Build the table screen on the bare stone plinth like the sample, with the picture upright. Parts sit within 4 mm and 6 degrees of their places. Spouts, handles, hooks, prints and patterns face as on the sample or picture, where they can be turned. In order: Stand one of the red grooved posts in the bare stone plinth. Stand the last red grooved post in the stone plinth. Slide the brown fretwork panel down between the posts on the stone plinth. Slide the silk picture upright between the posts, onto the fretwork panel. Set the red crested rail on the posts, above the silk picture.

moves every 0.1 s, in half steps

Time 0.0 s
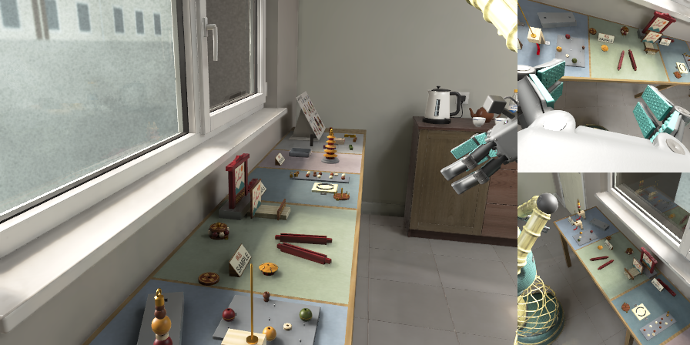C516 R591547444437565542549492587112e617445520

R500500500500500500492
R497504508
R493514517500500500483
R486526534
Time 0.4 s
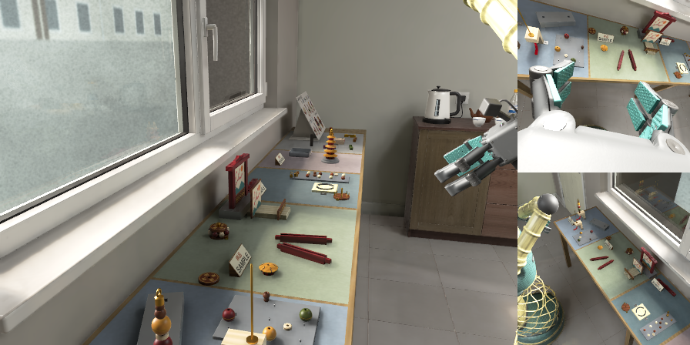C516 R590549446437565542549492587093e617446522

R478536550500500500491
R473544564
R469552573500498500494
R468554580
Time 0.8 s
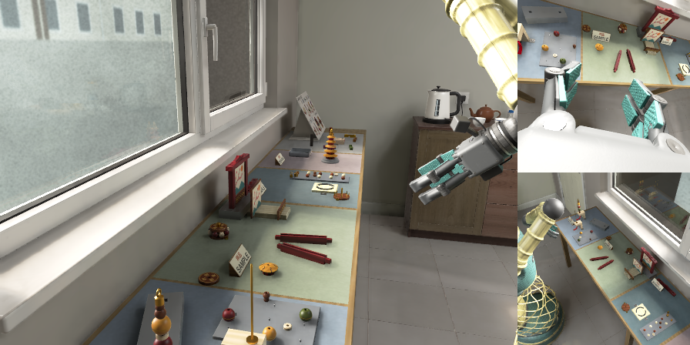C516 R585558459437565541548492587078e615449531

R465554583499496502496
R465552583498494503500
R466552581498492503495
R466550581499490504500
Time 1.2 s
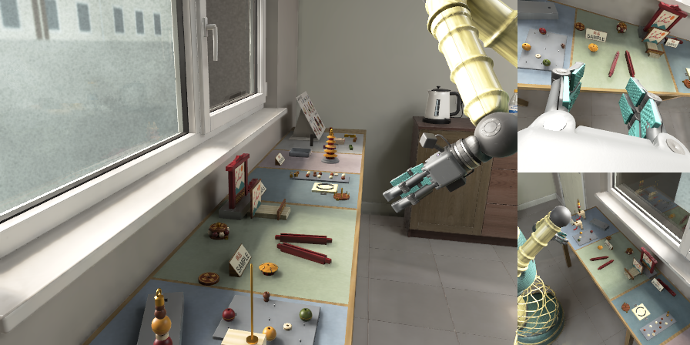C516 R577570477434565538545494589068e615455546

R465550583499490504496
R466550581499490504500
R465552583498490503495
R465550583498488503500
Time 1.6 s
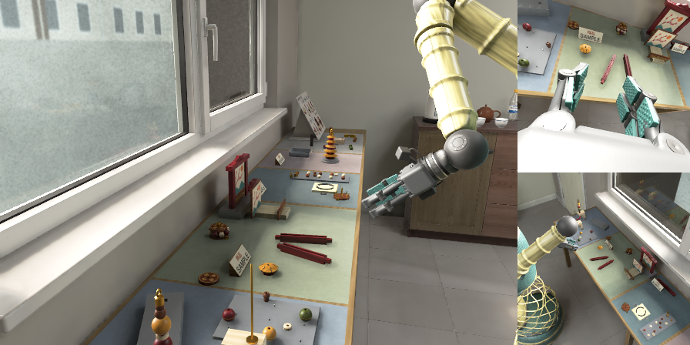C516 R569582497429563531537496593059e617462562

R465548583499488504495
R465548583499488504500
R465550583499488504494
R465550583499488504500e530540574
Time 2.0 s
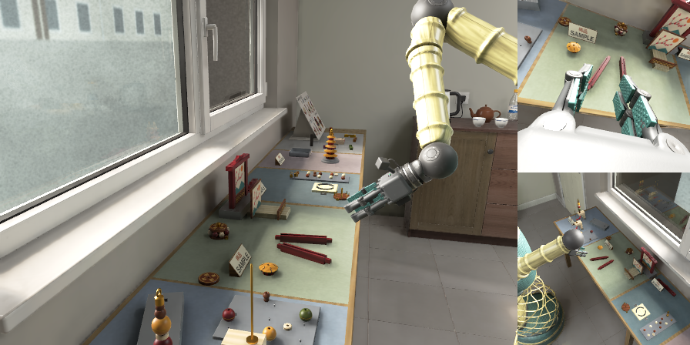C516 R562592513425561525529497596046e622471580

R465550583498488503497e534540571
R466550581498486503500e536544571
R466554581499486504500
R468554575499488504500
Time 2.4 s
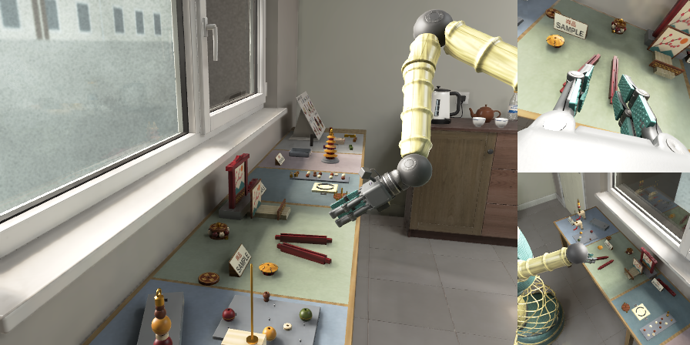C516 R554605533421559516519499598043e630480595

R473552564498488503500
R480544547499490502500
R486532531499494502500
R492518516
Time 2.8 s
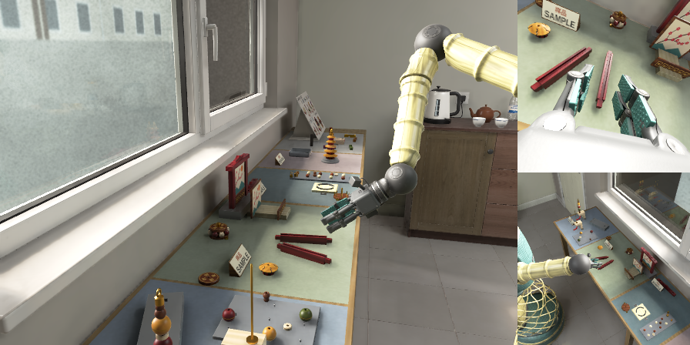C516 R550613542419558511513500599043e635490605

R498508506e498504499
Re496496495
hold
hold
hold
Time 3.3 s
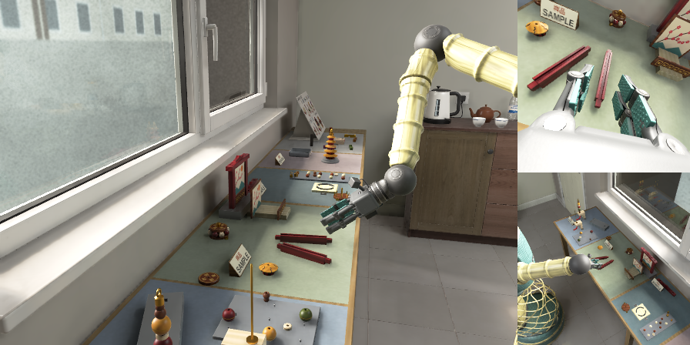C516 R550614543419557510513500599043e635491605

R497498486500504500500
R495498472500512500500
R490500457502518501500
R487502448502524501500
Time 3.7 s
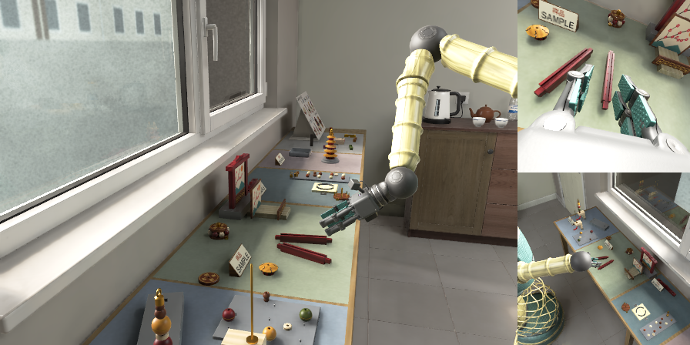C516 R548614538420557517520500598043e628492600

R486500439500528500500e426516430
R486500432500530500500e424518424
R485500429502530501500e425524422
R486504435502530501500e431530424
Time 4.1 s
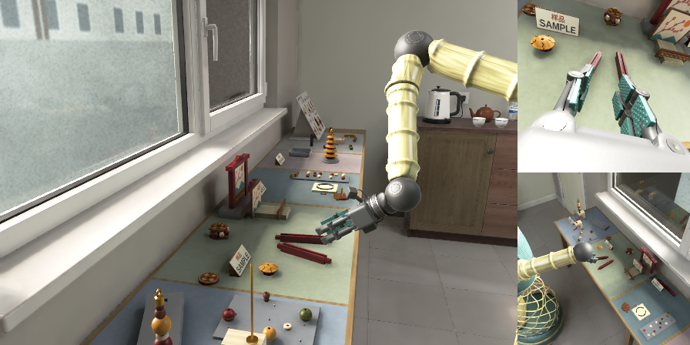C516 R546614526424557531538500592043e612496585

R486510447500526500500
R484516460500520500500
R481526478500512500500
R484532492500506500500
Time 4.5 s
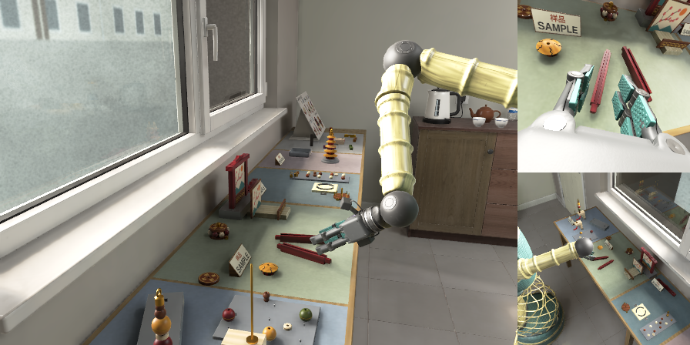C516 R542618515431557545555500584043e603504574

R490532500500504500500
R493526503
R496520502
R499514502
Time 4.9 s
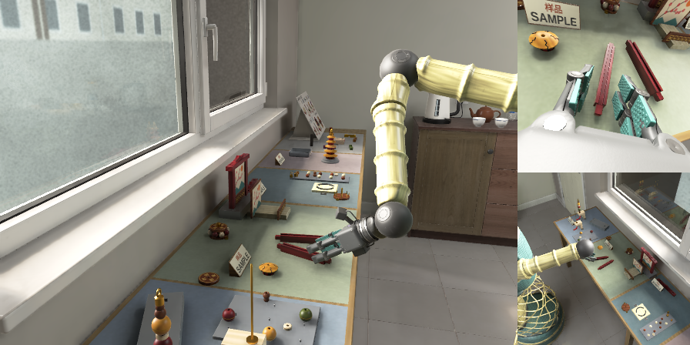C516 R540624515432557546556500583043e600509573

R500506500
hold
R501500498500500500460
R500500500500500500460
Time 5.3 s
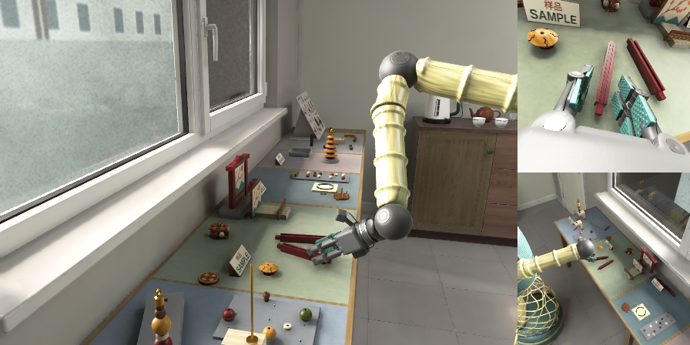C516 R540625515432557546556500583043e600510573

R500500500500500500463
hold
hold
hold
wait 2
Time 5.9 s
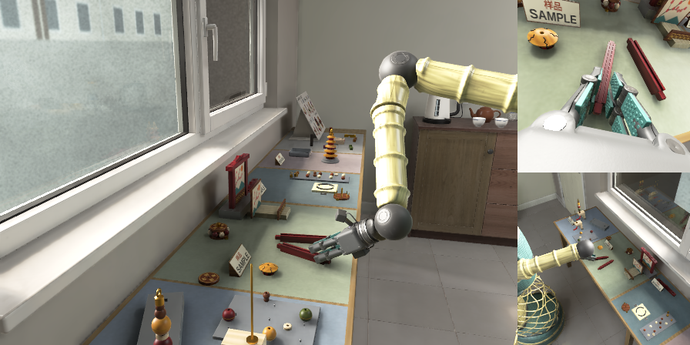C516 R540625515432557546556500583017e600510573

R500486500501498498500
R498472499503496495500
R494452501503494488500e513444495
R489438502505492482500
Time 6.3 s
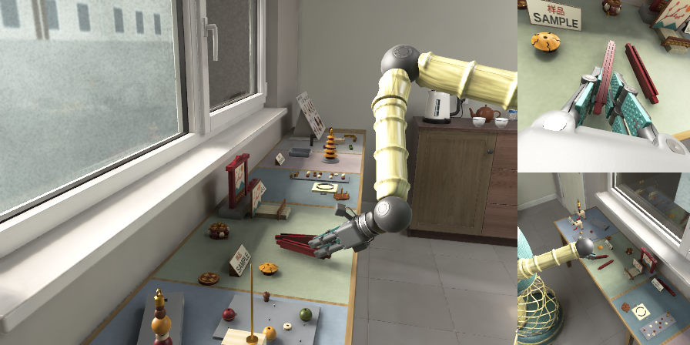C516 R539619516433559545554496584017e602503573

R477426509507488476500
R470424516507484471500
R463430523509482470500
R459440528509480470500
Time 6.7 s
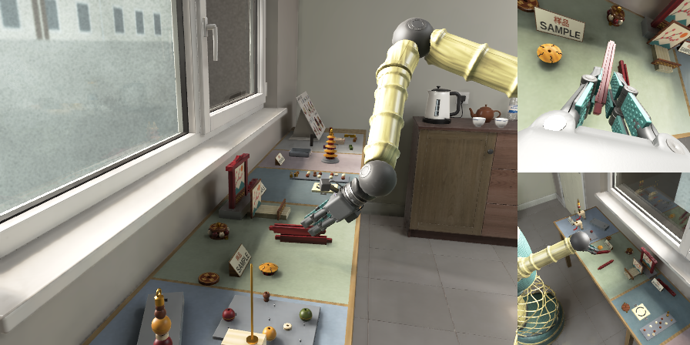C516 R535606518441568542544483588017e609486574

R458450530506478470500
R461456532505478472500
R465460534506476473500
R467462534507476471500
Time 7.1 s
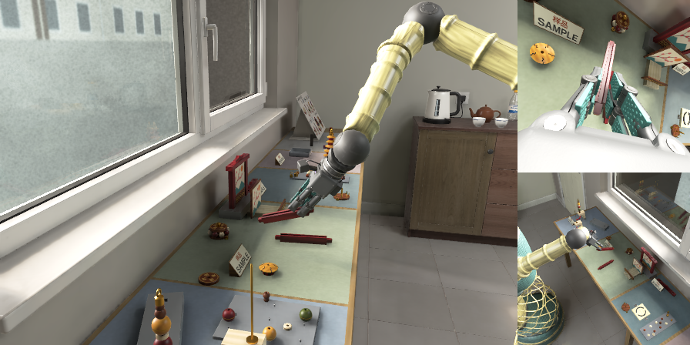C516 R525594526452580536521470593017e616476576

R471466531506476473500
R471466531508474474500
R471468531508472474500
R474472531507474476500
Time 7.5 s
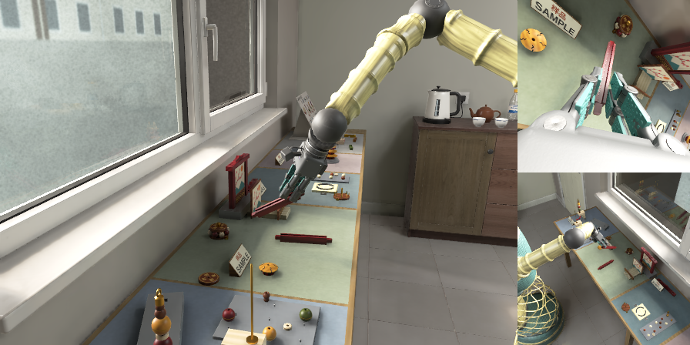C516 R519587532462587532496464593017e619473577

R478476529507476476500
R480478525507478478500
R485482519506484485500
R489486512504488491500
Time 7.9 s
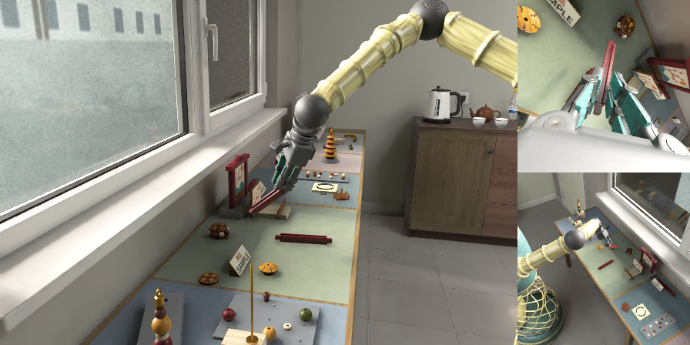C516 R515582538471591531476462589017e619474579

R495492507
R499498502501498498500
hold
hold
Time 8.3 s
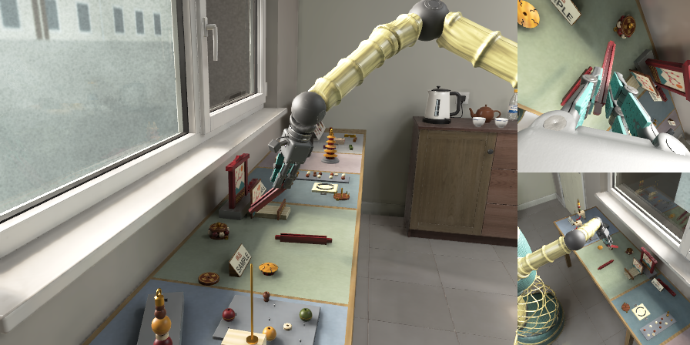C516 R514581539472591531472462588017e619474579

B500500501
B501500508
R500498500 B504500520
R498500496 B507500535
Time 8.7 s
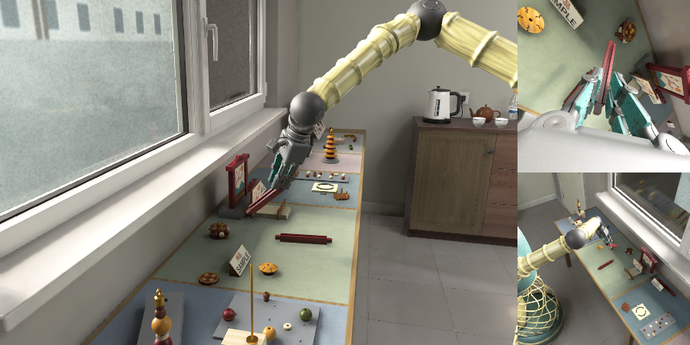C516 R511581534471591530470462587017e615474577

B509500549
R498502496 B511501559
B512501566
R499500497 B513501571
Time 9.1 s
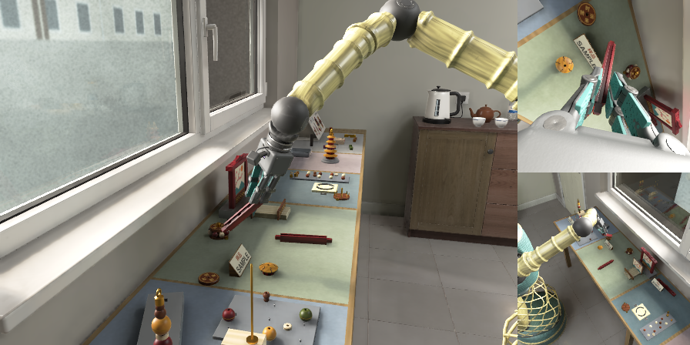C516 R498581508467591525458462582017e591474564

B513501572
R499498497 B513501571
B512501566
B511501557
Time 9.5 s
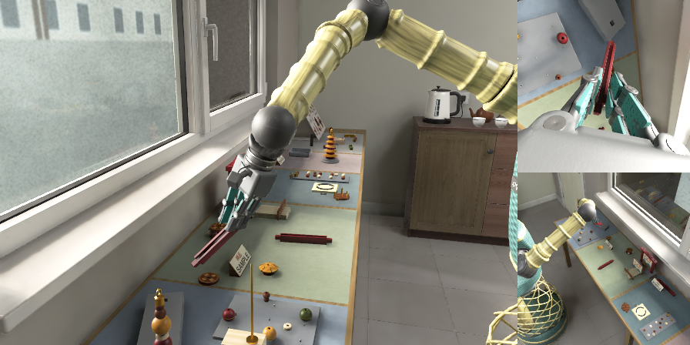C516 R486581467463591518441462571017e565474542

R502498501 B509501546
R502498504 B507500534
B504500519
R502498504
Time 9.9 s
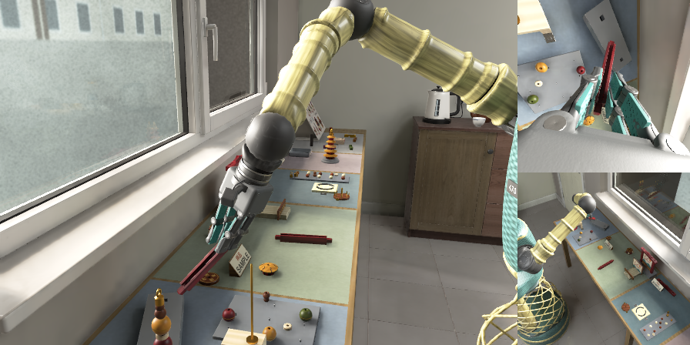C516 R483581442461591513432462563017e554474529

R501498506
R501498503
hold
hold
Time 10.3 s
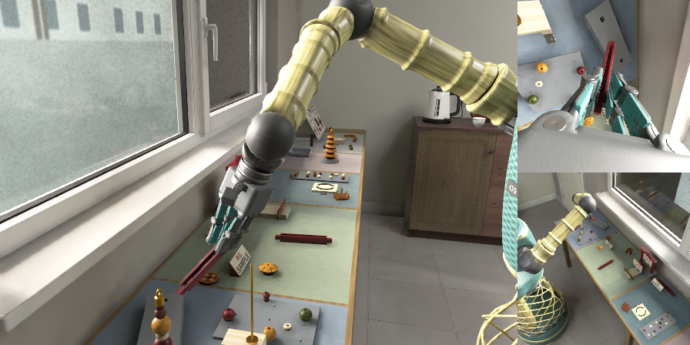C516 R483581443461591513432462563017e554474530

hold
hold
R493500500502496497500
R484500502507492493500
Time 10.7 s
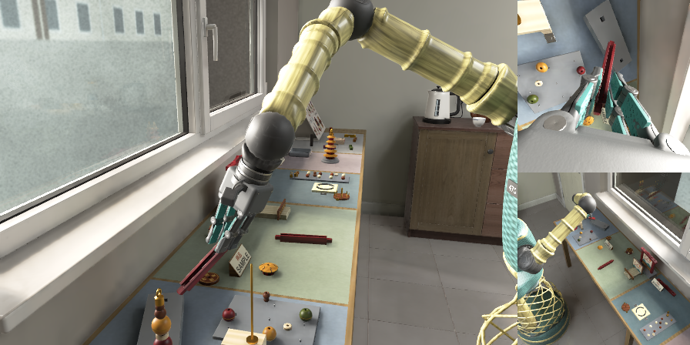C516 R482581443461591513431462562017e554475530

R476500503512488489500
R471502504516484484500
R464502507517480482500
R460500509520478482500
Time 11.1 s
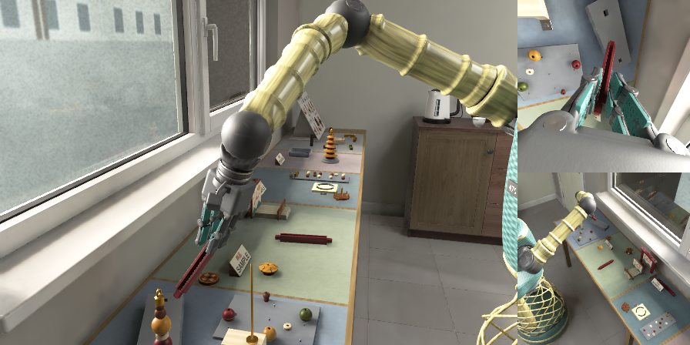C516 R476581444470593519421464549017e551480526

R460500509520478482500
R461502507520478482500
R460502509520478482500
R460502509521478483500
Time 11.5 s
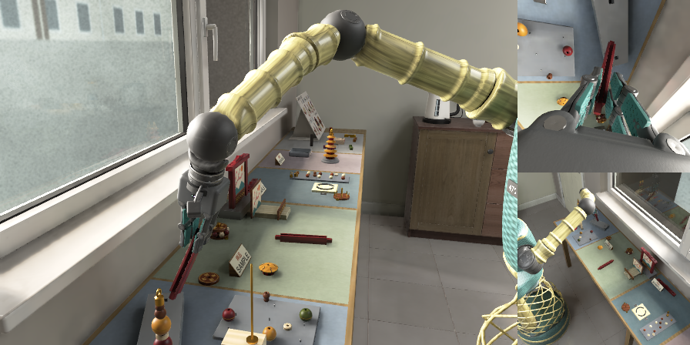C516 R467582446480594528409471530017e547487519

R459502511521478483500
R460502509521478483500
R460504512521478483500
R460506512521478483500
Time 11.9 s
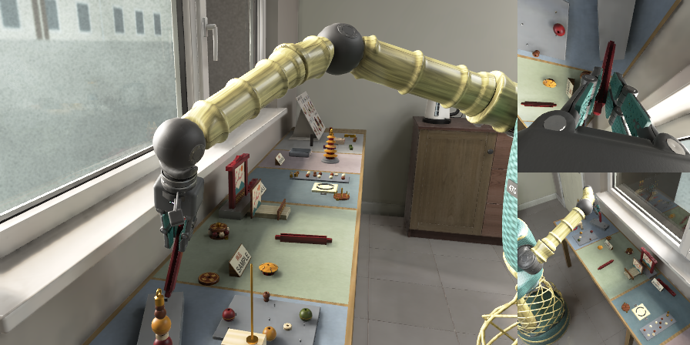C516 R458582449487591540402481511017e545495508

R463510511521478483500
R466512511521478483500
R472514510518480484500
R478516507516484487500
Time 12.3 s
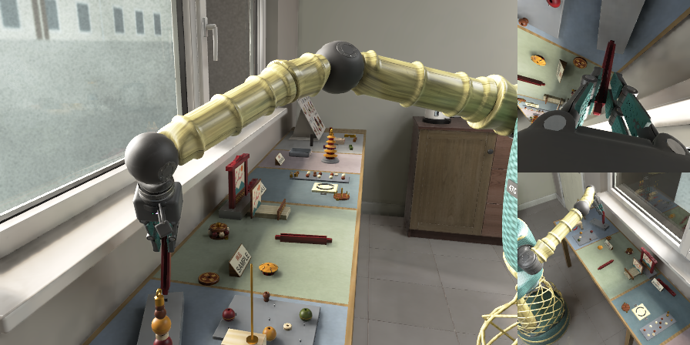C516 R451585451492586550400494495017e543505497

R485516504514486490500
R491512503509490494500
R497506501504494498500
R500500500503498499500
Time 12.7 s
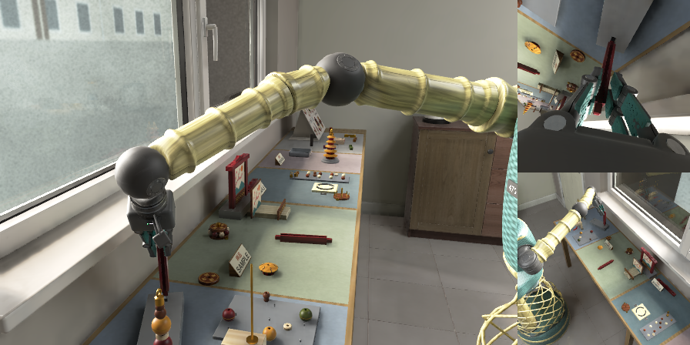C516 R448588452493582556401501486017e543510492

hold
hold
R500500500
R500502500
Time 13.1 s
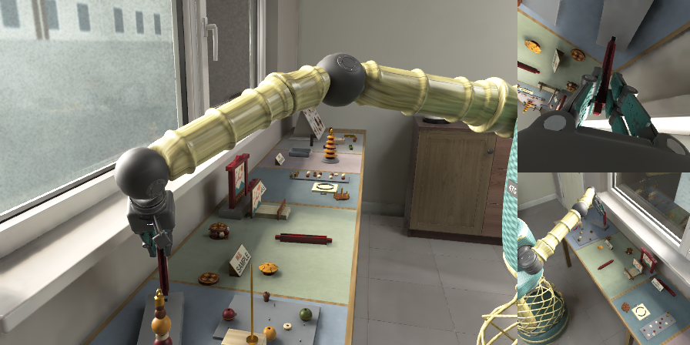C516 R448588452493582557401502485017e543510491

R500506500497500501500
R498508499
R497508501
R498510499498500499500
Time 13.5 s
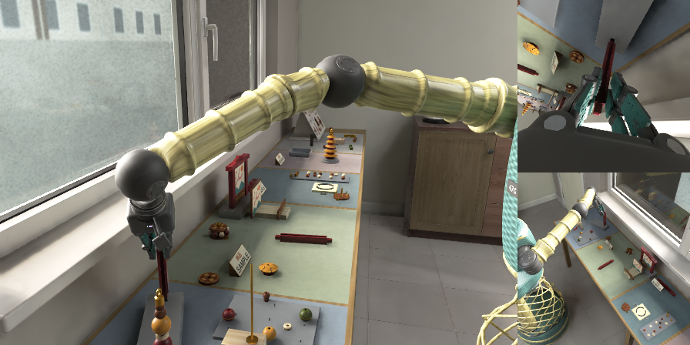C516 R448589452493583556401501485017e543511492

R500510500
R500510500
R500510500
R501512498
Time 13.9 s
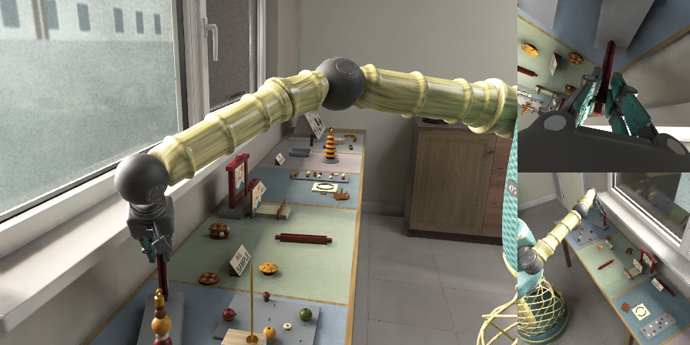C516 R448591452493583555401501485017e543512491

R501516498
R500518500
R500520500
R500522500
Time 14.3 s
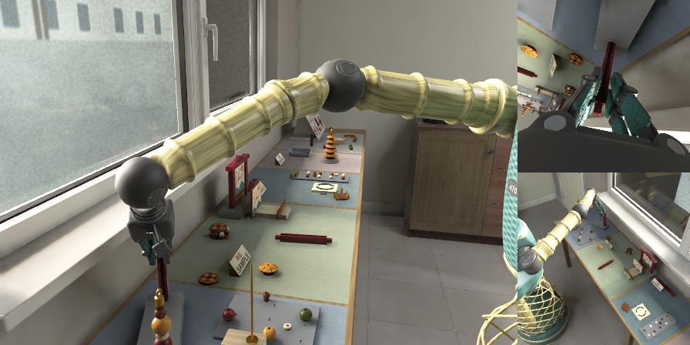C516 R448593452493583556401501485017e542513491

R502524501
R502526501
R501526503
R499524502
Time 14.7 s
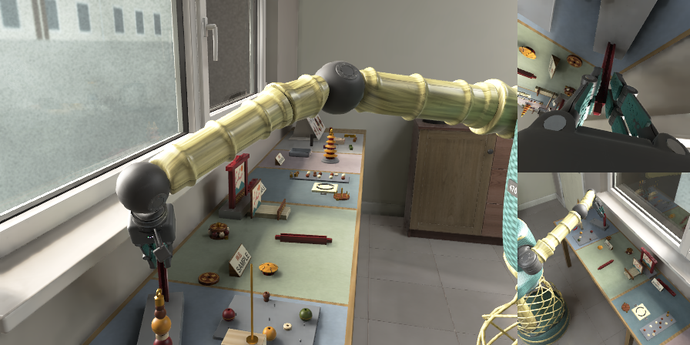C516 R448595452492582556401501485017e542514491

R499522502
hold
hold
R501514503
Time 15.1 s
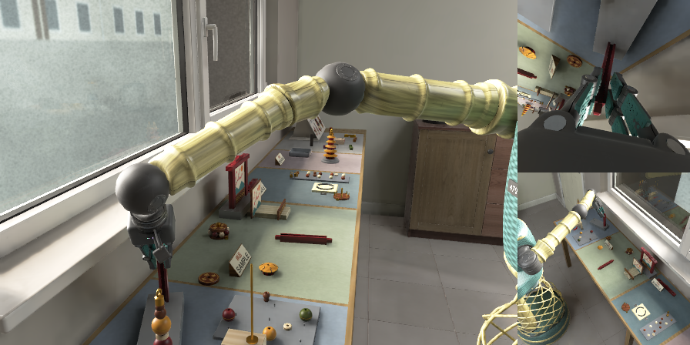C516 R448595451493582556401501485017e542515490

R501506503497500498515
R499504502
hold
hold
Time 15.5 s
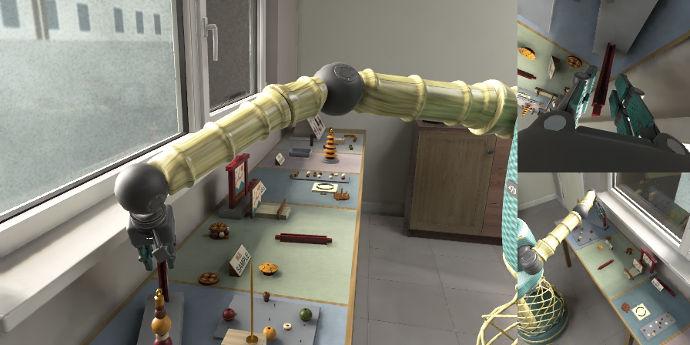C516 R447595452493583555401502486032e542515491

hold
hold
R502490497
R503478492
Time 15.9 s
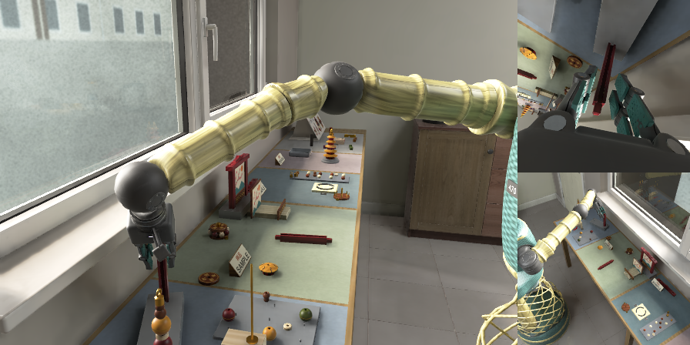C516 R448595452493583555401502485032e542514491

R505462489501498503500
R507452490501496503503
R517444504502494501503
R531442519502490501500
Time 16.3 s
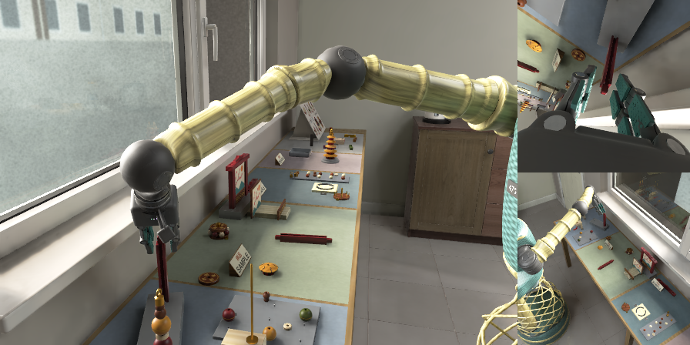C516 R450585450491583556402501483035e543506493

R548456540503484502500
R562474554505480503500
R571496566505478503500
R575516571503478502503e525430592
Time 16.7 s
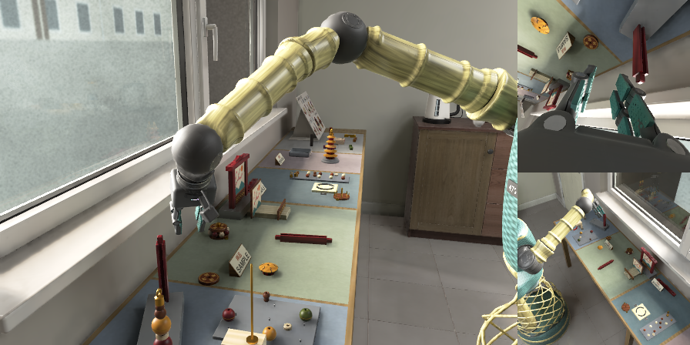C516 R462579461479580556405498468035e547488512

R574530572503476502500
R573538571503474502500
R571544573503472502500
R568548571505472503503
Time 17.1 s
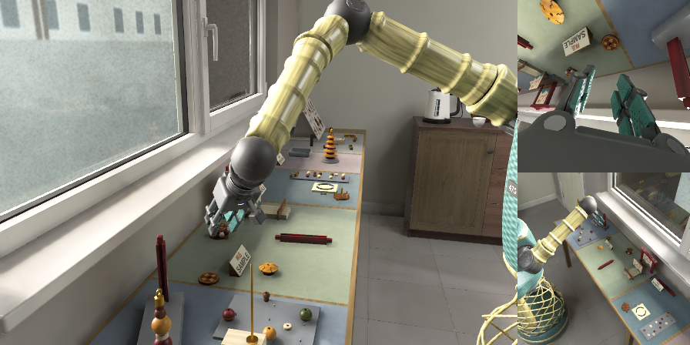C516 R478587476466578553414496450038e553477530

R566550569505472503500
R563552567503472502500
R557552563502476501500
R551550557502480501500
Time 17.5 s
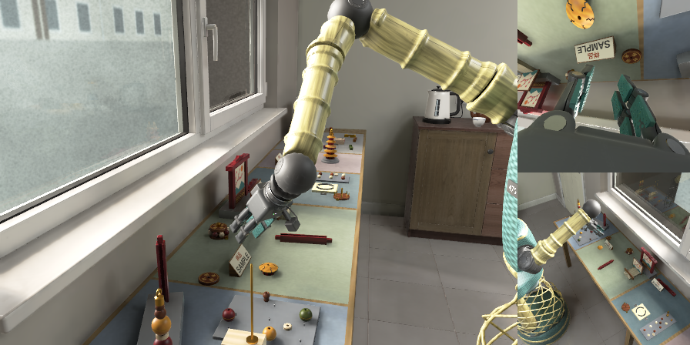C516 R493599492452575546427495432041e557474543

R537540542502488501500e505510539
R524526529501494498500
R512514515501498498500
hold
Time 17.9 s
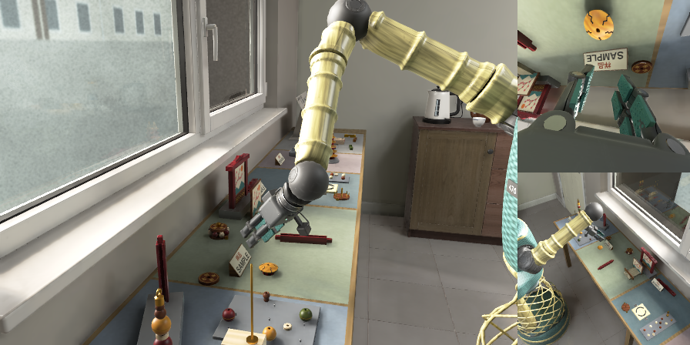C516 R497604498450575544431496428041e558475549

hold
hold
hold
hold
R501492498e500494500
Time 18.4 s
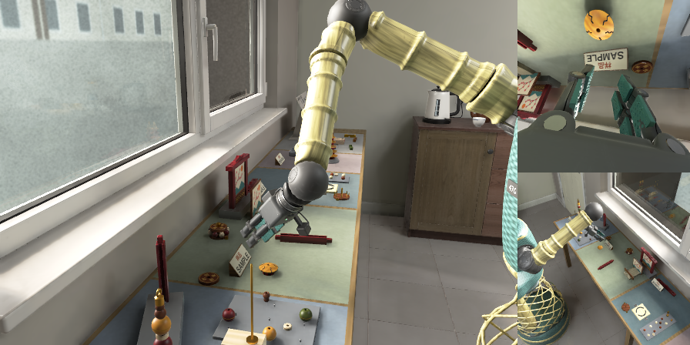C516 R497604498450575544430496428041e558475549

R501478498e500480500
R500464500e500464500
R500452500e502454501
R500448500e503450502
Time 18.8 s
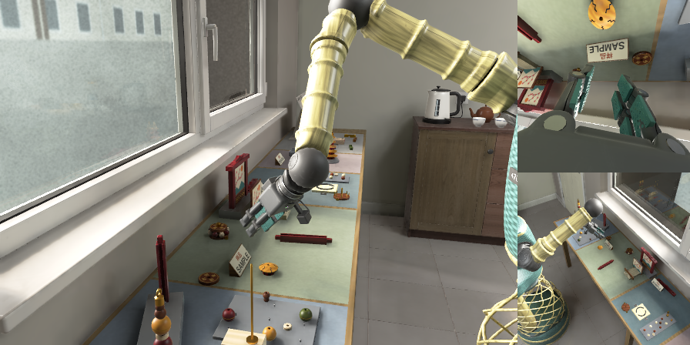C516 R497597498450575544430496428041e558468549

R500452500e502454501
R500454500e502456501
R501458498e500458500
R501460498e498460499
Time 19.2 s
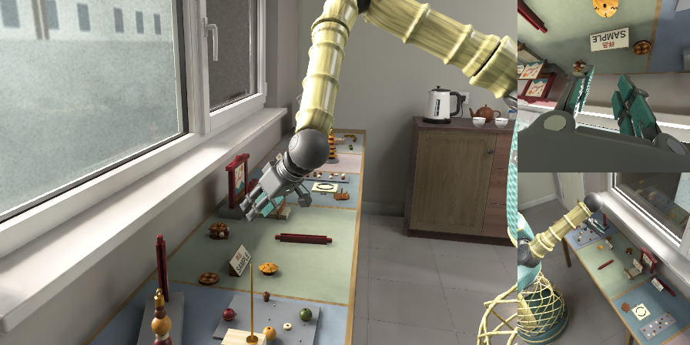C516 R498585497450575544430496428041e558459550

R498458499e498458499
R498456499e500456500
R500456500e500458500
R503464499e498462499
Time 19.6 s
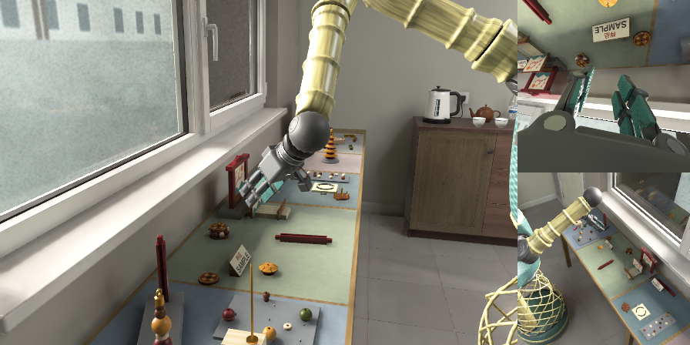C516 R497576498450575544430496428041e558449550

R501476498e495472497
Re495488497
hold
hold
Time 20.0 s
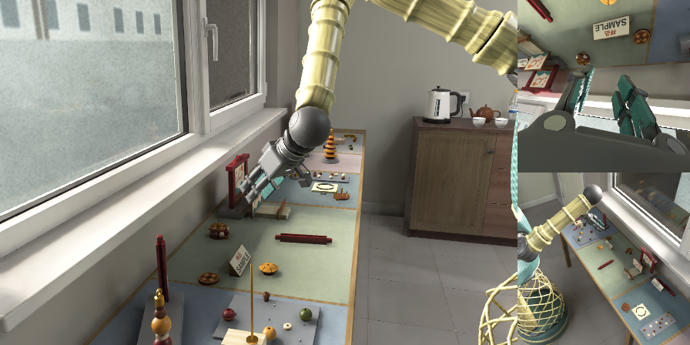C516 R497575497450575544430496428041e557446549

hold
hold
R507508512500496500500
R516522526502490501500
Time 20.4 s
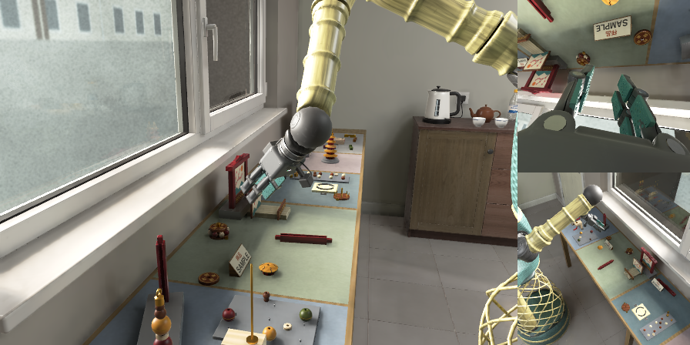C516 R498576499449575543432496427041e558446550

R528536541502484504500
R538544548502480504500
R544552556502478504500
R549556560504476505500
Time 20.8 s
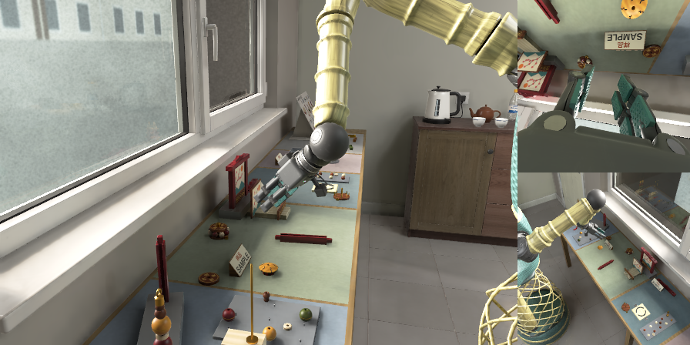C516 R507586510441572536444496417041e559449558

R554554563504476505500e508536559
R559550562505476503500e513536567
R561546563505476503500
R564544563504476505500
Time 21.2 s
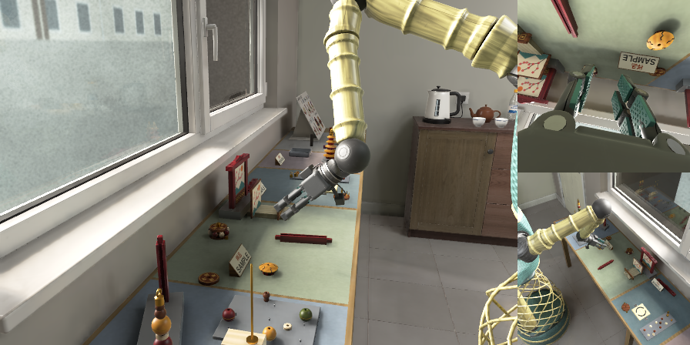C516 R517596522433569528458497409041e562456572

R567540562504474505500
R569536562502474504500
R572530561503476502500e539530575
R574526558505478503500e540530573
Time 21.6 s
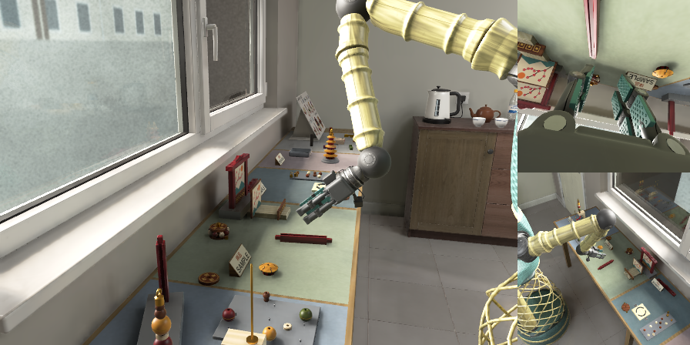C516 R533604535427566516476498403041e568463587

R569526552504480505500
R558524542502484504500
R541520528502492501500
R528516516500496500500
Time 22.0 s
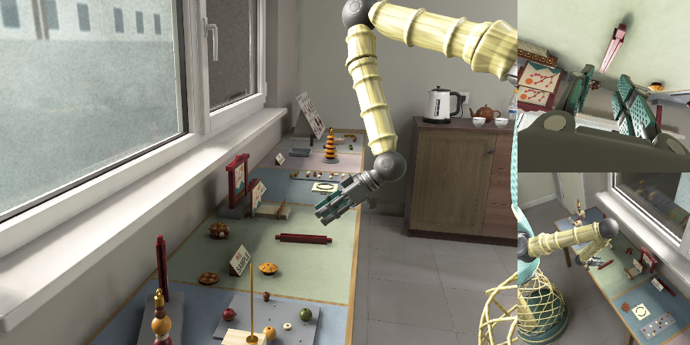C516 R546610545424564509488499401041e575469598

R514508507
R505502503
hold
hold
hold
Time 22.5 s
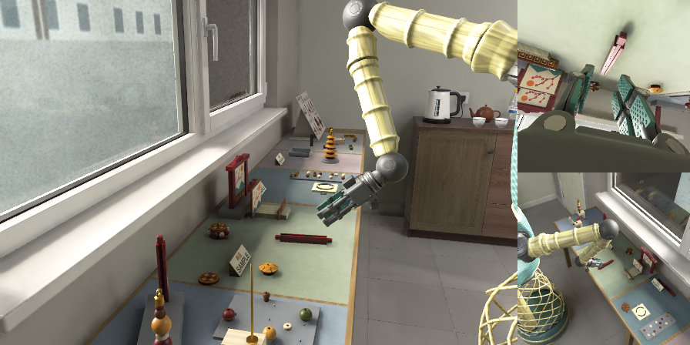C516 R547610546424564508489499401041e576470600

hold
hold
R499498497
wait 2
R500500500
hold
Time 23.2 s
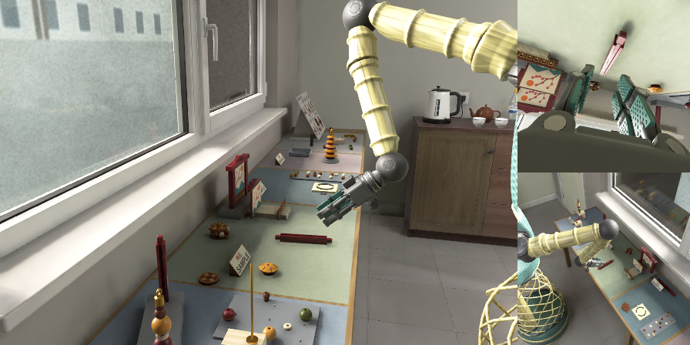C516 R547610546424564508488499401041e576470600

R498504499
R495514497
R491524496502500501500
R489532495502502501500
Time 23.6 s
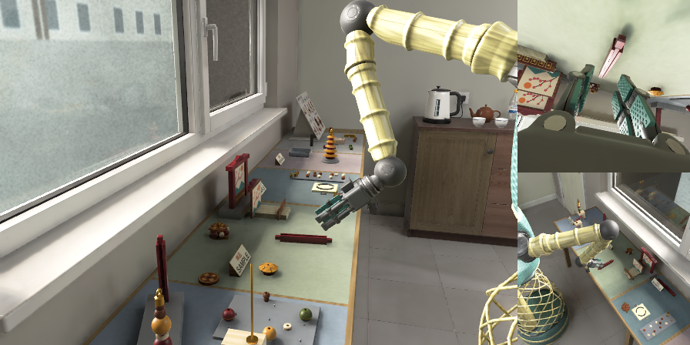C516 R546613545424564509488500401041e574473599

R489538495
R489542495
R493538495e488540497
R495530497
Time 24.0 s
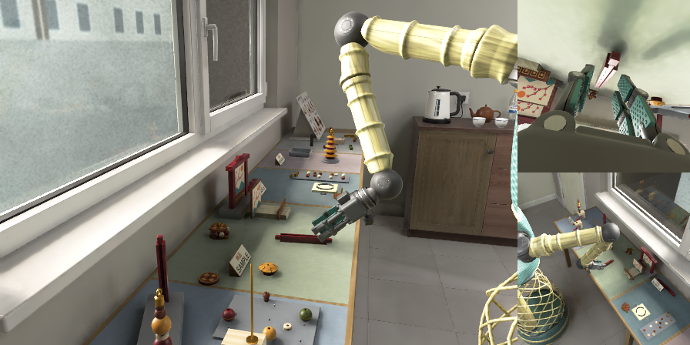C516 R543623544424564510487500401041e570482597

R497520498
R498514499
R500508500
hold
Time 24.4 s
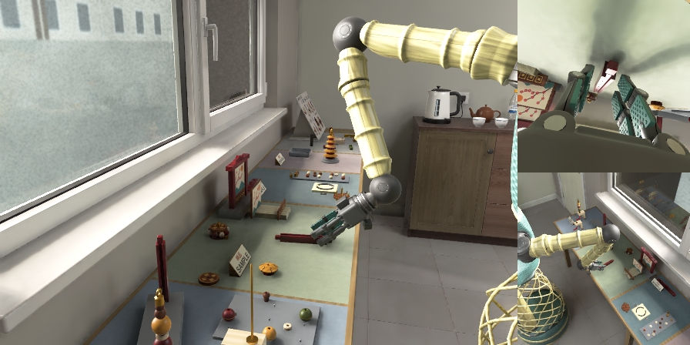C516 R543625544423564510487500401041e568485596

hold
R501498498500502500460
hold
hold
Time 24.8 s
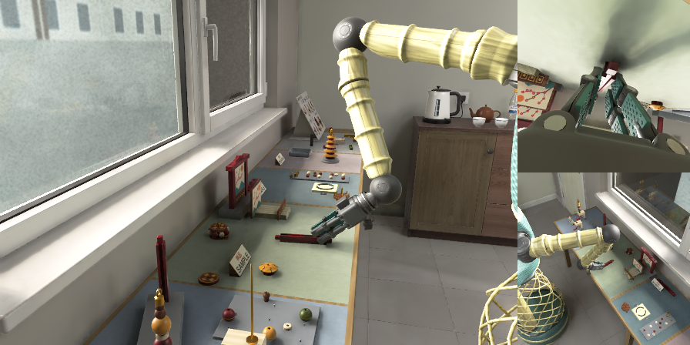C516 R543625544424564510487500401017e568485596

hold
R500500500
hold
hold
R500490500499500497500
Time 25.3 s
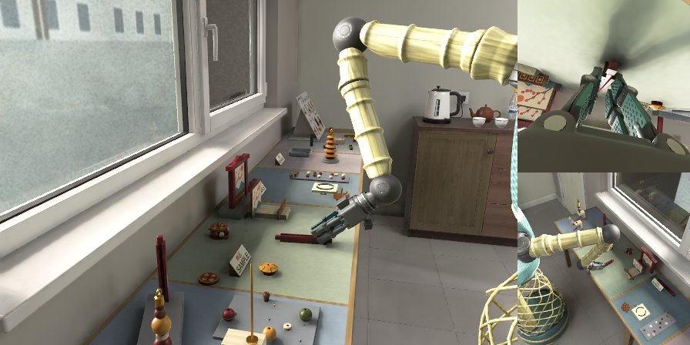C516 R543625544424564510487500401017e568485596

R500478500498502496500
R498462499492506494500
R496448499485510490500
R491438499480512484500
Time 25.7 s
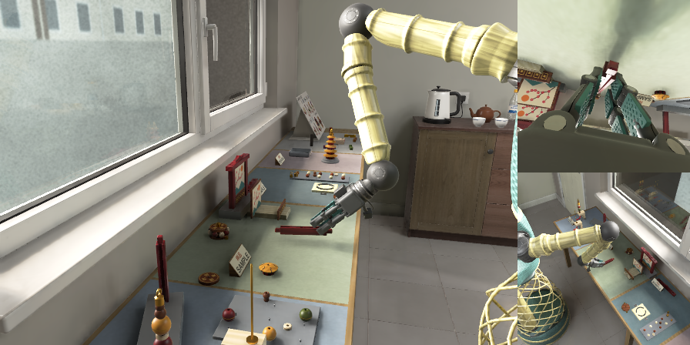C516 R543616545428569508481493402017e573475599

R487434494477514480500e554406520
R480436484476516479500
R471440475476516479500
R464446468474516478500
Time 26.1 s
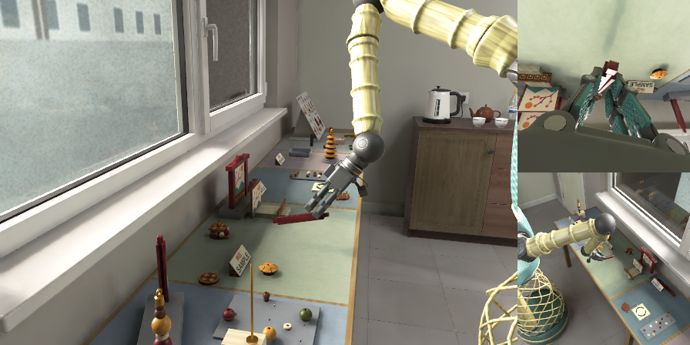C516 R537603541441581502468479408017e583456600

R461452461474516478500
R458458455476516479500
R456462451476514479500
R456466448475514476500
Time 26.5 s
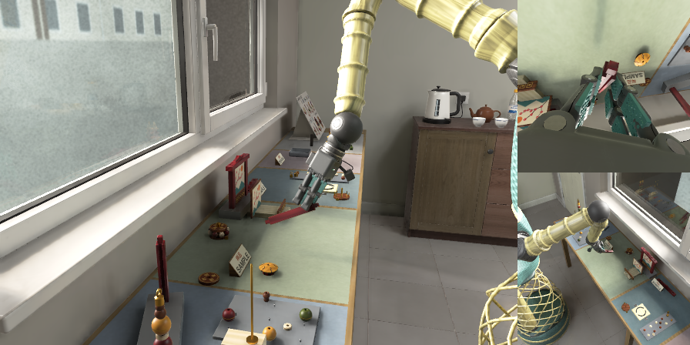C516 R529594531455589492453468417017e583440590

R455468445475516476500
R455470442477516477500
R454472440477514477500
R456474441479514478500
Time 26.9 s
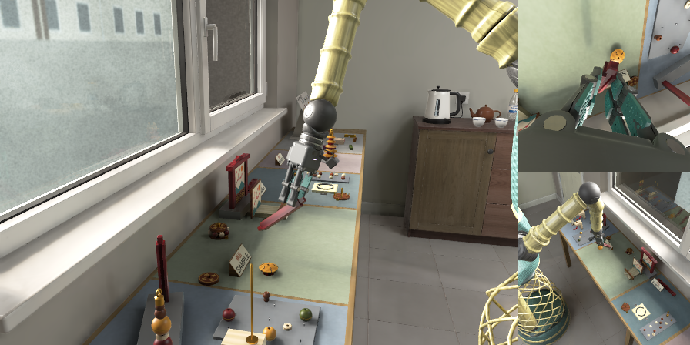C516 R520589520468593481440464428017e577427565

R457476442480514479500
R457478439480516477500e470474344
R455478435478516475500e473490351
R452480431481516475500e476504368
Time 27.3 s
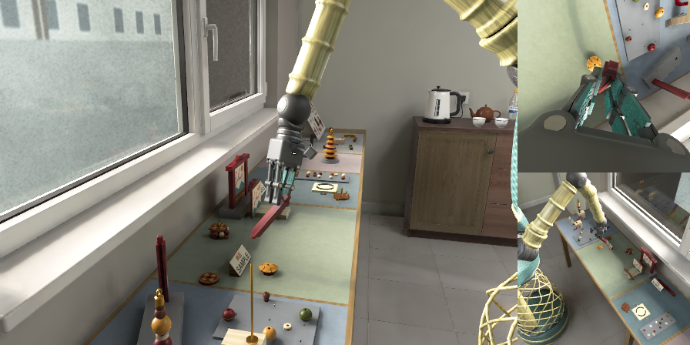C516 R509583505483593468425466443017e570421532

R452482429481516475500e477516392
R452484429481516475500e475526413
R451486426479518474500e475532434
R450488425481520475500e474538449
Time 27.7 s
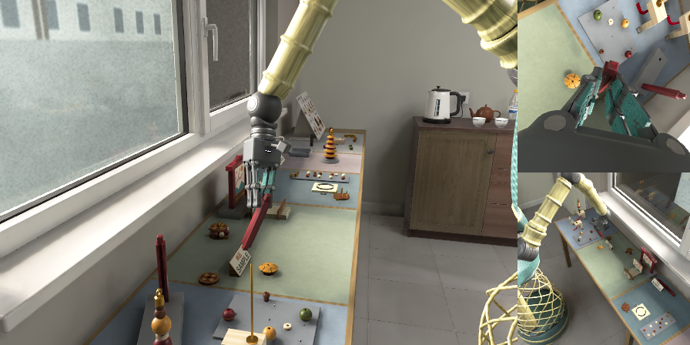C516 R498580489497590456412476458017e565426510

R449492422481520475500e472544459
R449498422481518475500e471550468
R451506423482518476500e468556476
R455516428484520477500e467558485
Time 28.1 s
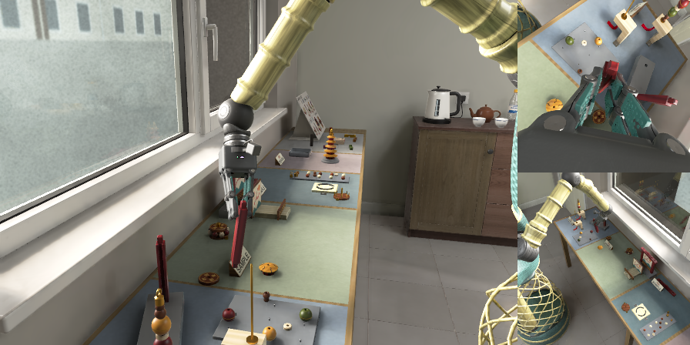C516 R487580472507583445404490473017e558437501

R462524438485520480500e467558492
R474526453487516484500
R483524472491510489500
R492516487495506494500
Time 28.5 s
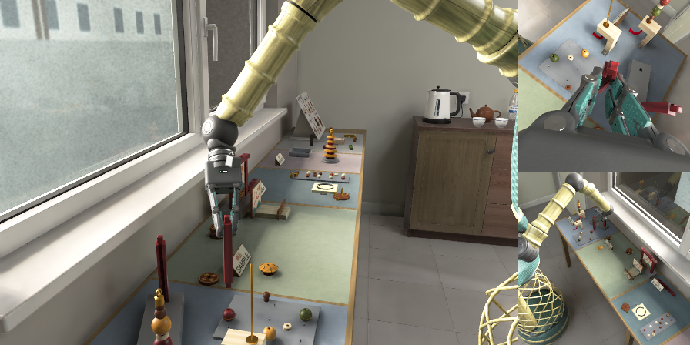C516 R481585463510577437401499483017e552448500

R498508496
hold
hold
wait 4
R502500501
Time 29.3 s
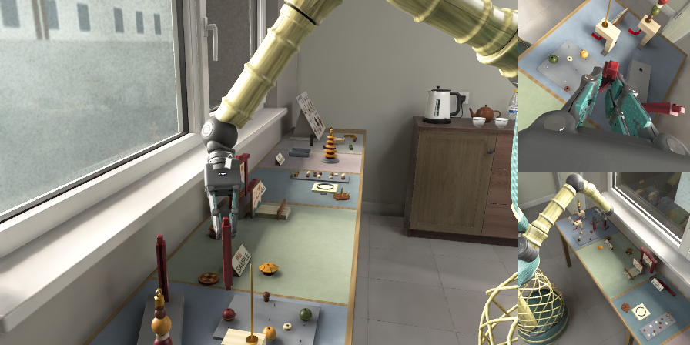C516 R481586463510577437401500484017e552449500

hold
hold
hold
R491498489
R481500475
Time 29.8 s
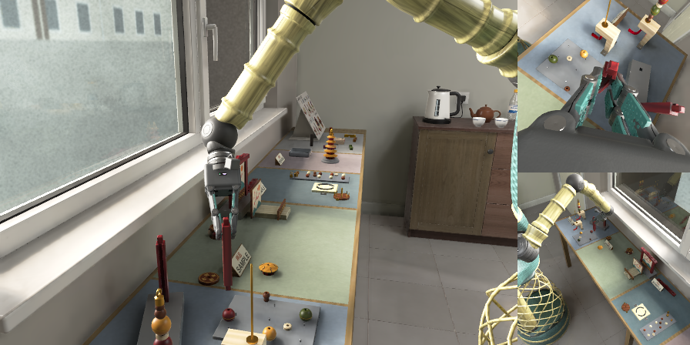C516 R481586463510577437401500484017e552449500

R469502460500502500500
R461502451e488526499
R453500444e486532500
R448500441e488538482
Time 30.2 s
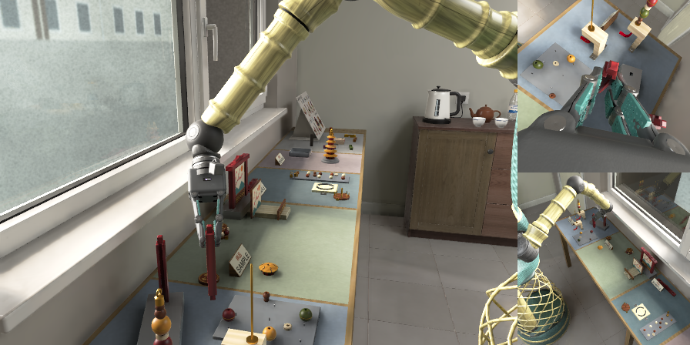C516 R474586454510577437401500484017e549455498

R449502436499502502500e486542488
R447502435e487544491
R448500438e487548487
R451502437e486554488
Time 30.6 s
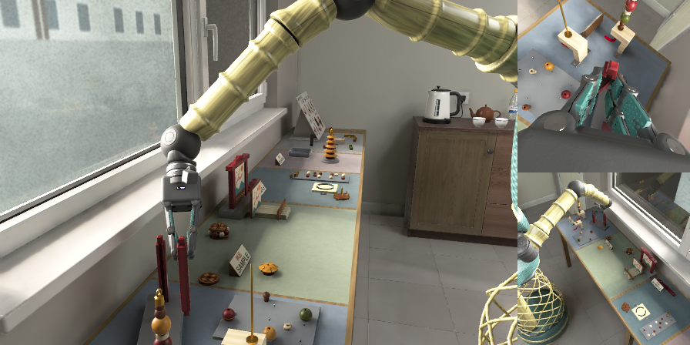C516 R461586439510577437401500485017e546466494

R453504444499502502500e488552489
R461506451e491550482
R473510465e493542486
R484512477e494532498
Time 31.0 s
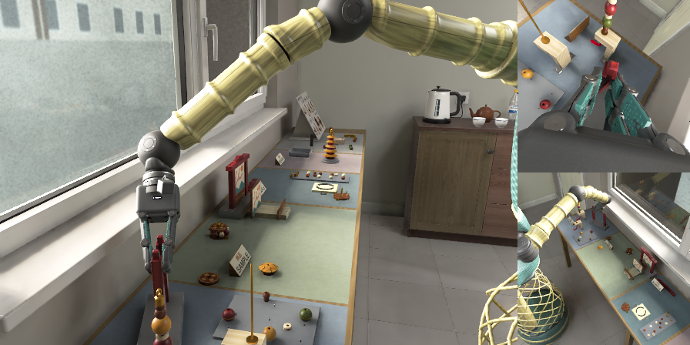C516 R453587430509577437401500485017e544477490

R490510490e495520511
R497510498e497512515
hold
hold
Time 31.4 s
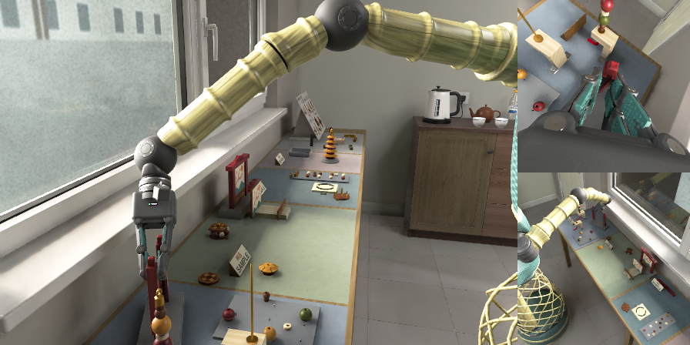C516 R451590428508577436401499486017e543480492

hold
hold
hold
R499502502
R501506503502502501500
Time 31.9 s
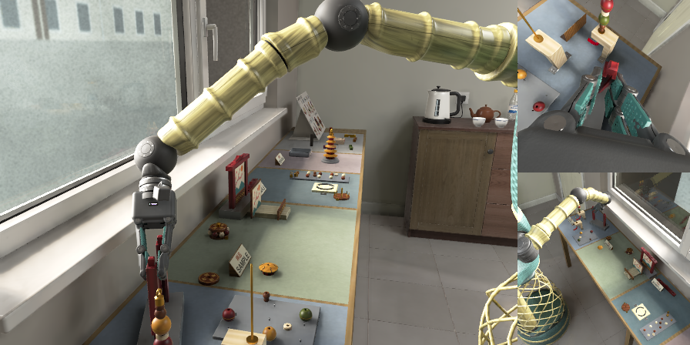C516 R451590428508577436401499486017e543480492

R502508501
R501510498
R500510500
R500510500
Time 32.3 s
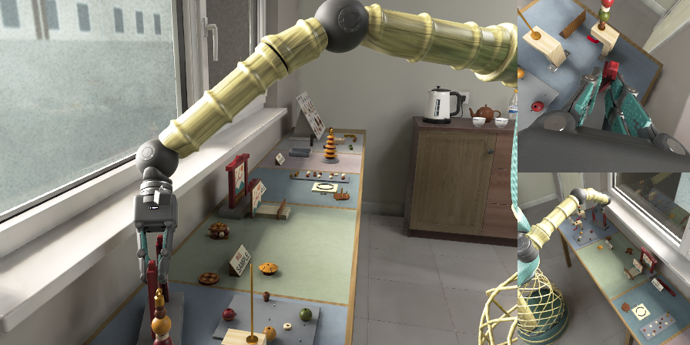C516 R451592428508577437401499487017e543481492

R500510500
R500514500
R500516500
R500520500
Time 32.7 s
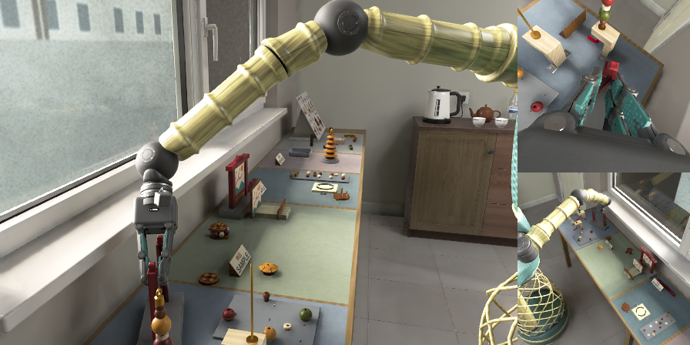C516 R451593428508576436401499487017e542483493

R500522500
R501526498
R499528497
R499530497
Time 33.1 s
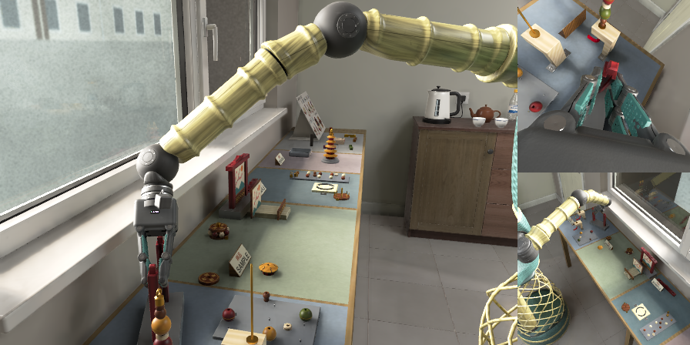C516 R451594428508576435401499487017e542484493

R499530497
R501528498
R501526498
hold
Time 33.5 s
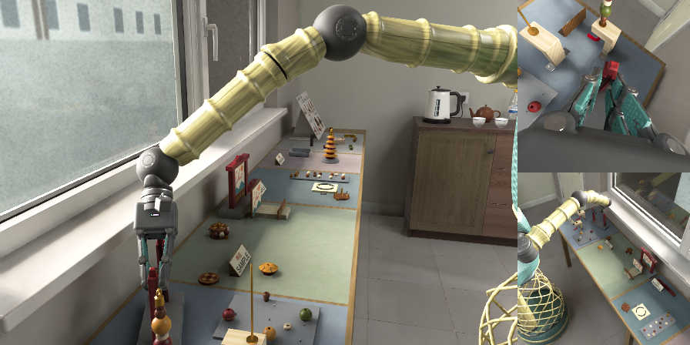C516 R451595428508576435401499487017e542486493

R501522496504500501500
hold
R502520497
R501512498
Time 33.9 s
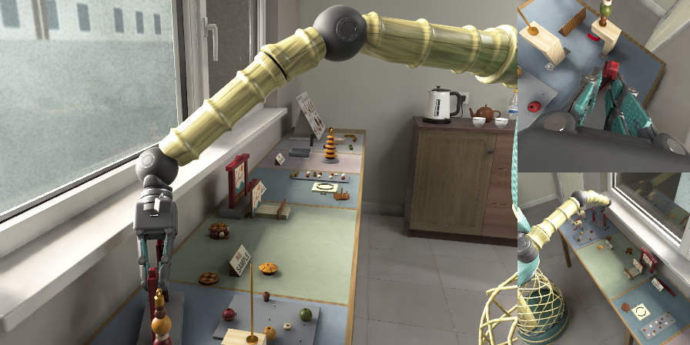C516 R451596428508576436401499486017e542486493

R501504498504500501515
hold
R501502498
hold
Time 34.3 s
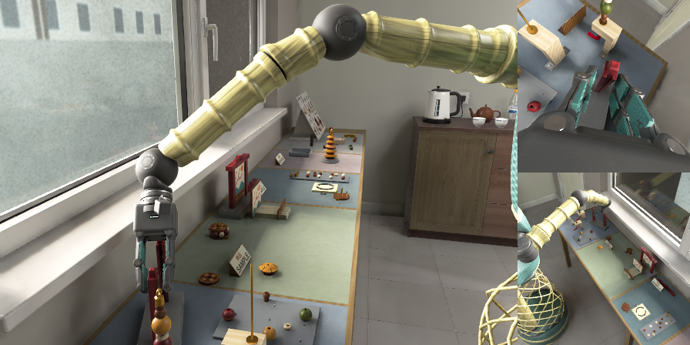C516 R451596428508577437401500486032e542485492

hold
hold
R499492504
R500480510
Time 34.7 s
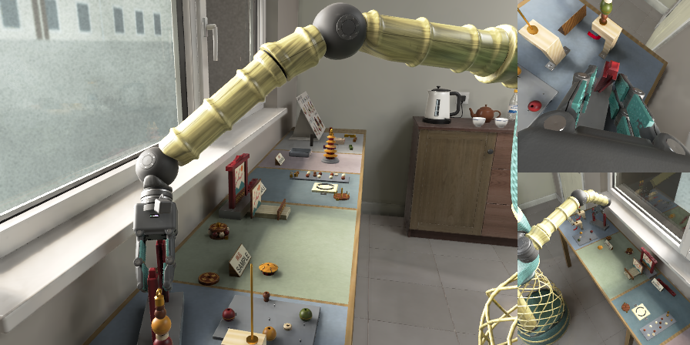C516 R451596428508577437401499486032e542484492

R503466521
R509460530
R519460547
R532464560500502500500
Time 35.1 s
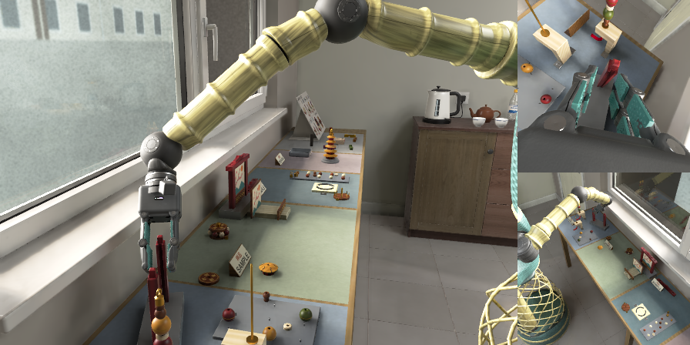C516 R453588435508577437401499487032e543474497

R542472577504504501500
R549482589508504498500
R551492595511506498500
R551498600511508498500
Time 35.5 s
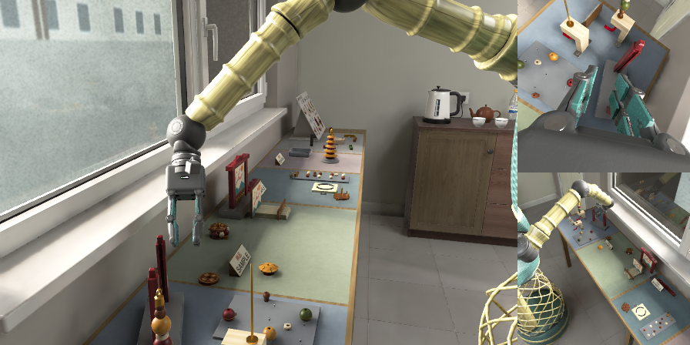C516 R463584453505580441400499491032e547458507

R549502599511508498500e521444533
R547504602513508499500e521450529
R545506601513508499500e520458531
R544508602513508499500
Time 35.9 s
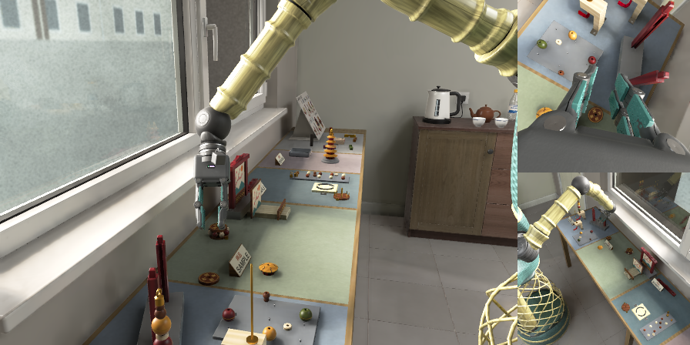C516 R472584472502584446400500497032e552447515

R544508602513506499500
R543510604511506498500
R541510600511508498500
R540512602511508498500
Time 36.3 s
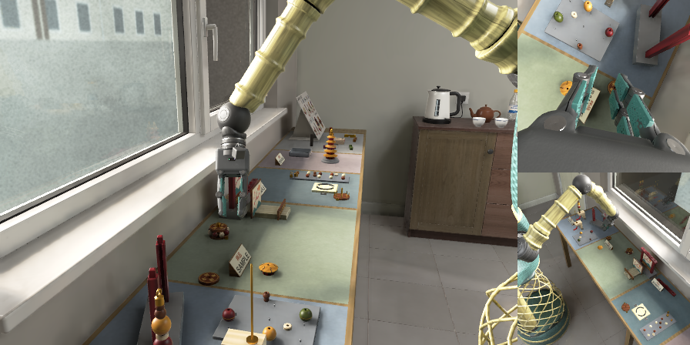C516 R482586494499588453400501503032e556440524

R538512601510506500500
R538514604510506500500
R537514602510506500500
R535512601510506500500
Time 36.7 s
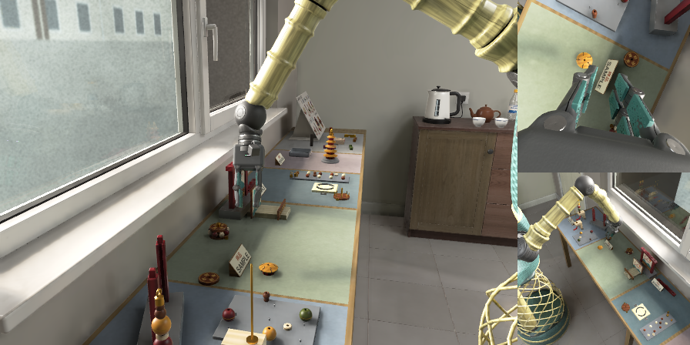C516 R491589519497592460400500509032e559437535

R535514601508506498500
R535516601508506498500
R534516603508506498500
R531516603507504500503e508504542
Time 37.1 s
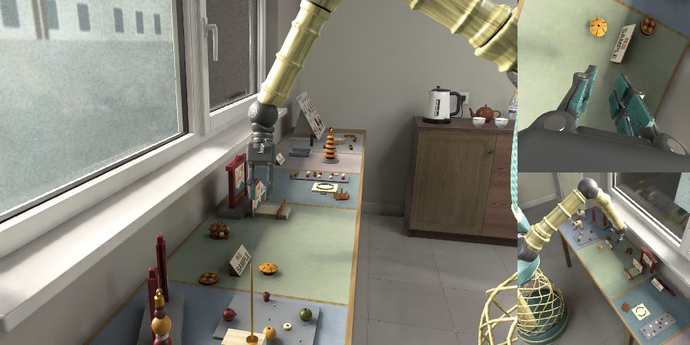C516 R499593541496594465401500513032e562436545

R531518603506504499503
R532520602506504499503
R530522602507504500500
R527522603507504500500
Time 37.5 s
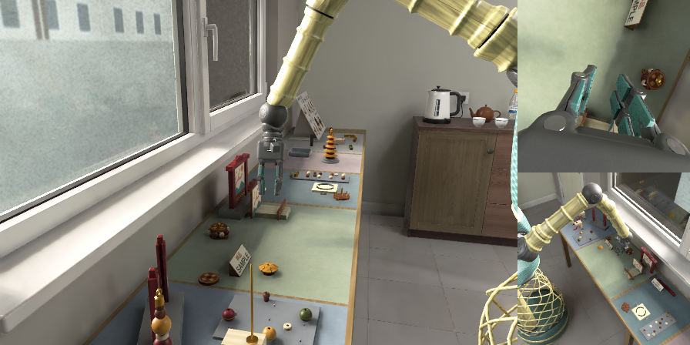C516 R506597564495595469401500516035e564439556

R525524602506504499500
R523528598504504501500
R520534591504504501500
R516534579504504501500
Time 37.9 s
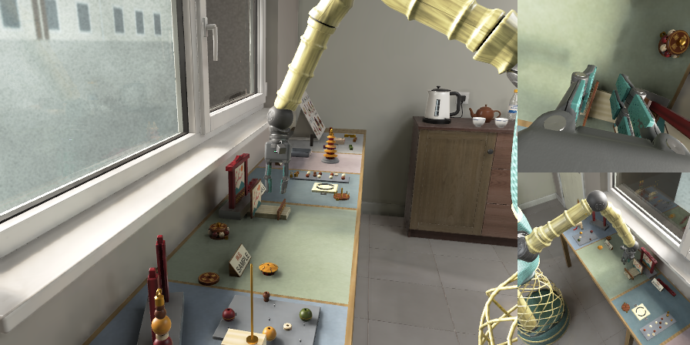C516 R511603583494596472402499519035e566445568

R511530558
R505522535503500499500
R504512515503500499500
hold
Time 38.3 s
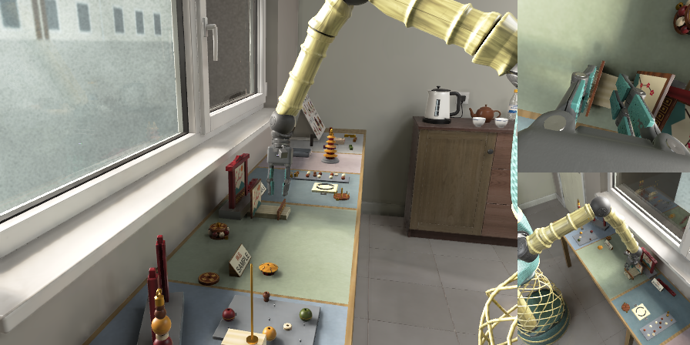C516 R513609595494596474402499520035e566450573

hold
hold
hold
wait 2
R498498499
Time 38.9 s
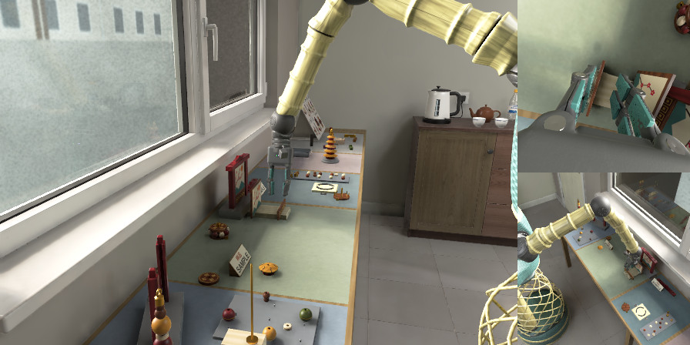C516 R513609594494596474402499520035e566450573

hold
hold
hold
R503508495500502500500
R506520495
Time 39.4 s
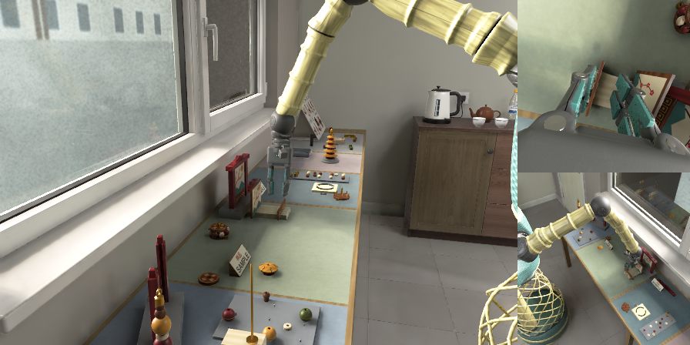C516 R513609594494596474402499521035e565450573

R506530495500502500500
R506532495500504500500
R506534495
R505534496
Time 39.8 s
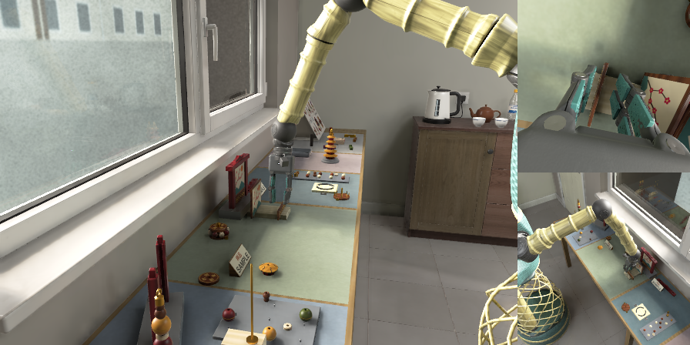C516 R514617593493596474403499523035e564455575

R502530497
R501522498
R501516498
R500510500
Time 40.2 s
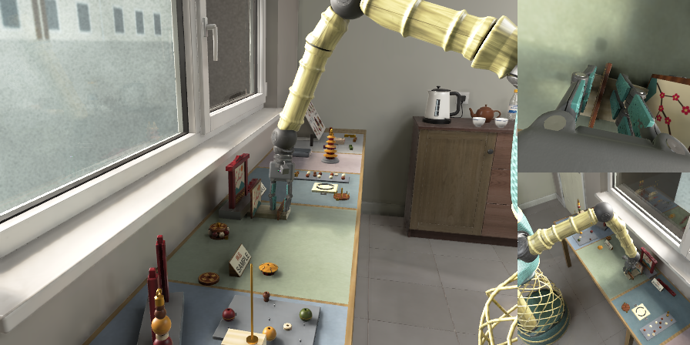C516 R514622593493596474403499523035e563460576

R500504500
hold
R501498498500500500465
hold
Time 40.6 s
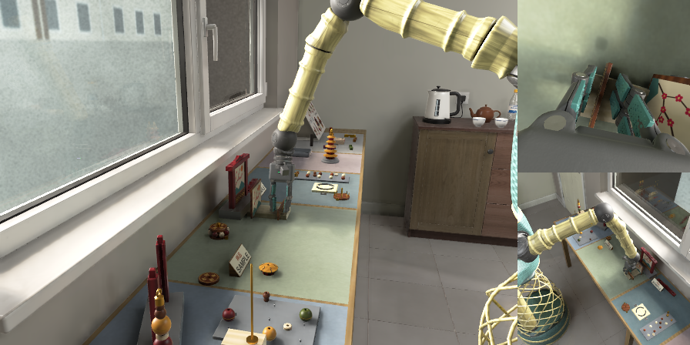C516 R514623593493596474403499523029e563460577

hold
R500500500
hold
hold
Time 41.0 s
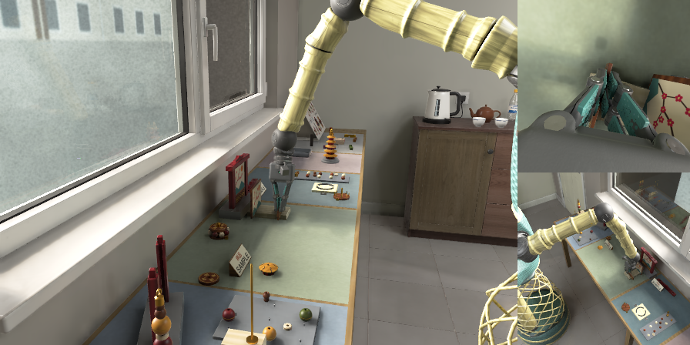C516 R514623593493596474403499523005e563460577

R500492500
R499484497
R497470491
R496458481
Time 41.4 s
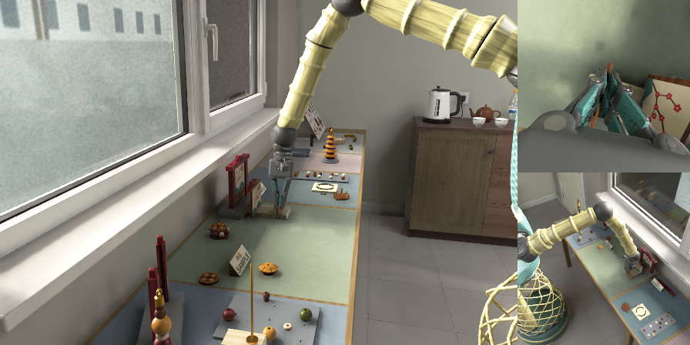C516 R514618592493596474403499523005e563457576

R491450460
R484446441
R481448422501498498500
R474450410500496500500
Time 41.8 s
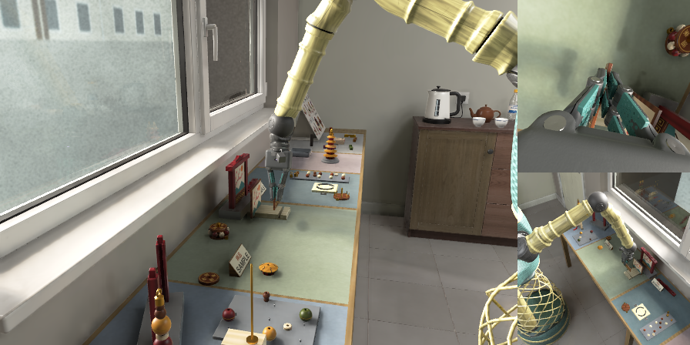C516 R510607578494597475402499522005e563447566

R473454402500496500500
R474458403498496499500
R474462400498496499500
R472464399500496500500
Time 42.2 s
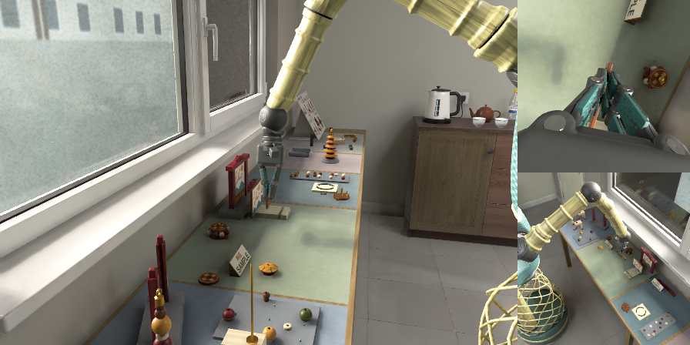C516 R504598557495596474402500519005e562439550

R472464399500496500500
R471462400500494500500
R473464402500492500500
R472466399498492499500e499482420
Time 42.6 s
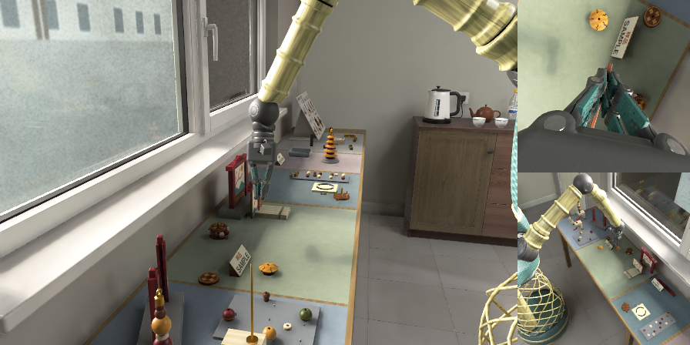C516 R499592538496597475401499515005e561434533

R471466400500492500500e501484421
R470466398499492502500e504486423
R472466399499490502500e505490426
R472466399500490500500
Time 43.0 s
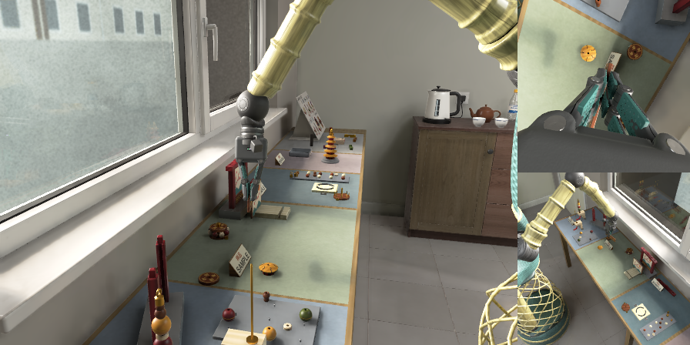C516 R492584516497597474400499509005e561431515

R471466400500490500500
R471468400500488500500
R472468399498486499500
R471468400497486501500
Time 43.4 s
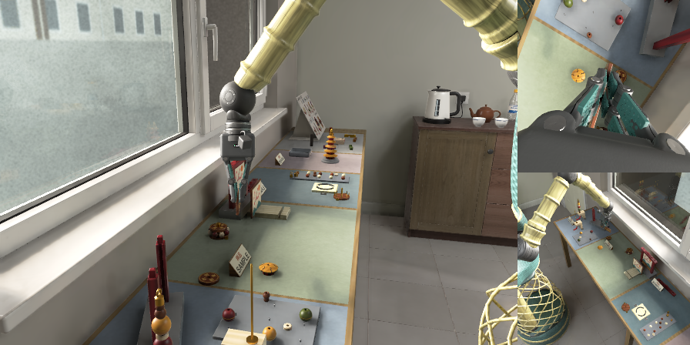C516 R486577494500597474400500500005e563430499

R469470399499486502500e504502469
R470470398500488500500e500504486
R474474407500488500500e496508488
R474480417497490501500e494512491
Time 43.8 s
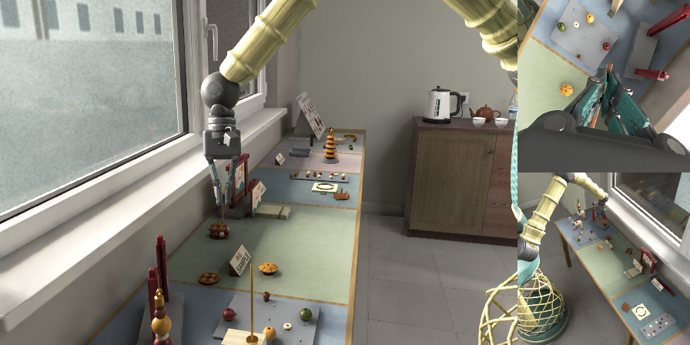C516 R480571473502597475401500490005e563431493

R479488435497494501500e492512502
R487494455499496502500e494508501
R495496479
hold
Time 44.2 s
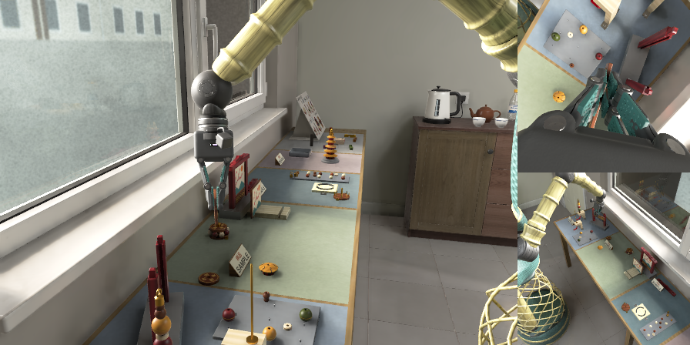C516 R476569462503597474401499486005e562433492

hold
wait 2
R500500500
hold
R502500501
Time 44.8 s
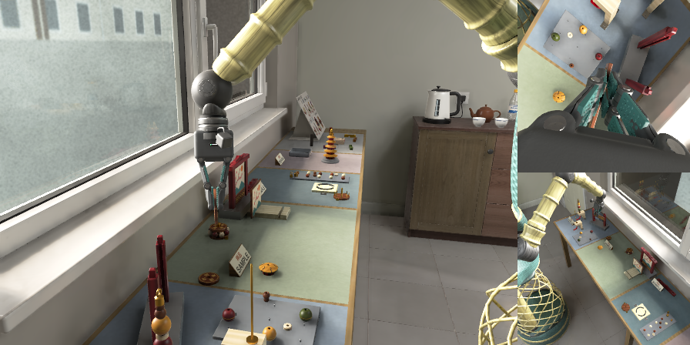C516 R476569462503596474401499486005e562433492

hold
hold
R500500500
hold
R495500494
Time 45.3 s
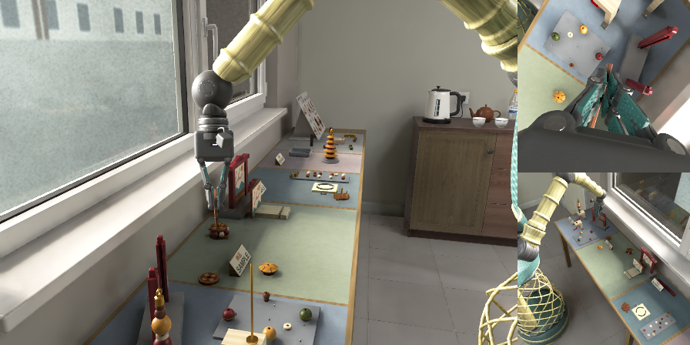C516 R476569462503596474401499486005e562433492

R487502484e492512497
R476504471e482524505
R467508460e478534500
R456508451e476542493
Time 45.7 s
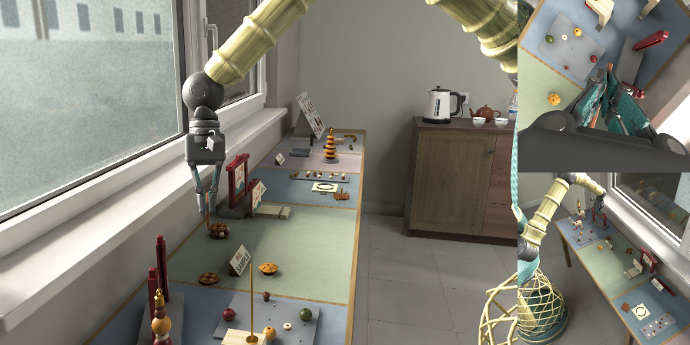C516 R471570457503597474401499486005e559438492

R452510443500500500500e473550494
R450508442e473554486
R448510441e473560486
R450510442e473562489
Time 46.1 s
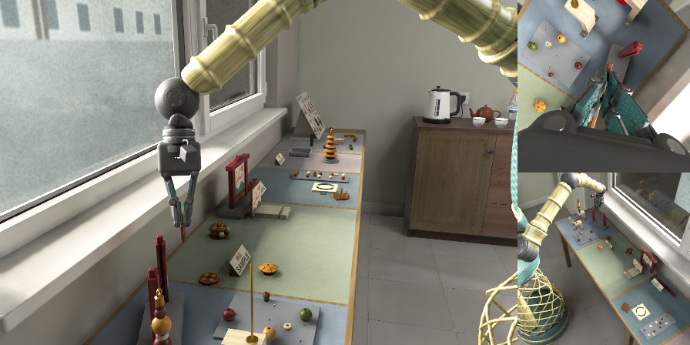C516 R460572445504597474401500486005e553450489

R453512444e475564483
R461512454e478558490
R470512463e479552498
R480510477497500501500e488536497
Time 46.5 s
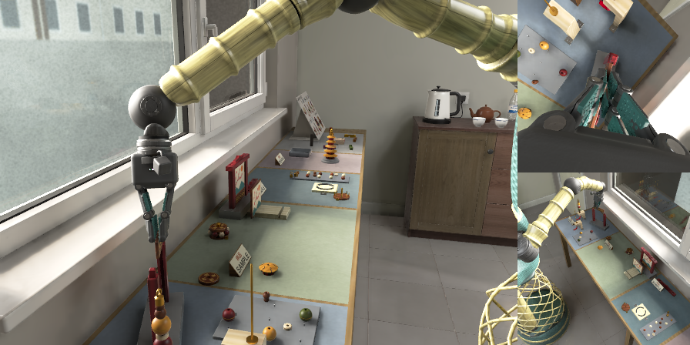C516 R452574435504597474401500486005e548463487

R491508489e495520494
R496504495e498508499
hold
R500500500
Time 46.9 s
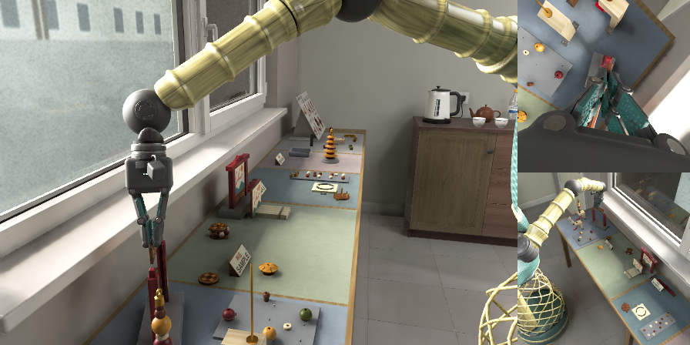C516 R450576433504596473401500486005e548466487

hold
hold
R503500499
R502502501
R502506501502500501500
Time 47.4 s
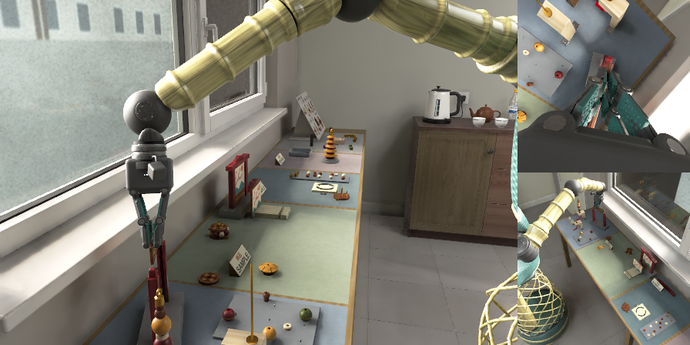C516 R450576433503596473401500486005e548466487

R502510501
R503510499
R502510501
R502510501
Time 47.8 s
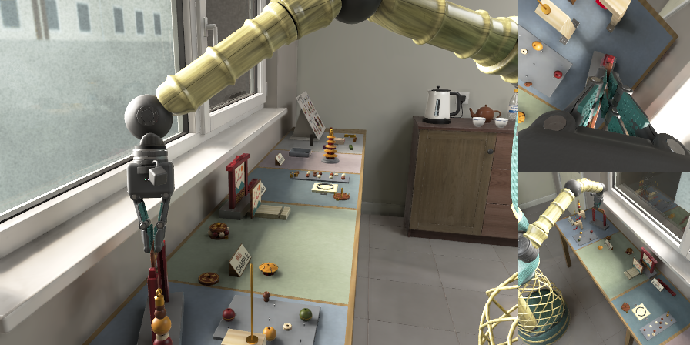C516 R450579433503597474401499486005e547466486

R502510501
R500510500
R500510500
R500510500
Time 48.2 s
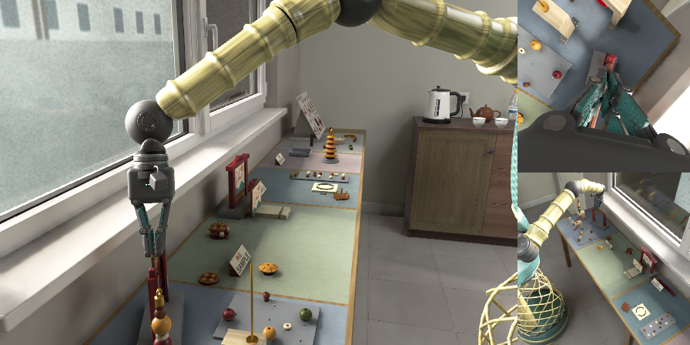C516 R450581433503597474401500486005e547468486

R500508500
R500508500
R500506500
R501504498
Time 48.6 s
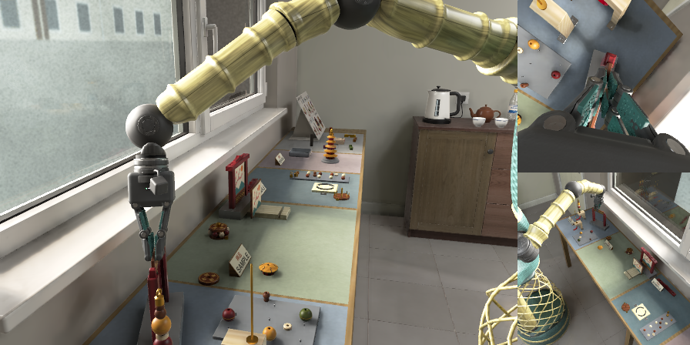C516 R450583433503597474401499486005e547469486

hold
hold
hold
R500510500
R500522500
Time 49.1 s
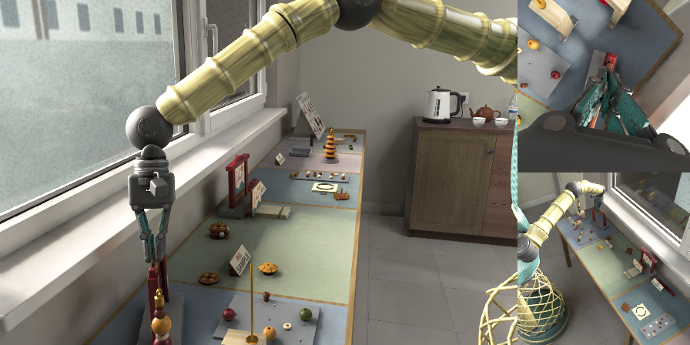C516 R450584433503597474401499486005e547470486

R500536500
R500544500
R500550500
R503554499
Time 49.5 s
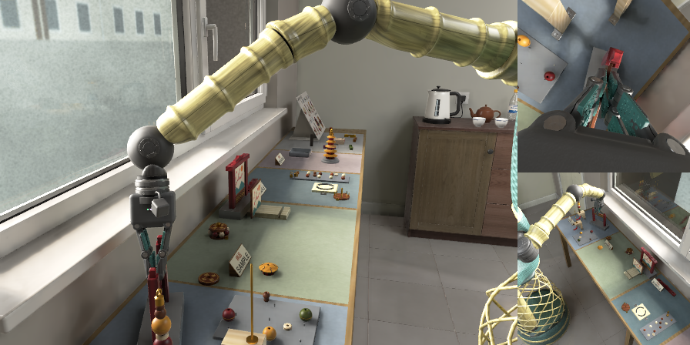C516 R450594433503597474401500486005e545477485

R501554498
R501556498
R500556500
R500556500
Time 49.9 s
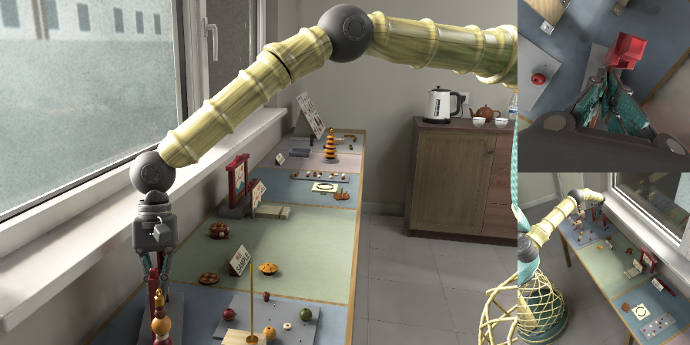C516 R450605433503597474401500486005e543486485

R500548500
R501540498
R501530498
R501520498
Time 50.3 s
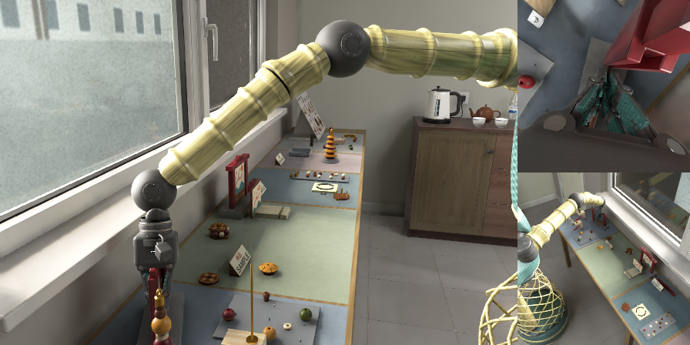C516 R450615433503597474401500486005e543494484

R503514499
R501508498
R500502500500498500500
hold
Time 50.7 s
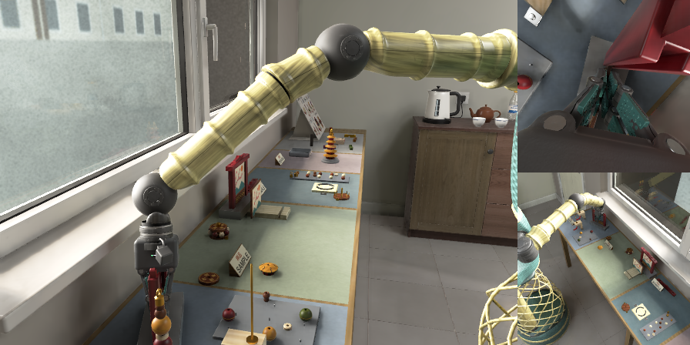C516 R450616433503597474401499486005e543495484

hold
R501500498500500500516
hold
hold
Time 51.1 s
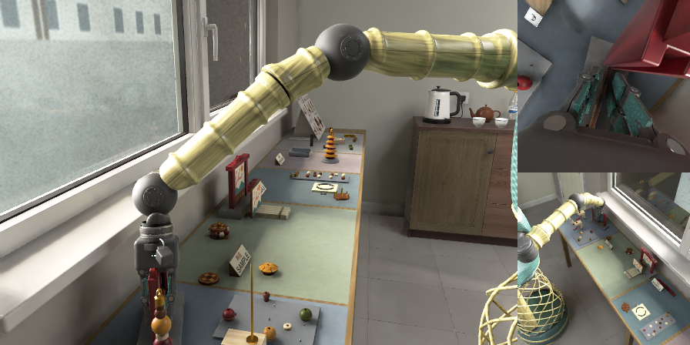C516 R450616433503597474401499486023e543495484

hold
hold
hold
R500484500
R500466500
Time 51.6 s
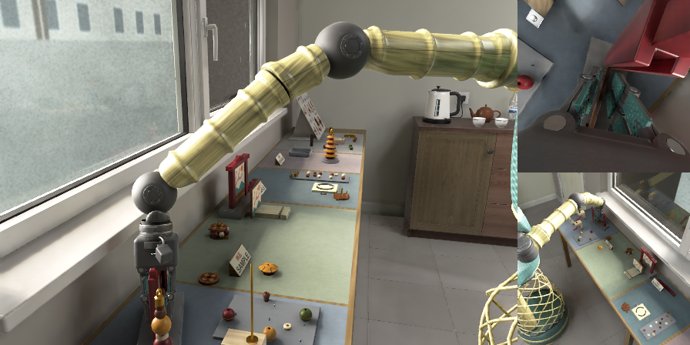C516 R450614433503597474401499486022e543494484

R499446502
R502434501
R500422500
R501416503
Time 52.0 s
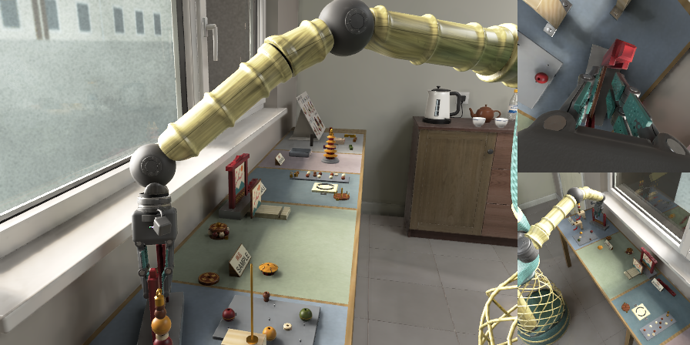C516 R450599433503597474401499485022e544483484

R504416512e510432517
R509418526498502499503e511426530
R516426545498504499500e512422540
R522438563498504499500e514422551
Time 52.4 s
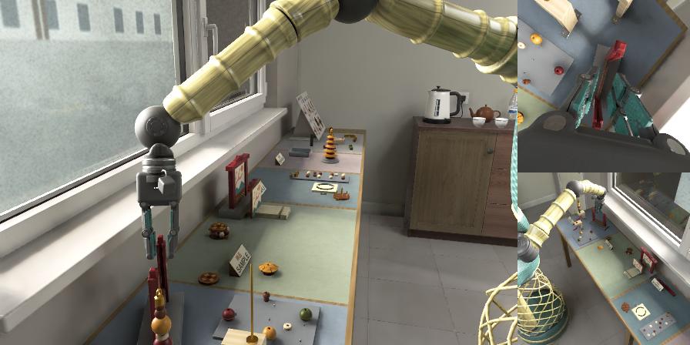C516 R453582440502596473401499487025e547466490

R528454580497504498500e514428561
R530470591497506498500e514438568
R529482600497506498500
R531488603497506498503
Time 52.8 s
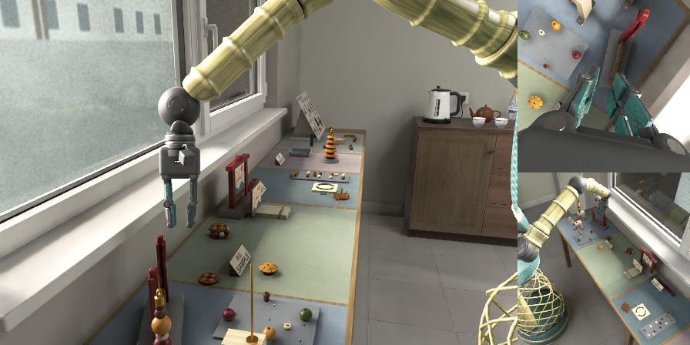C516 R460577460502596471400499492025e550452504

R531494603497506498500
R530496602497506498500
R528498604497506498500
R528500604497506498500
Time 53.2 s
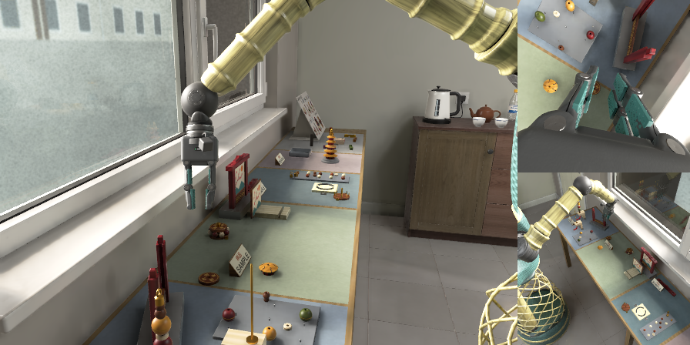C516 R466576483501595468400500496028e553444522

R528502604498506499500
R528502601497506501500
R527504603496506499500e520490588
R526504605496506499503e521496587
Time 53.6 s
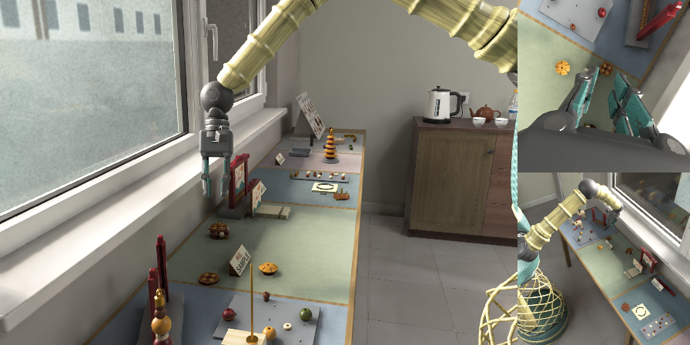C516 R472577505499594465400499501028e558441539

R524504603496506499503e523496581
R526506600497506498500e525500577
R525504602498506499500
R525508602497506501500
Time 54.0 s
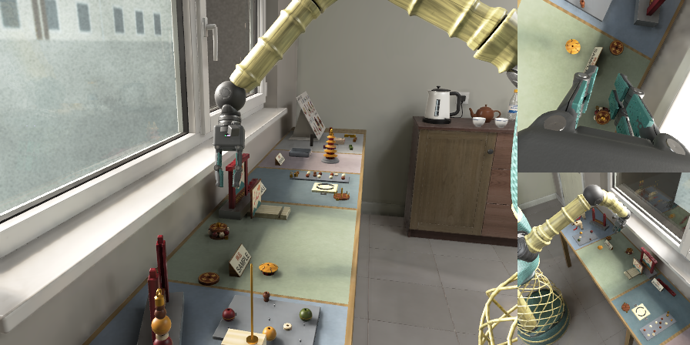C516 R478578528497593462400500506031e563440557

R524506603494506501500
R524508603496506499500
R524508603496506499500
R522508602496506499500e534516574
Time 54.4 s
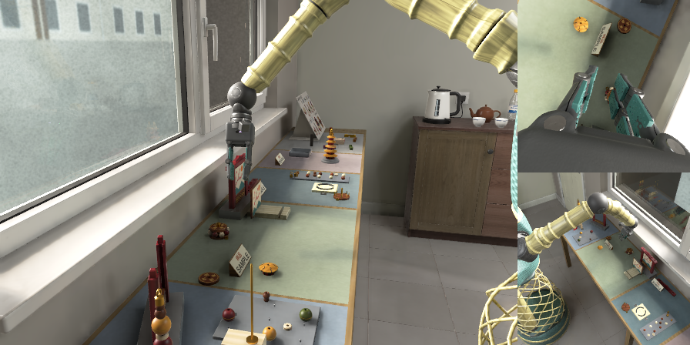C516 R483580550495591459401500510031e570443573

R522508602494506501500e536520575
R522510602494506501503e535522570
R522510602496508499500e534524564
R521512604496506499500
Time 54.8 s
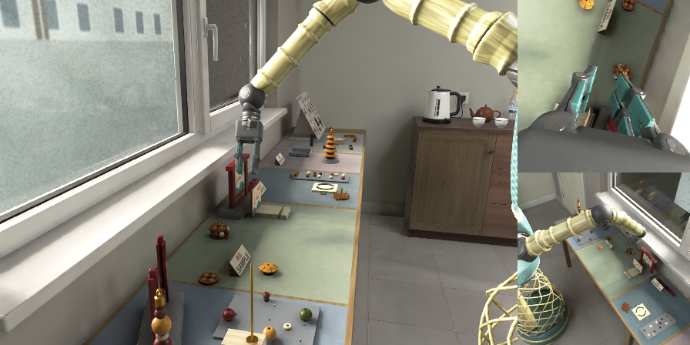C516 R488582573493589455401500516034e578447589

R521512601496506502500
R521514601496506502500
R519516600496506499500
R517520599496506499500
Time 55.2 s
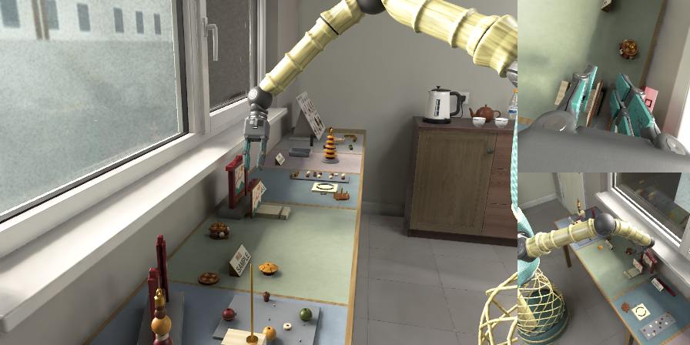C516 R492585593490587453402500519034e584454601

R516524591497504501500
R515524578499502502500e517542538
R509524557
R507518536500502500500
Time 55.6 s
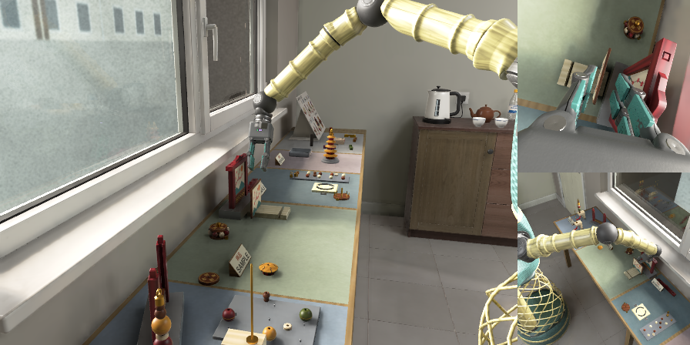C516 R495591611489586451402500521034e588463609

R503510517
hold
hold
hold
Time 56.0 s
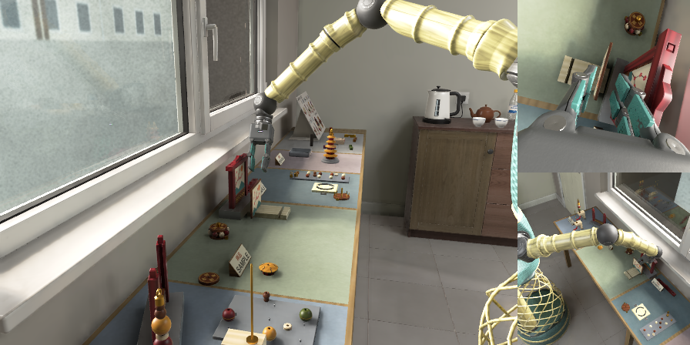C516 R495592612489587451402500522034e588465609

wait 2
R499498497
R501496496
hold
R499498497
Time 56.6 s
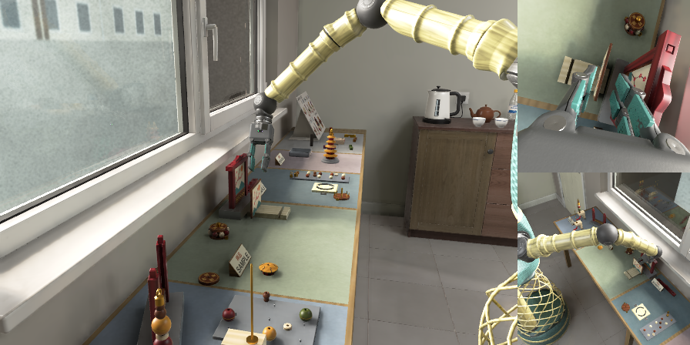C516 R495592612489587451402500522034e588464609

hold
hold
R500508493
R499520487
R499534480499500502500
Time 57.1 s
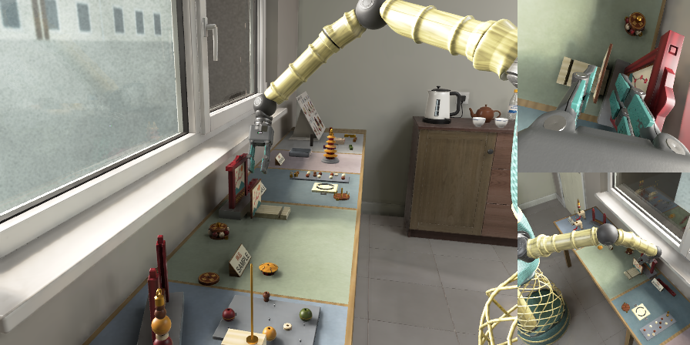C516 R495594611489587451402500522034e587466609

R499542477499502502500
R499544480
R497540483
R500536490
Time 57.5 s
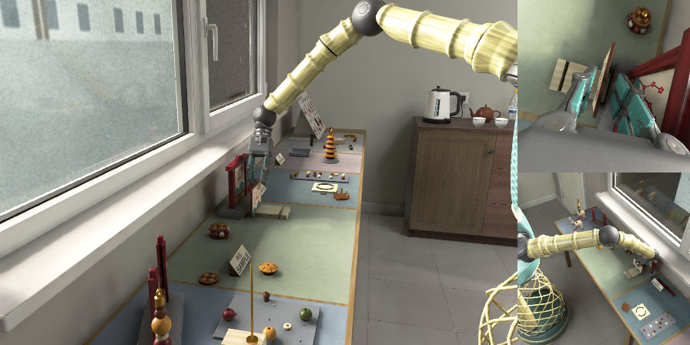C516 R494602607488586451403499523034e584471608

R501528496
R501520498
R501512498
R501506498
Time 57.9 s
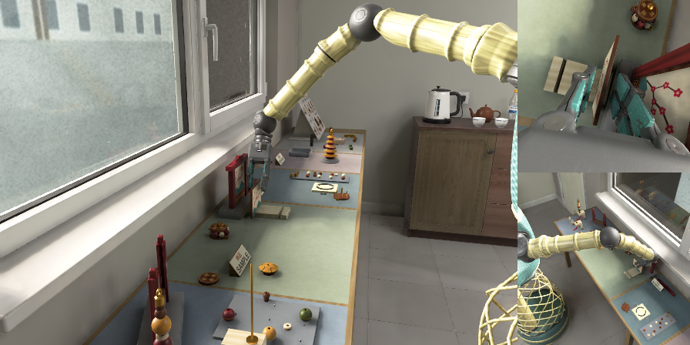C516 R494608606488586451403499523034e583474608

hold
hold
R499498497500500500466
hold
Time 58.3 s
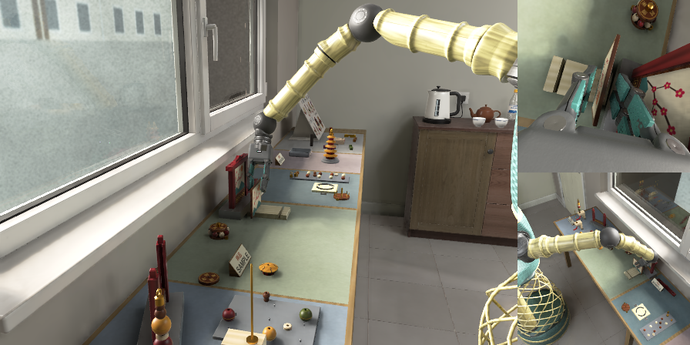C516 R494608606488586451403499523034e583475608

R501498498
hold
hold
hold
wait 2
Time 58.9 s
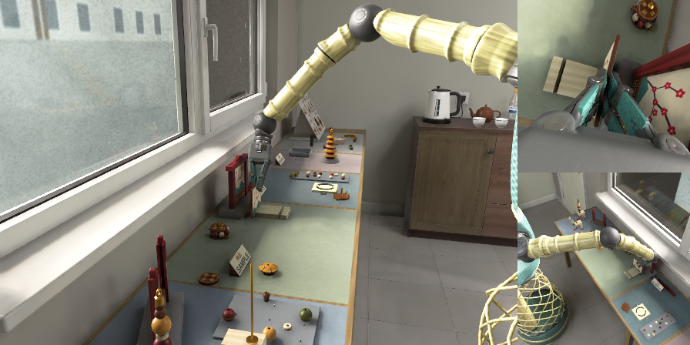C516 R494609606488586451403499523005e583475608

R501492498
R499484497
R498472492
R497462483
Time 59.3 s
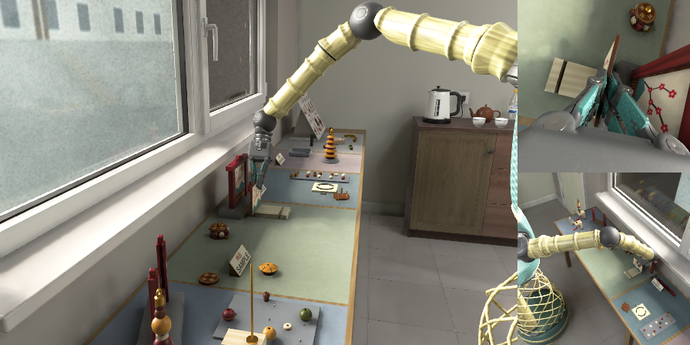C516 R494606606488586451403499523005e583472608

R494452467500498500500
R490448447500496500500
R484448428500494500500
R483450416500492500500e490458472
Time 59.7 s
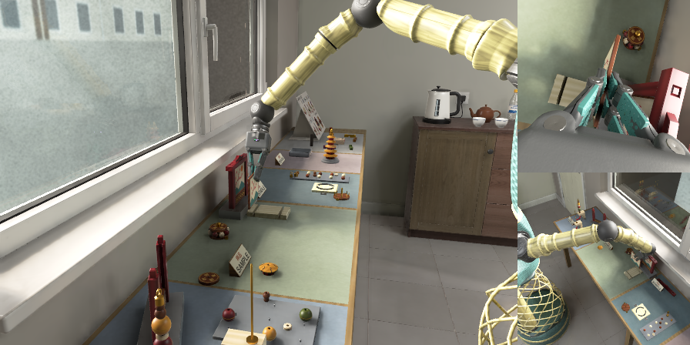C516 R492595595489586451402499520005e583463604

R481454407500492500500
R480456404499492502500
R482460403499490502500
R480460402499490502500
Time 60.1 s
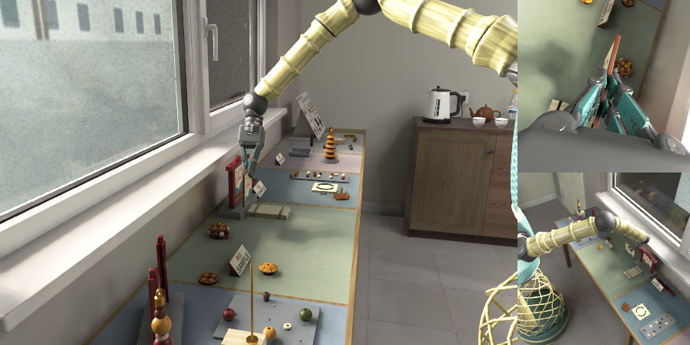C516 R487586575491586450401498514005e580454596

R479462403500492500500
R480464404500492500500
R480462402500492500500
R481464400498492499500e482478456
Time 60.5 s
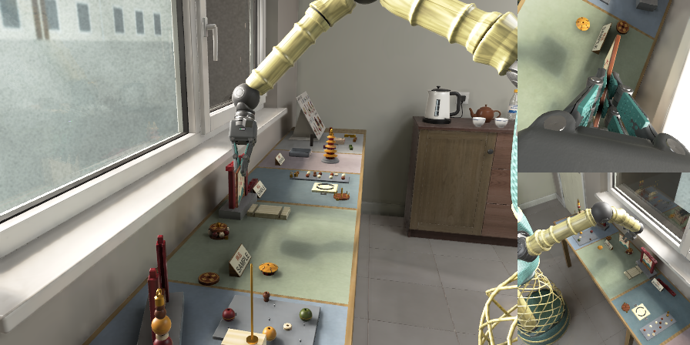C516 R483578554494586450400498508005e574447584

R482466403500490500500
R482466406499490502500
R480464404499492502500
R480464402500492500500
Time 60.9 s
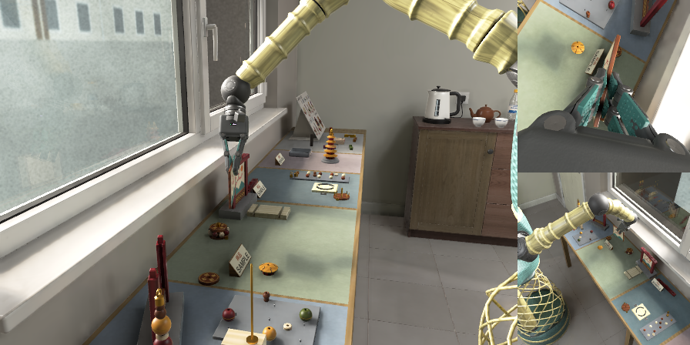C516 R479571533497586449400498501005e570443574

R481464400500492500500
R481466400500492500500
R482466403500492500500
R480468404500492500500e481494446
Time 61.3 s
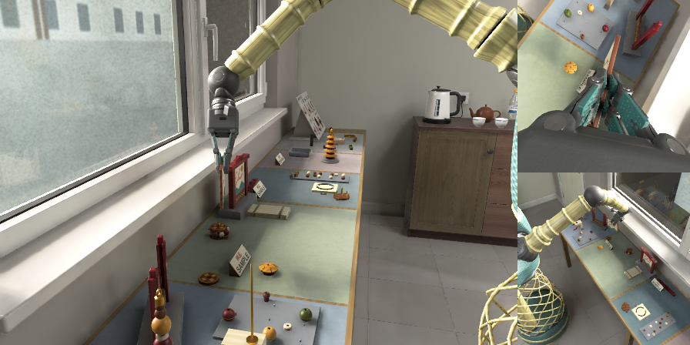C516 R474563512501586450400498495005e565439559

R482468403500490500500
R483472404500490500500
R483474408499494502500
R485480419500494500500
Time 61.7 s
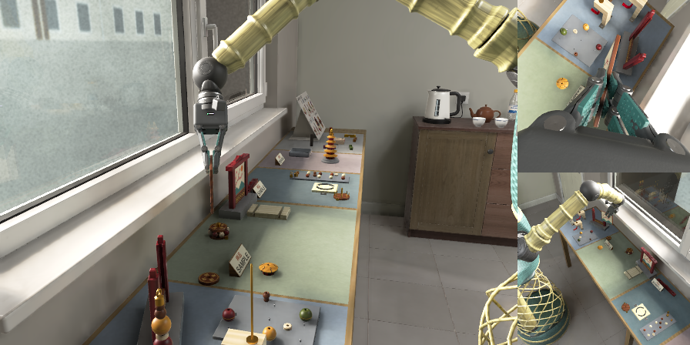C516 R470557491504587450401498488005e561438547

R490486440
R494494459498498499500
R496498481
hold
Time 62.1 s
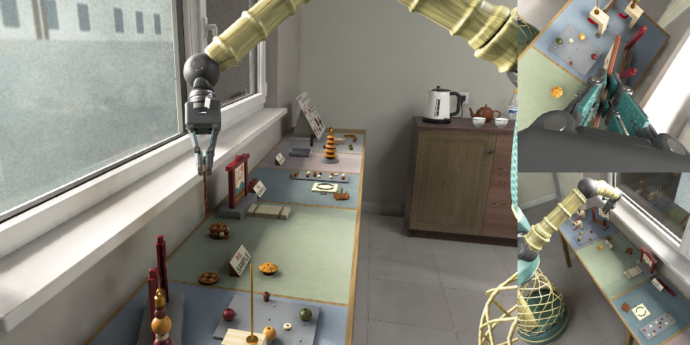C516 R468555481506586450401499486005e559438540

hold
hold
hold
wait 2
R502500501
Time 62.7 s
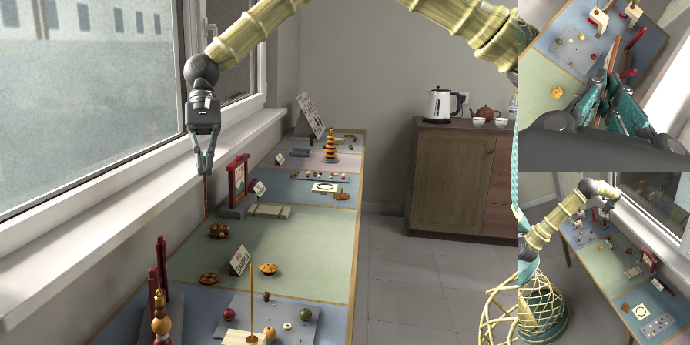C516 R468555481506586450401499486005e559438540

hold
hold
hold
R493500486
R487502469
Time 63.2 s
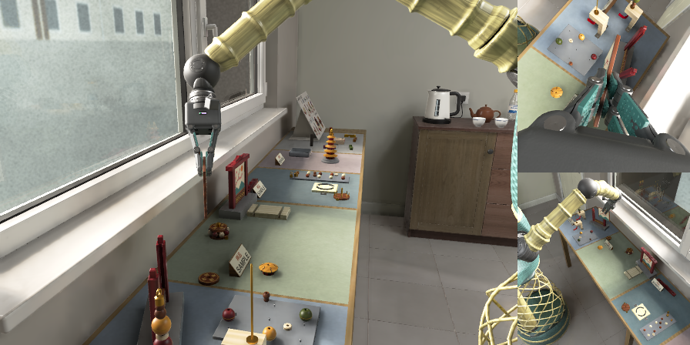C516 R468556481506586450401498486005e559439540

R479506452
R470504441
R467506431
R466508426
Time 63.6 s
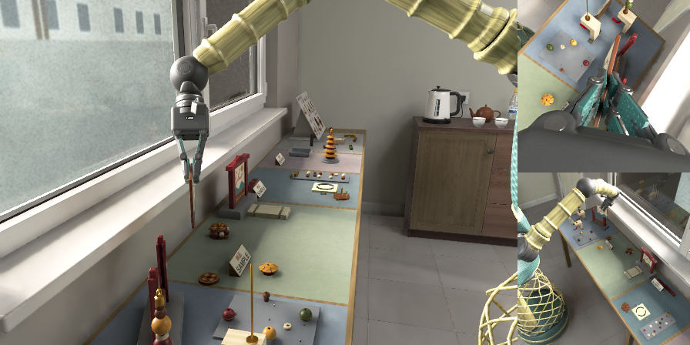C516 R462557469506586450401499486005e554444530

R462508424499500502500
R464506425
R465506428e479542449
R467508431e479544452
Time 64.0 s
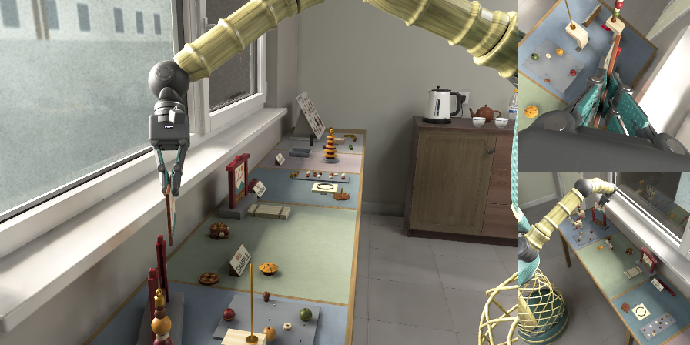C516 R454559453506586450401499486005e549452517

R473510443
R480512458
R489510478
R496506492
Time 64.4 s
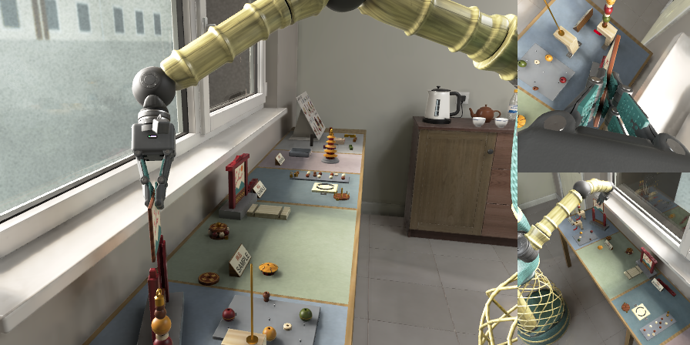C516 R449561443506586450401499486005e547459510

R498502499
hold
hold
hold
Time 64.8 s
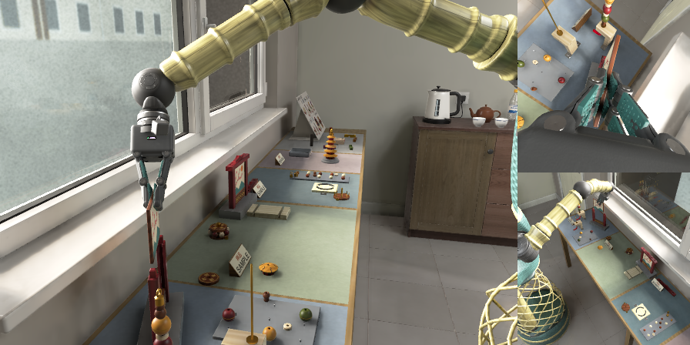C516 R449562443506586450401498486005e546460510

R502502501500498500500
R502504501
R503508499
R501510498
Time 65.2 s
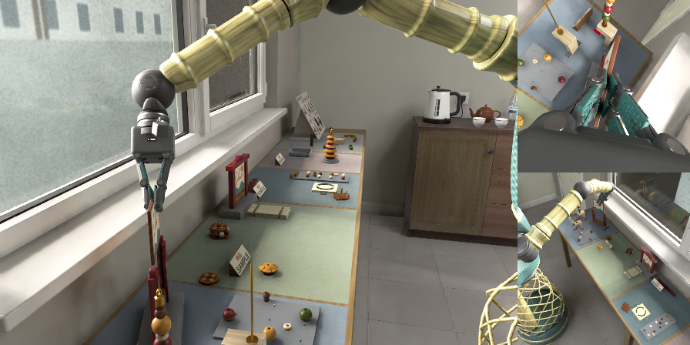C516 R449563443506586450401498485005e546460510

R500510500
R500510500
R502510501
R502510501
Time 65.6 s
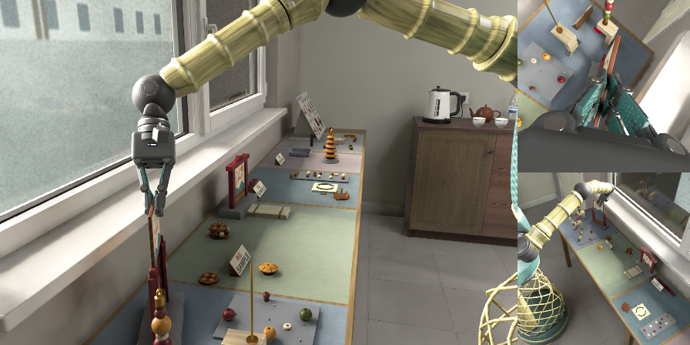C516 R449565443506586450401498485005e546462510

R500508500
R501508498
R501510498
R500510500
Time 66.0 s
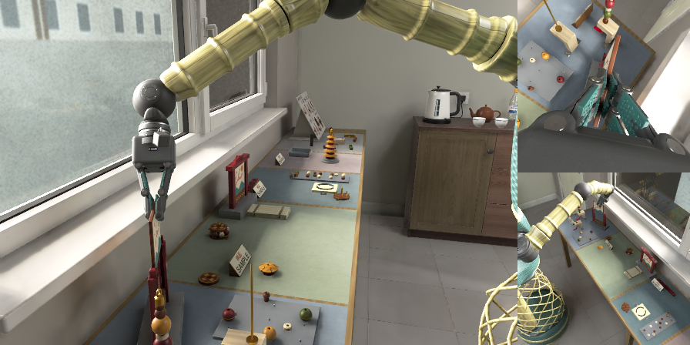C516 R449567443506586450401498485005e545463510

R500508500
R500506500
hold
hold
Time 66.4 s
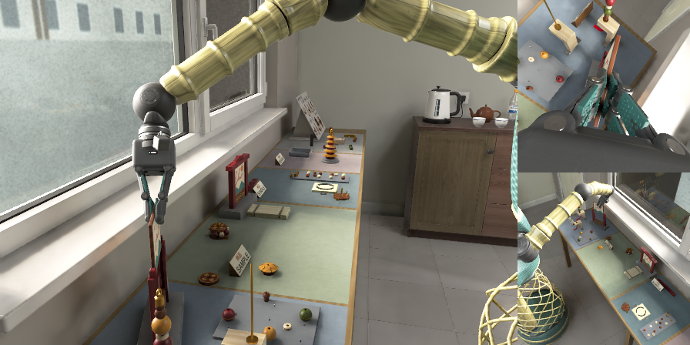C516 R449569443506586450401498485005e545464510

hold
R501508498
R501520498
R500532500
R500538500
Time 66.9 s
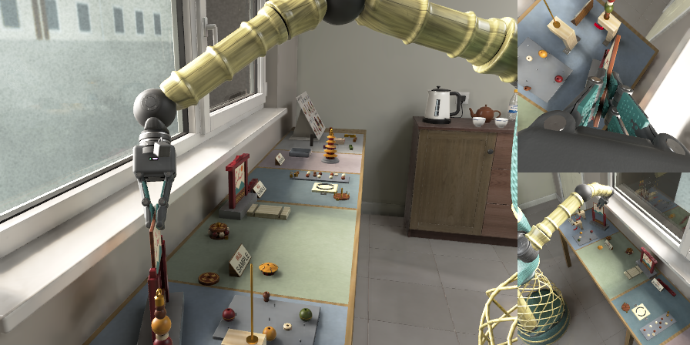C516 R449573443506586450401499485005e544467509

R500546500
R500550500
R500552500
R501550498
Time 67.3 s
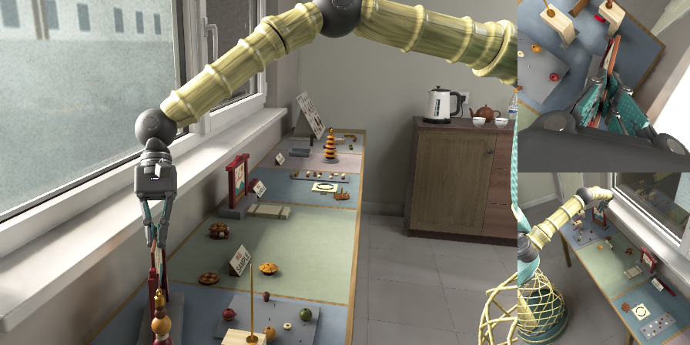C516 R449582443506586450401499485005e542474509

R501544498
R500536500
R500526500
R500518500
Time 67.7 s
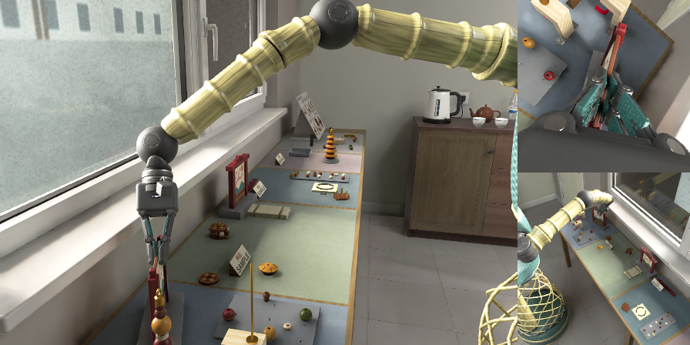C516 R449592443506586450401499485005e541480508

R500512500
R500508500
hold
hold
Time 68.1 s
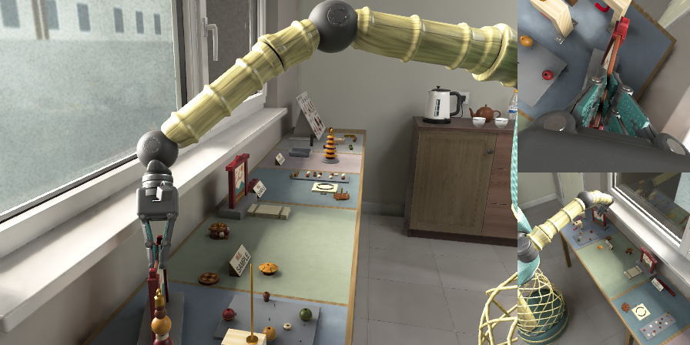C516 R449594443506586450401499485005e541481508

R500500500502500501516
hold
hold
hold
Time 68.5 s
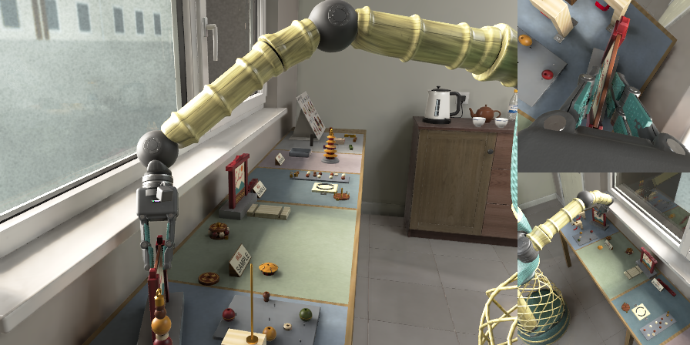C516 R449594443506587450401498485022e541481508

hold
hold
R501490498
R501478498
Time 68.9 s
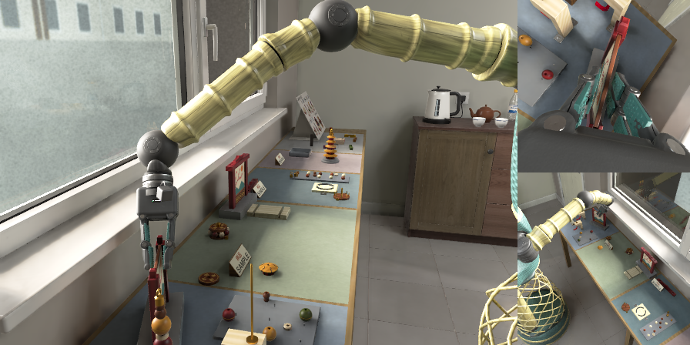C516 R449593443506587450401498485022e541480508

R503462502
R507450507500500500504
R514442522
R525442539e516436545
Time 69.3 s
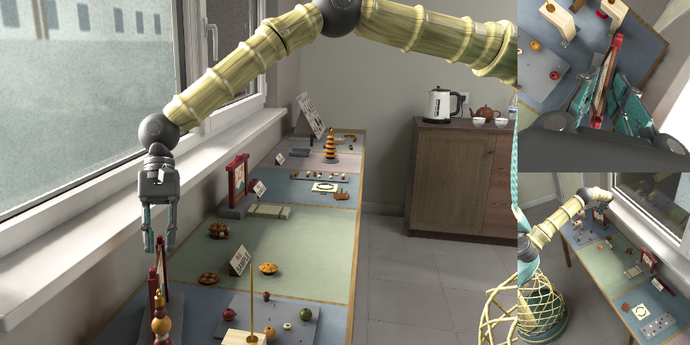C516 R450585444506587450401498485026e543471510

R537448559e522428563
R545458576500500500504e526428568
R551470588
R551478593503502499500
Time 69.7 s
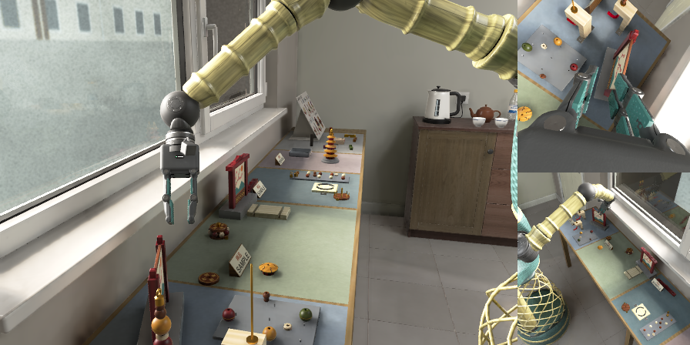C516 R460574460505587450401497486030e548456525

R550484597504502501500
R551486600506502502503
R552490598508504503500
R550492597509504501500
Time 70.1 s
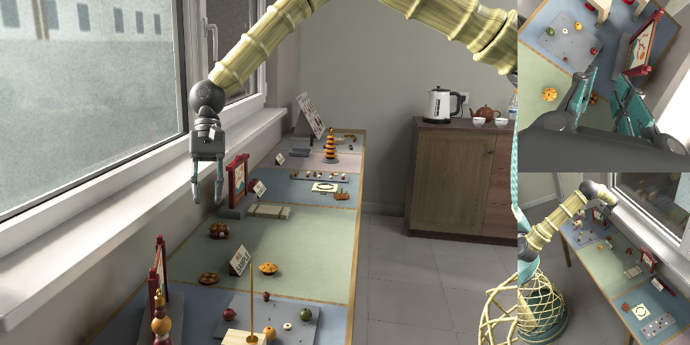C516 R471571481502589454401496488033e556443538

R547492598509502501500
R546494599508502503500
R548496600506504502500e538466558
R548496600507504500504e538470555
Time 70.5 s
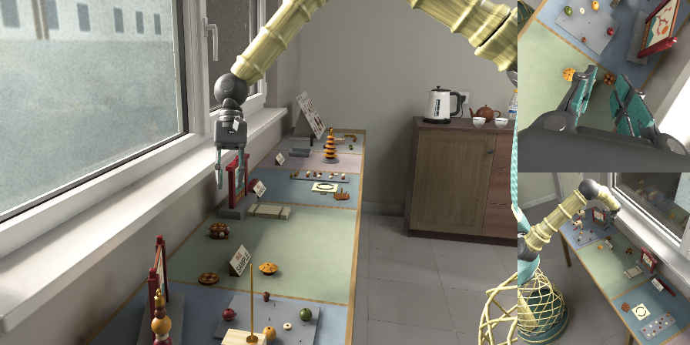C516 R480570500499591458401494490033e565434550

R546496599507502500500
R546498596507502500503
R546498599509504501500
R546500599508504503500
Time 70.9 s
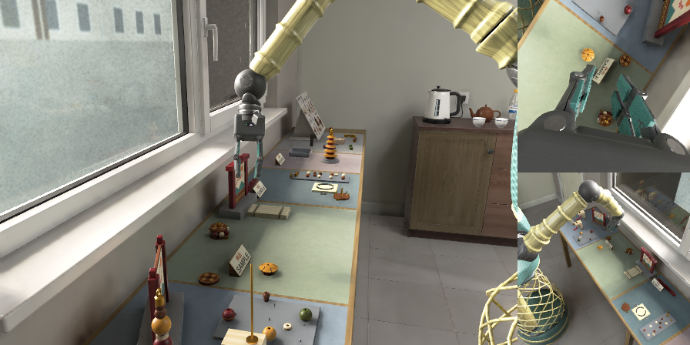C516 R492570524497593463400494493038e574428561

R541500593506504502500
R536500582506502499500
R528502562506502499500e525492531
R518502541e519496522
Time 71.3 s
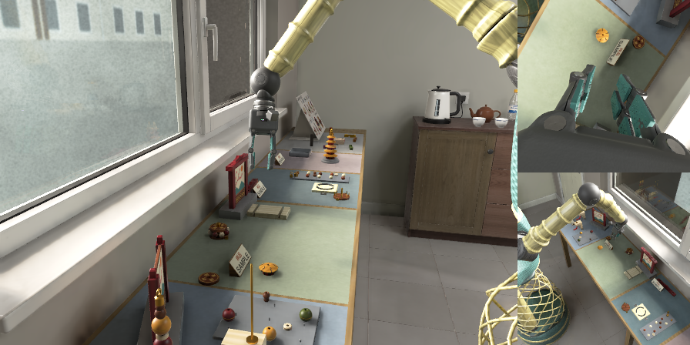C516 R500570542495594466400493495038e581425570

R510500521
hold
hold
hold
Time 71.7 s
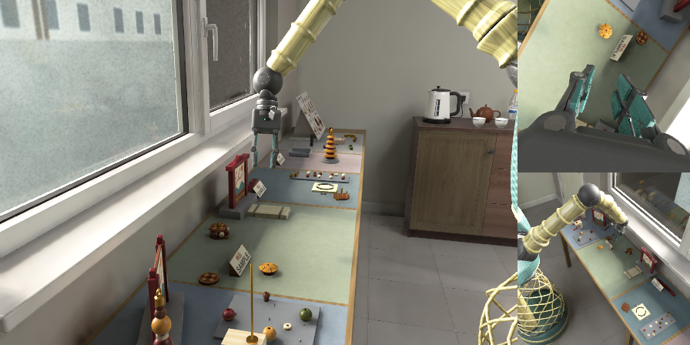C516 R501570544495594467400493495038e582425571

B501500500
B509500496
B522500488
B536499481
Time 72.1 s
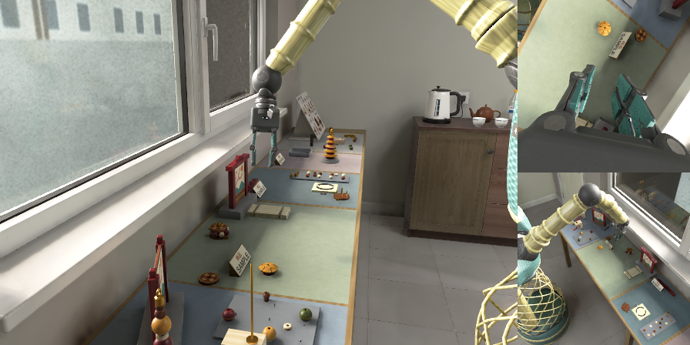C516 R499569548494594467400492497038e580425573

B544499478
R498504503 B547499478
B542499480
B531500484
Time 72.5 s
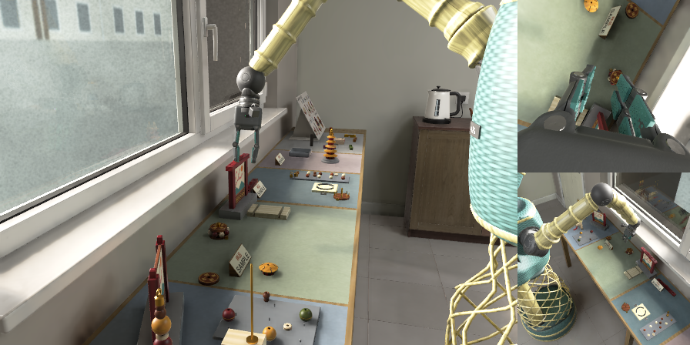C516 R486571563492594467400493504038e569425582

R503494495 B516500492
R503494495
hold
hold
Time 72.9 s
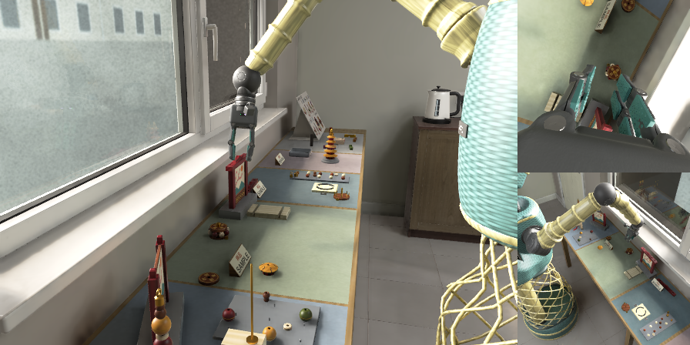C516 R483570565492594467400493505038e566425584

hold
hold
hold
hold
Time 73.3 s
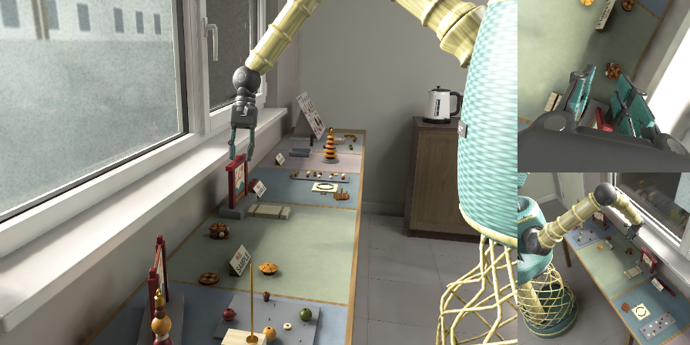C516 R483570566492594467400493505038e566425584

hold
hold
R509506516
R518512534
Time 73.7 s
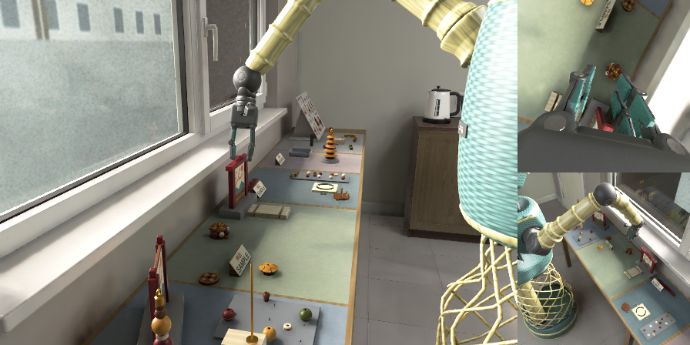C516 R484571567492594468400493505038e567425585

R528520555502502501500
R531530572503502499500
R533534583503502499500
R533536590504502501500
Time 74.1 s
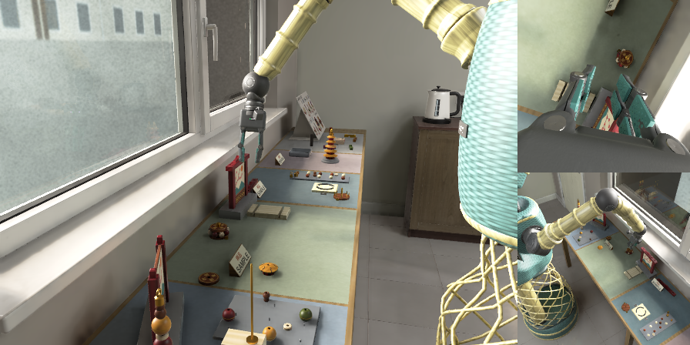C516 R490577582491595469400493506038e571429593

R533536593506504499500e520526545
R531534596506504499500
R526532597504502501500
R523532598504502501500
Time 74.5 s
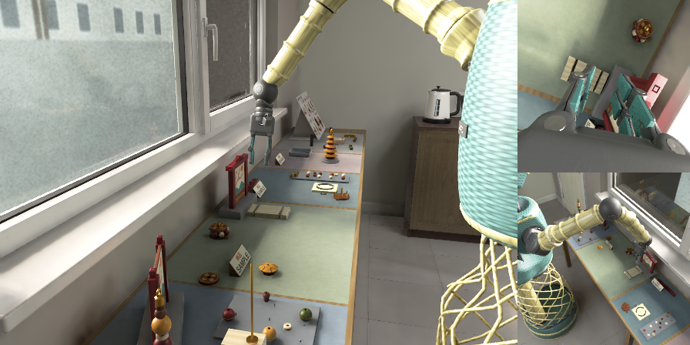C516 R496583600491595472401493508038e575435603

R520530598507504500500
R518528597507504500500
R515526599506502502500
R513526601506502502500e516540540
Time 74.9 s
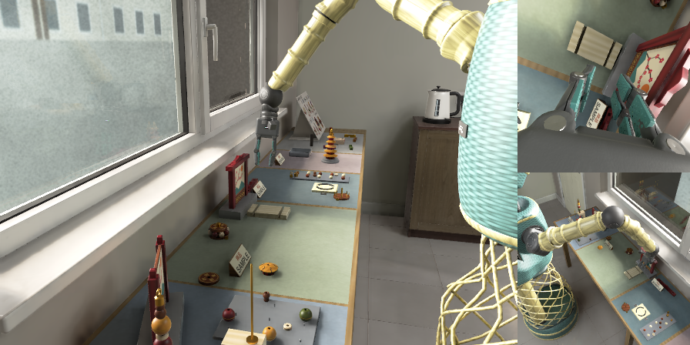C516 R501591624490596476401492510038e578443611

R511526604506504502500e516540537
R507524604508504503500e514542533
R503522602508504503500
R499518601508502503500
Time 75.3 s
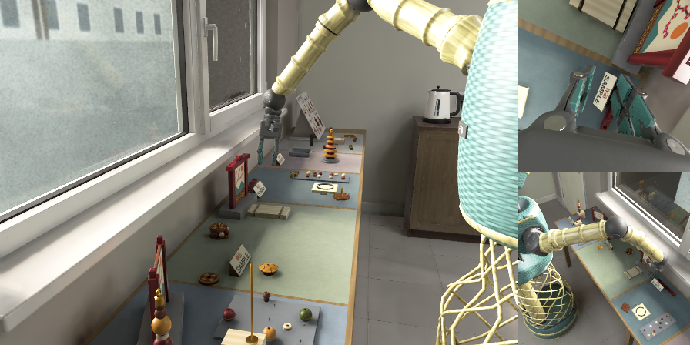C516 R503596644488597480401490512038e582452619

R493518602508502503500
R487520600508504503500
R484522588507504505500
R481522574507502505500
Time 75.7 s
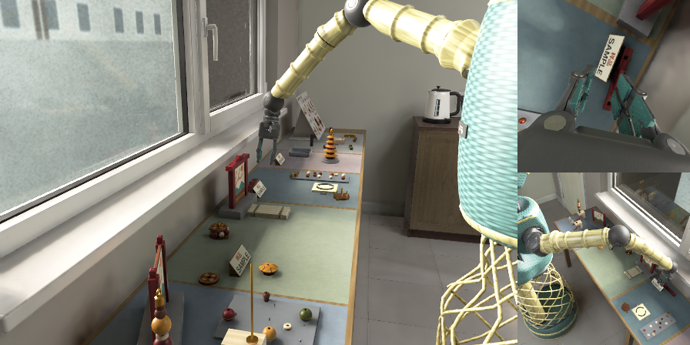C516 R501601669485598485402487514038e581464624

R484520552
R487516533505502503500
R493508514
hold
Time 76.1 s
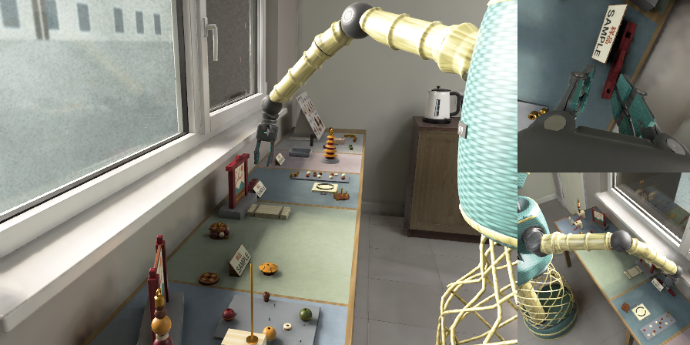C516 R498605678484598487402485515038e579472626

hold
hold
hold
hold
R499496497
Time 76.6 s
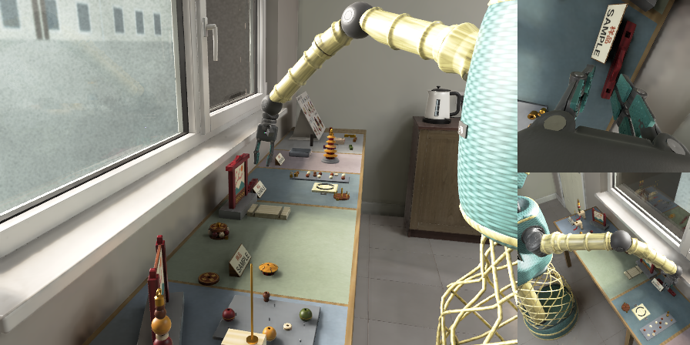C516 R498605678483598488402485515038e579472626

hold
hold
hold
R494508501
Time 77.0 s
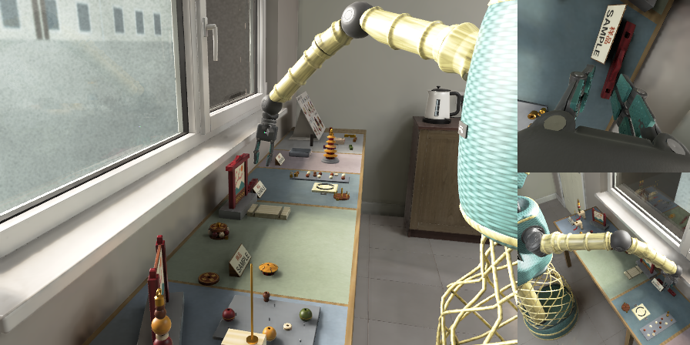C516 R498605678483598488402485515038e579472626

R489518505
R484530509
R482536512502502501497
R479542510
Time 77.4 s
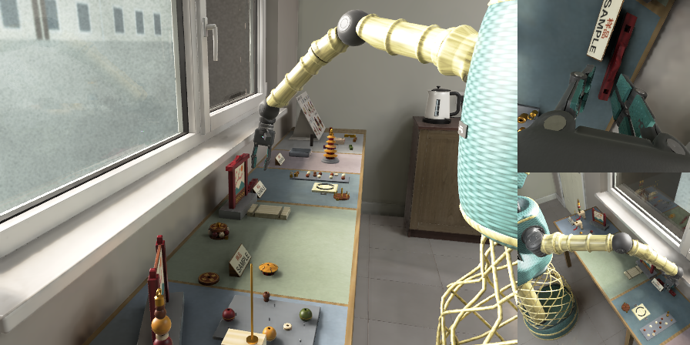C516 R495611680483598488402485515035e576479625

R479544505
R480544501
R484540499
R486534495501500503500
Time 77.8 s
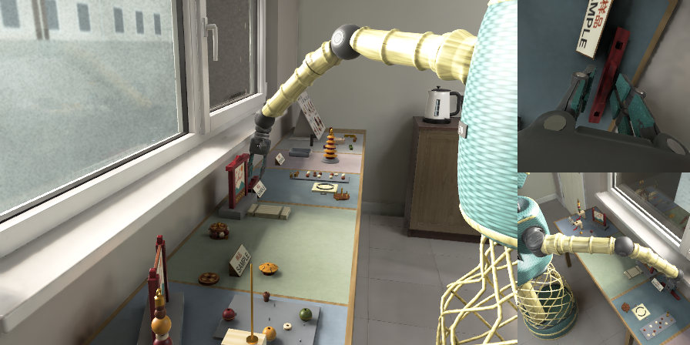C516 R491621681483598488402485516035e571490624

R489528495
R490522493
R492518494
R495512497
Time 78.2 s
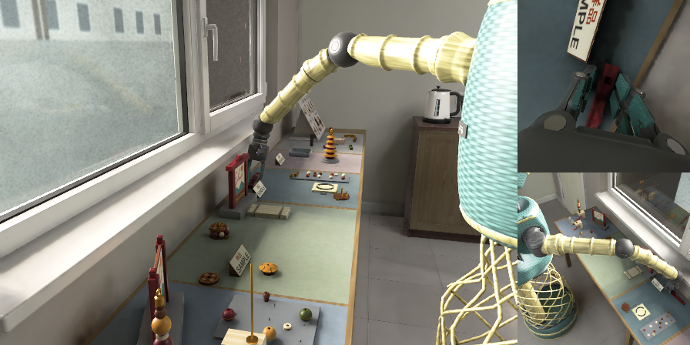C516 R489626680482598488402484515035e569495623

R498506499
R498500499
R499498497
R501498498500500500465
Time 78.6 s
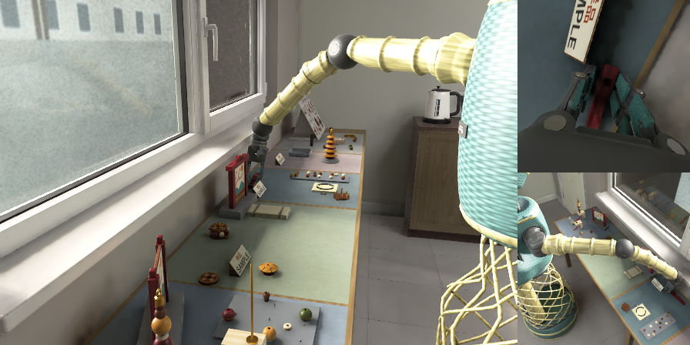C516 R488627680482598488403484515035e568497623

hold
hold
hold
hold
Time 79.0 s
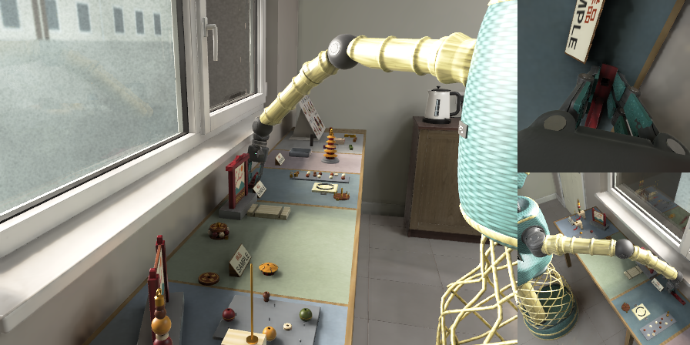C516 R488627680482598488402484515024e569497623

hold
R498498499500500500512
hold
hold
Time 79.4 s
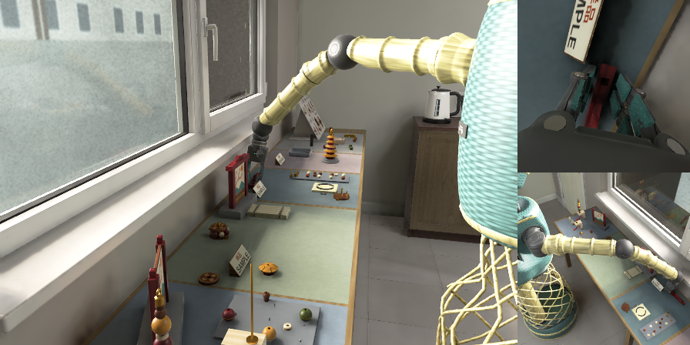C516 R488627680482598488402484515036e568497623

R501498498
hold
hold
R501498503
R502498511
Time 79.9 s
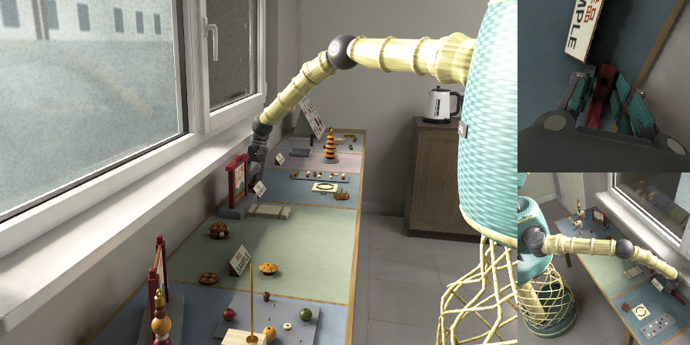C516 R488627680482598488402484515036e569497623

R505498521
R506498526
R506498533
R507498539
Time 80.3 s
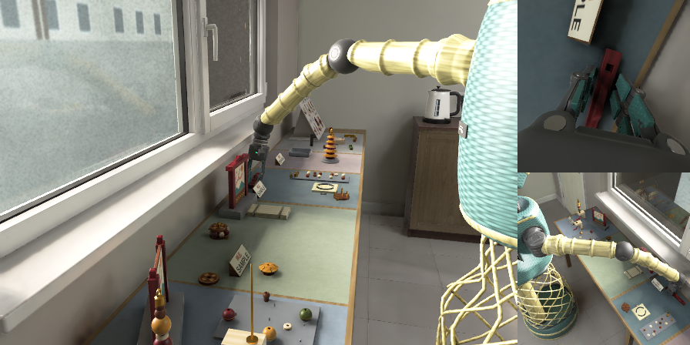C516 R489627685482598488402484515036e569501624

R509498537
R507500532
R505500525
R503500517
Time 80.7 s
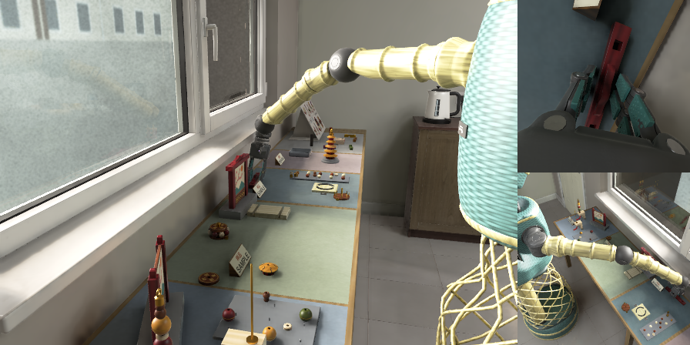C516 R491627693482598488402484515036e570508625

R503500509
hold
hold
hold
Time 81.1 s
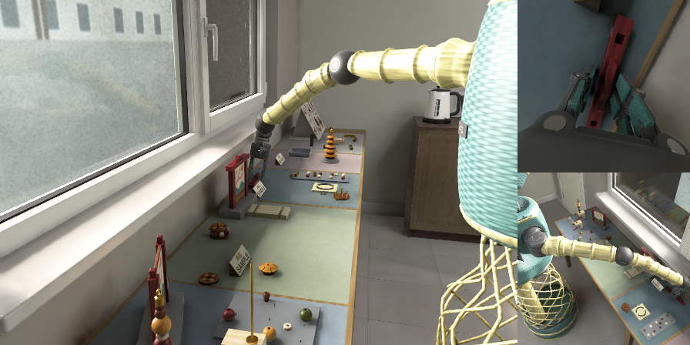C516 R491627695482598488402484515036e570510625

R500498500500500500464
hold
hold
hold
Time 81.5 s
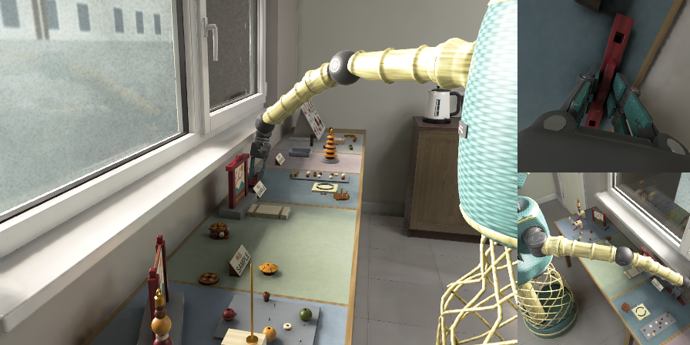C516 R491627695482598488402484515024e570510625

hold
R501500498
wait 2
R503492499
R509484501
R518468502
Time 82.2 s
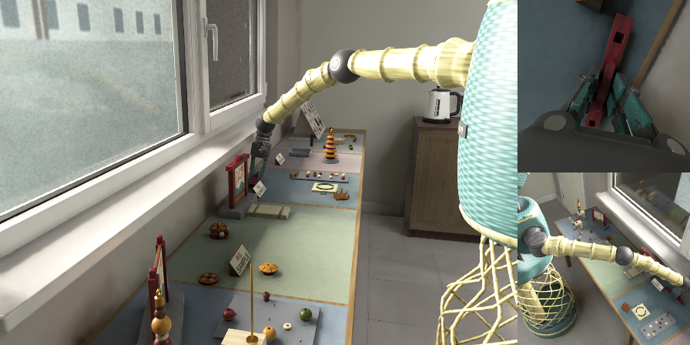C516 R492626695482598488403484516023e571508625

R523454501e528444516
R528440495e534428521
R531434487501500498500
R529434469501498498500
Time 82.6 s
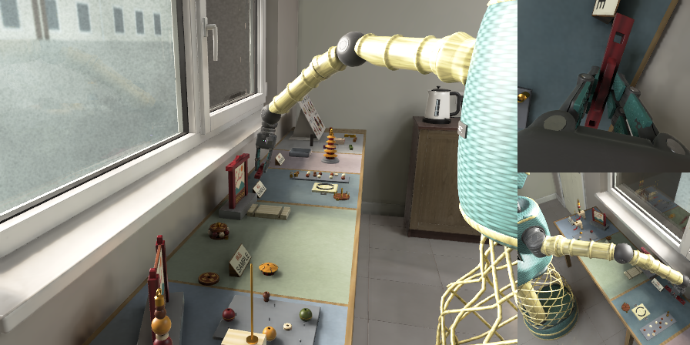C516 R497615695482598488403484516023e578492629

R529446447
R524458422499498497500
R520468403501496496500
R515474392
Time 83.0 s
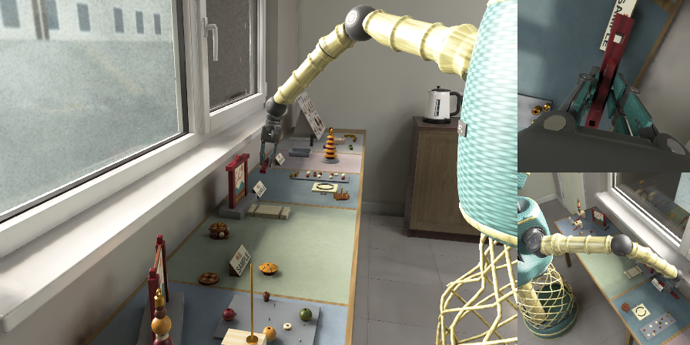C516 R503607680483598489402485514023e582470627

R510478386501496496500
R507482384501494496500
R505484382501494496500
R504484387501496496500e484456467
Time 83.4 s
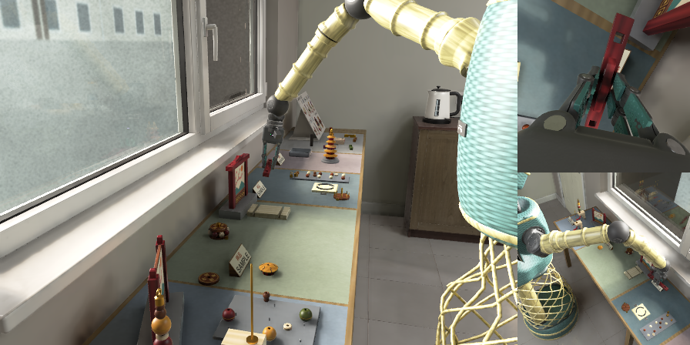C516 R505603659485598489401486511023e580454619

R502484390499496497500
R502486395499496497500
R502490397498496496500
R499490398498496496500
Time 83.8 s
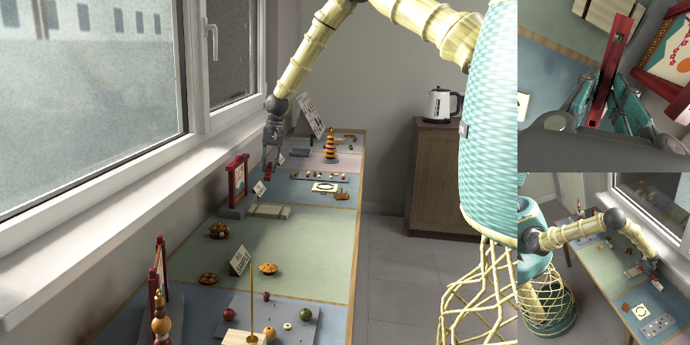C516 R505600635488599490401488508023e575444609

R498482390499496497500
R497478387501496498500
R496478388499496497500
R494480392499496497500e473466443
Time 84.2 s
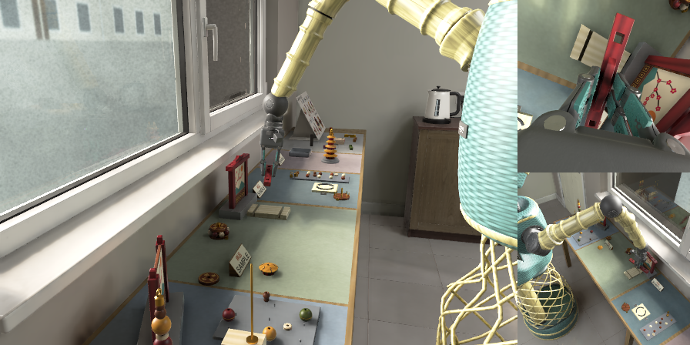C516 R504596608490599489401491504023e568435596

R493482393499496497500
R492482391499496497500
R491480390499496497500
R491478390499496497500
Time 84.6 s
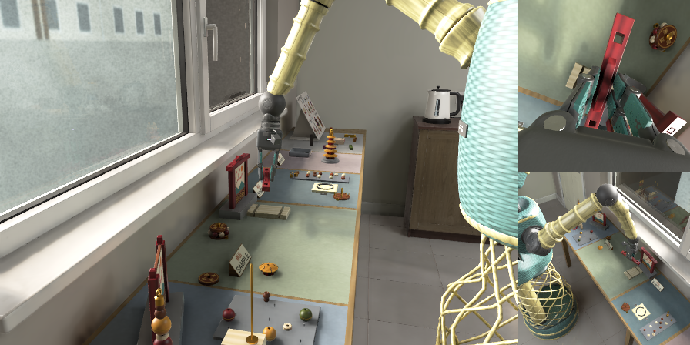C516 R503593588492599489400492502023e561428581

R491478392498496499500
R490478394498496499500
R490478394499496497500
R488478390499496497500e486480432
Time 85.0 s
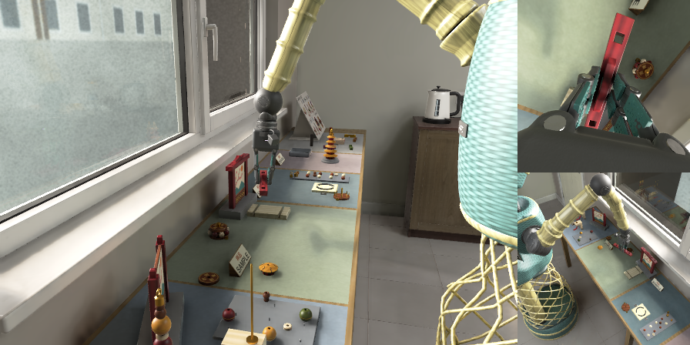C516 R501588565494599489400494499023e556423564

R485478391498496499500e489482434
R486478393498496499500
R486478396498496499500
R484476392498494499500
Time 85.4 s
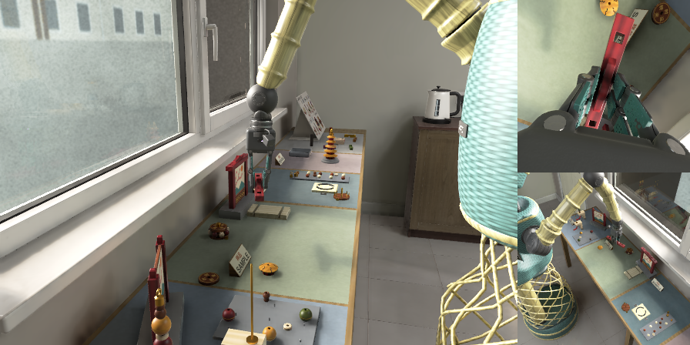C516 R497583538496599489400495496023e553419547

R482476391497496498500
R483476394497496498500
R482474396498496499500e499490434
R480474397498496499500e502492433
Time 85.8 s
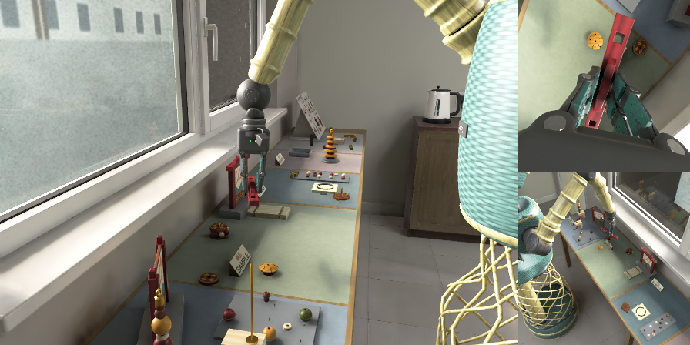C516 R493578515497599488400497492023e552416531

R480474394498496499500e502494433
R478476393498496499500e501498435
R477474395498496499500
R475474398498496499500
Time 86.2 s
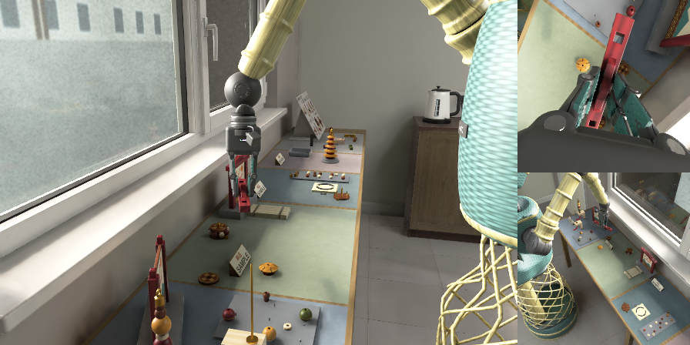C516 R488572492499599487401498489023e553415515

R473472397498496499500
R474472395498496499500
R473474397498496499500
R472478406e495512468
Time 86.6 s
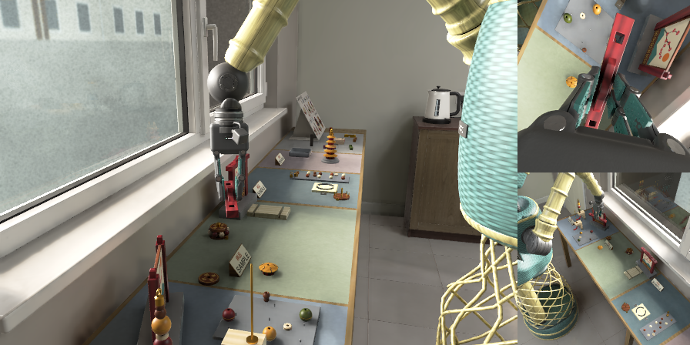C516 R483567472501599487401499487023e554416500

R473480416497498501500e488514489
R478486439e487514501
R485490458e487512508
R493494478e492508509
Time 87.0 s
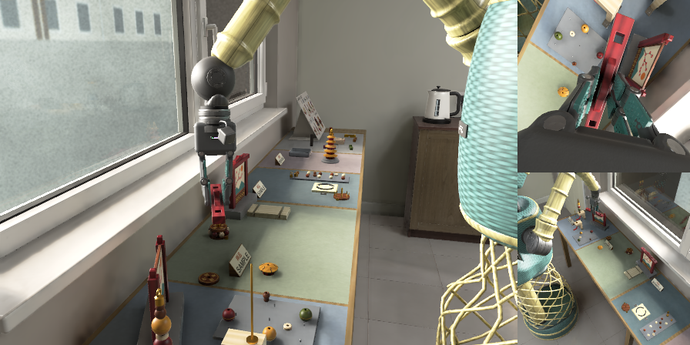C516 R478563455501599486401499485023e551419498

R497498493
hold
hold
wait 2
R502500501
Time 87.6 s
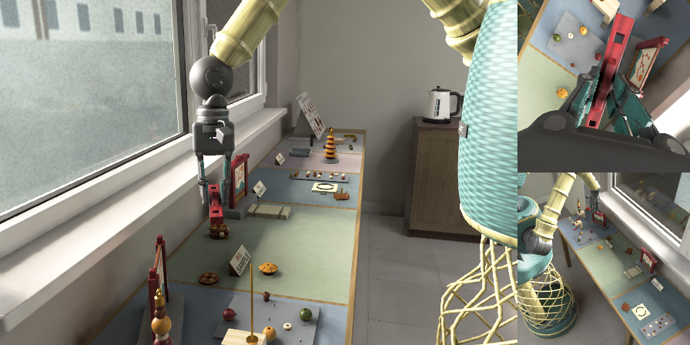C516 R477563454501599486401499485023e551419499

hold
R502500501
hold
hold
R487506494
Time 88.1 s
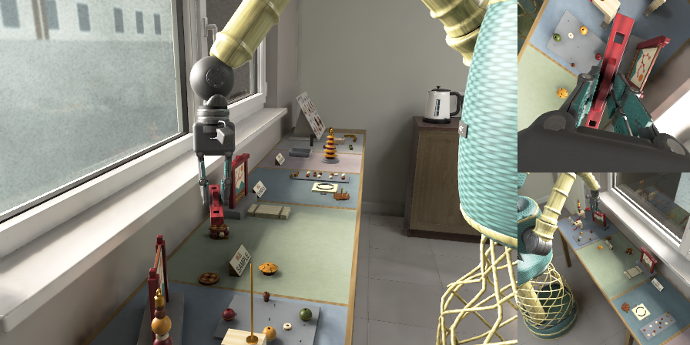C516 R478563455501599486401499485023e551419499

R474512485
R459520475e465540505
R446526468e455554513
R437532464e448566513
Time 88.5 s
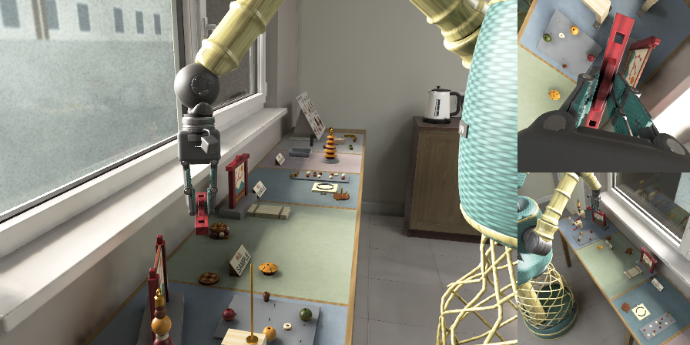C516 R469567450501599486401499485023e544427499

R434534462e450572502
R435534461e452574503
R440532464499498502500e458572501
R450528473e465562505
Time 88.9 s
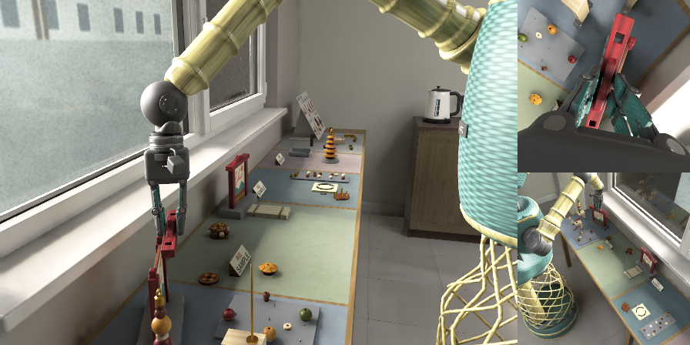C516 R457574443502599486401499485023e534443500

R467524480e473550508
R482516488
R493510495
R498504499
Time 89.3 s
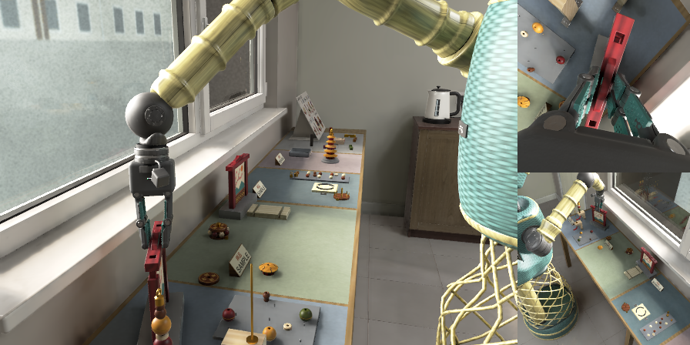C516 R450579439501599485401499485023e530451501

hold
hold
hold
hold
R501502498498500499500
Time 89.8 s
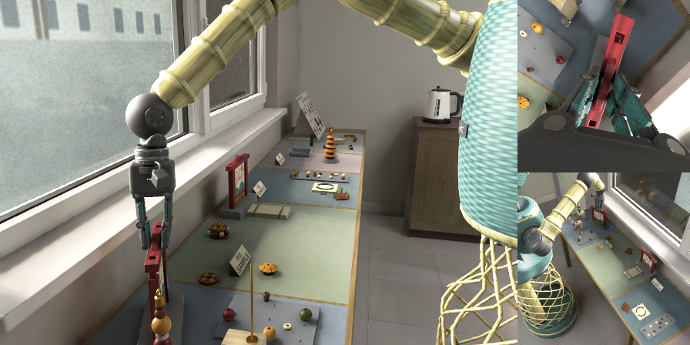C516 R450579439501599485401499485023e530451501

R500504500
R500508500
R500508500500502500500
R501508498
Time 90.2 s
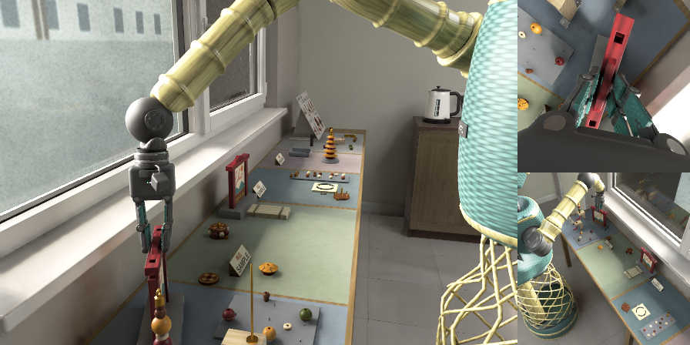C516 R450581439502599485401499485023e529453501

R500508500
R500510500
R502512501
R502514501
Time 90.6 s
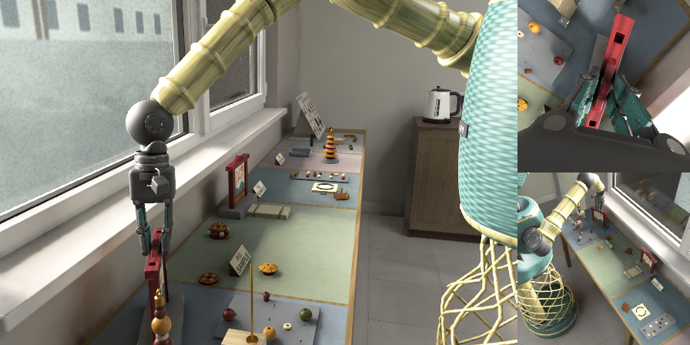C516 R450582439501599485401499486023e529453500

R502516501
R500516500498502499500
R500520500
R502518501
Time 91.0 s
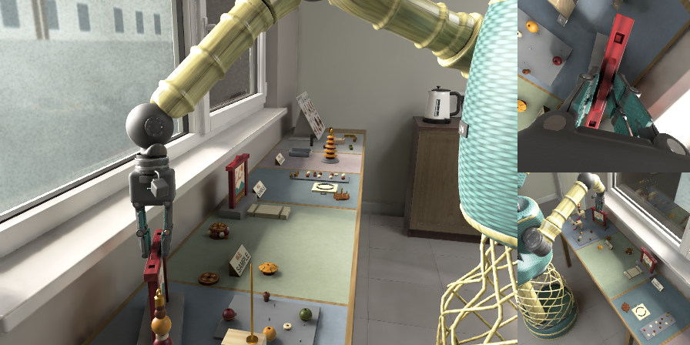C516 R449584439501599484401499486023e529454500

R499498497
R501494498
hold
hold
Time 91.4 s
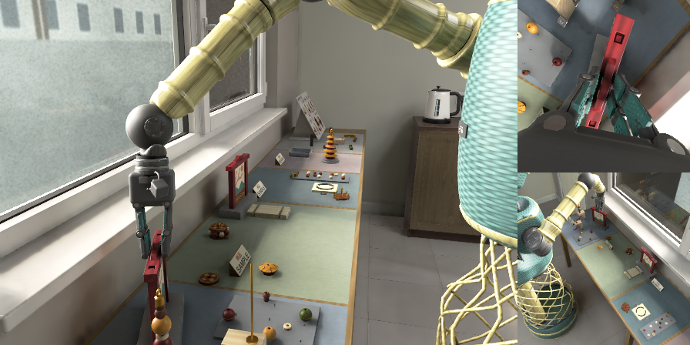C516 R449584439501599484401499486023e529455501

hold
hold
R503496499
R503498499
R503502499
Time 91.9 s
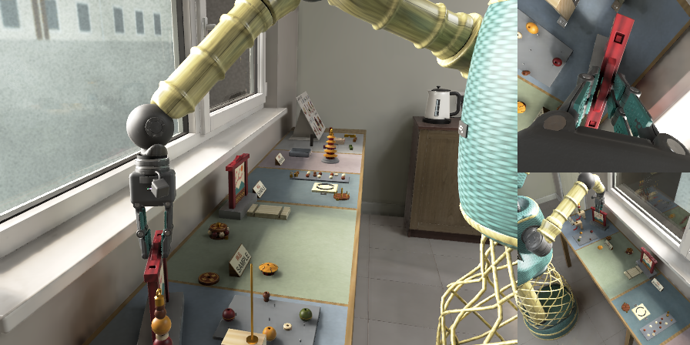C516 R450584439501599484401499486023e529454501

R502504501
R502508501
R502512501
R502516501502498501500
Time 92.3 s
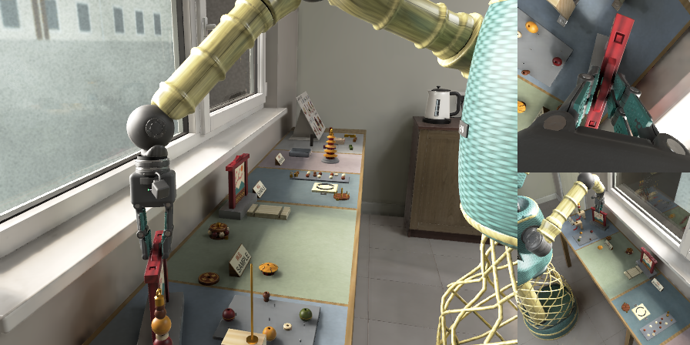C516 R450584439501599484401499486023e529455500

R502518501
R503520499
R503524499
R503528499503500499500
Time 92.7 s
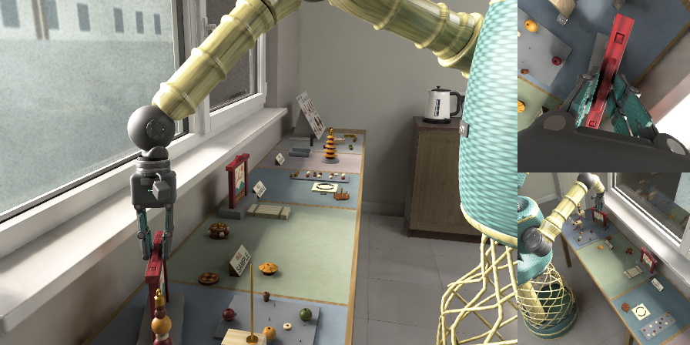C516 R450585440501599485401498486023e528455500

R503530499e493518500
R503532499e490522508
Re492520502
hold
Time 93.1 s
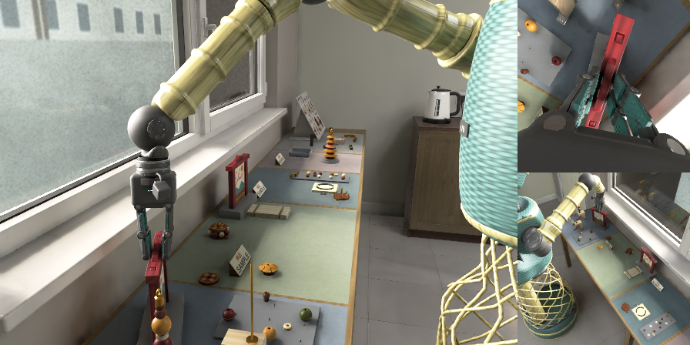C516 R450585440500599485401498486023e528456502

hold
R503518499
R503508499503500499514
R503504499
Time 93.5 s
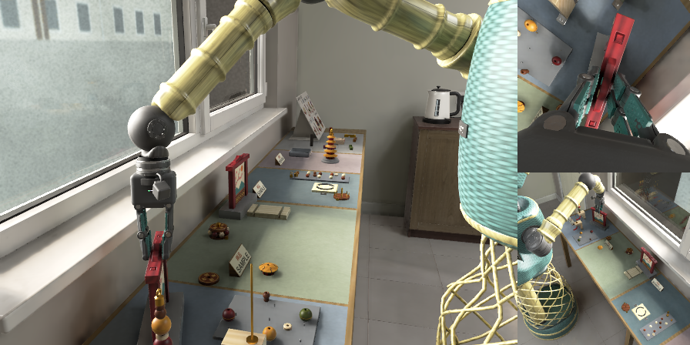C516 R450585440501599485401498486028e528455502

hold
hold
hold
hold
hold
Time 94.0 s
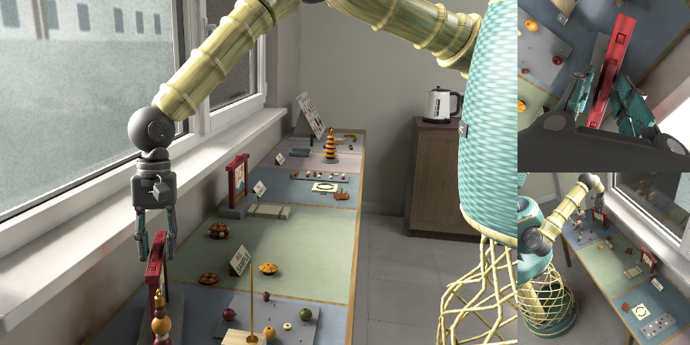C516 R450585440501599486401499486038e528455501

R500490500
R502478501
R511464502
R523458506
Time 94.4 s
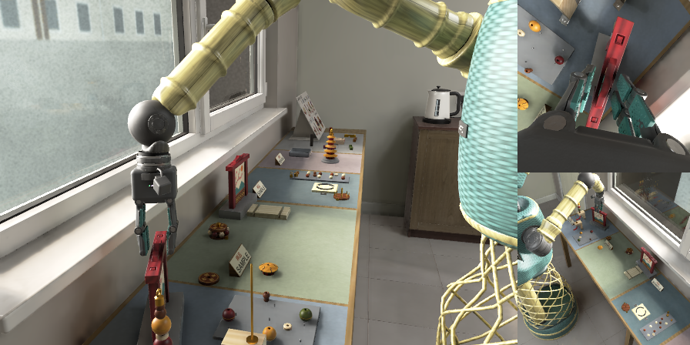C516 R451581440501599486401499486038e530452501

R543456512
R561458520
R581462526
R593464530
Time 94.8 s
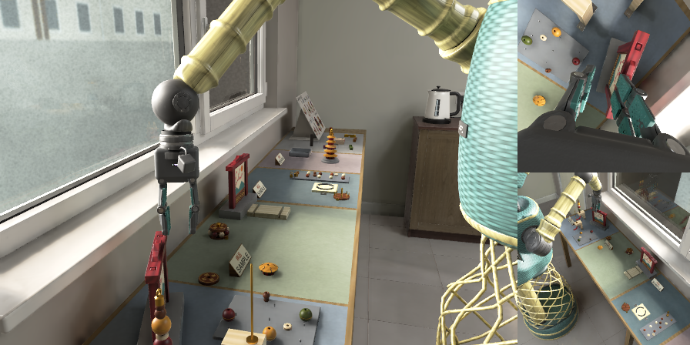C516 R464572444500599486401498486038e537437505

R592468529e543432529
R582472525
R564480519499500497500
R543486512
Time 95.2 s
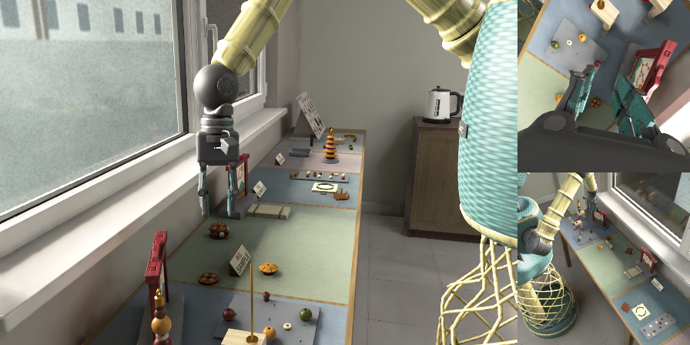C516 R480566448500599486401498486038e546424509

R523494506
hold
hold
hold
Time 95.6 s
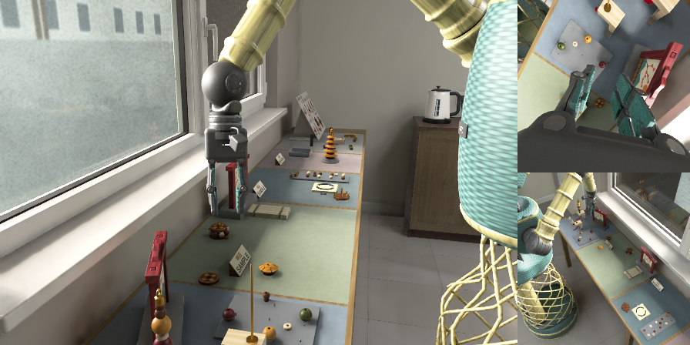C516 R484565449501599486401499486038e547422510

hold
hold
hold
hold
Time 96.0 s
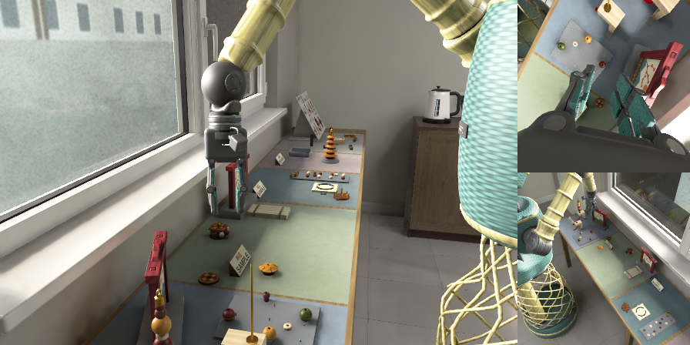C516 R484565449501599486401499486038e547422510

hold
hold
hold
hold
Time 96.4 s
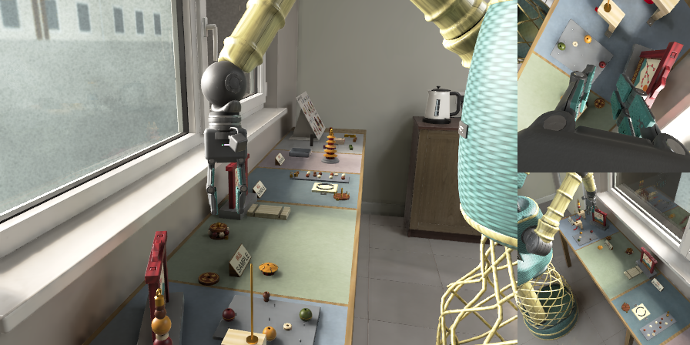C516 R484565449501599486401499486038e547422510

done
